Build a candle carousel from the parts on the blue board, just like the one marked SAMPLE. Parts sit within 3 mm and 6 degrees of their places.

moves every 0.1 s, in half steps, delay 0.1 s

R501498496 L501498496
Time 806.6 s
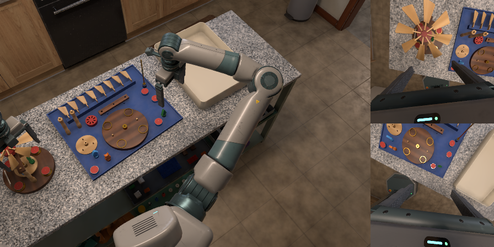C560 R492768437500600500556500583128e572716412 L356777372500600500556500583128e366722288

R501492496 L501492496
R501478496e496480503 L501478496e503484508
R502458498e496460503 L502460498e503464508
R501440496e496442503 L502442498e503446508
R501432496e496434501 L501432496e505440507
R501432496e494434501 L501432496e505440507
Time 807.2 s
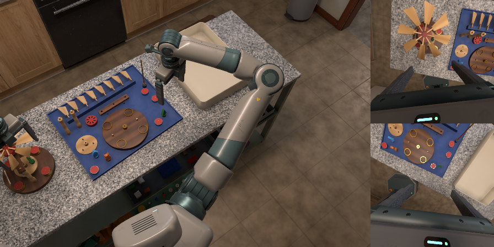C560 R492763437500600500556500583128e572711412 L356772372500600500556500583128e367717288

R500440498e496440503 L501440496e503444506
R500458498e497456504 L501458496e501460506
hold
L499492496
hold
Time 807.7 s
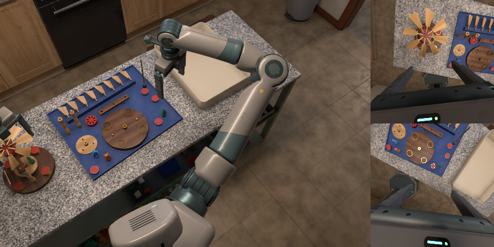C560 R492753437500600500556500583128e572701412 L356762372500600500556500583128e366707288

R501496496
hold
hold
hold
B500498498
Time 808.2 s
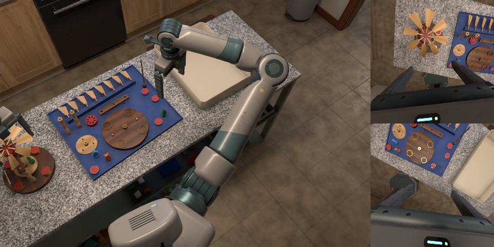C560 R492753437500600500556500583128e572701412 L356762372500600500556500583128e366707288

B501491492
B503482483
B504473473
B504465465
B505457458
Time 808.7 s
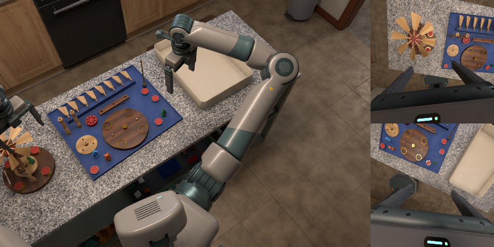C560 R504752444500600500560500580128e581701414 L365762386500600500560500580128e370707299

L506496499 B506450452
B506444446
B506440441
B506437438
B506436436
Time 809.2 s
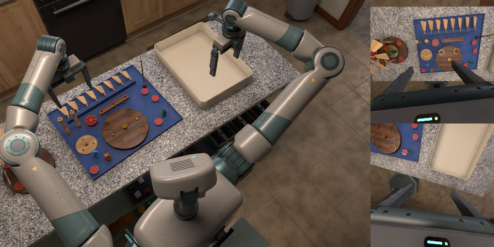C560 R551753464500600500574500567128e618701420 L403762433500600500574500567128e391707344

B506435436
B506436437
B506438439
B506442443
B506447448
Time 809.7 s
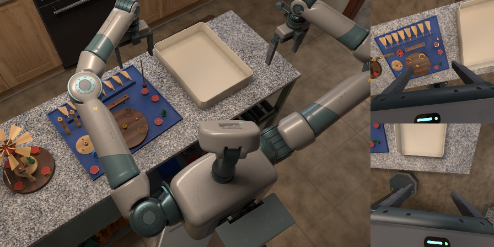C560 R605753475500600500586500551128e666701417 L454762475500600500586500551128e427707394

B505454454
B504461461
B504469468
B503477477
B502486486
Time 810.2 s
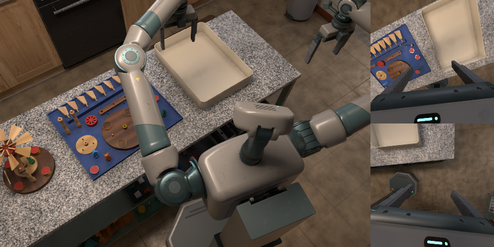C560 R649753475499600500593501536128e698700409 L500761500500600500593500536128e458707423

hold
hold
hold
hold
hold
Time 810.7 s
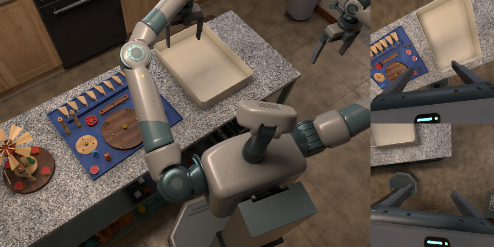C560 R652752474500600500594500534128e703700407 L504762502500600500594500535128e463707427

hold
hold
hold
hold
L489518479500502500460
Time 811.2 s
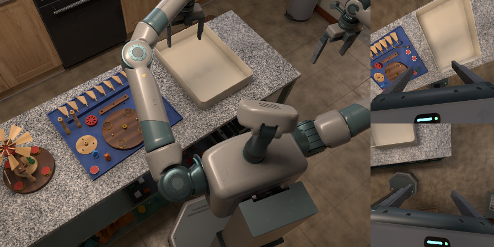C560 R653753475500600500594500534128e703701407 L505762502500600500594500534128e464707428

L481540462500504500460
L465576436500506500460
L450602414500508500464
L440624397500510498500
L439634389500512498500
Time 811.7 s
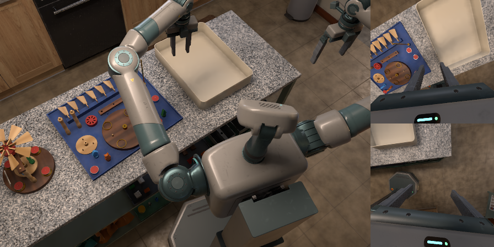C560 R653753475500600500594500534128e703701407 L500773493499600500595501531052e452710424

L439638389500510498500e386564445
L441638389500510498500
L441640391498510498500
L441642391498510498500
L441644393498508500500
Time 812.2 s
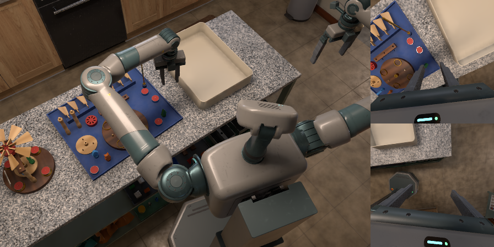C560 R653753475500600500594500534128e703701407 L488800472500600501597500525052e429723413

L443644395500508500500
L446644398
L449640404500506498500e442578441
L457620419e457562451
L467592438e471550464
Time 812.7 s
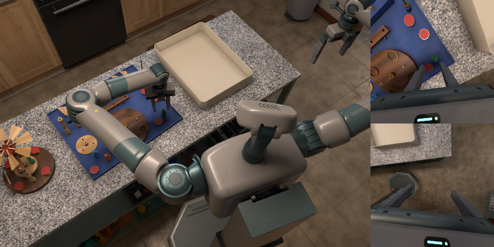C560 R653753475500600500594500534128e703701407 L479826455500600501598500520052e415738401

L481556462e483532478
L489528479
hold
hold
hold
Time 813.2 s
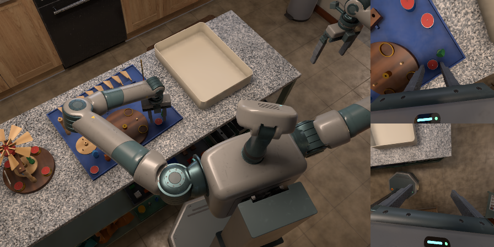C560 R653753475500600500594500534128e703701408 L474838447501600500598499520052e411745396

L500498498
hold
hold
L500496498
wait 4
L500510498
L500524498
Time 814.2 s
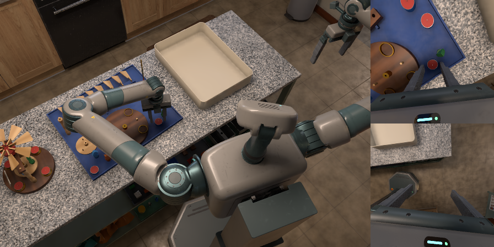C560 R653753475500600500594500534128e703701408 L475838447501600500598499519052e411745396

L500534498
L500534498500500502500
L500524498
L500514498
L498504498500500500500
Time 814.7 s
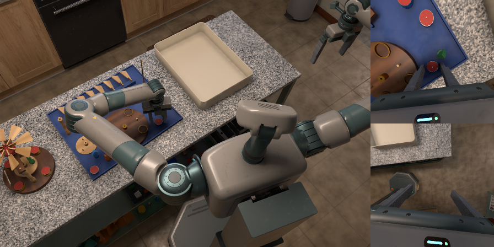C560 R653753475500600500594500534128e703701408 L475843447500600500598500519052e412748397

R499498496 L498500498500500500460
L498500498500500500460
L500498498500500500460
L500498498500500500490
L500496498500500500490
L496482497500500500490
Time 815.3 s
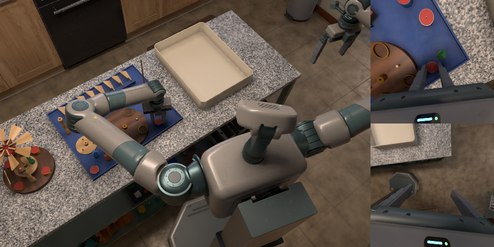C560 R653753475500600500594500534128e703701408 L475844447500600500598500519036e412748397

L489464493
L471446480
L449438463500502500500
L424452446500504498500
L409470438e441478407
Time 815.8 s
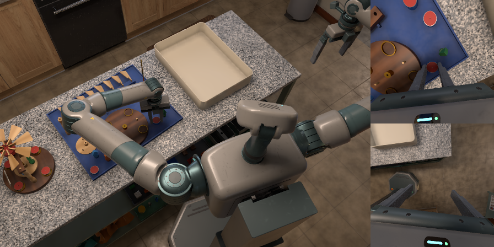C560 R653753475500600500594500534128e703701407 L472837445500600500598500519036e409745393

L418490442500504500500e452486416
L436498456
L462502473
hold
L493500493
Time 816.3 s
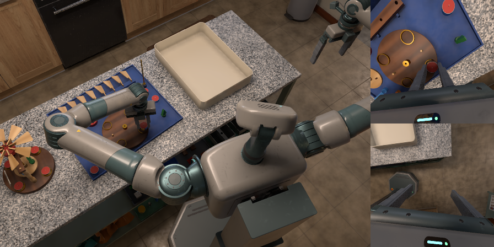C560 R653753475500600500594500534128e703701408 L458834436500600500599500517036e400742378

hold
hold
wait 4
L497500496
hold
hold
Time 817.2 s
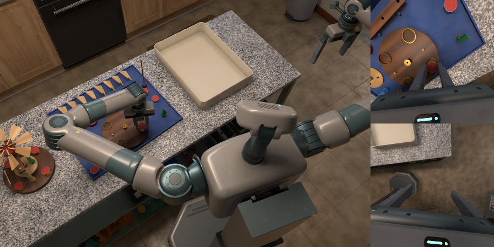C560 R653753475500600500594500534128e703701408 L457834435500600500599500517036e400742377

hold
L500498498
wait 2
L500506498
L501514496
L501520496
L499522496
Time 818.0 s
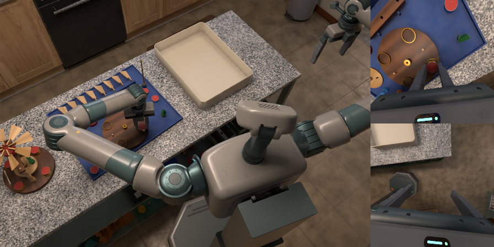C560 R653753475500600500594500534128e703701408 L457836435500600500599500517036e400742377

L500518498
L500514498
hold
hold
hold
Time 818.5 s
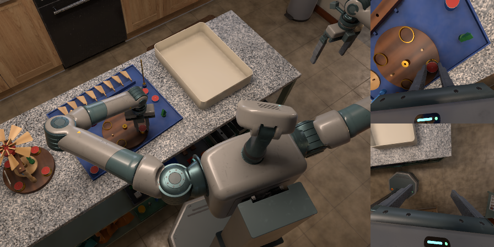C560 R653753475500600500594500534128e703701408 L457839435500600500599500517036e400744377

hold
L500500498500500500510
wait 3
L500490498
L500476502
L504464516500490500500
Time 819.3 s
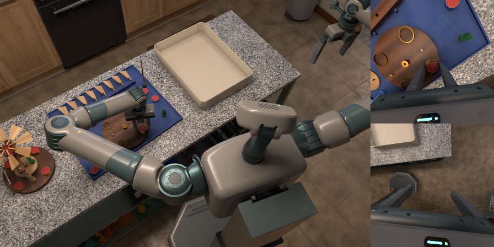C560 R653753475500600500594500534128e703701408 L457839435500600500599500517046e400744377

L509462537500474500500
L516468560500452500506
L523478582500428500500e537492568
L526486591500412500500e545498577
L527494595500402500500e547502576
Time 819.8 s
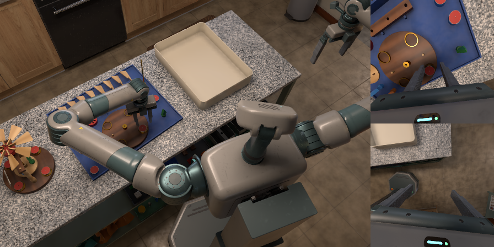C560 R653753475500600500594500534128e703701408 L459833442500600500593500536052e403742383

L527498593502398500500e548506572
L526502591502396500500
L526504589502396500500
L524508592502396500500
L524512590502398500500
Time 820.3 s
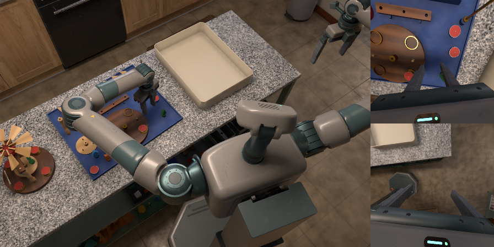C560 R653753475500600500594500534128e703701407 L463833459500600499556501583052e412743397

L524518590502400500500
L523520580502414500500
L519522566502434502500
L512518547502458502500
L507512525
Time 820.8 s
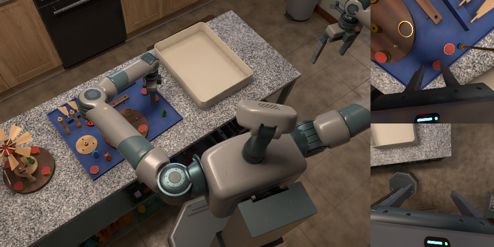C560 R653753475500600500594500534128e703701407 L468836478500600499490501599052e423747409

hold
hold
hold
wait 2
L498510498
L498522498
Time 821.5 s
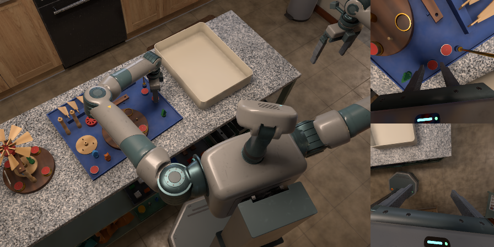C560 R653753475500600500594500534128e703701407 L469838481500600500481500598052e425748411

L498534498
L498534498e506516503
L500526498
L499514496502500500460
L499504496500500500460
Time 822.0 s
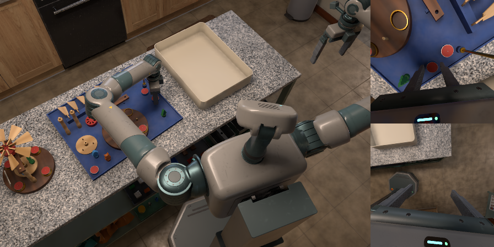C560 R653753475500600500594500534128e703701407 L469843482500600500481500598052e426751412

L499500496500500500460
hold
L500498498
L495486495
L486474488
L460460471
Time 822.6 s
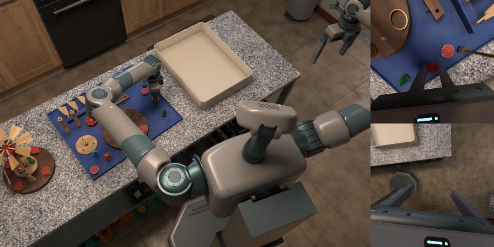C560 R653753475500600500594500534128e703701407 L469844481500600500481500598036e426751412

L431456451500502498500
L402458430
L384466419500504498500
L377476414500504500500
L380484415500504500500e426480401
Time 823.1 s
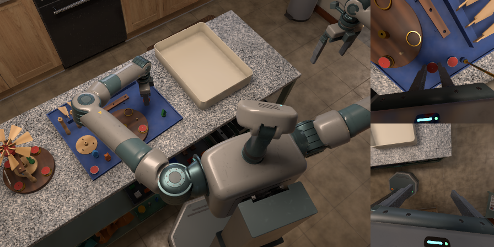C560 R653753475500600500594500534128e703701407 L459837474500600500481500598036e415746401

L400488429e442484415
L424492444
L455496464
hold
hold
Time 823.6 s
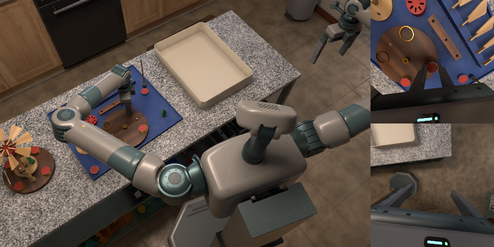C560 R653753475500600500594500534128e703701407 L438834459500600501483500599036e404744384

hold
hold
hold
L498506498
L498514498
L498520498
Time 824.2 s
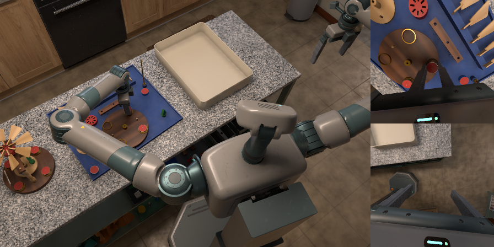C560 R653753475500600500594500534128e703701407 L437835459500600500483500599036e403744384

L498522498
L498518498
L500514498
hold
hold
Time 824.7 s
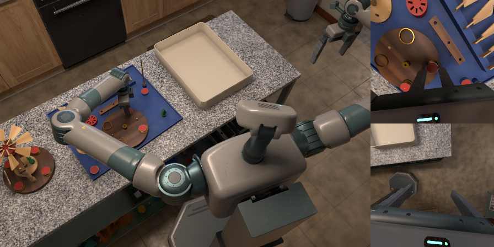C560 R653753475500600500594500534128e703701407 L437838459500600500483500599036e404746384

hold
L500500498500500500510
hold
hold
hold
L500496498
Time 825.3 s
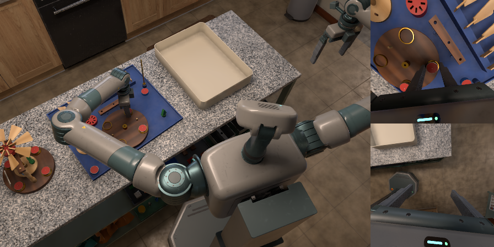C560 R653753475500600500594500534128e703701407 L437839459500600500483500599046e404746384

L500482500500502500500
L503468504500504500500
L511460519501520506500
L519462536499538510506
L527472553500564518500
L531482564503582522500
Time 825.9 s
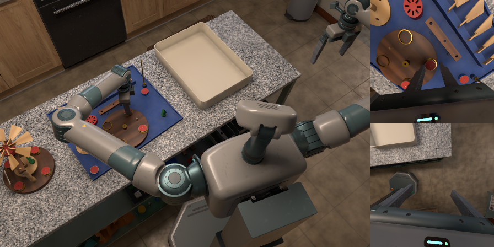C560 R653753475500600500594500534128e703701407 L438834461498600500491500600052e405744387

L534490570505594526500e547486566
L534496572510598527500e544486559
L536500576514600526500e539488549
L539506580515600524500
L544512585519598520500
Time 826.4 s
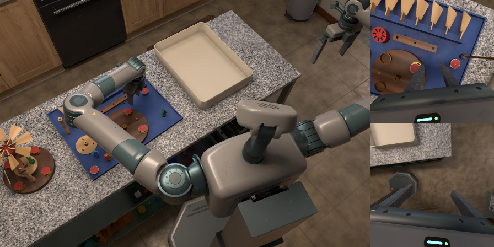C560 R653753475500600500594500534128e703701408 L444832475484598509549500587052e413741398

L546518589518590516500
L545520579516570512500
L537520566511546509500
L526514541508526503500
L513506522
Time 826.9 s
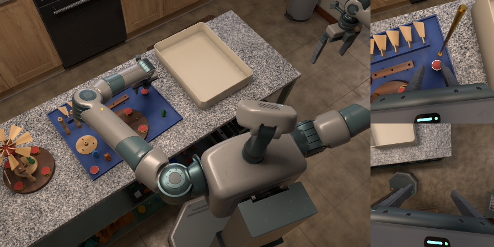C560 R653753475500600500594500534128e703701407 L453836491484595528587501549052e419743405

hold
hold
hold
hold
L499512496
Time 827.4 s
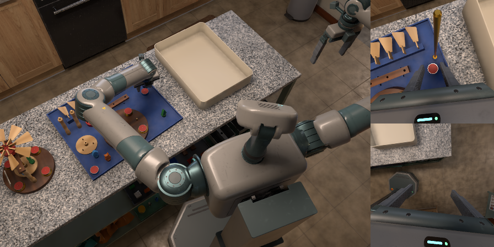C560 R653753475500600500594500534128e703701407 L454837494485594531590500544052e420744406

L499524496
L497534496
L498532498
L498522498
L500512498500500500460
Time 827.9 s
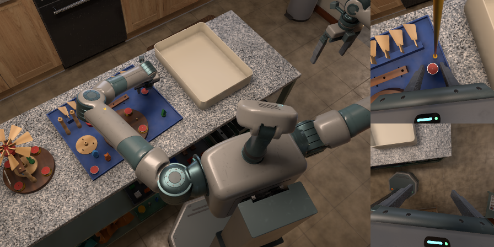C560 R653753475500600500594500534128e703701407 L454841494485594531590500544052e420747407

L500504498500500502460
L500500498500500502460
L500500498500500500490
L497496496500500500490
L493482491500500500490
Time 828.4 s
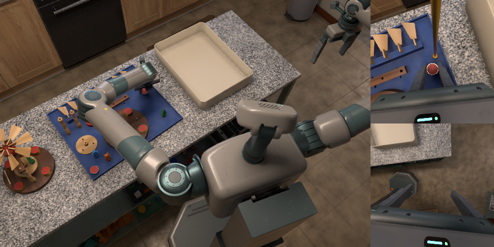C560 R653753475500600500594500534128e703701407 L454843494485594531590500544036e421748407

L483464480
L464444454
L441432425
L420432400500502498500
L407440381e413458380
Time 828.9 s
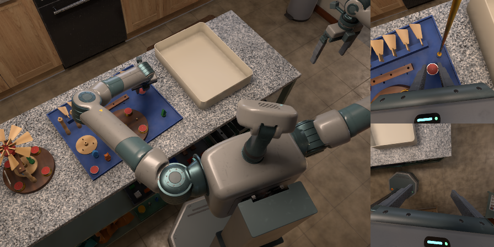C560 R653753475500600500594500534128e703701407 L451838491484594531590501544036e416743402

L400454372e416466368
L398468368498502500500e420472357
L395484367498504500500
L395496367
L396514369
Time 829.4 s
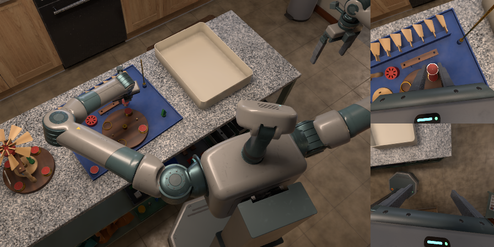C560 R653753475500600500594500534128e703701407 L432827466485594531590500543036e399737376

L403526376
L420534398
L441532425500500500500
L466522454
hold
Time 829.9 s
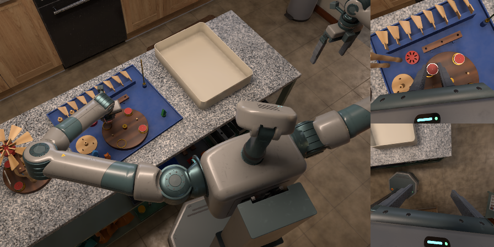C560 R652752475500600500594500534128e703701408 L415832444486594531591500541036e392740349

hold
hold
hold
L502506498
L502514498e501500508
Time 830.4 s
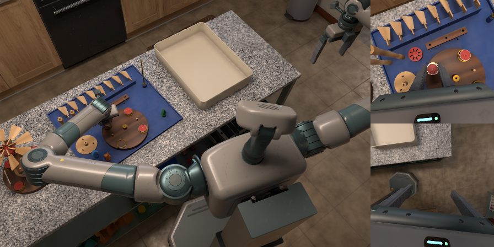C560 R653753475500600500594500534128e703701408 L412833441486594531591500542036e391741346

L502520498e502502512
L500520498
L500516498
L500512498
L500508498
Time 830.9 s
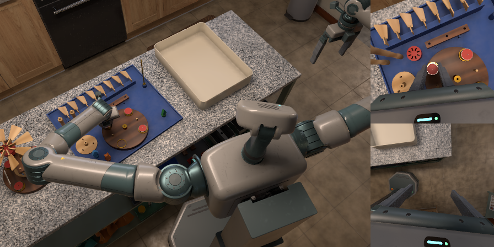C560 R653753475500600500594500534128e703701408 L413837441486594531591500542036e391742347

hold
hold
L500502498500500500510
hold
hold
hold
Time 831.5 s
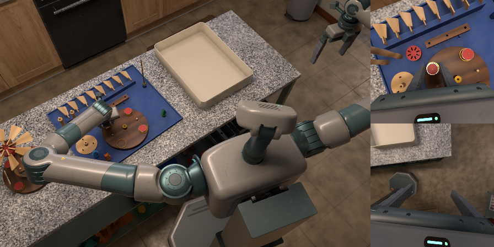C560 R653753475500600500594500534128e703701408 L413838441486594531591500542046e391742347

L502494498
L505482495
L510468499
L522450515498500498500
L536438540494500497500
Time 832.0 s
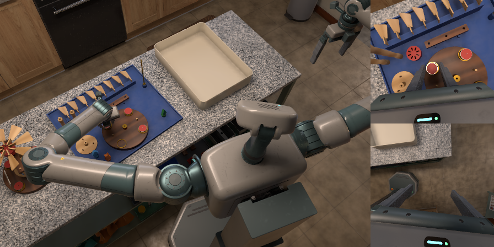C560 R653753475500600500594500534128e703701408 L413836441486594531591500542046e391742347

L551420566489500495500
L562406585485498494482e532448617
L568394598481498492500e544434633
L570388602479498493500
L572388603479498491500
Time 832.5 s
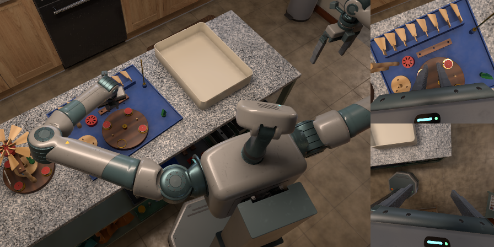C560 R653753475500600500594500534128e703701408 L422822453489596524591500542028e395734362

L575390605479498491500
L575396607479498491500
L576400613479498491500
L579410619479498491500
L581422622479498491500
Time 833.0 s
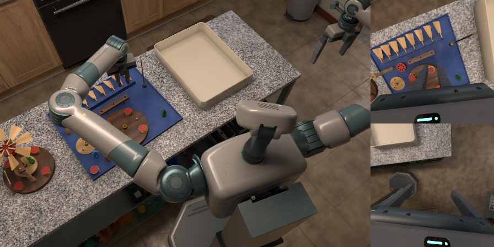C560 R653753475500600500594500534128e703701408 L435801474494599510590501543028e408723389

L583442624483498492500
L579464623485498494500
L568486602
L551502578496500499500
L528508545
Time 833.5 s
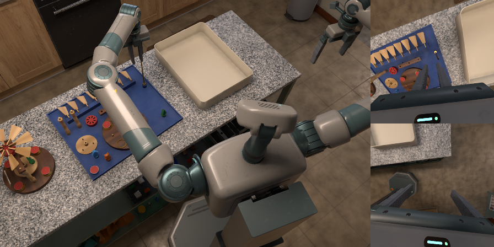C560 R653753475500600500594500534128e703701407 L452791500500600496590501544028e434722416

hold
hold
hold
hold
hold
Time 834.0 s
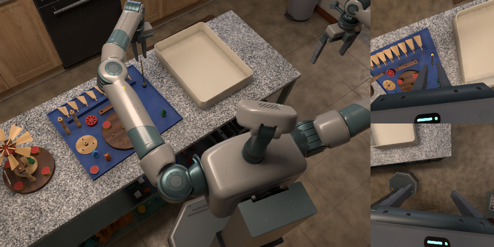C560 R653752475500600500594500534128e703701407 L454792504500600496590502544028e442724422

L500524498500500500500
L497550496
L497584496498500500500
L495600495
L497600496e505554509
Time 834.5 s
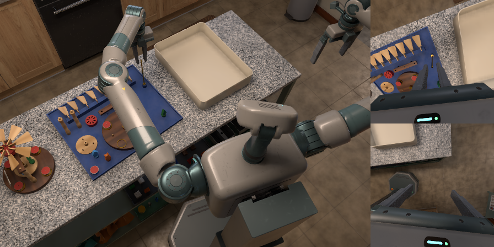C560 R653753475500600500594500534128e703701407 L454798504500600496590502544028e441727422

L497586494e506546511
L497556496e507528507
L499530496500500500472
hold
L499502496
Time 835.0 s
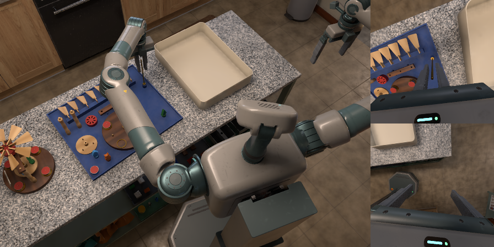C560 R653753475500600500594500534128e703701407 L454813504500600495590502544022e441734423

hold
L497496496
L497482496
L497464496
L496452486
L492448469500496500500
L481452434502488500500
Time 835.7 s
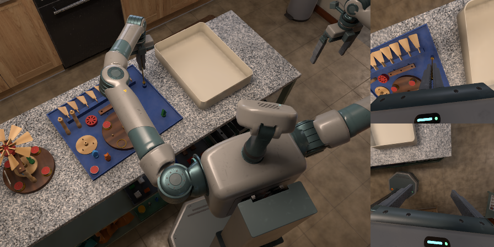C560 R653753475500600500594500534128e703701407 L454810504500600495590502544005e441733423

L471454401502480500500
L460462370502470500500
L456466351502464500500
L454474339502458498500
L454478335502458498500e391472363
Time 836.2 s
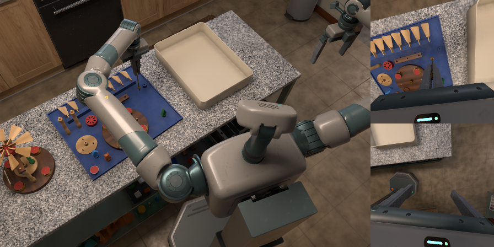C560 R653753475500600500594500534128e703701407 L449802487500600497583502556005e423724407

L453486333502458498500e400480358
L454492335502462500500e412486358
L454502337502466500500e423500361
L457506346500472500500e433506366
L464510370500480500500
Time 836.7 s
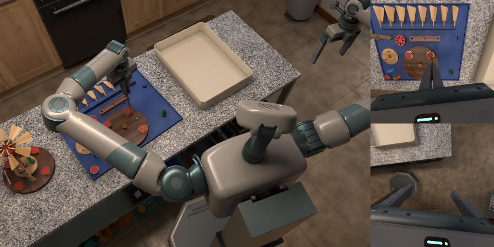C560 R653753475500600500594500534128e703701407 L440799456500600500565500576005e404720379

L473510401
L484508440
L492504469
hold
hold
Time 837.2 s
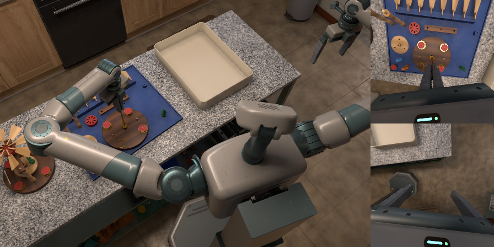C560 R653753475500600500594500534128e703701408 L435801438500600500559500581005e396722362

hold
L499498496
hold
hold
L500506498500500498500
L500514498
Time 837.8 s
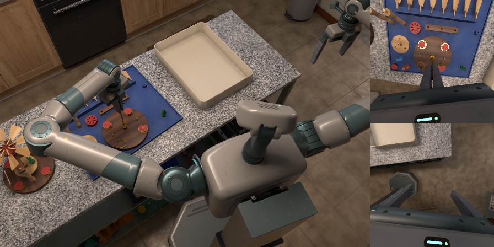C560 R653753475500600500594500534128e703701408 L435801437500600500559500581005e396722362

L500518498
L499520496
L499520496
L499522496
L500524498
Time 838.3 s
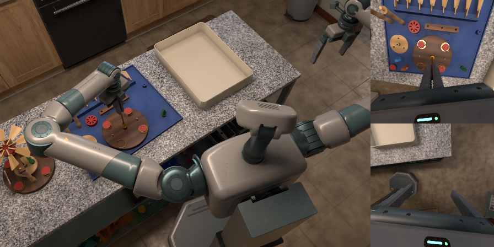C560 R653753475500600500594500534128e703701408 L435804437501600500559500581005e396724362

L500522498
L500516498
hold
hold
hold
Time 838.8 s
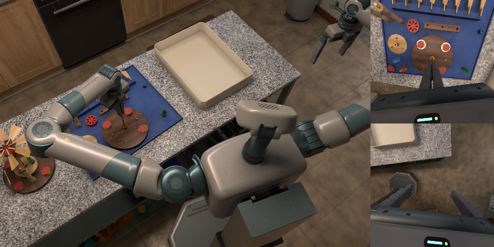C560 R653753475500600500594500534128e703701408 L435808437501600500559500581005e396726363

L500502498500500500517
hold
hold
hold
hold
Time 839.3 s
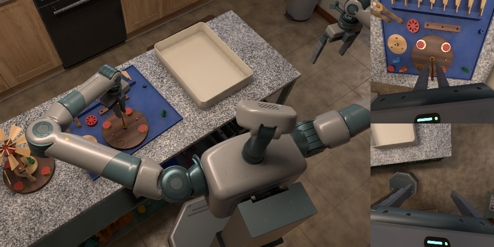C560 R653753475500600500594500534128e703701408 L435809437501600500559500581022e396726363

hold
hold
hold
L500476498
L500448498
L500410498e505460493
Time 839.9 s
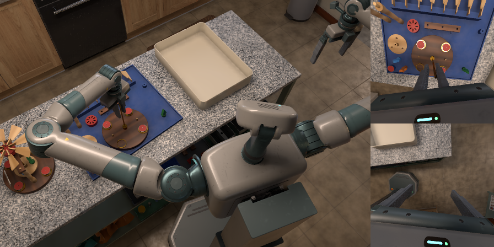C560 R653753475500600500594500534128e703701408 L435808437501600500559500581022e396726363

L497386496e507450489
L494388489500498500500e506452483
L487406476500496502523
L469444448503486508500
L451480420508476513500
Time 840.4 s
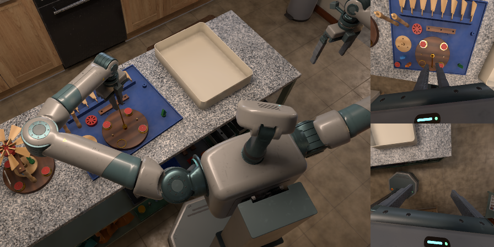C560 R653753475500600500594500534128e703701408 L434790436500600500558500581028e397718360

L435522394511464519500
L427556381513458522500
L425584379511456525500
L430600382510456527500e481564388
L432610388507458525500e489564401
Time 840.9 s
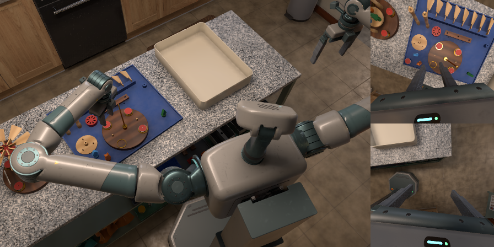C560 R653752475500600500594500534128e703701408 L423793418488599505539500592045e392724339

L437616391507462523500e496562408
L441622395505466522500
L444626399503472520500
L449626404502478516500
L452624412502482512500
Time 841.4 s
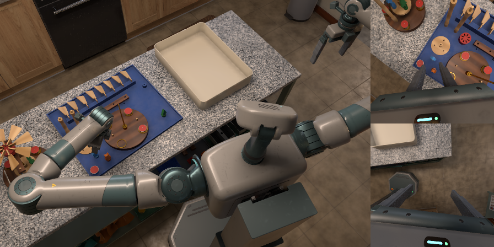C560 R653753475500600500594500534128e703701408 L412814399473596505516500599045e391737320

L462604428
L472580445
L485548466500498502500
hold
hold
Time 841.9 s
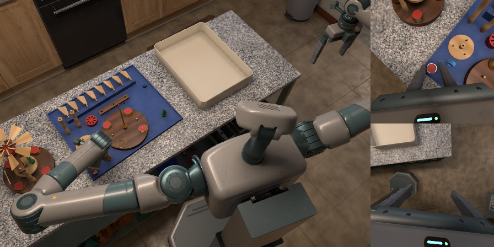C560 R652752475500600500594500534128e703701408 L404836384466594502507500600045e392744310

hold
hold
L500512498
L500524498
L500534498e498510514
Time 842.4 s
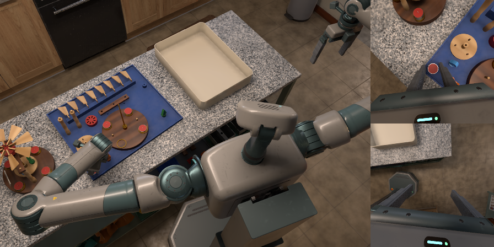C560 R653753475500600500594500534128e703701408 L404837383466594502507500600045e392744310

L500534500e498510514
hold
L500512500500500500460
L500504498500500500460
L500500498500500500460
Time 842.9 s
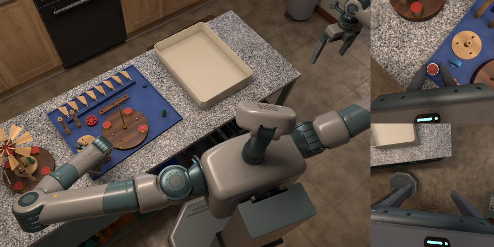C560 R653753475500600500594500534128e703701408 L403843383466594502507500600045e392746312

hold
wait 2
L502500498500500500490
L502500498500500500490
L502496498500500500490
L500478498
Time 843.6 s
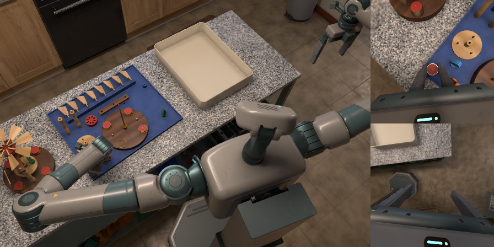C560 R653753475500600500594500534128e703701408 L403843383466594502507500600036e392746312

L502454500
L512424511
L526404527
L548402554
L571414579500502500500
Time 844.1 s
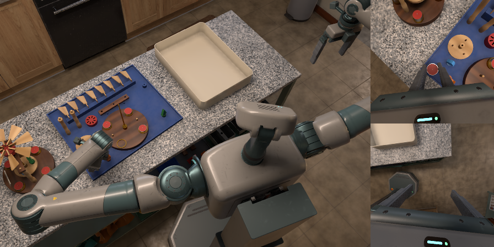C560 R653752474500600500594500534128e703701408 L405832386466594502507500600036e392745310

L590448601500504500500
L600484612
L602522611500504500500
L597546604
L578554582
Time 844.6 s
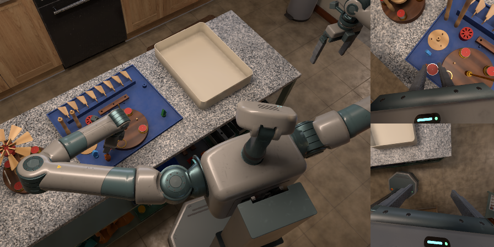C560 R653753475500600500594500534128e703701408 L420825403466594502508500600036e390739339

L556548559
L533532534
L516518514
L506506503
hold
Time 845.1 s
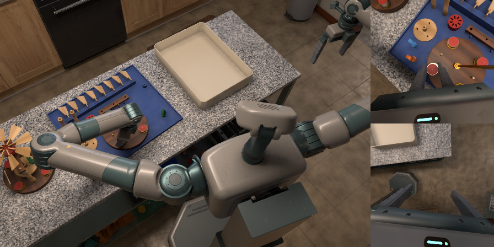C560 R653753475500600500594500534128e703701407 L431833416466594503509500600036e394742360

L500500498500502500500
hold
hold
L500508498500500498500
L500516498
L500520498
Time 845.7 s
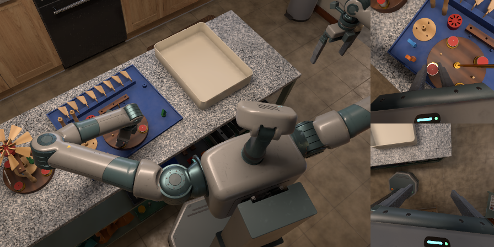C560 R653753475500600500594500534128e703701408 L431834416466594503510500600036e394743360

L500520498500500498500
L500518498
L500514498
hold
hold
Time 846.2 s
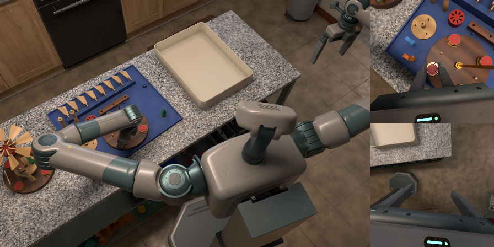C560 R653753475500600500594500534128e703701408 L431838416467594503510500600036e394745360

L500500498
hold
hold
L500500498500500500510
hold
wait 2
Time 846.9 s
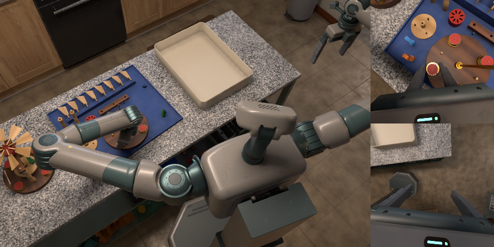C560 R653753475500600500594500534128e703701408 L431838416467594503510500600046e394745361

L502492498
L504478497
L496466497502504502500
L475458497503510504500
L441458498503522508500e486472443
L407458502504538512500
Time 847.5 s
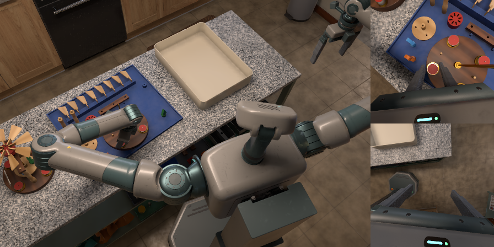C560 R653753475500600500594500534128e703701408 L431834416466594504511500599046e394743359

L376468505504552518484
L355480505507562521500
L349500504509560521500
L353518504509554519500
L373530503508540515500
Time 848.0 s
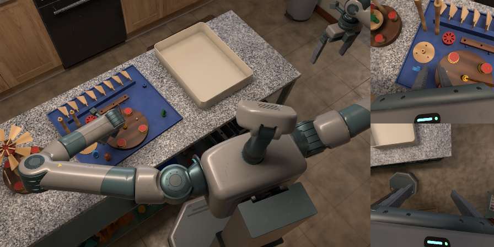C560 R653753475500600500594500534128e703701408 L408829417461590519542500591030e390741337

L403536501505526509500
L437530500
L467520498503506504500
hold
hold
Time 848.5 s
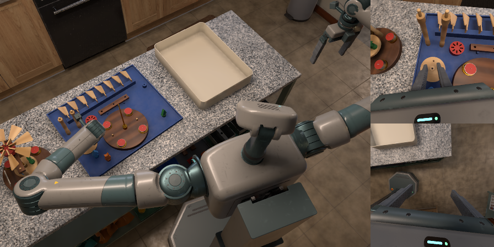C560 R652753475500600500594500534128e703701408 L391835417460587528558500582030e390744324

hold
L500498498500500500500
hold
hold
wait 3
L502498500
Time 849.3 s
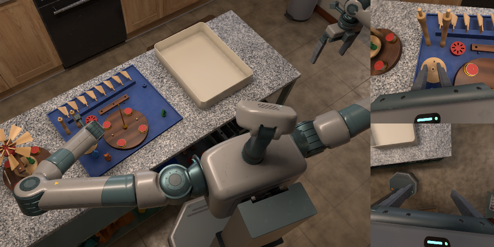C560 R653753475500600500594500534128e703701408 L390835417459587529558500581030e390744323

hold
hold
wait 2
L502512498
L500526498
L500538498e499504520
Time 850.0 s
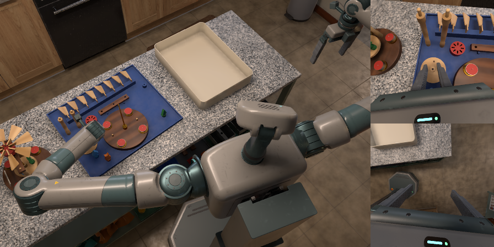C560 R653753475500600500594500534128e703701408 L390836417459587529558500581030e390744324

L500540498
L502530500
L502516498500500500470
hold
hold
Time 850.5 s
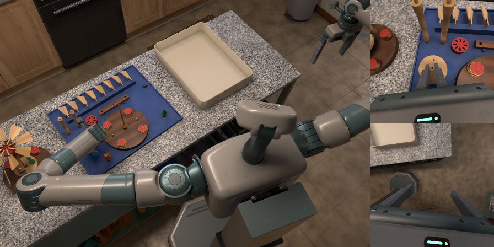C560 R653753475500600500594500534128e703701408 L390842417459587529558500581016e390745327

hold
L500496498
L504478499
L508454501500502500500
L521414509500508500500
L534382516500518500500
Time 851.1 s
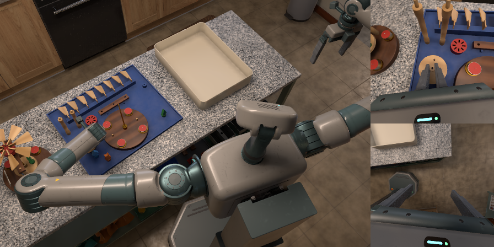C560 R652753475500600500594500534128e703701408 L390839417460587529559500581016e390744326

L550358524500530500500
L560348528500542500500
L569348533500554500500
L577348536500562500500e503468479
L586352539500570500500e503464490
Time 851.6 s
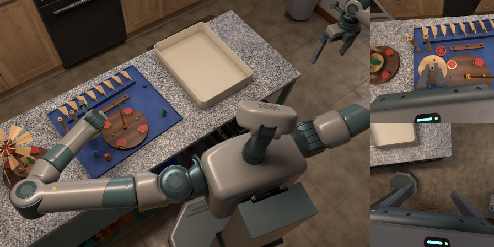C560 R653753475500600500594500534128e703701408 L400812423468587538576500565016e391740320

L594354542500576500500e500462500
L603360545500582500500e502456518
L609368546502582500500
L611382548502578500500
L611400546502568498500
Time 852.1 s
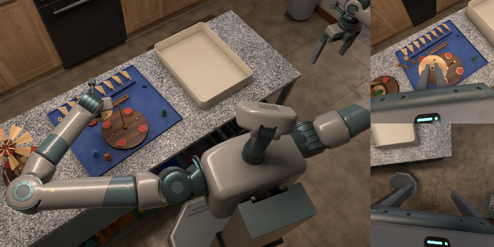C560 R653753475500600500594500534128e703701408 L419785431490587549598500519016e391732320

L596428540500550498500
L577454532500532498500
L549478520500518500500
L525490509
hold
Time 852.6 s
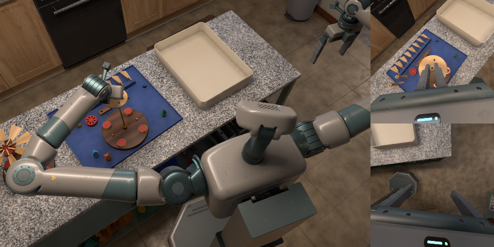C560 R653753475500600500594500534128e703701408 L435774439504587549600500491016e392725330

hold
hold
hold
L500512498502498500500
L500526498502494500500
L499544496500492500500
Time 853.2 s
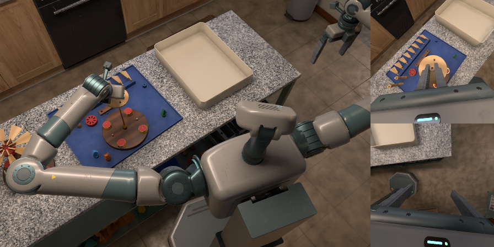C560 R653753475500600500594500534128e703701408 L435774439505587550600500490016e392724331

L499554496500490500500
L499554496500490500500
L500546498
L500534498500494500500
L502526498
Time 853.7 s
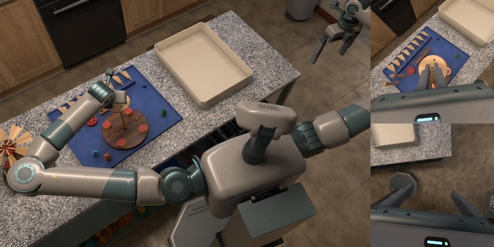C560 R653753475500600500594500534128e703701408 L435783439502587550600500496016e391728332

L502520498
L502518498
hold
hold
hold
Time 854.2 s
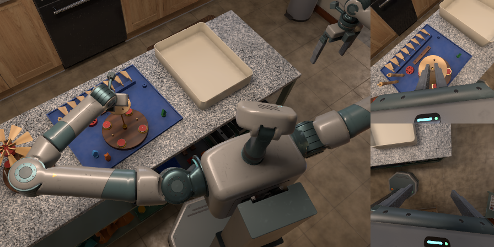C560 R653753475500600500594500534128e703701408 L435788439501587550600500497016e391729332

hold
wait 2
L500518498e501496504
L500542500
L500572498
L500596498
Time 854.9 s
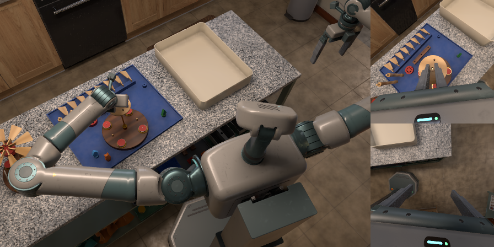C560 R653753475500600500594500534128e703701408 L435790439501587550600500498016e391729332

L499612496
L499620496
L499622496
L501620496e499536524
L501608496
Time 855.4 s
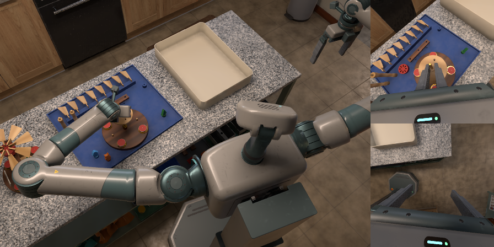C560 R653753475500600500594500534128e703701408 L435811439501587550600500498016e390736335

L501592496
L501570496
L499552496
L499530496
L500514498500500500511
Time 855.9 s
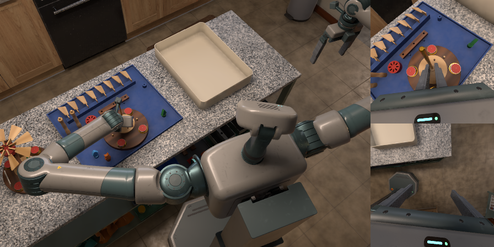C560 R653753475500600500594500534128e703701408 L435829439501587550600500497016e390742338

hold
L502500498
hold
hold
hold
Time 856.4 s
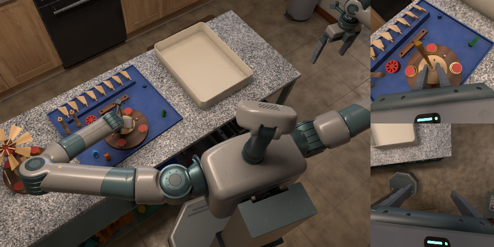C560 R653753475500600500594500534128e703701408 L435831439501587550600500497027e390743339

L500498498
L499488492
L499468480
L496450468500498500500
L488444459498492500500
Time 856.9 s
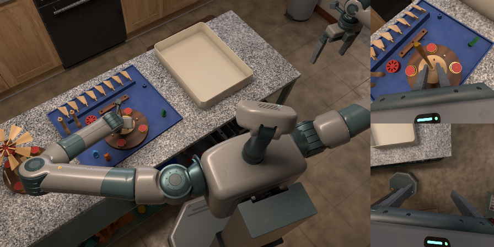C560 R653753475500600500594500534128e703701408 L435830438501587550600500497027e390742338

L477452451494478499503
L463468447486456498500
L452484442479432495500e503484504
L444496441473414494500
L444502441470404490500
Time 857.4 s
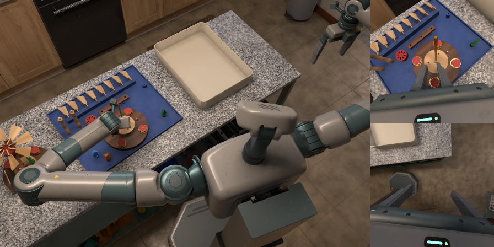C560 R653753475500600500594500534128e703701408 L431822429494589544599499516030e390740330

L448506442470400486500
L452508444471398482500
L454510446475396479500
L459510447479396477500e501496510
L461510451482398474500e499498492
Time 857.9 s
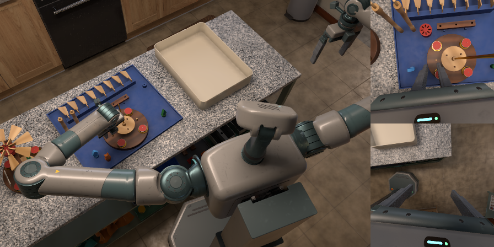C560 R653753475500600500594500534128e703701408 L421823418483597518568499573030e390738335

L464510454486398470500e499500478
L464510456490398469500
L466510458493398467500
L467510462500398468500
L465512464504400467500
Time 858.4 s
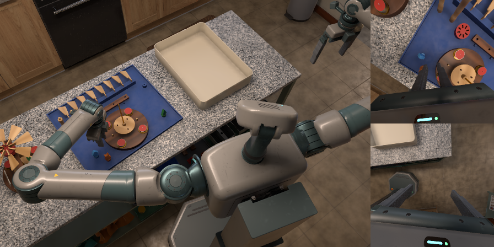C560 R653753475500600500594500534128e703701408 L414825410497600501506499600030e390739330

L463512467508400469500
L463508469511410474500
L466506472511428480500
L475504479508450487500
L484502486
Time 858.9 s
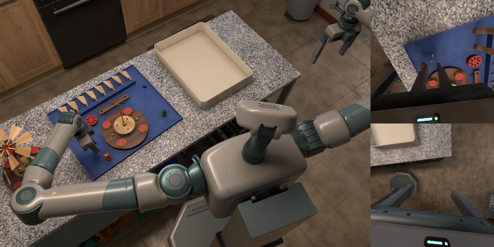C560 R652753475500600500594500534128e703701408 L408827404513599508449500586030e392742314

hold
L497500496502496500500
L500498498
hold
hold
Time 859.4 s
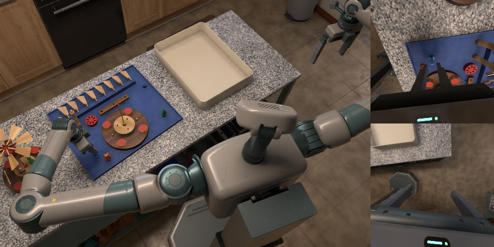C560 R652753475500600500594500534128e703701408 L405828402516598513436500576030e392743310

L500512498
L500528500
L500542500
L502546500
L502546498
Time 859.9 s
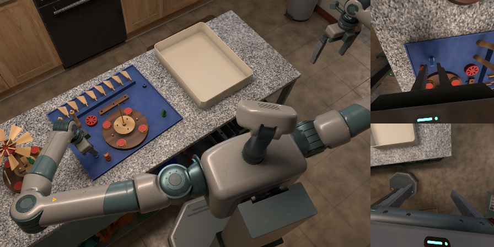C560 R653753475500600500594500534128e703701408 L405831402516598513436500576030e392743311

L501542496
L501530496
L500516498502502500470
hold
hold
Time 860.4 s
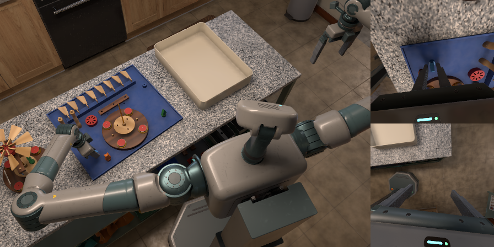C560 R652753475500600500594500534128e703701408 L405838402516598513436500577027e392744312

L500500498500500500500
L502498500
L502484502
L510466511
L525444535
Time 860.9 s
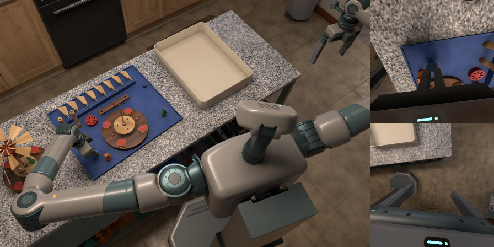C560 R652753475500600500594500534128e703701408 L405838402516598514436500577011e392744313

Re496498503 L544430561e492480558
L565422592
L580422612
L588434625
L592450629500502500500
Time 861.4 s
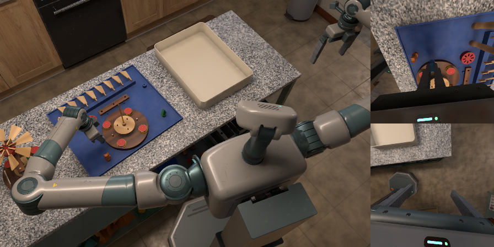C560 R653752475500600500594500534128e703701408 L413826414516598514436500577011e390741323

L579472610e510476636
L562492585
L539500551
hold
hold
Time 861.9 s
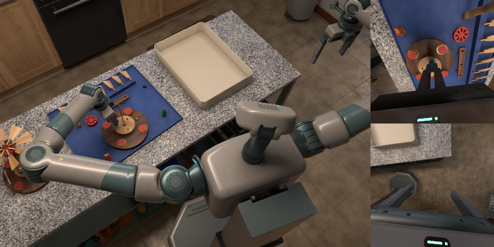C560 R653753475500600500594500534128e703701408 L427821435516598513437500577011e391737346

hold
L500500498
hold
hold
hold
L500506498
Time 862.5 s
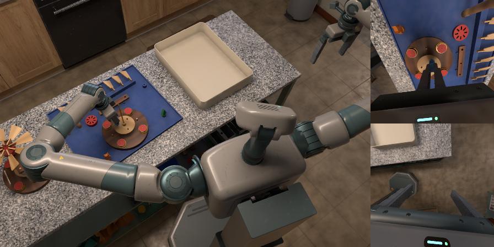C560 R653753475500600500594500534128e703701407 L428821436516598513437500577010e391737348

L500512498
L500518498
L500518498
L500518498
L500516498
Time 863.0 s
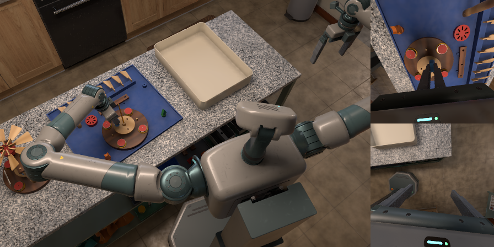C560 R653753475500600500594500534128e703701407 L428823436516598513437500577010e391737348

hold
hold
hold
hold
hold
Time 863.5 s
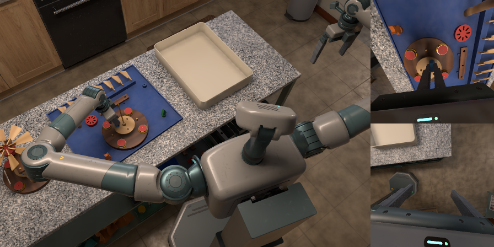C560 R653753475500600500594500534128e703701407 L428826436516598513437500577010e391738349

L500498498500500500510
L500498498500500500508
hold
hold
L499490496
L495468495
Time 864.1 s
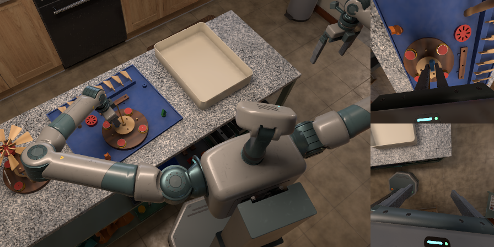C560 R653753475500600500594500534128e703701407 L428826436516598513437500577018e392738349

L492450487
L489440479498500502500
L486446457493500509511
L481460432483500522500
L474482399469498538500e502472500
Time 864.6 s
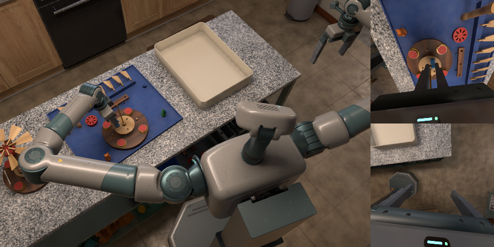C560 R653753475500600500594500534128e703701407 L426818433515598513437500577027e391736345

L468506369455498555500e505470524
L466528355450498561500
L466546355453498557500
L471556373462500546500
L478556400474500532500
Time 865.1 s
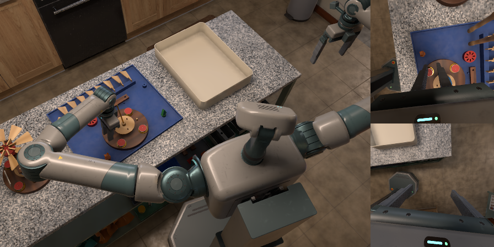C560 R653753475500600500594500534128e703701407 L422818414488599490436500577029e392732347

L487544433
L495528462
hold
L501504492
hold
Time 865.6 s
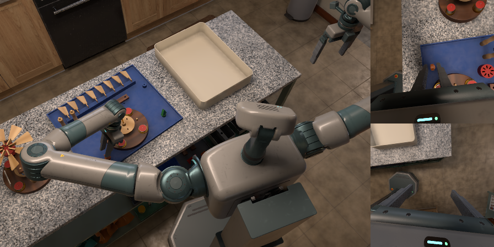C560 R653753475500600500594500534128e703701407 L418827398471593476436500577029e392736348

hold
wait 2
L500514498
L500528498
L500542498e502514516
L500548498e503512520
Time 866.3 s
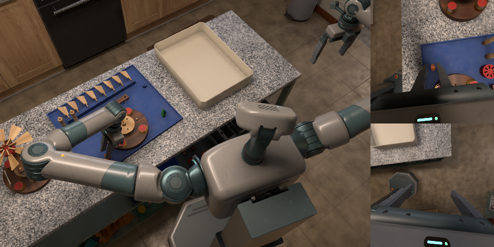C560 R653753475500600500594500534128e703701407 L419830397471593476436500577029e392737349

L500548498e502514518
L500544498
L500530498
L500516498500500500470
hold
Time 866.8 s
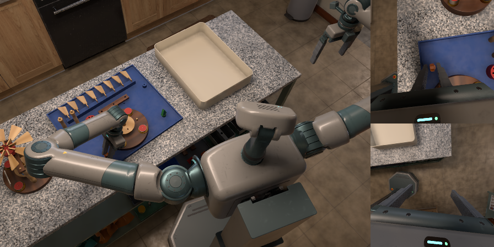C560 R653753475500600500594500534128e703701407 L418838397471593476436500577029e392739352

hold
hold
L500496498
L502480500
L506456503
L524426517
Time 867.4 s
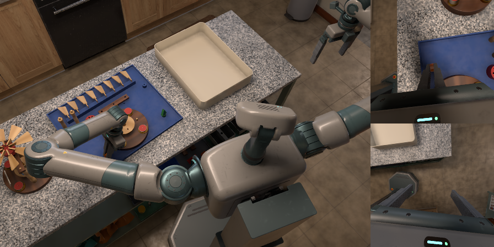C560 R653753475500600500594500534128e703701407 L418837398471593476436500577011e392740352

L547404534
L577400560500500498500e525446583
L598410582e538446616
L611428602499502496500e553448640
L610444616e564458649
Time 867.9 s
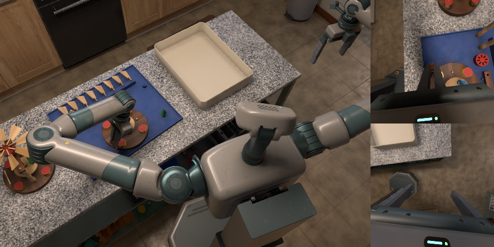C560 R653752475500600500594500534128e703701407 L430821407472593476436500577011e395732361

L598464630e572474648
L577482639501500496500e572488634
L533508637e561506605
L489524625e542518571
L454532595e521524538
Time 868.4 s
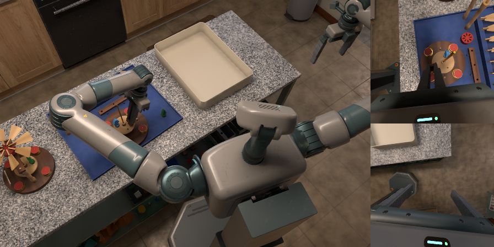C560 R653753475500600500594500534128e703701407 L445816433473593475436502577011e407727388

L444530562e508522517
L454520532
hold
hold
hold
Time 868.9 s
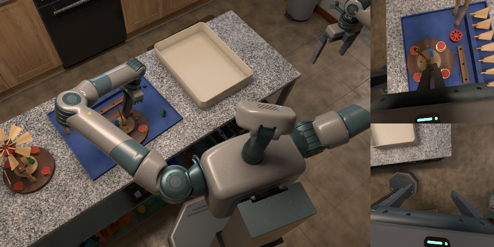C560 R653753475500600500594500534128e703701407 L437821444474594477436502577010e410730393

hold
L498500498
L498502498
L498506498
L500512498502500498500
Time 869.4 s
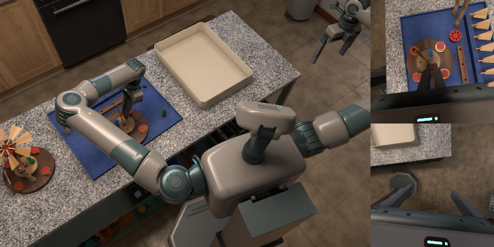C560 R653753475500600500594500534128e703701407 L437821444474594477436501577010e410730393

L500518498
L500518498
L500518498
L500516498
hold
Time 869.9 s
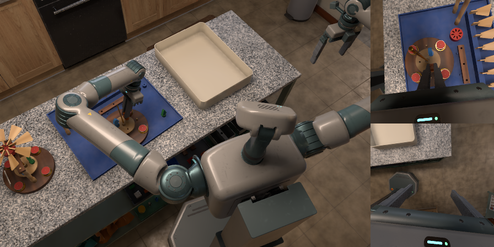C560 R653753475500600500594500534128e703701407 L437824444475594477436502577010e410732393

hold
hold
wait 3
L497500496
L497500494
hold
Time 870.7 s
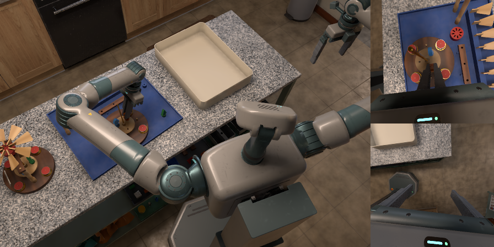C560 R653753475500600500594500534128e703701407 L437825444475594477436502577010e410733393

hold
hold
hold
L500500498500500500510
L500500498500500500508
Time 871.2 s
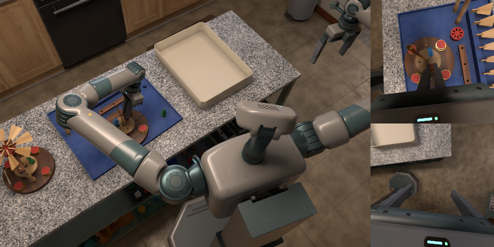C560 R653753475500600500594500534128e703701407 L437825444475594477436502577010e409733392

hold
hold
L500488500
L507468505
L515450510
L530444514500500502500
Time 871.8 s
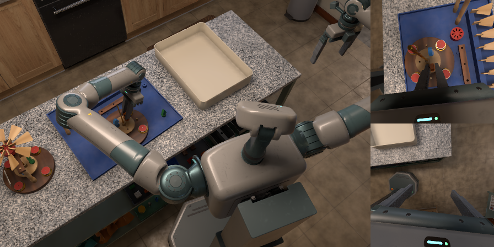C560 R653753475500600500594500534128e703701407 L437824444475594477436502577018e410732393

L551452519497498506511
L584470527491494511500
L613494531486490518500e607498617
L636518534481486523500e637514637
L646536535479486525500
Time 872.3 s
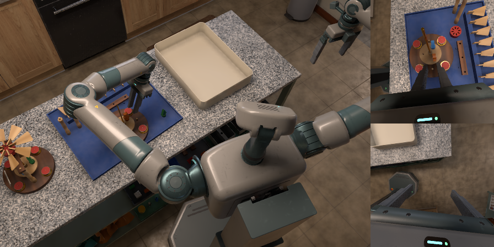C560 R653753475500600500594500534128e703701407 L448817449471592474435501576029e418729403

L646546535481486525500
L633546531485490520500
L608540524
L575530514495496507500
L541516507
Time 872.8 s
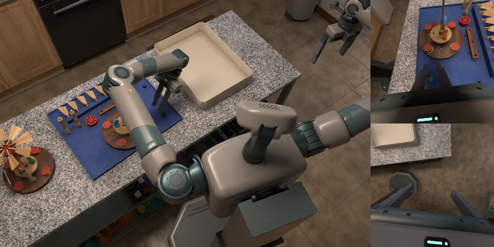C560 R653753475500600500594500534128e703701407 L473824456461583460429500570029e446736426

hold
hold
hold
hold
L500514498
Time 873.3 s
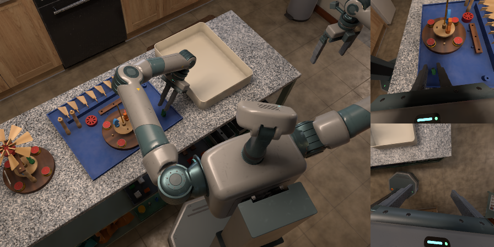C560 R653753475500600500594500534128e703701407 L480827457460582458428500569029e452739429

L500530498
L497546496500502500500
L497552496
L497550496
L498546498502502500500
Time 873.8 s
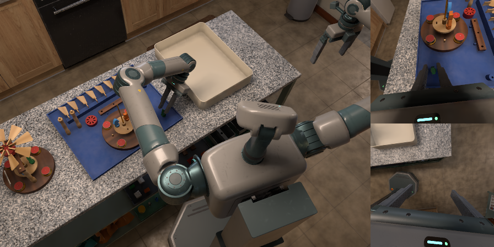C560 R653753475500600500594500534128e703701407 L480833457460582458428500570029e453742430

L500532498
L500518498502502500470
hold
hold
hold
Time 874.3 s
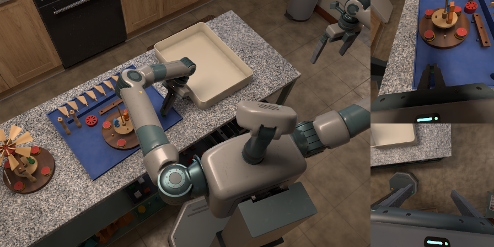C560 R653753475500600500594500534128e703701407 L480839457459582459429500570011e453746430

L497498496
L495486495
L489470491
L467452478500502498500
L442440461500504498500
L411434441499506496500
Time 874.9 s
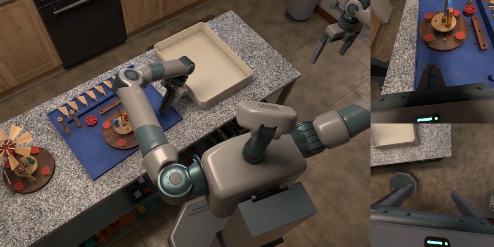C560 R653753475500600500594500534128e703701407 L478834456459582460429500571010e451744429

L389432428499508496500e392434432
L376436418499510496500e382436415
L369442413499512496500
L369456411498512498500
L373470414498510498500
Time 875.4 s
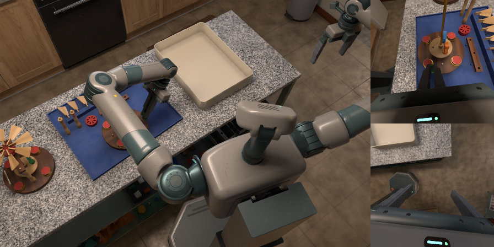C560 R653753475500600500594500534128e703701407 L457823442459584463434501575010e430732415

L393488428
L418498444
L449504465
hold
L491500491500502500500
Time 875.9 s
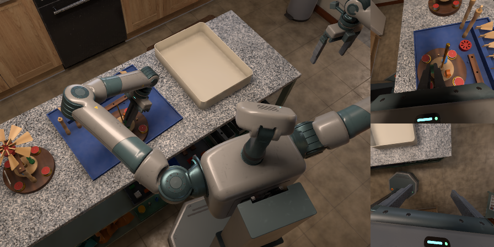C560 R653753475500600500594500534128e703701407 L439821430458583464437502577010e415729399

hold
hold
hold
L498506498
L500514500
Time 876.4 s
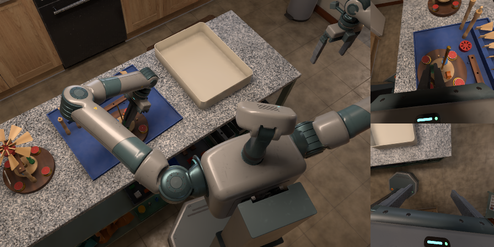C560 R653753475500600500594500534128e703701407 L439821430458583464438502578010e414729398

L500518500
L500520498
L500518498
L500516498
L500512498
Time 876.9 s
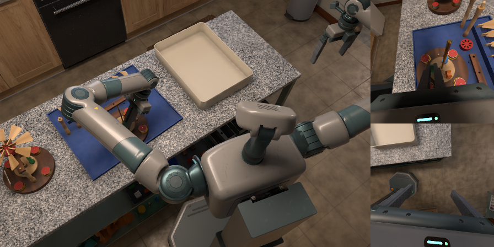C560 R653753475500600500594500534128e703701407 L439824430458583464437502578010e414731398

hold
hold
hold
hold
L499498496500500500510
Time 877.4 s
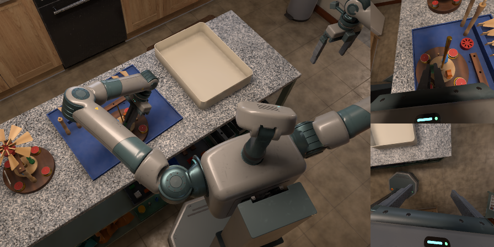C560 R653753475500600500594500534128e703701407 L439825430458583464437502578010e414732399

L500498498500500500508
L500496498
L507482505
L516462514
L524442527
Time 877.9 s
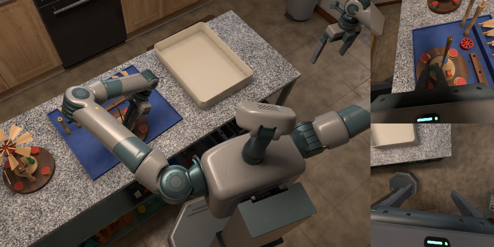C560 R653753475500600500594500534128e703701407 L439824430458583464437502578018e414732399

L526428541
L506418562503502496500
L481414581507504491520
L441418589514508484500
L404430582519510477500
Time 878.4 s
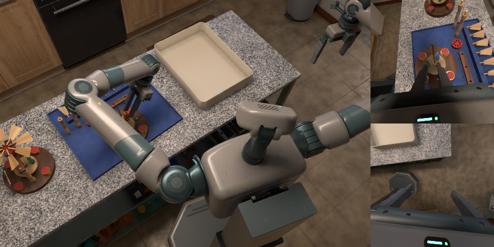C560 R653753475500600500594500534128e703701407 L441810441460585466438502579038e418725401

L371450564522514471500e441486419
L351468544526514466500e428502401
L342486525526516466500e427514393
L338496508526516466500e428526387
L339506491524516467500e434536386
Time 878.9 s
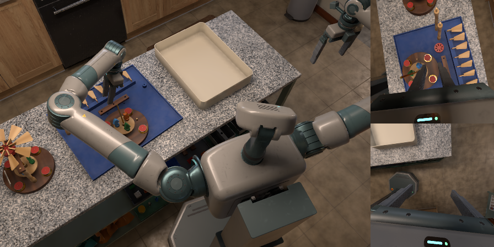C560 R653753475500600500594500534128e703701407 L419802452474595480445502583038e407723387

L340510477524514467500e441542393
L347516460520514469500e452538397
L358516448519512473500
L387514443514508482500
L418508446509506489500
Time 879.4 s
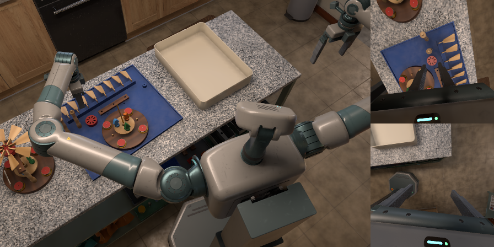C560 R653753475500600500594500534128e703702407 L389805448495600496454501589038e396729366

L453502462
hold
hold
hold
hold
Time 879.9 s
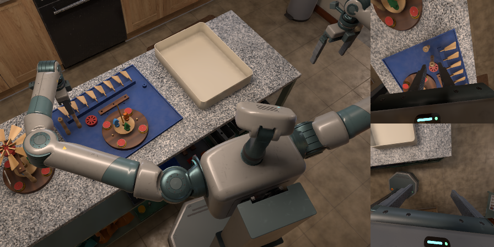C560 R653753475500600500594500534128e702701407 L379806441500600500456500590038e394732357

hold
L499518496
L499540496
L501568496
L502584498
L502582498
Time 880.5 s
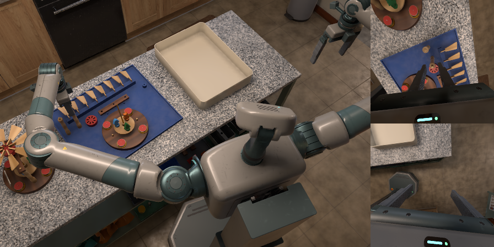C560 R653753475500600500594500534128e702701407 L378809441500600500456500590038e394734357

L500570498
L500544498502500500500
L500522498502500500461
hold
hold
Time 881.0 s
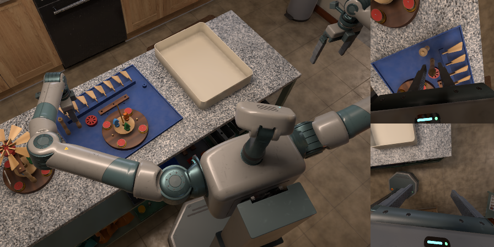C560 R652753475500600500594500534128e702702407 L378823441500600500456500590029e393739358

L502500498
L502498498
L502482498
L504466497
L515452492
L536448485e498474482
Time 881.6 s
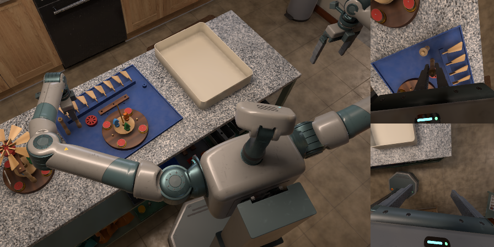C560 R652753475500600500594500534128e702702407 L378823441500600500456500590020e393739358

L571448472e494474471
L604450460500502500500e493476463
L633458450e492482457
L648470444500504498500e495484462
L652482443500504498500
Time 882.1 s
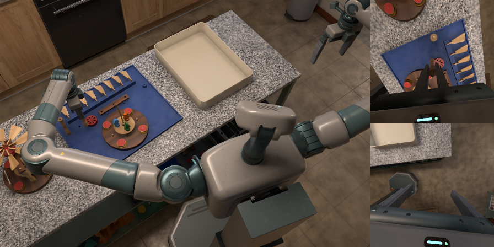C560 R653752475500600500594500534128e703701407 L389813437499600500456499590020e392734351

L646496444
L623506453498504498500
L594512463
L557510476
hold
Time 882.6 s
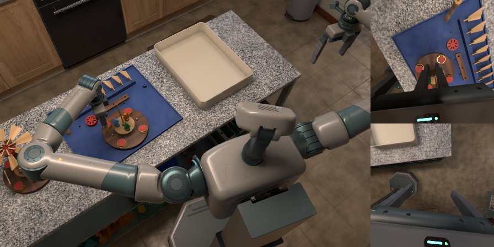C560 R653753475500600500594500534128e702701407 L416811428499600501458499591020e392733347

L511502494500500498500
hold
hold
L500498498
L500500498e501488506
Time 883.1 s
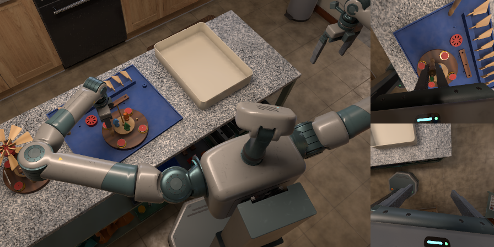C560 R653753475500600500594500534128e702701407 L422812426500600500459500591020e392733347

L500506498e501492506
L499512496
L499518496
L499520496
L499524496
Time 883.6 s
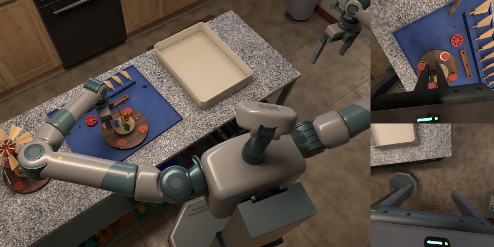C560 R653753475500600500594500534128e703701408 L421814426500600500459500591020e392733347

L499528496
L499522496
hold
hold
hold
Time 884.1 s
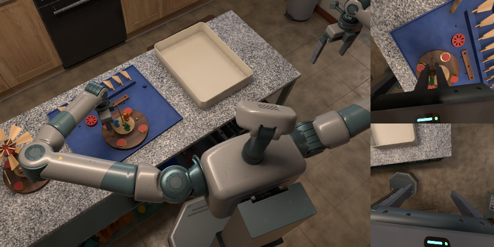C560 R653753475500600500594500534128e703701407 L421818426500600500459500591020e392734347

L502500498500500500510
hold
hold
L500500498
L500494498
L500474498
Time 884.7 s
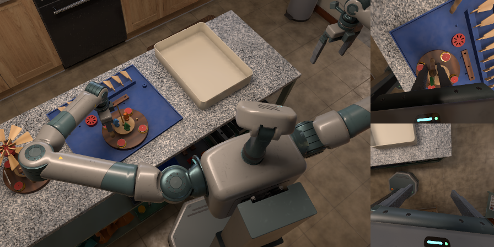C560 R653753475500600500594500534128e703701408 L421819426500600500459500591030e392735347

L500450498
L496422499
L486406500
L452402502
L414412507498498500509e500474484
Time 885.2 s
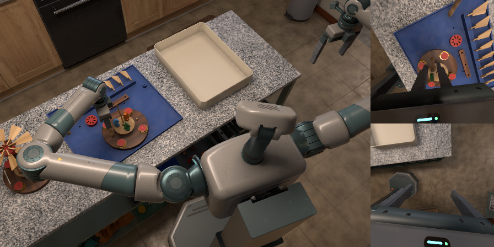C560 R653753475500600500594500534128e703701407 L421811426500600501459499591030e392732346

L377438513e500480486
L351468516500496500500
L337498516
L332520514500496500500
L334534514
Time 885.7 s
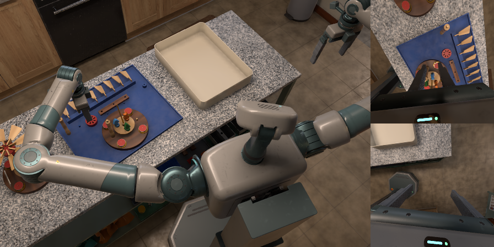C560 R653753475500600500594500534128e703701408 L402798428501600500458500591039e392729343

L345542515500496502500
L370536511e504510542
L400528509
L438516504
hold
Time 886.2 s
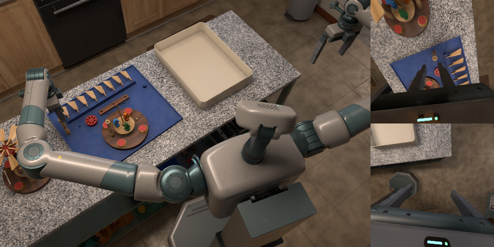C560 R652752475500600500594500534128e703701408 L373804431502600500456501590039e392732348

hold
hold
hold
hold
hold
hold
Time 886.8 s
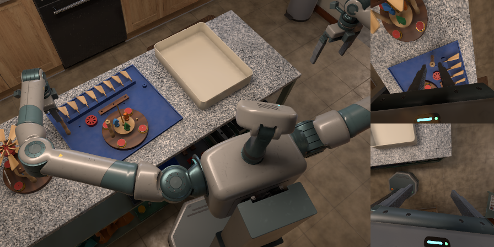C560 R652753475500600500594500534128e703701408 L367806431500600500456500590039e392732350

L502498500
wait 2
L502518500
L502540498
L502568498
L502584498
L500582498
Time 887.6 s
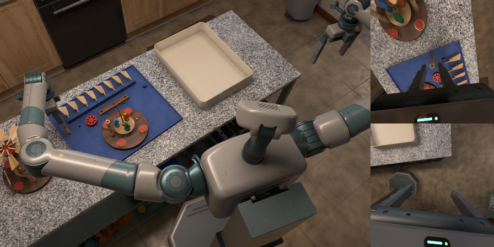C560 R653753475500600500594500534128e703701408 L367812431500600500456500590039e392734350

L500570498
L500544498
L502522498500500500461
hold
hold
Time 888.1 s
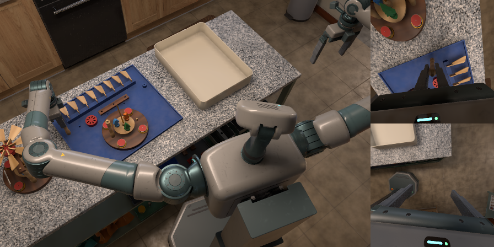C560 R652752475500600500594500534128e703701408 L367823431500600500456500590020e392739351

hold
L502498498
L502480498
L504462499
L519448509
L543446522
L581450544e508472533
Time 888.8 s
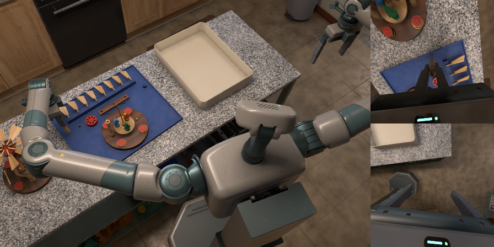C560 R652752475500600500594500534128e703701408 L368819432500600500456500590020e392738351

L613454561500502500500e513470551
L639458574e518468562
L654464578500502500500
L661468575500502500500
L665472571
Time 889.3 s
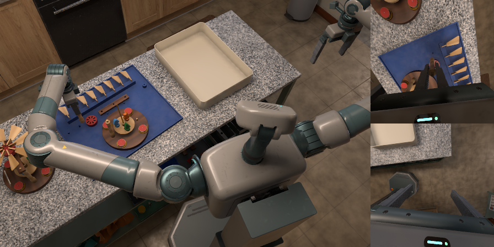C560 R653753475500600500594500534128e703701408 L388811444500600500456500590020e394732359

L668478564
L671484556500502498500e536482584
L675490543e537482580
L677498525502504498500e539482578
L669510493
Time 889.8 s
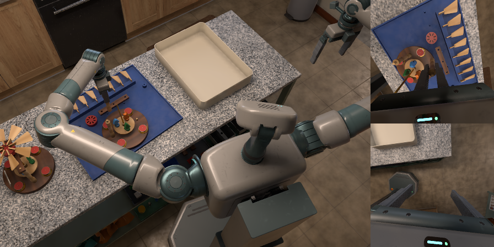C560 R653753475500600500594500534128e703701407 L420807457499600500457500590020e400728375

L650522462
L611528439
L572528434
L535520449
hold
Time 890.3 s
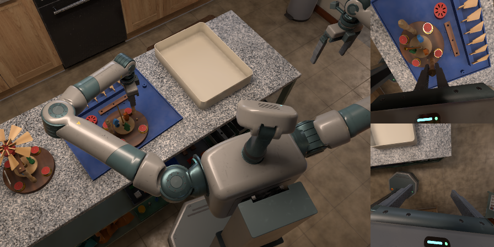C560 R653753475500600500594500534128e703701407 L446810453499600501459499591020e403727380

hold
hold
L499498496
hold
L497498496
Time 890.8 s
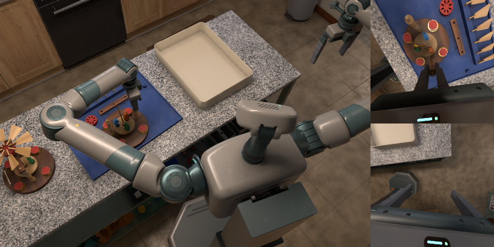C560 R653753475500600500594500534128e703701408 L449812449500600500458500591020e402728379

L497504496
L498512498
L498518498
L500520498
L499524496
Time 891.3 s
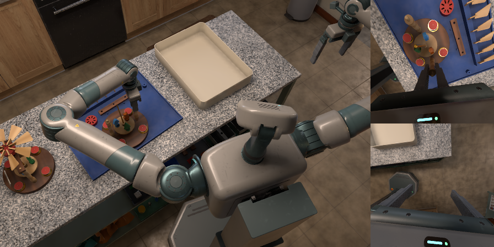C560 R653753475500600500594500534128e703701407 L449813448500600500458500591020e402729379

L499528494
L499524496
hold
hold
hold
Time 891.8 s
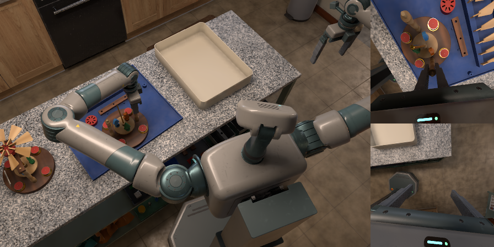C560 R653753475500600500594500534128e703701408 L449818448500600501458499591020e402732379

L499500496500500500510
hold
hold
hold
L500494498
L500476498
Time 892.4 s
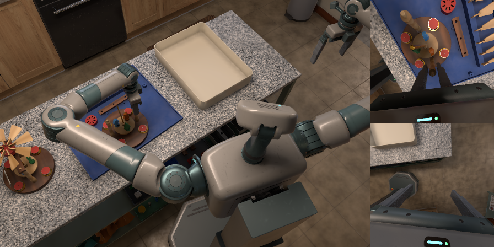C560 R653753475500600500594500534128e703701408 L449818448500600500458500591030e402732379

L500454498e504476501
L496424501e503460496
L490406503e505452495
L472404518500496500500
L450418535498490500514
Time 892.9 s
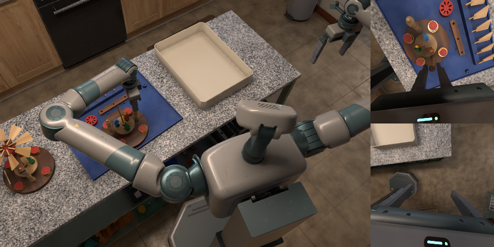C560 R653753475500600500594500534128e703701407 L449811448500600500458500591030e402727378

L423458557500482500500
L404504569500476500500
L399552574500474500500
L401586572500474500500
L412614562500476502500e516560544
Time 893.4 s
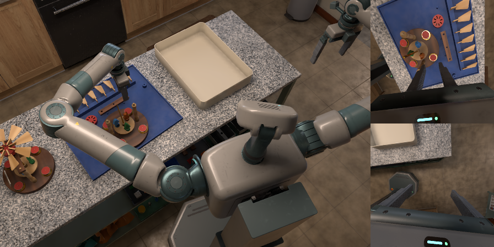C560 R653753475500600500594500534128e703701408 L437801457500600500450500587044e403725380

L423630555502480502500e518564544
L437638543502484502500
L450638533502488502500
L465618523
L478592513
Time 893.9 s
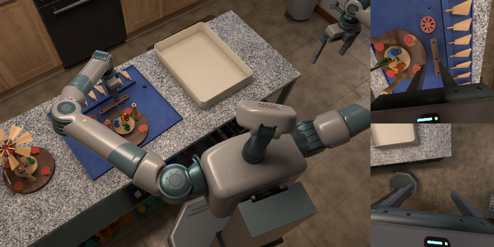C560 R653753475500600500594500534128e703701407 L420826470501600499438501578044e406737388

L489558506
hold
hold
hold
hold
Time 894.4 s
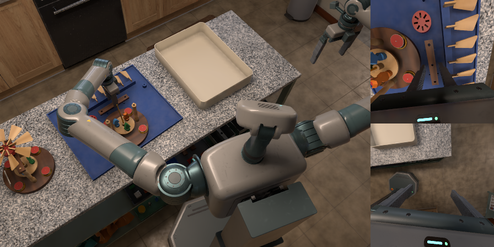C560 R653753475500600500594500534128e703701407 L418838471500600500437500577044e408744391

hold
hold
hold
L498498498
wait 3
L499512496
L499524496
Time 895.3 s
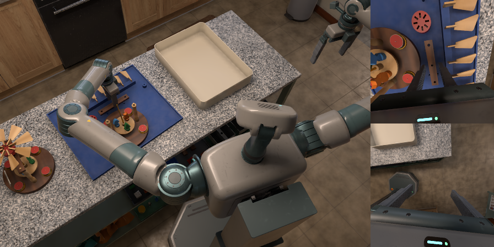C560 R653753475500600500594500534128e703701407 L417838472500600500437500577044e408744391

L499534496
L500534498
L500524498
L500512498500500500460
L500504498500500500460
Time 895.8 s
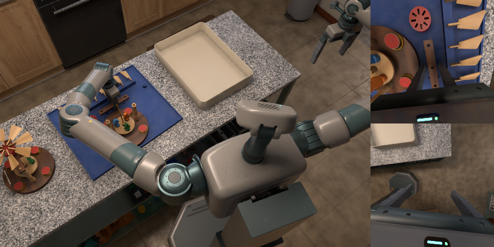C560 R653753475500600500594500534128e703701407 L417844471500600500437500577044e408747391

L500500498500500500462
hold
L499494496
L501476494
L504450485
L510412468
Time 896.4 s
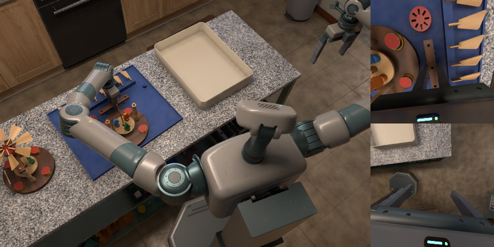C560 R653753475500600500594500534128e703701407 L417843471500600500437500577025e408747391

L517380447
L525356432e465418436
L530348419
L531344415
L532346411
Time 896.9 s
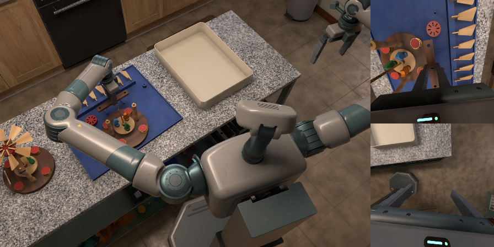C560 R653753475500600500594500534128e703701407 L421819461500600501437499577025e402735381

L532348411
L531356413e485434435
L526378426
L521406443
L513442464
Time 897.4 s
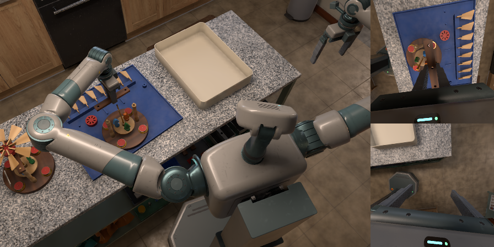C560 R653753475500600500594500534128e703701408 L427792446500600501437499577025e398722366

L508470481
L503488492
hold
hold
hold
hold
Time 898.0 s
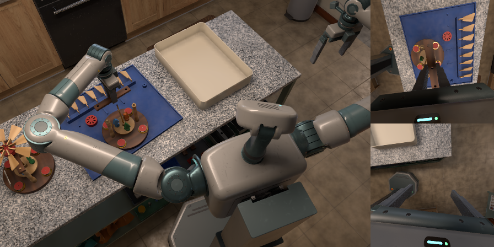C560 R653753475500600500594500534128e703701408 L429787443500600500437500577025e397719363

L508500487
L519502475
L526502466
L527502464
L521506473
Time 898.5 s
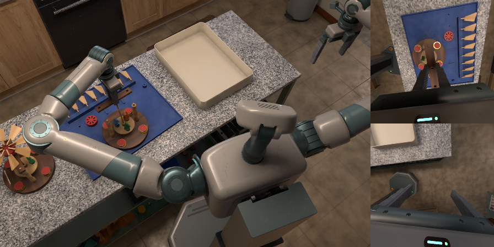C560 R653753475500600500594500534128e703701408 L431788440500600500437500577025e397719362

L512510482
L503514492
L499518496
L502528498
L504538497
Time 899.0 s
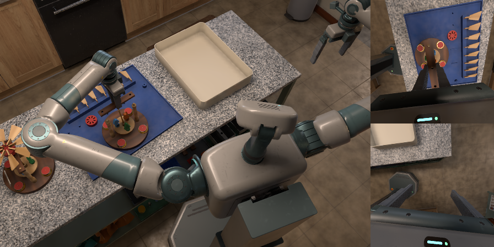C560 R653753475500600500594500534128e703701408 L433790437500600500437500577025e396720360

L508548497502500500500
L510554497
L508554497
L506550499e502514512
L504540497e501510508
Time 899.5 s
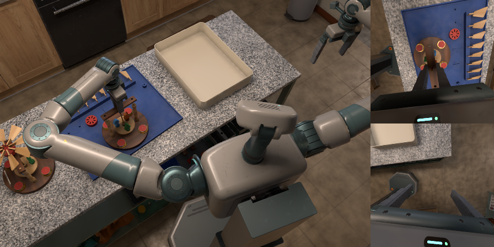C560 R653753475500600500594500534128e703701408 L435799437500600500437500577025e396724361

L502530498
L501526496
L499528496
L499522496
hold
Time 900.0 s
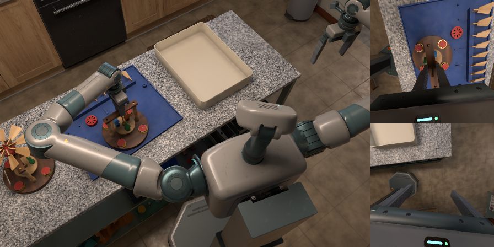C560 R653753475500600500594500534128e703701408 L435806437500600500437500577025e396726362

hold
hold
L500500498500500500513
hold
hold
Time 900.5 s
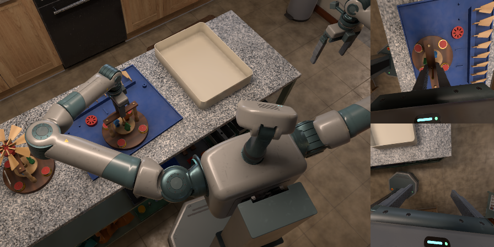C560 R653753475500600500594500534128e703701408 L435807437500600500437500577036e396727362

hold
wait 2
L493480491
L481458482500500502500
L449434468497504506500
L414426459491510511536
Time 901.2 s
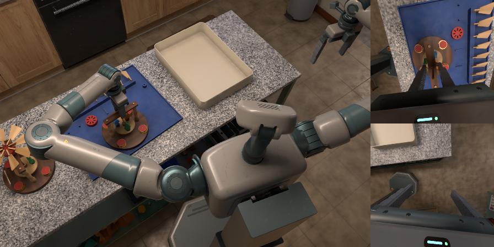C560 R653753475500600500594500534128e703701408 L435807437500600500437500577038e395727361

L372448467485518522500e497480474
L346486482478524529500e502488502
L342536509477528535500e509504537
L351578532477528535500e515520565
L377614549480524533500e519538582
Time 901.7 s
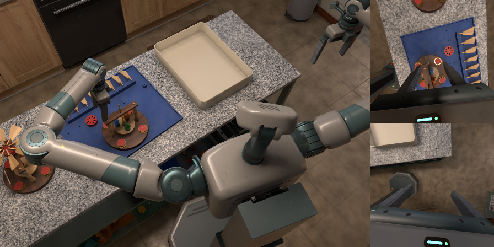C560 R653752474500600500594500534128e703701408 L412798431487599492446500584074e395724357

L403636555486520528500e525550596
L431650558491516523500
L453652557494512517500
L472632550
L485606538
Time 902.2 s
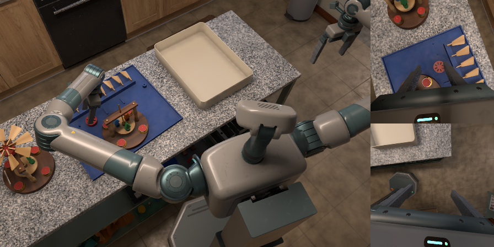C560 R653753475500600500594500534128e703701408 L393823442469594484457501590074e399733373

L493566523
hold
L501512504502502502500
hold
hold
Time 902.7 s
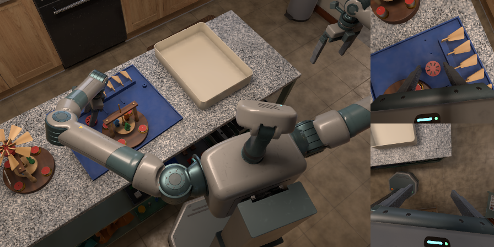C560 R653753475500600500594500534128e703701407 L391837447466593484458501591074e401740380

hold
L500500498
hold
L499506496
L500520498
L500534498
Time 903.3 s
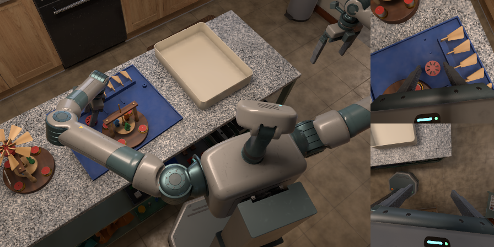C560 R653753475500600500594500534128e703701407 L391837447466593484459500591074e401740380

L500544498
L500538498
L500524498
L500510498500500500460
L500502498500500500460
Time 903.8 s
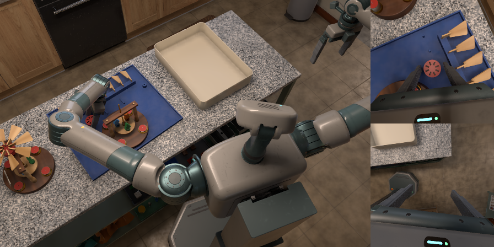C560 R653753475500600500594500534128e703701407 L391843447466593484459500591074e402744382

L500500498500500500460
L500498498500500500490
L500486498500500500490
L502462498502500500490
L511424494e494454489
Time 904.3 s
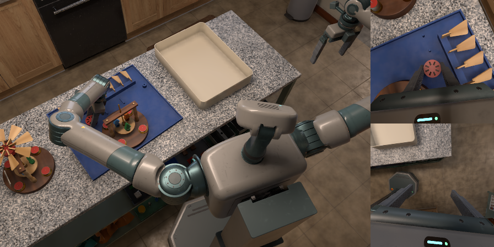C560 R653753475500600500594500534128e703701407 L391844447466593484459500591053e402744382

L527384490e494434485
L545356486e493424479
L560342482e498422482
L576338478
L585340474
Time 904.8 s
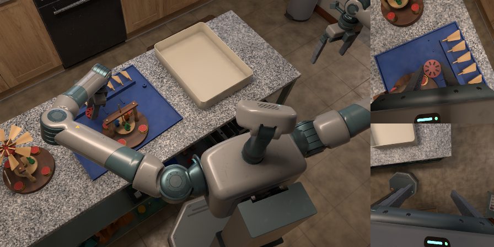C560 R653752475500600500594500534128e703701407 L397824446466593486459499591053e401733377

L595344473
L603350470
L613358467e524424511
L620370466e531422518
L617392466e531434524
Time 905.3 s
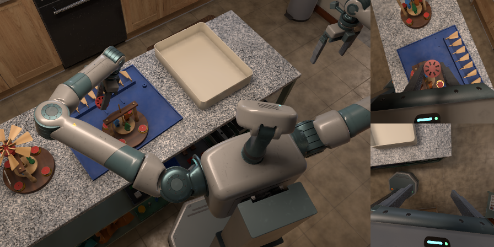C560 R653753475500600500594500534128e703701408 L417792441466593486459499591053e402718375

L601424470e532444526
L573454476e527458523
L542478484e518472514
hold
hold
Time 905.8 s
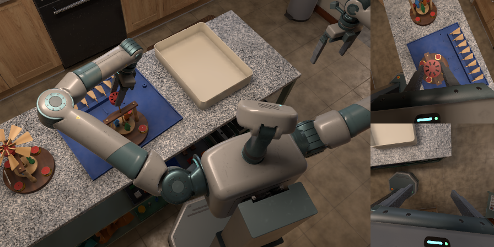C560 R653753475500600500594500534128e703701408 L433779437465593485459499591053e407707378

hold
hold
hold
L500516498
L500532498
L500544498
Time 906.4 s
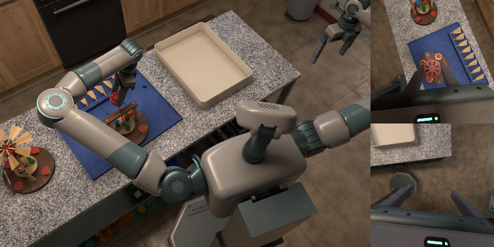C560 R653753475500600500594500534128e703701408 L434779437466593485459500591053e407707378

L500546498
L499542496
L499536496
L499524496
hold
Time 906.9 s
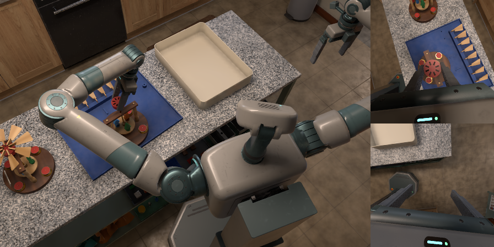C560 R653753475500600500594500534128e703701408 L434788437466593485459500591053e407711380

hold
hold
hold
L499508496
L499516496
hold
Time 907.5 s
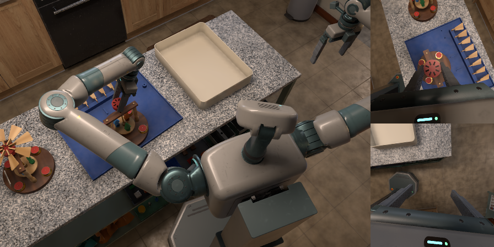C560 R653753475500600500594500534128e703701408 L434790437466593485459500591053e406712380

L498510498500500500513
hold
hold
hold
L500496498
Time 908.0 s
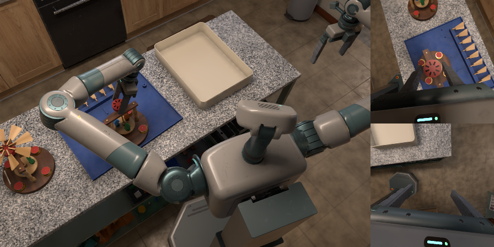C560 R653753475500600500594500534128e703701408 L434792437466593485459500591066e406713380

L506480499
L511462505
L508452515500504498500
L500454528501512496500e513474506
L482464549503530490500e504488497
L467474567504550483460
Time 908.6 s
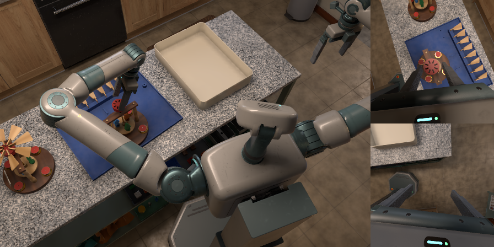C560 R653753475500600500594500534128e703701408 L435786439466593485460500592066e407710381

L452486581505568477460
L447500586502582471471
L443516588500588470500
L443532586498592468500
L441552587494592469500e497554523
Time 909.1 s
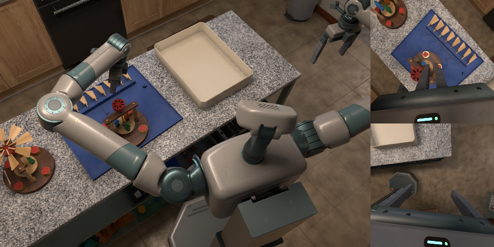C560 R653753475500600500594500534128e703701407 L427784454478597498502502600016e405714378

L439574587492590471500
L439598583489586475500
L440618579489578477500
L445634572490564483500
L450642563490550487500
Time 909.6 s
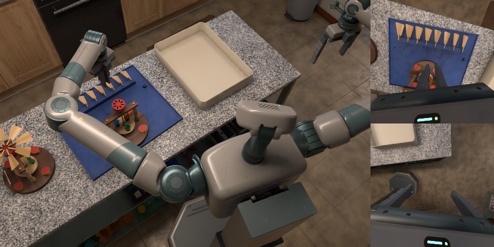C560 R653753475500600500594500534128e703701407 L416798470498600499557502582016e406726386

L457648554493536493500
L464646545496526497500
L472624534
L481596523500508500500
L489558512
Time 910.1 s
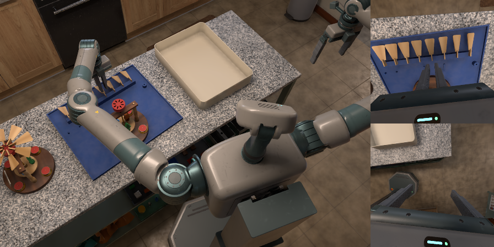C560 R653753475500600500594500534128e703701407 L407825481504600493576501564016e416744402

hold
hold
hold
L500500498
hold
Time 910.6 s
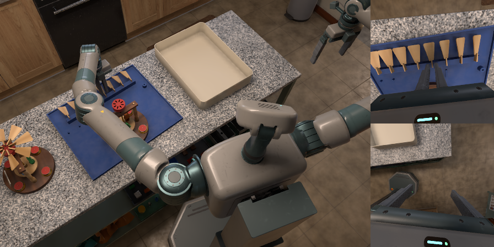C560 R653753475500600500594500534128e703701407 L406833483504600493577501563016e419748405

L500500498
L500510498
L500522498
L499532496
L499534496
L499526496
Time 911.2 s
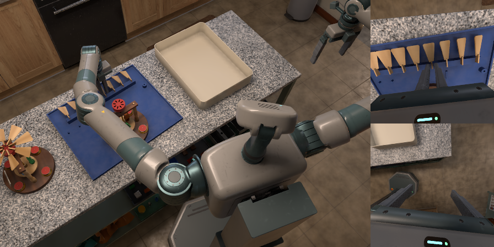C560 R653753475500600500594500534128e703701407 L406835483504600493577501564016e420750406

L499514496502500500500
hold
L497500496502500500484
hold
L500498498
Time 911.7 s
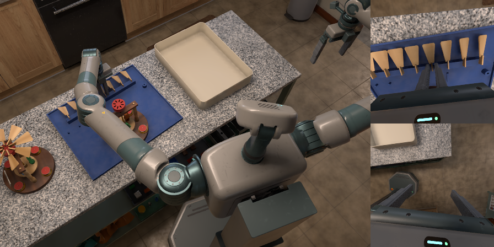C560 R653753475500600500594500534128e703701407 L406839483504600494577501564014e420752405

hold
hold
hold
L500478498
L500458498
L501440496
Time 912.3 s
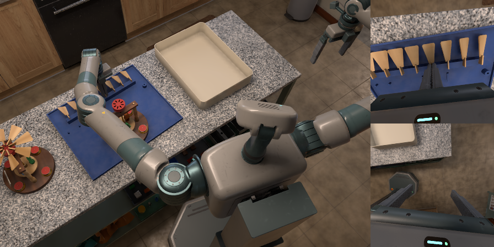C560 R653753475500600500594500534128e703701407 L406839483504600494577501563002e420752406

L505430489500502500500
L516420472500510500500e470444474
L528410454500520500500
L544390434502534500500
L554374418504546499500
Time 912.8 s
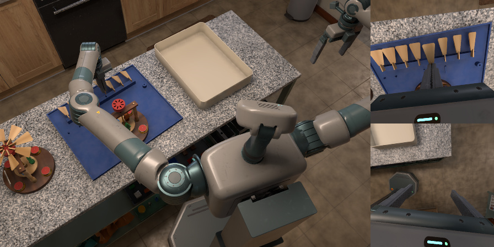C560 R653753475500600500594500534128e703701407 L408826481503600494580501560002e415743401

L562360409504558499500
L566356404504564499500
L569356400504566499500
L573362397504566499500
L576374393502564500500e474442425
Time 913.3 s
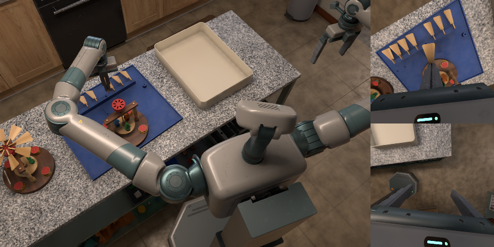C560 R653753475500600500594500534128e703701407 L418803467500600497595501533002e404728383

L578394391502558498500e476452427
L569426400500544498500
L556458418500530498500
L535482445
L518494471
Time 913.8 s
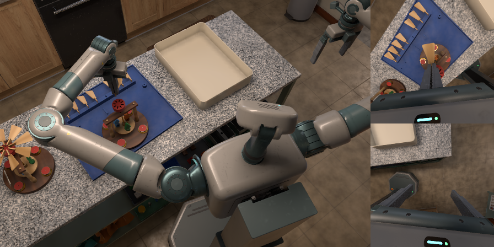C560 R653753475500600500594500534128e703701408 L433781446499600500600501494002e399719368

L508498487
hold
hold
hold
L500512498498500500500
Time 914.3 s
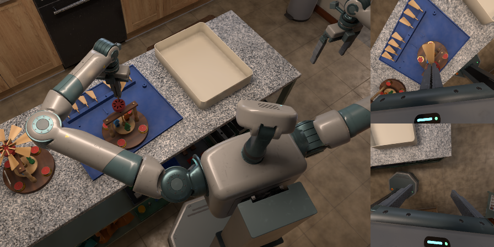C560 R653753475500600500594500534128e703701408 L436781443500600500600500491002e398719367

L500524498496500499500
L500532498
L500530498
L500520498500500500500
hold
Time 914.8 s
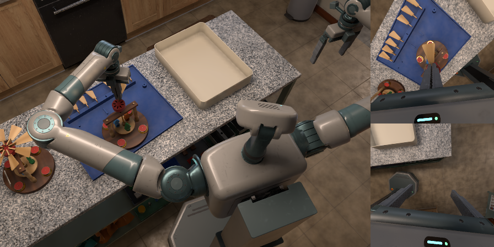C560 R653753475500600500594500534128e703701408 L436785443500600498600499491002e398721368

hold
hold
L500500498
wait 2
L499504496
L499510496
hold
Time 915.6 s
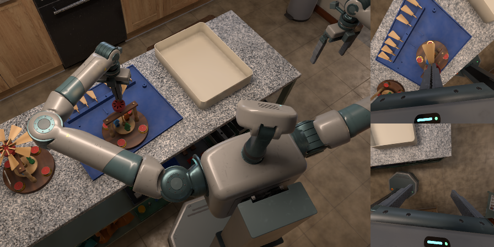C560 R653753475500600500594500534128e703701408 L436787443500600498600500491002e398722368

L500506498500500500510
L500502498500500500506
L500498498
L498480498
L492462503500498500500
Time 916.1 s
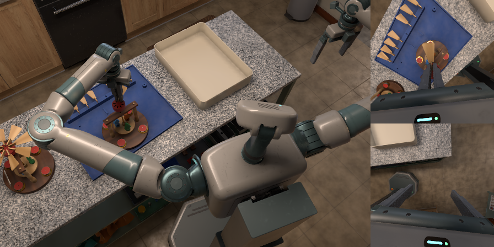C560 R653753475500600500594500534128e703701408 L436788443500600498600500491007e398723368

L474450520500490500500e509474509
L452456537500476500509
L425486559498456500500
L407522575496438501500
L396562581494430501500
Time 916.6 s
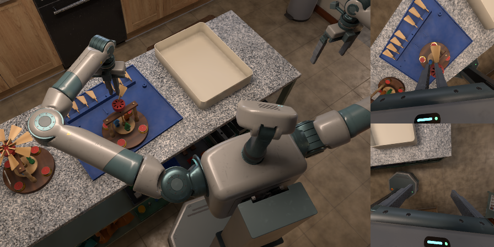C560 R653753475500600500594500534128e703701408 L432782446501600498600499497016e400719370

L396592581494428503500
L401616574496434503500
L410630569498440502500e525562569
L417640562498450502500e529570567
L425646557500458502500e534574572
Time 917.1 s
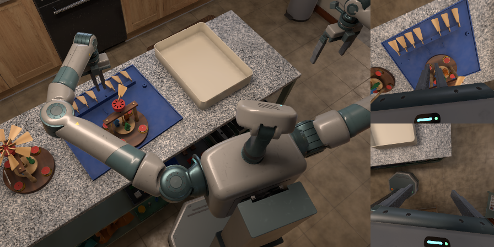C560 R653753475500600500594500534128e703701407 L411798463503600494590500544016e404727382

L432650551500468502500
L442648546500478502500
L452626535502486502500
L467598523
L480560513
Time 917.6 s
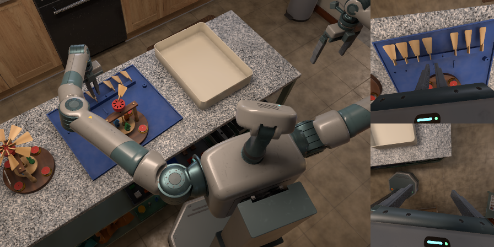C560 R653753475500600500594500534128e703701407 L398825473505600493578501562016e411742395

hold
L496510501
hold
hold
hold
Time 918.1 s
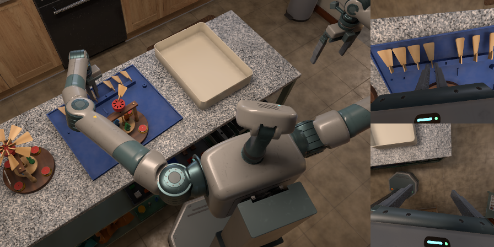C560 R653753475500600500594500534128e703701407 L396833475504600494577501563016e413747398

L500512498
L500524498
L499532496
L500532498
L499524496
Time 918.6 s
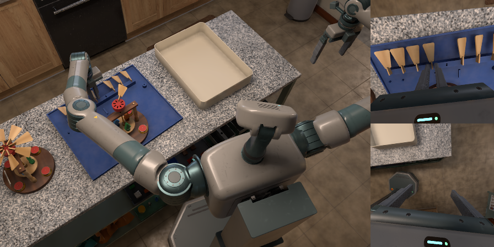C560 R653753475500600500594500534128e703701407 L396836475504600494577501563016e413749398

hold
hold
L500500498500500500484
L500498498
hold
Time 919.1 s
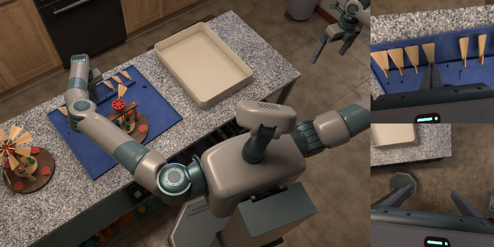C560 R653753475500600500594500534128e703701407 L396839475504600494577501563003e413751398

hold
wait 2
L500478498
L500458498
L499436496
L503424494500496500500
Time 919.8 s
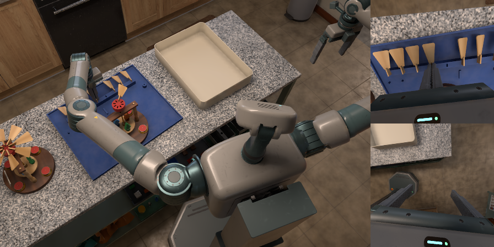C560 R653753475500600500594500534128e703701407 L396837475504600494578501563002e413750398

L516412482500486500500
L528398466500474502500
L543378448501460504500
L557366432501448504500e456410425
L570358418499440504500e459414419
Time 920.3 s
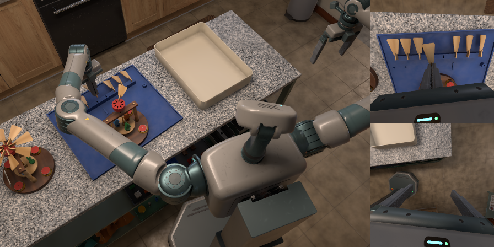C560 R653753475500600500594500534128e703701407 L400817471503600495568502574002e408739391

L577358411499438504500e468414424
L584364404497436504500
L587372399497436504500
L591386395494440503500
L591404393494446503500
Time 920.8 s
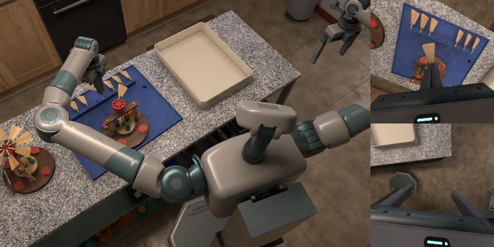C560 R653753475500600500594500534128e703701407 L415791454500600496532504595002e401723374

L580434404494460503500
L564464423496472501500
L542486450
hold
L509498489
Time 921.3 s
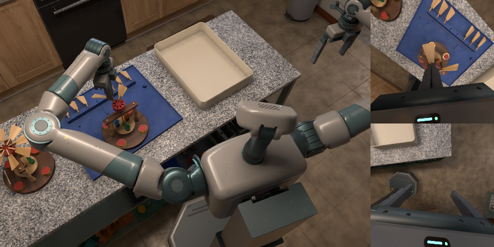C560 R653753475500600500594500534128e703701408 L428781440500600494510506599002e398717364

hold
hold
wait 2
L499512496500500502500e500498502
L501524496
L501532496501502504500
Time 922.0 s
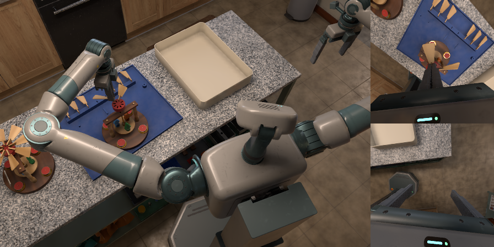C560 R653753475500600500594500534128e703701408 L429781439500600494510506599002e398717363

L499530496
L499520496
L499510496502500500500
hold
hold
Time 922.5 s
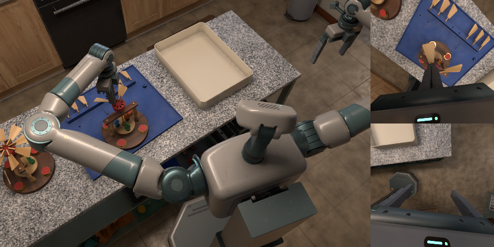C560 R653753475500600500594500534128e703701408 L430786438499600494510506599002e398718364

hold
L500506498
L500512498502502498500
hold
L499506496502502498510
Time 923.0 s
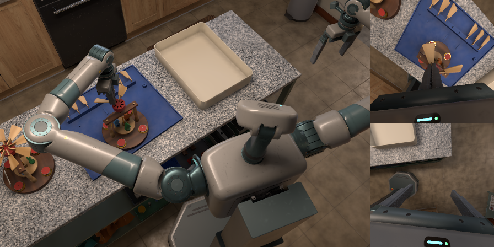C560 R653753475500600500594500534128e703701408 L430787438499600495510506599002e397719363

L499502496500500500506
L500496498500500500500
L500480500
L499464508500502500500
L492456531500510498500
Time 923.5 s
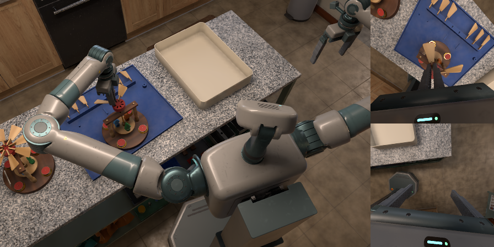C560 R653753475500600500594500534128e703701408 L430787438500600495511505599007e397719363

L484460561502522498509
L475478600501544496500e535488580
L469504631501562494500
L465540646501574494500
L463572648503578494500
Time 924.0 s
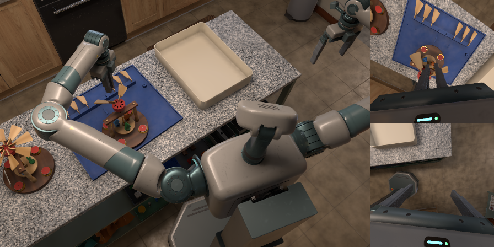C560 R653753475500600500594500534128e703701408 L426782454502600495534505594016e401717373

L466602636503572494500
L468626621501562496500
L472642605501548496500
L474656592502538498500
L478662578502526500500
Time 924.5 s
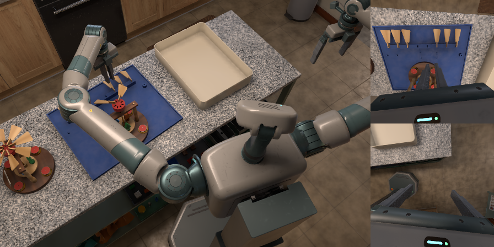C560 R653753475500600500594500534128e703701407 L419803479504600493570502572016e413729396

L481662567502518502500
L484640549502512502500
L490608534
L492566517
L497534506
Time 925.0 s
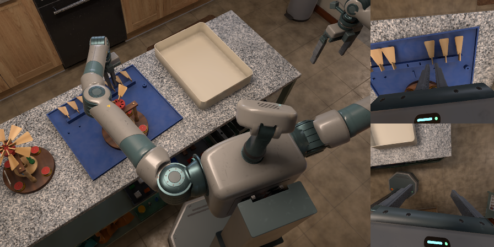C560 R653753475500600500594500534128e703701407 L416830491505600493577501564016e425747411

hold
L500504498
hold
hold
L500512498
L497522496
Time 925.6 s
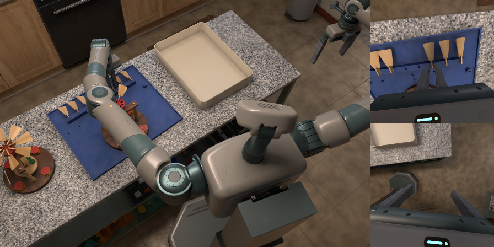C560 R653753475500600500594500534128e703701407 L416833492504600493577501563016e427750413

L497532496
L497532496
L499524496
L499514496
hold
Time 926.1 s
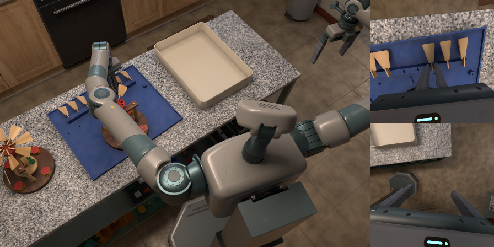C560 R653753475500600500594500534128e703701407 L416838492504600493577501563016e429753414

L499500496502500500484
hold
hold
hold
L499498496500500500500
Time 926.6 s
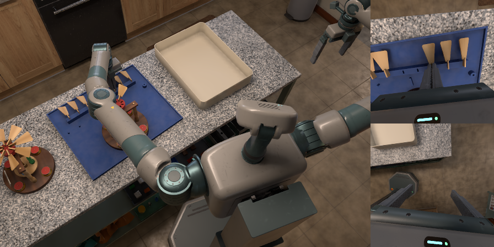C560 R653753475500600500594500534128e703701407 L416839492504600494577501563003e428753413

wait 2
L499478496
L499458496
L499440496
L499430494500496500500e493456495
L500424484500482500500
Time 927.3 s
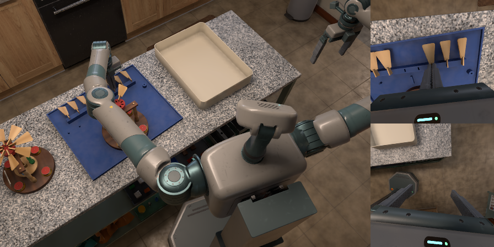C560 R653753475500600500594500534128e703701407 L416835491503600494577501563002e427751412

L500420472500462502500
L500412454502438502500
L500404439502418502500
L500398427503406504500
L502398423501400504500
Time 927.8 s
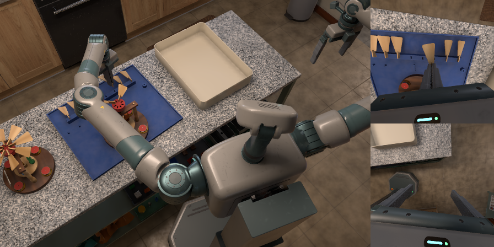C560 R653753475500600500594500534128e703701407 L416819487503600496558501582002e418739404

L505400421501396504500
L505404421498396502500
L507408418498396502500e462438426
L509410416498396502500
L513414414497394504500
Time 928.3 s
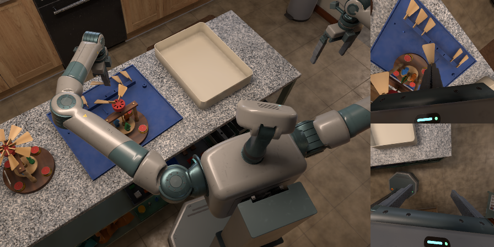C560 R653753475500600500594500534128e703701407 L417800472502600499494501600002e407726388

L514416411497394504500
L518422409494396503500
L522426408494396503500e483452436
L529434403494396503500
L539442398494396503500
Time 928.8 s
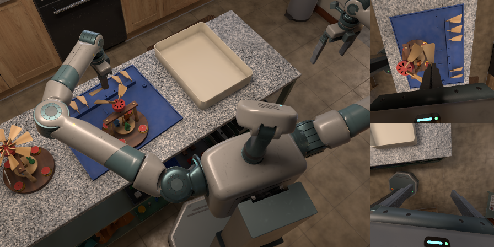C560 R653753475500600500594500534128e703701408 L420785456500600498431502572002e402716374

L550462392494404501500
L561482395494416499500
L561506411496438499500
L553518432496460499500
L537520459
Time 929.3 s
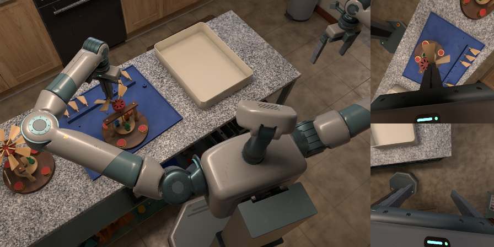C560 R653753475500600500594500534128e703701408 L428778439501600496403502523002e399711360

L521512479
hold
hold
hold
hold
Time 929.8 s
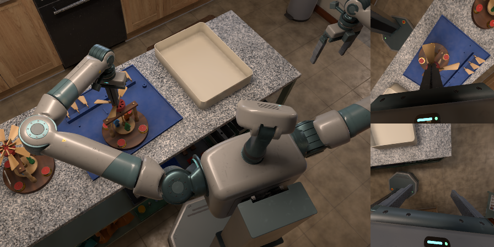C560 R653753475500600500594500534128e703701408 L434781432502600494401503511002e398712358

L499512496
L499524496
L501532496e499508504
L501530496
L501520496
hold
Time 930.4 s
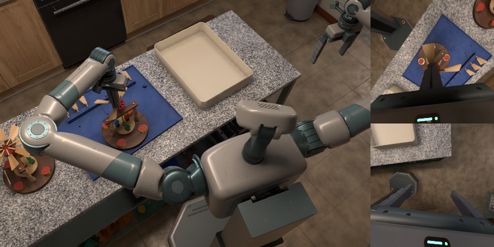C560 R653753475500600500594500534128e703701408 L434785432502600494401503511002e397714359

hold
hold
hold
L500506498
L499512496
L499512496
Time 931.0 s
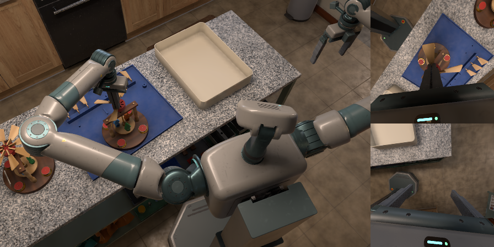C560 R653753475500600500594500534128e703701408 L435786432502600494401503511002e397714359

L499508496500500500510
L500502498500500500506
hold
hold
hold
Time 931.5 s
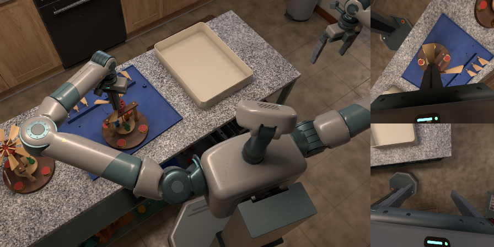C560 R653753475500600500594500534128e703701408 L435788432502600494401503511002e397715359

hold
L500496498
L500482500
L499464506502502500500
L496454527502512500500
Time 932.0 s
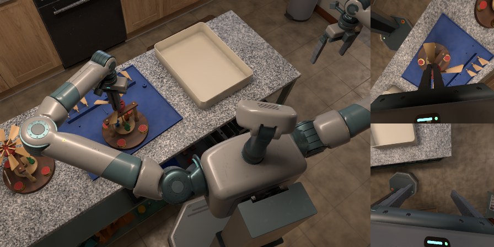C560 R653753475500600500594500534128e703701408 L435787432502600494401503511007e397715359

L491454550502526500509
L483468569502550500500e524484555
L472482578504572499500e522496560
L464498576506588499500e517508554
L457508568506596499500e512516545
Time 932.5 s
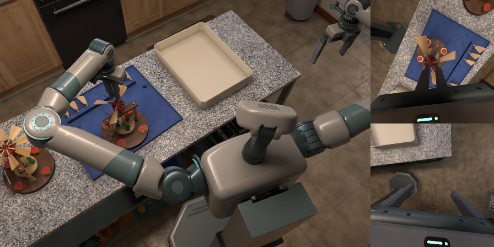C560 R653753475500600500594500534128e703701408 L432780441501600495405503532016e400712365

L453520559506600497500e507526535
L453526553506602497500e507528533
L450534547505602495500e504532530
L447540543505602495500
L445548540503602496500
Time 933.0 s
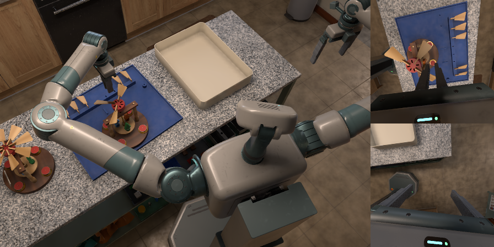C560 R653753475500600500594500534128e703701407 L425783452501600497439503579016e402716373

L443554538503602496500
L440562536503602496500
L434570533501602496500
L427582530501602496500
L421594529499602496500e516552542
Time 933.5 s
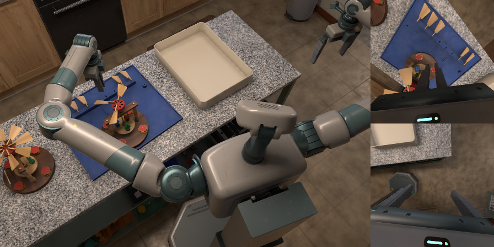C560 R653753475500600500594500534128e703701407 L412795461503600498509502600016e402724378

L415610526499598496500
L408624522499590496500
L407632515500574498500
L410634508500556500500
L426614502500536502500
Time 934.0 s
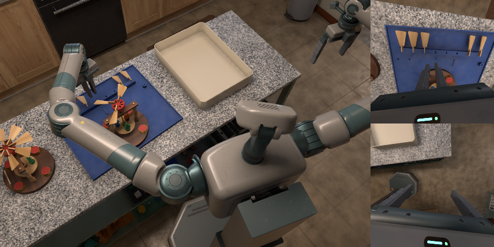C560 R653753475500600500594500534128e703701407 L396816466505600494566501575016e405737386

L445588499502520502500
L467554498
hold
L494508497
hold
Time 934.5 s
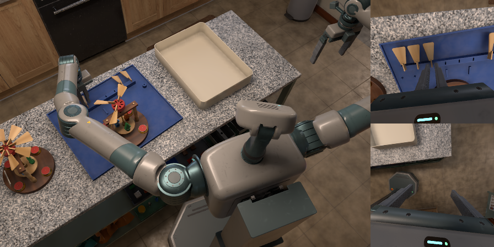C560 R653753475500600500594500534128e703701407 L386832467504600494577501564016e408747391

hold
hold
L500510498
L500522498
L501534496
L499534496
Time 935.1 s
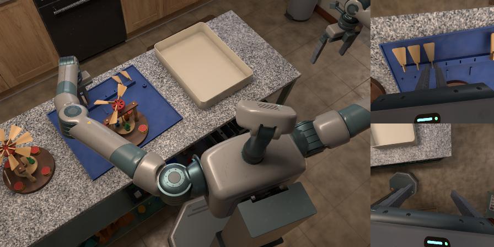C560 R653753475500600500594500534128e703701407 L386834467503600494577501563016e408748391

L499524496
L499514496
hold
L502500498500500500484
hold
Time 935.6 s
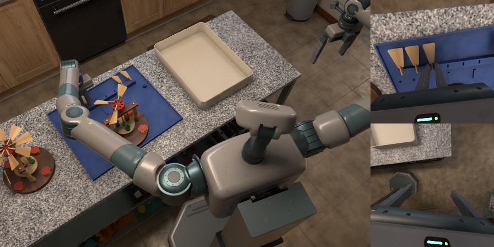C560 R653753475500600500594500534128e703701407 L385839466504600494577501563016e408751391

hold
hold
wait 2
L500478498
L500460498
L500438498
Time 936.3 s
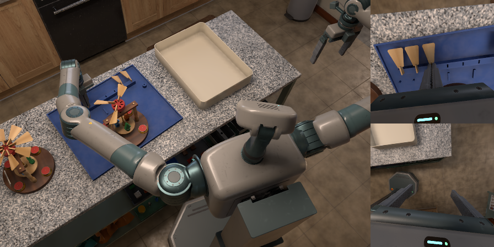C560 R653753475500600500594500534128e703701407 L386838467503600494577501563002e409750392

L501426496
L505410493500498500500
L513394490500492500500
L526374484500470500500e484430470
L539362475502448500500e476424459
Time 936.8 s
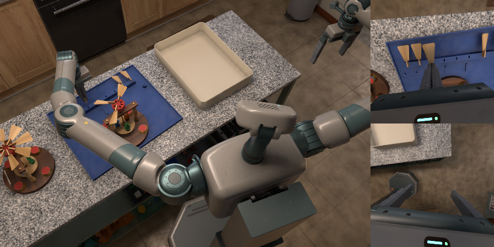C560 R653753475500600500594500534128e703701407 L387822466503600494576501565002e406743389

L550366469502424500500e477422449
L554384467502410500500
L554404467500402500500
L550420469500398500500
L549432471500396502500
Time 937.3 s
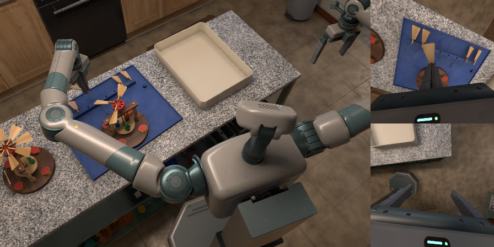C560 R653753475500600500594500534128e703701407 L396799461504600498533501594002e402729378

L547440472500396502500
L547446472500396502500
L545452472500396502500e497464474
L545458472500396502500e497468478
L545460472498396502500e500468482
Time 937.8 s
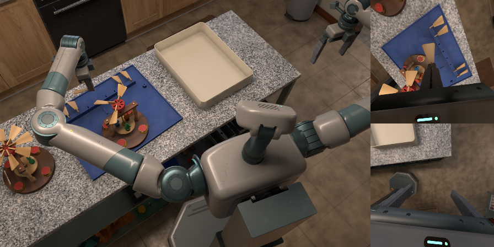C560 R653753475500600500594500534128e703701407 L404789457503600501472500596002e399722371

L543464472498396502500e500474484
L543466472498396502500e503474490
L543470472498396502500e503476492
L543472472498396502500e505472493
L543474472496396501500
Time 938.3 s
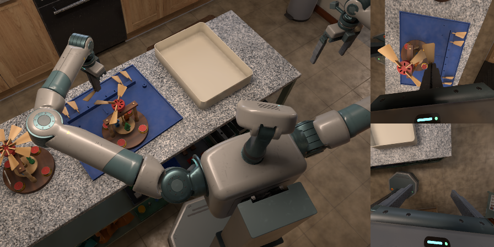C560 R653753475500600500594500534128e703701408 L413782452500600501413500550002e399716367

L543476472496396501500
L545478472496396501500
L545482472496396501500
L544484470496396501500e505476495
L544486470496394499500e505478495
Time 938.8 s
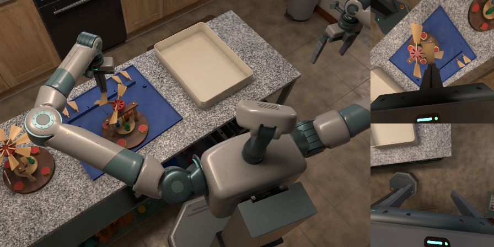C560 R653753475500600500594500534128e703701408 L422778447499600498402499483002e400712365

L544488470498394498500e505476493
L545490472498396498500e505480493
L547494472498396498500e505480491
L547500472497396496500e503484492
L548506469497398496500e503486490
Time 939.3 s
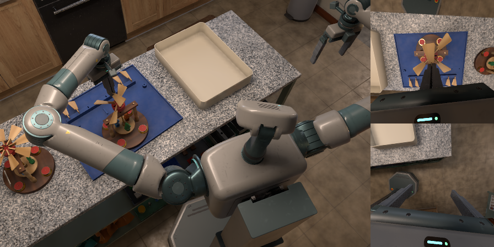C560 R653753475500600500594500534128e703701408 L430776442502600497431499428002e401707363

L548512469497404496500
L545520472497422496500
L535524477498444498500
L522520485498468498500
hold
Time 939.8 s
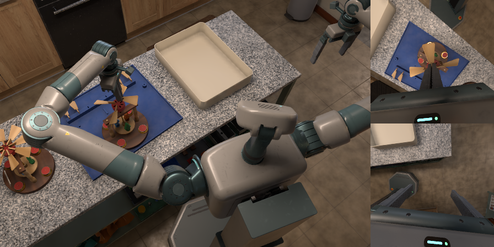C560 R653753475500600500594500534128e703701408 L439779437505600498485498401002e401705361

L505504495
hold
hold
L499498496502500500500
hold
hold
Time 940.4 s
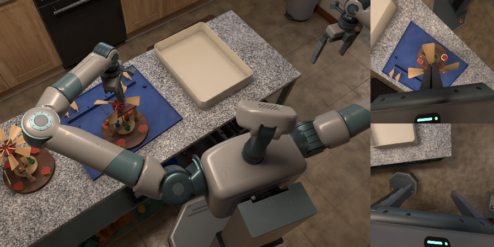C560 R653753475500600500594500534128e703701408 L440780437506600497489498401002e401706361

L500512498
L500524498
L502532498
L502530498
L502522498
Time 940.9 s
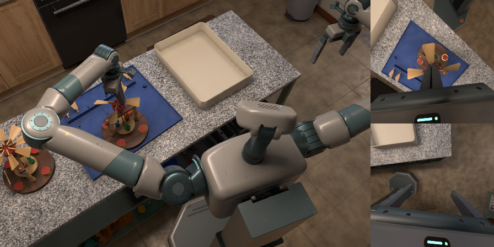C560 R653753475500600500594500534128e703701408 L440783437506600498489499401002e400707361

hold
L499504496
hold
hold
L500506498
L502512498
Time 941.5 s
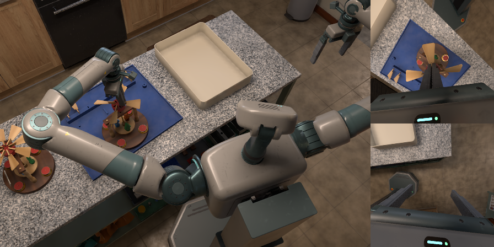C560 R653753475500600500594500534128e703701408 L440786437506600498489499401002e400708361

L501514496
L501508496500500500510
L500502498500500500506
hold
hold
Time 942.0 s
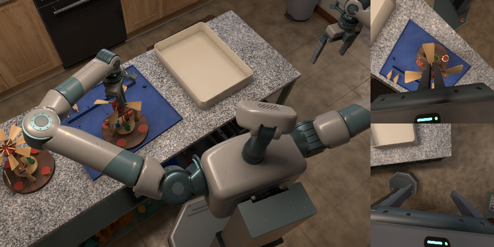C560 R653753475500600500594500534128e703701408 L441788436506600498489498401007e400709362

L500496498
L498480498
L492464501500502500500
L475454511500514500500
L461456523500530498509e507486509
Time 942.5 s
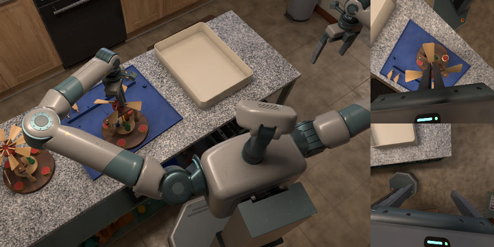C560 R653753475500600500594500534128e703701408 L440786437506600498489498401007e400709362

L450468537499556496500
L448478547499578494500
L452488551497592492500
L458496550497600492500
L466502547495602495500
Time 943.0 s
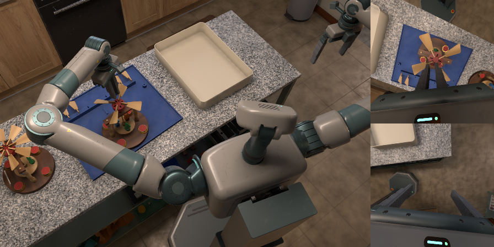C560 R653753475500600500594500534128e703701408 L432780444507600495455499411016e402708366

L472506546495604495500
L474508546495604495500e530514571
L476512546495604495500e532514570
L478516545494604497500e534514570
L478518545494604499500e536514570
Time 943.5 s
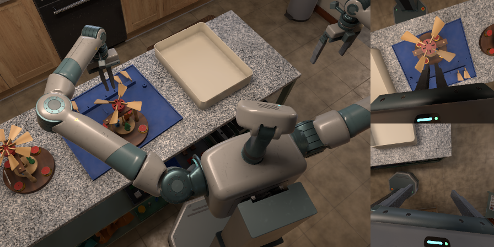C560 R653753475500600500594500534128e703701407 L426781452506599487411499454016e406712379

L480520545494602499500
L480522545494602501500
L482524545492602501500
L482526547492604503500
L482528549493604505500
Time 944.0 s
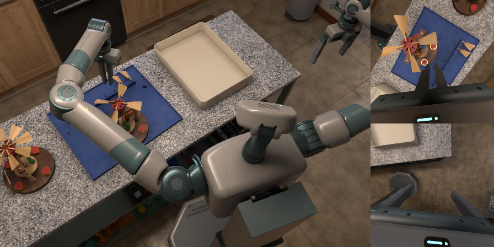C560 R653753475500600500594500534128e703701407 L422785463495598481404500527016e412715391

L483530551495604505500
L485534551495604505500
L487536552495604507500
L489540554497604506500e518514526
L491542556497604508500e513518520
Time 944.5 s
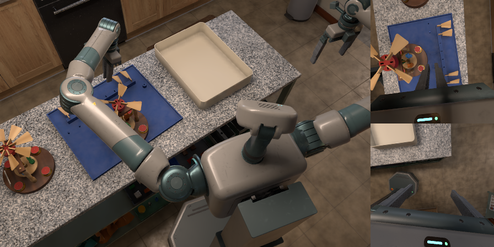C560 R653753475500600500594500534128e703701407 L419791473480597486444501583016e417719399

L494546557499602508500e508520517
L496550559499602508500
L500558559501604508500
L504568562501604508500
L509580565503604508500
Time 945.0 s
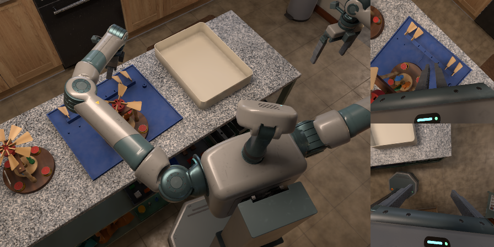C560 R653753475500600500594500534128e703701407 L418801484470595501509501600016e418723401

L517592566503602508500
L525608565505592505500
L530618560505578505500
L530608546504554503500
L525588533504532501500
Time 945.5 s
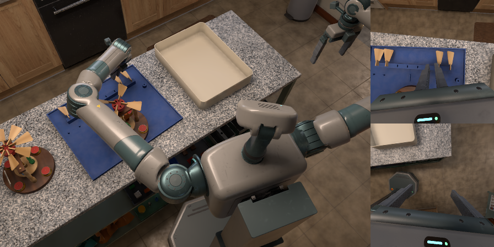C560 R653753475500600500594500534128e703701407 L421819497474594521567502574016e417734403

L516556516
L509528507502506500500
hold
L500502498
hold
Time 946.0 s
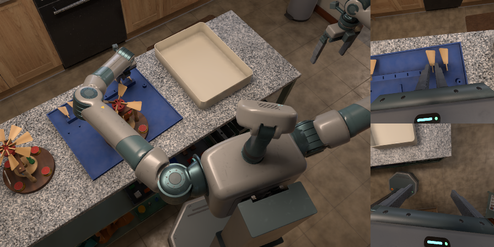C560 R653753475500600500594500534128e703701407 L424831502476593526577502563016e419741406

hold
hold
hold
L499510496
L499522496
L499532496
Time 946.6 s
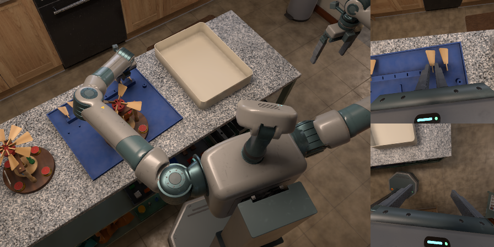C560 R653753475500600500594500534128e703701407 L424832502476593526577502563016e419741405

L498532498
L498522498
Le507504507
L499504496
L499500496502500500484
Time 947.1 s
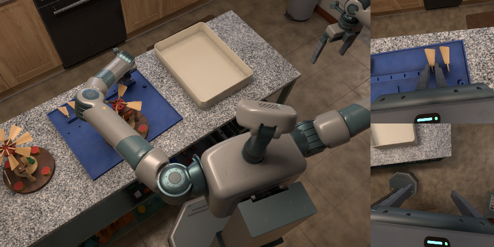C560 R653753475500600500594500534128e703701407 L424837502476593526577502563016e420744406

hold
hold
hold
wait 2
L500482498
L500462498
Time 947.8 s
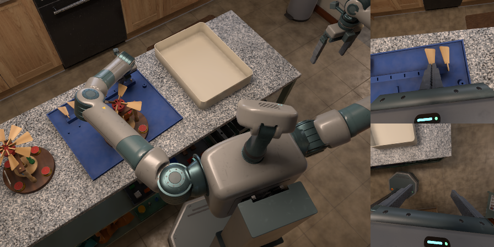C560 R653753475500600500594500534128e703701407 L424837502476593527577501563002e420744406

L500442498
L499430494
L495416476
L490404457500500498500
L482388430502500498500
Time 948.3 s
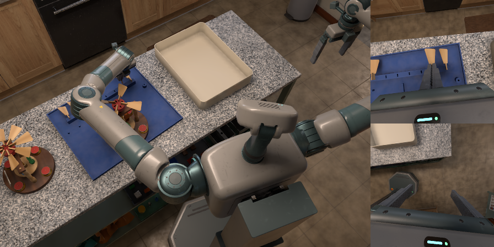C560 R653753475500600500594500534128e703701407 L424825501476593527577501563002e418738404

L480380408
L479376390502500498500
L482376381502498498500e441432389
L487380377502498498500e446436386
L493384372502498498500e452444383
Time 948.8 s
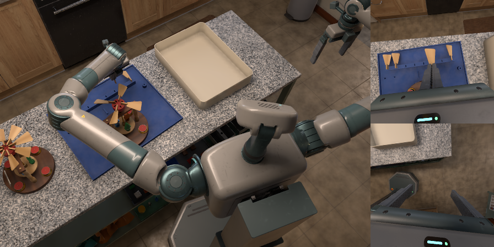C560 R653753475500600500594500534128e703701407 L421803483477593530577499564002e407725387

L500390367502500498500e456454381
L509398359e462462382
L523412358502500498500e466472385
L536430360e474482399
L543458383e482490424
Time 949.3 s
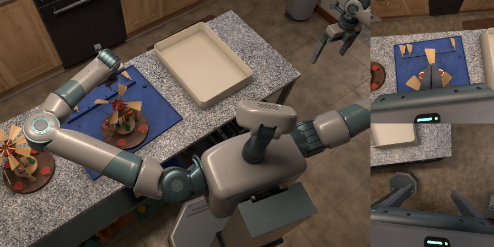C560 R653753475500600500594500534128e703701408 L422784460478592532577497564002e398716363

L541480412
L529494448
L516498472
hold
L503500494500500500500
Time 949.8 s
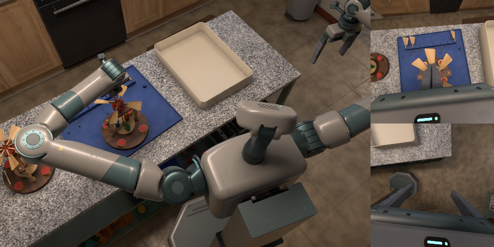C560 R653753475500600500594500534128e703701408 L429779444478592532577496564002e396715352

hold
hold
L504504497501502506500
L506510499503502510500
L508514499504502512500
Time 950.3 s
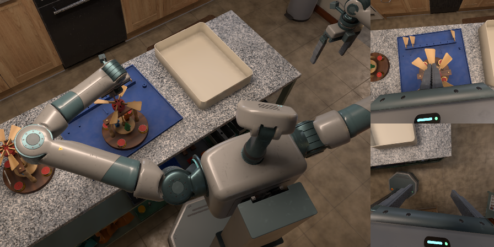C560 R653753475500600500594500534128e703701408 L429779444477592532577497563002e396715352

L504516499
L502520498
L500522498
L500518498
hold
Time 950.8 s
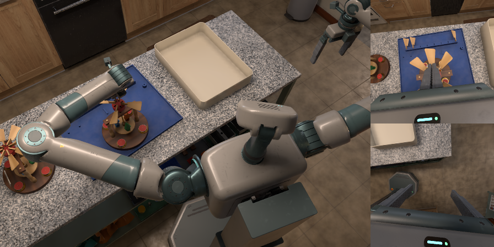C560 R653753475500600500594500534128e703701408 L430783444473591533578500563002e396716354

hold
hold
hold
L499504496
L499510496
hold
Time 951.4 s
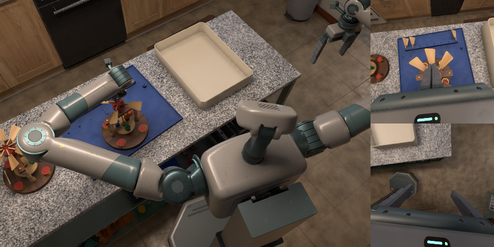C560 R653753475500600500594500534128e703701408 L430784444473590533578500563002e396717355

L500506498500500500510
L500502498500500500506
L500498498
L501486494
L499472492
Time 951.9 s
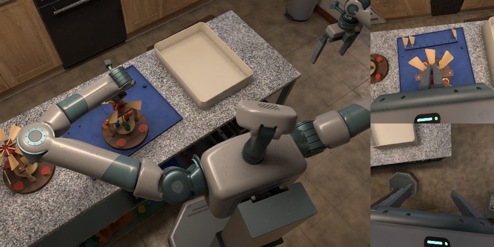C560 R653753475500600500594500534128e703701408 L430786444473591533578500563007e396717355

L477466497
L446466507498500498509
L406478521e492504469
L374490535496500497500
L354512542496500499500
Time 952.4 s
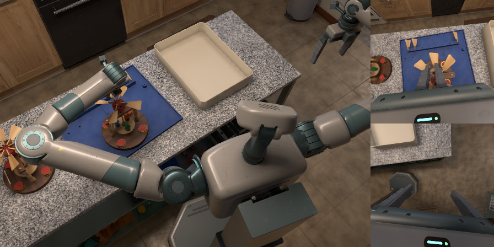C560 R653753475500600500594500534128e703701408 L424781445474591532578500563016e395717352

L349532547496500499500
L353556546496500499500
L360578543496500499500
L374600539e498540531
L390618535498500500500e501542536
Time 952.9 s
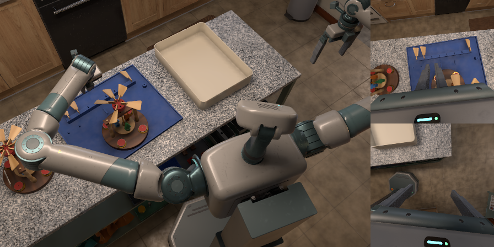C560 R653753475500600500594500534128e703701408 L396787453476593529578500563016e394722351

L407634529
L423644525498500502500
L440650518
L455648514
L471626508
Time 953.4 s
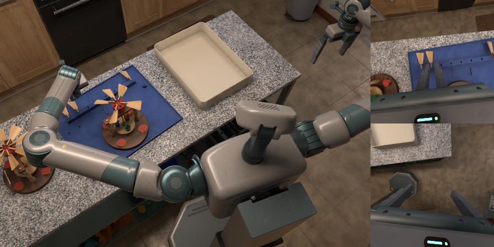C560 R653753475500600500594500534128e703701407 L378812459477594527578502563016e394731358

L482598504
L492560501
hold
hold
hold
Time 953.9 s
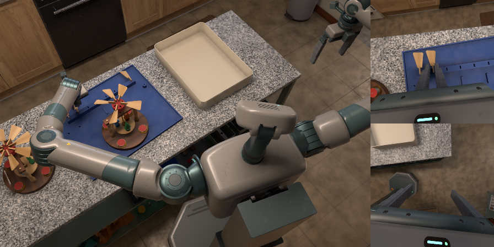C560 R652753475500600500594500534128e703701407 L374831460476593527578502563016e394740362

L502500498
hold
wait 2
L500510498
L500522498e504506514
L499532496
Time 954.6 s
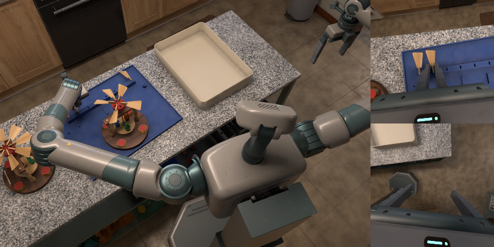C560 R653753475500600500594500534128e703701407 L374832461476593527578502563016e394740362

L501532496500500498500
L502524498
hold
hold
L500500498502500500484
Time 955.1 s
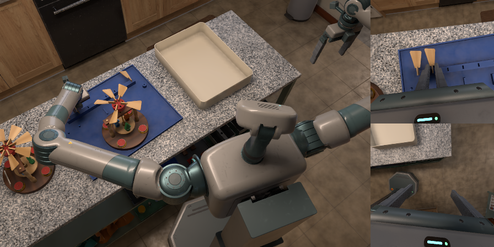C560 R653753475500600500594500534128e703701408 L374837460477594527578502563016e395742363

hold
hold
hold
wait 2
L500478498
L500458498
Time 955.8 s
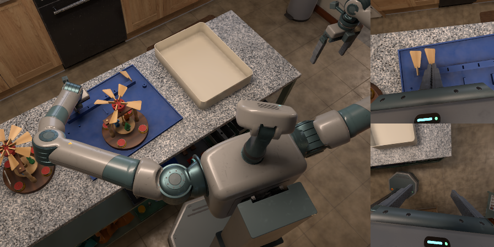C560 R653753475500600500594500534128e703701408 L374837460477593527578501563002e395742363

L500436498
L502424498
L507408495500498500500
L517392490498492500500
L536370481498478502500e502438486
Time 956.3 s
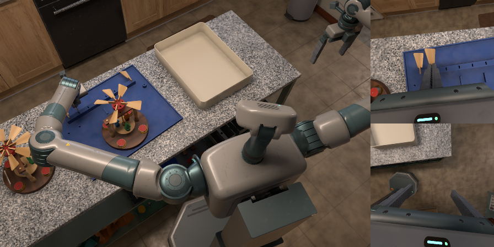C560 R653753475500600500594500534128e703701408 L374826460477593527578501563002e394738360

L553354471498458502500
L571350460501436504500
L582354451499418504500
L590368446499404506500
L593382443497396506500
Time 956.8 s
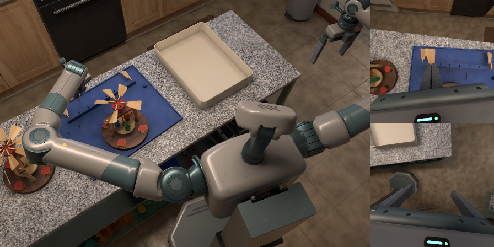C560 R653752475500600500594500534128e703701407 L384800455469593520557501582002e395725358

L597400443497392506500e540428571
L601412440495392505500
L607428437495392505500
L615442436495394505500e550440572
L622462433495400505500e551440564
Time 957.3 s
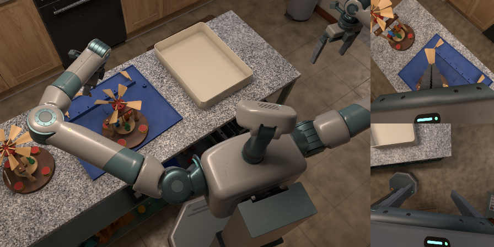C560 R653753475500600500594500534128e703701408 L403781445461592493491504600002e401712369

L624482435494410503500e546450554
L609502443494434503500
L587514454496456501500
L555516470
hold
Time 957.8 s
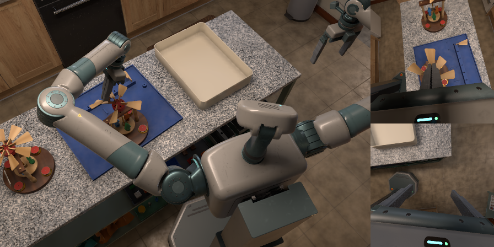C560 R653753475500600500594500534128e703701408 L425777434468590471441505581002e408704378

hold
hold
hold
L499500496
hold
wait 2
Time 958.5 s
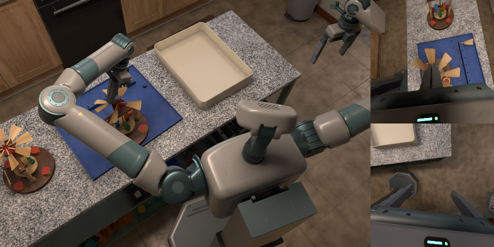C560 R653753475500600500594500534128e703701408 L428779433470590469438506578002e409704379

L497500496
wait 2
L499512496
L499524496
L501532496
L499530496
L500522498
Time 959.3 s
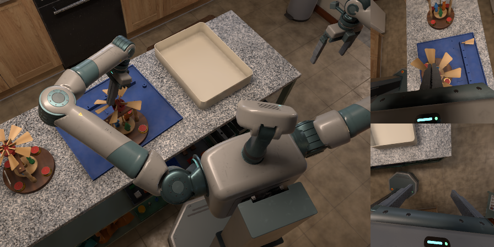C560 R653753475500600500594500534128e703701408 L428782432470590469438506578002e408706380

hold
L499504496
hold
hold
hold
L500498498
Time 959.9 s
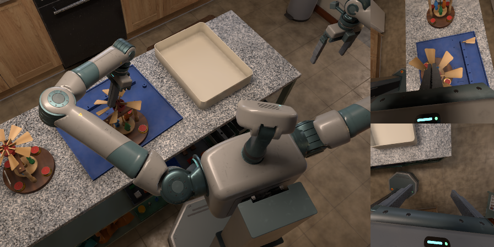C560 R653753475500600500594500534128e703701408 L428785432470590469438506578002e408707380

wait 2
L500504498502500498500
L499510496504500497500
hold
L497508496502500500510
L497502496502500500506
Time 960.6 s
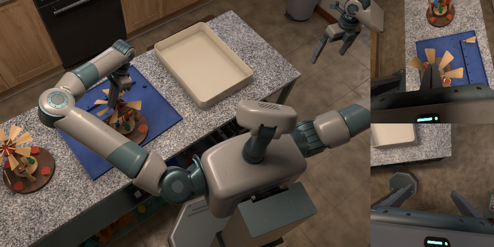C560 R653753475500600500594500534128e703701408 L428786432471591470438506578002e407708379

hold
hold
L500496500
L501482508500502500500
L501466520500504500500
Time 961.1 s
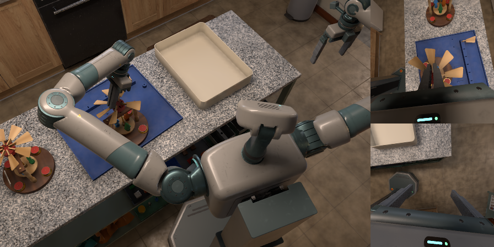C560 R653753475500600500594500534128e703701408 L428786432471591471438505578007e407708379

L489454552500516500500e526476529
L477454584502530500509
L465476618502556500500
L464502638504578497500
L469534647504596497500
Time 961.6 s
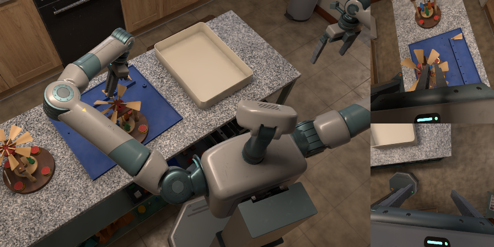C560 R653753475500600500594500534128e703701408 L425779446467591477453505588016e411705384

L479558646506604497500e519536548
L489580643506608497500
L501594641506610497500
L511610640506608497500
L521622638504604497500
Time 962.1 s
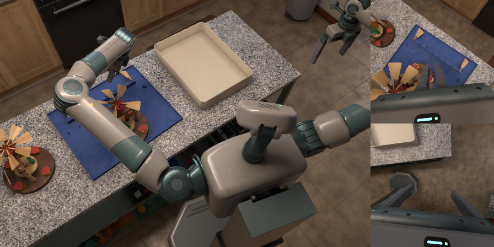C560 R653753475500600500594500534128e703701407 L422792474463593503519504598016e415712393

L530630633503594496500
L539636626503584496500
L548636617504568497500
L553632606504552497500
L548612584504534499500
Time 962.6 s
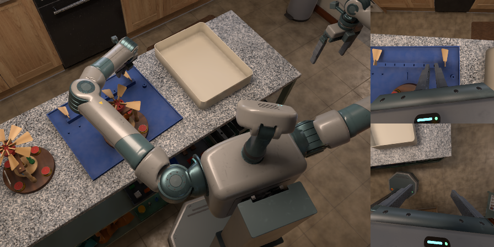C560 R653753475500600500594500534128e703701407 L428817499473594523569502572016e419729404

L539586563504520499500
L525552537
L514526516
hold
L502502498502502500500
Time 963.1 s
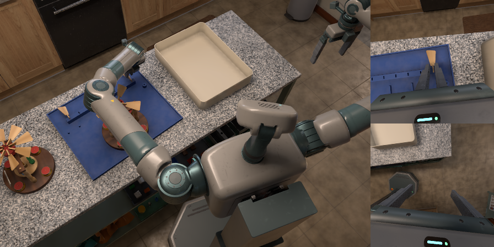C560 R653753475500600500594500534128e703701407 L434831510476593527577501564016e428741413

hold
hold
L498512498
L498522498
L497532496500498498500
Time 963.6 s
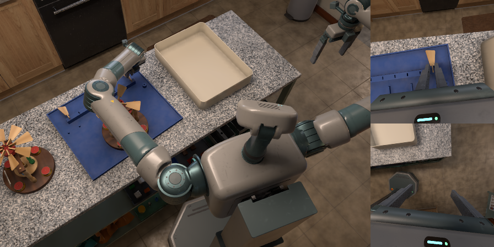C560 R653753475500600500594500534128e703701407 L434832510476593527578501563016e427741413

L499534496
L497524496
L500512498500500500500
hold
L499500496500500500484
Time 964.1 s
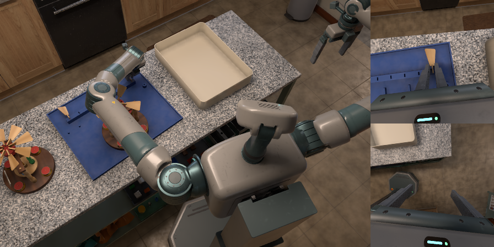C560 R653753475500600500594500534128e703701407 L434837510477593527577501564016e428745414

hold
hold
hold
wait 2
L500478498e504484503
L500458498
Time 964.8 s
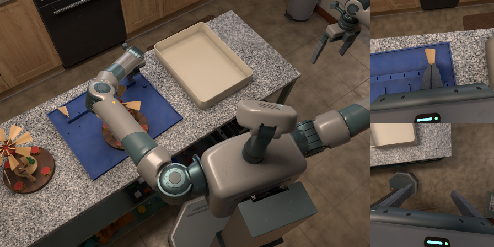C560 R653753475500600500594500534128e703701407 L434837510477593527577501564002e428745414

L499436496
L499422492500498500500
L498402482500490500500
L496378472500478500500
L494360454500454500500
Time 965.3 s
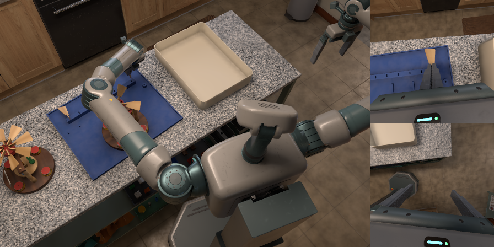C560 R653753475500600500594500534128e703701407 L434824509476593527575501566002e427737413

L494352442500430500500
L495364432502410500500
L495382430500400502500
L495404430500396502500e536440513
L497420432500394502500
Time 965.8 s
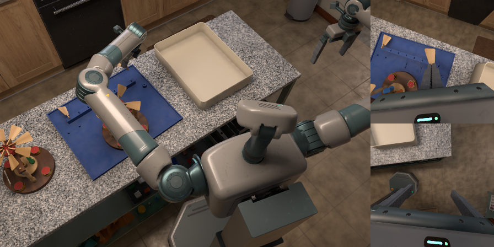C560 R653753475500600500594500534128e703701407 L433800500467593516542499591002e426722410

L497432434501392504500
L499438434501392504500
L501446435501392504500
L502452437501394504500
L504458437500394502500
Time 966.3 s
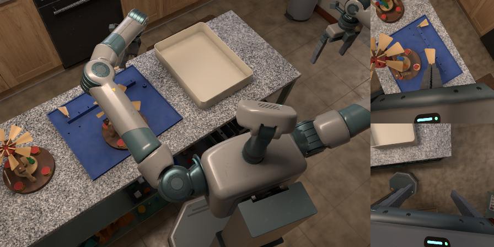C560 R653753475500600500594500534128e703701407 L433787487463593491472499596002e432714412

L506462439498394502500
L506464441498394502500
L508468442498394502500e508488503
L508472442499394504500e503478496
L509474444499394504500e494480487
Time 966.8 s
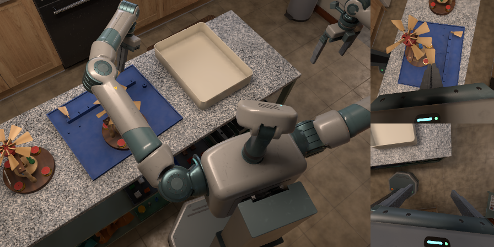C560 R653753475500600500594500534128e703701407 L435779475479592467413498549002e434712413

L511474446498394502500e481488480
L511478448498394500500e468496472
L511480450498394500500
L509482450496394501500
L510484452496394501500
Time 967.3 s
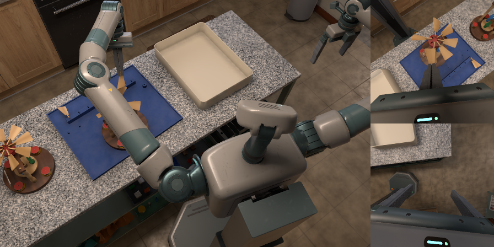C560 R653753475500600500594500534128e703701407 L437775466505592460402497480002e430709408

L510486454496394501500
L510488456496394499500
L511490458498394498500
L509492458498394498500
L507494459498394498500
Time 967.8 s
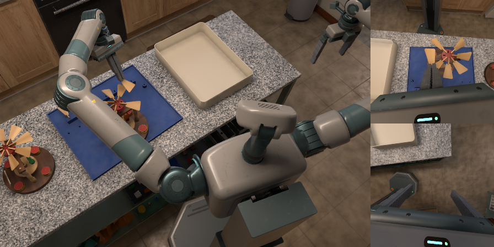C560 R653753475500600500594500534128e703701407 L439773458530591471439495421002e417707394

L507496459497394496500
L505500461497394496500
L503502461497394496500
L503506459499394496500e446508368
L500512458499396496500e446530368
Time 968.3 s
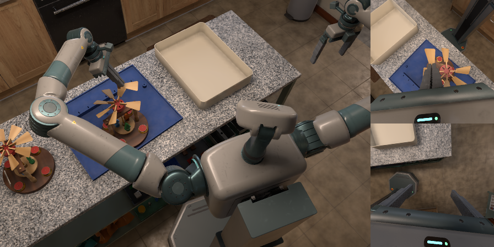C560 R653753475500600500594500534128e703701407 L440773451543590497505494400002e404705370

L500518456499402496500e453536373
L499524460499420496500
L499526466499442496500
L499520478500466498500
L500510488
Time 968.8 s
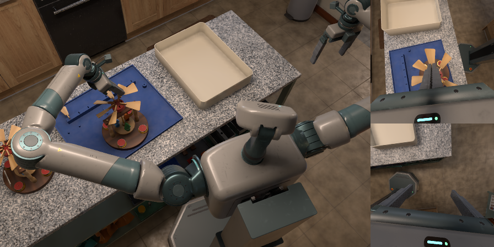C560 R653752475500600500594500534128e703701408 L440777443540589521557494418002e396710347

hold
L499502496500498500500
L499500496
hold
L499500496
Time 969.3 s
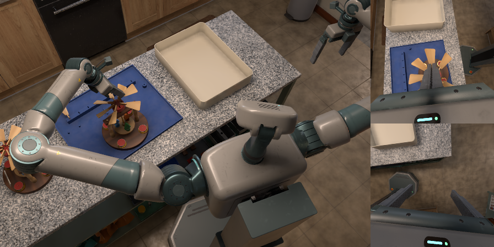C560 R653753475500600500594500534128e703701408 L440778442539589523561494421002e395711344

L501510496
L501522496e494520501
L503530496e492528503
L501530496e493528505
L502520498
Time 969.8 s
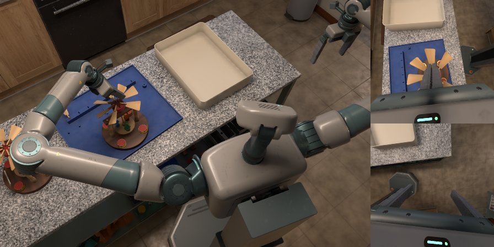C560 R653753475500600500594500534128e703701408 L440782442539589523561493421002e395713344

hold
hold
hold
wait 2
L499506496498500502500
L499510496
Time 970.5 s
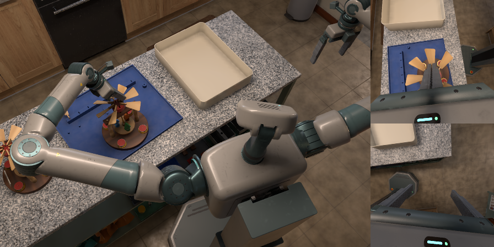C560 R653753475500600500594500534128e703701408 L441784442539589523561494421002e394716344

L502512498
L502506498498500502510
L502502498498500502506
L499496496
L493484495500502500500
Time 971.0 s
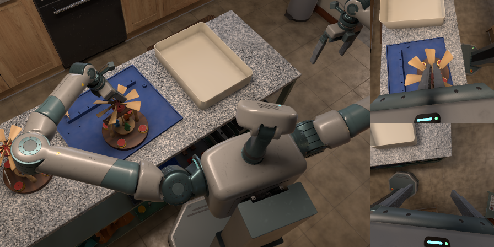C560 R653753475500600500594500534128e703701408 L441786442537590521561493421007e394716345

L487470492500508500500
L479466493502528500500
L473470494500550500509
L467480496500574502500
L464486501500592502500
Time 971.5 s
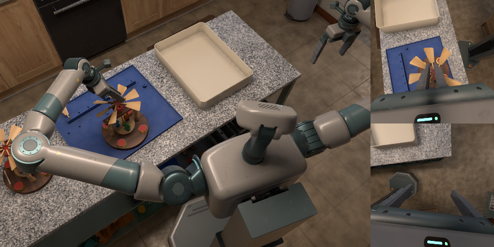C560 R653752475500600500594500534128e703701408 L438781441539590518552494415016e394715346

L462492501502602502500
L460494501502606502500e528496601
L460496499502606502500
L458498500502606502500
L456498502502606502500
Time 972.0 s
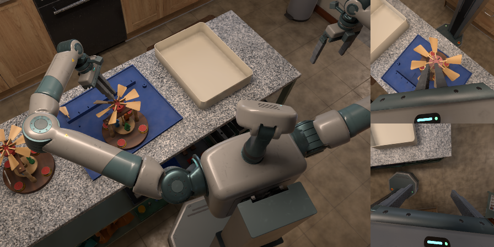C560 R653753475500600500594500534128e703701408 L430780442540591489483495402016e398715362

L452502502502608500500
L448504505502608500500
L448506505502608500500e538502576
L446506505502606502500e535498566
L446508507502606502500e532498554
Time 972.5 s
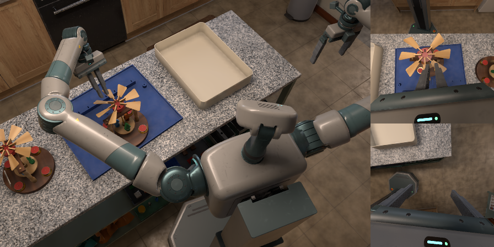C560 R653753475500600500594500534128e703701408 L420781443524591466423497437016e404716379

L445508509502606500500e532484544
L445512511502608500500e527482533
L441514512502608500500e519484522
L441514514502608500500e510492511
L441518514502608498500
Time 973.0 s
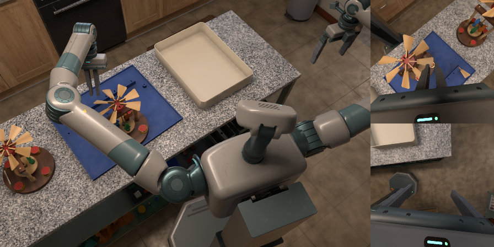C560 R653753475500600500594500534128e703701407 L411782445499592460400497495016e409713386

L441520514502608498500
L442522516502606498500
L442524516500606498500
L444528518500606498500
L444532520500608498500
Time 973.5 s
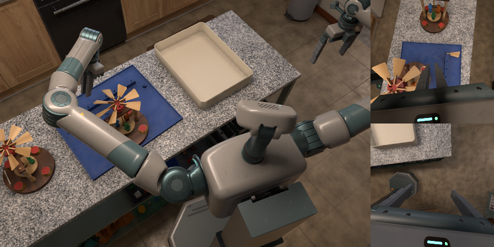C560 R653753475500600500594500534128e703701407 L399787448475592471422498562016e407714383

L442536520500608498500
L442538518500608498500
L442544516500606498500
L442550516498606498500
L439558514498606498500
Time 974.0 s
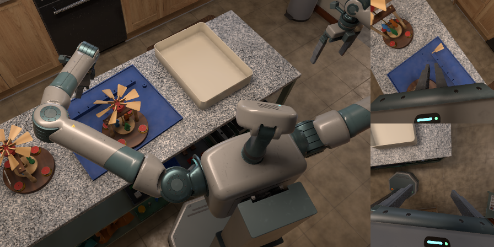C560 R653753475500600500594500534128e703701407 L387795452463593496489500599016e401719373

L437568514498608498500
L433586509498608498500
L428602504500604500500e473556435
L423622494500590500500
L424632488500574500500
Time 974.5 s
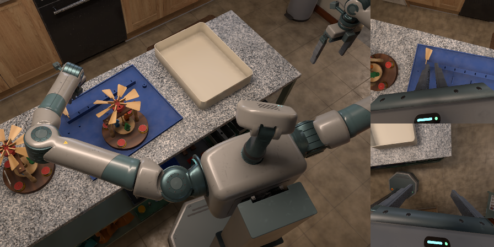C560 R653753475500600500594500534128e703701408 L375810455470593519556502583016e395728359

L435620484500550500500
L451596484502530500500
L470560490502514502500
hold
hold
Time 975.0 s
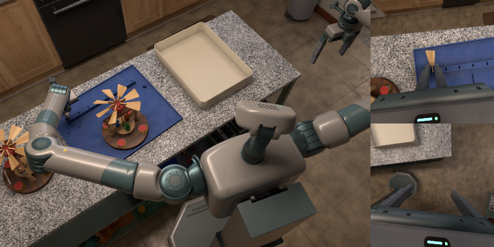C560 R652752475500600500594500534128e703701407 L364830452476593527577501563016e393738355

hold
hold
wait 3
L502498500
hold
hold
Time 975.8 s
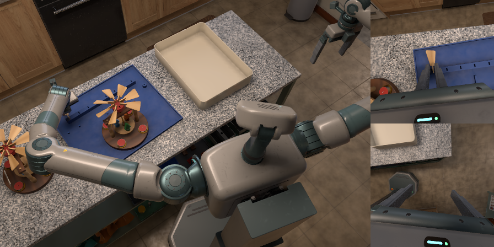C560 R653753475500600500594500534128e703701408 L364831452476593527578502563016e393739355

hold
L502510498
L502522498
L501532496
L500532498
L499524496
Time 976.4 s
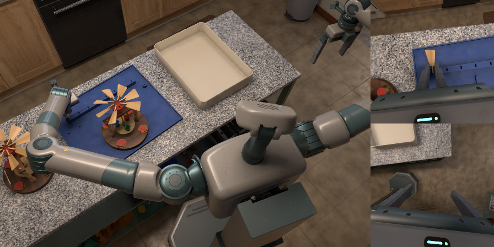C560 R653753475500600500594500534128e703701408 L364833452476593527578502563016e393740355

hold
hold
L502498498500500500484
L502498498
hold
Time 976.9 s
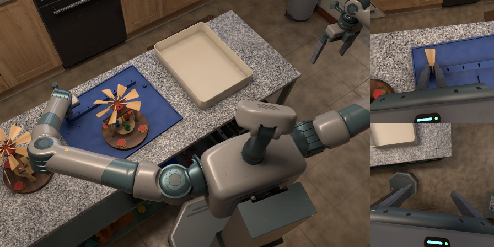C560 R653753475500600500594500534128e703701407 L364837452476593527578502563010e393742356

hold
hold
hold
L500480498
L500460498
L500440498
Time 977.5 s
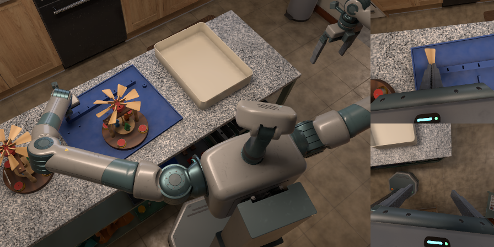C560 R653753475500600500594500534128e703701408 L364837452476593527578502563002e393742356

L504430497500496500500e499468496
L510424497500482500500
L520418497500464500500
L532414496500440502500
L544410494502422502500
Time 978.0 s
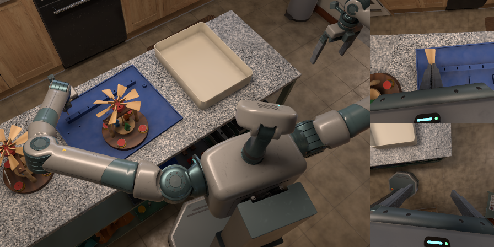C560 R652752475500600500594500534128e703701408 L365823452473593525570502571002e393736354

L551410491503408504500
L557412488501402504500
L559418486501398504500e530450577
L562422484499396504500
L564426483499396506500
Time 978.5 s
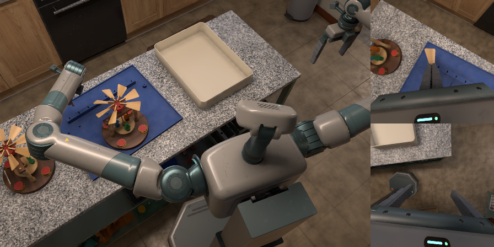C560 R653753475500600500594500534128e703701408 L374808451463592508524501597002e395727362

L568430481497396506500
L570432480497398504500
L572434478497398504500
L574436478497398504500e544472571
L578438479497398504500e543474565
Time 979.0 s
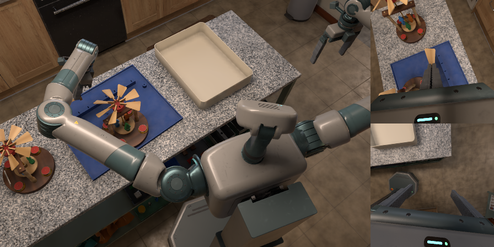C560 R653753475500600500594500534128e703701408 L388793448465591478450502587002e402720377

L580440479496398503500e540474555
L584442479496398503500e541464549
L586446476496398503500e535462538
L588448476494398503500
L592452476494398501500
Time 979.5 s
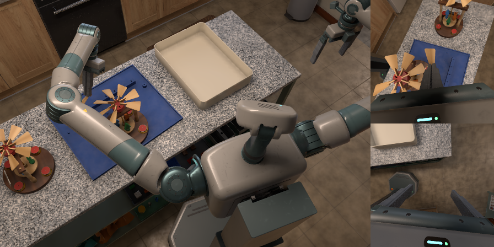C560 R653753475500600500594500534128e703701407 L404782444485590459407501536002e410713387

L595456473494398499500
L599462469496398499500
L602470464496398499500
L607486455496404497500e470490441
L608500447496416497500
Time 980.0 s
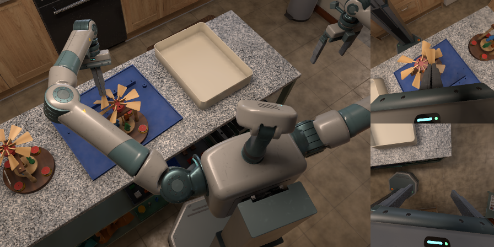C560 R653753475500600500594500534128e703701407 L423775439515589456405501469002e410710385

L594514447497438496500
L570522452497460496500
L542520466
L522514481
hold
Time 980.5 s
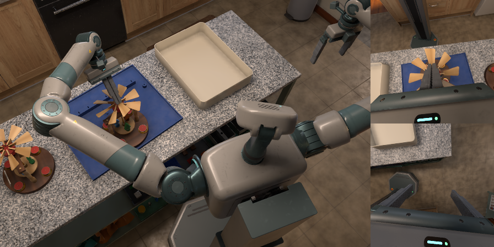C560 R653753475500600500594500534128e703701407 L438777431531587462421502439002e404709373

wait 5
L497498496
hold
hold
L499512494502500502500
L501524494504500503500
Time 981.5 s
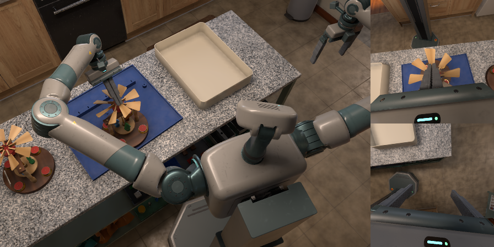C560 R653753475500600500594500534128e703701408 L439778431531587463421502438002e403710372

L501532494
L503532496
hold
L502512498
hold
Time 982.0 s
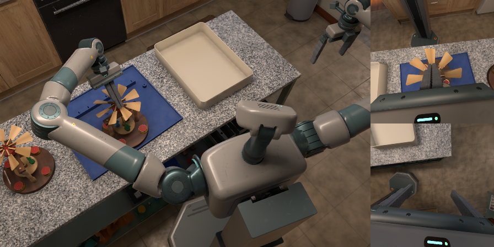C560 R653753475500600500594500534128e703701407 L439783430530588464421502439002e402712371

L500500498
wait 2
L499506496
L501512496
L504514497502496502500
L504510499505492505500
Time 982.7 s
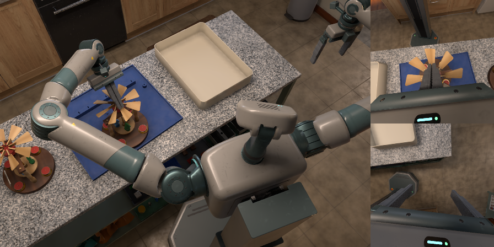C560 R653753475500600500594500534128e703701407 L439784430530588464421502439002e402712372

L506504501507490509500
L506500501507490509510
L504500499505492507506
hold
hold
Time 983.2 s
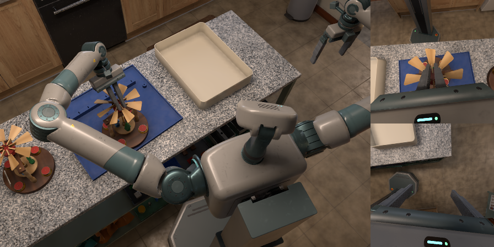C560 R653753475500600500594500534128e703701407 L440786431528591469424500434012e402712370

hold
hold
hold
hold
hold
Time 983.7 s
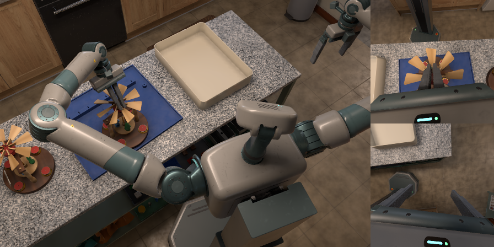C560 R653753475500600500594500534128e703701407 L440786431527591469425500434007e402712369

hold
L494484503
L495466505
L506450497
L526440480500500500540e507468489
L556430452500500500540e504458473
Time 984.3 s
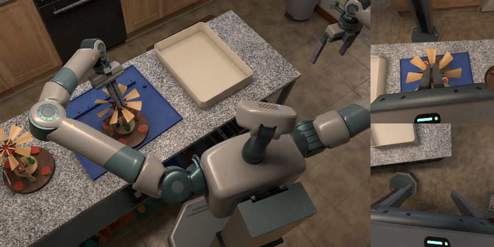C560 R653753475500600500594500534128e703701407 L440782432527591469425500433007e402710370

L581422429500500500540
L599420412500500500540
L603426407500500500532
L590442419
L570460436
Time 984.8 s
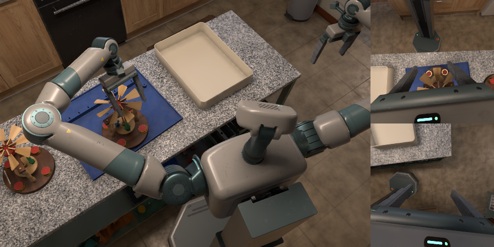C560 R653753475500600500594500534128e703701408 L457767418527592470425500434100e403702362

L543476460
hold
hold
hold
hold
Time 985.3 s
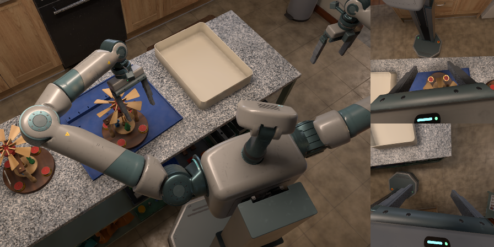C560 R653753475500600500594500534128e703701408 L464763412527591470425500433100e403699359

hold
hold
hold
hold
hold
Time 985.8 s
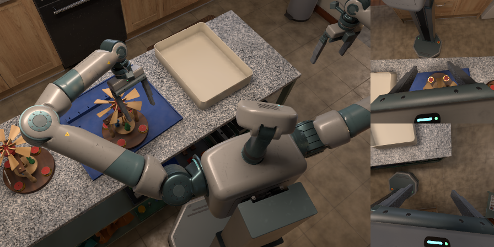C560 R653753475500600500594500534128e703701408 L464763412527591470425500433100e403699359

hold
hold
hold
hold
hold
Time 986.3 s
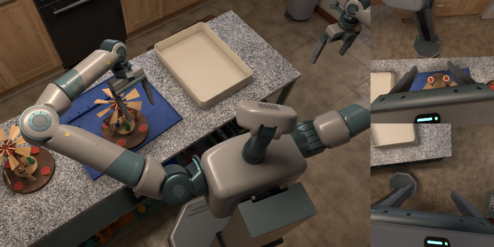C560 R653753475500600500594500534128e703701408 L464763412527591470425500433100e403699359

done
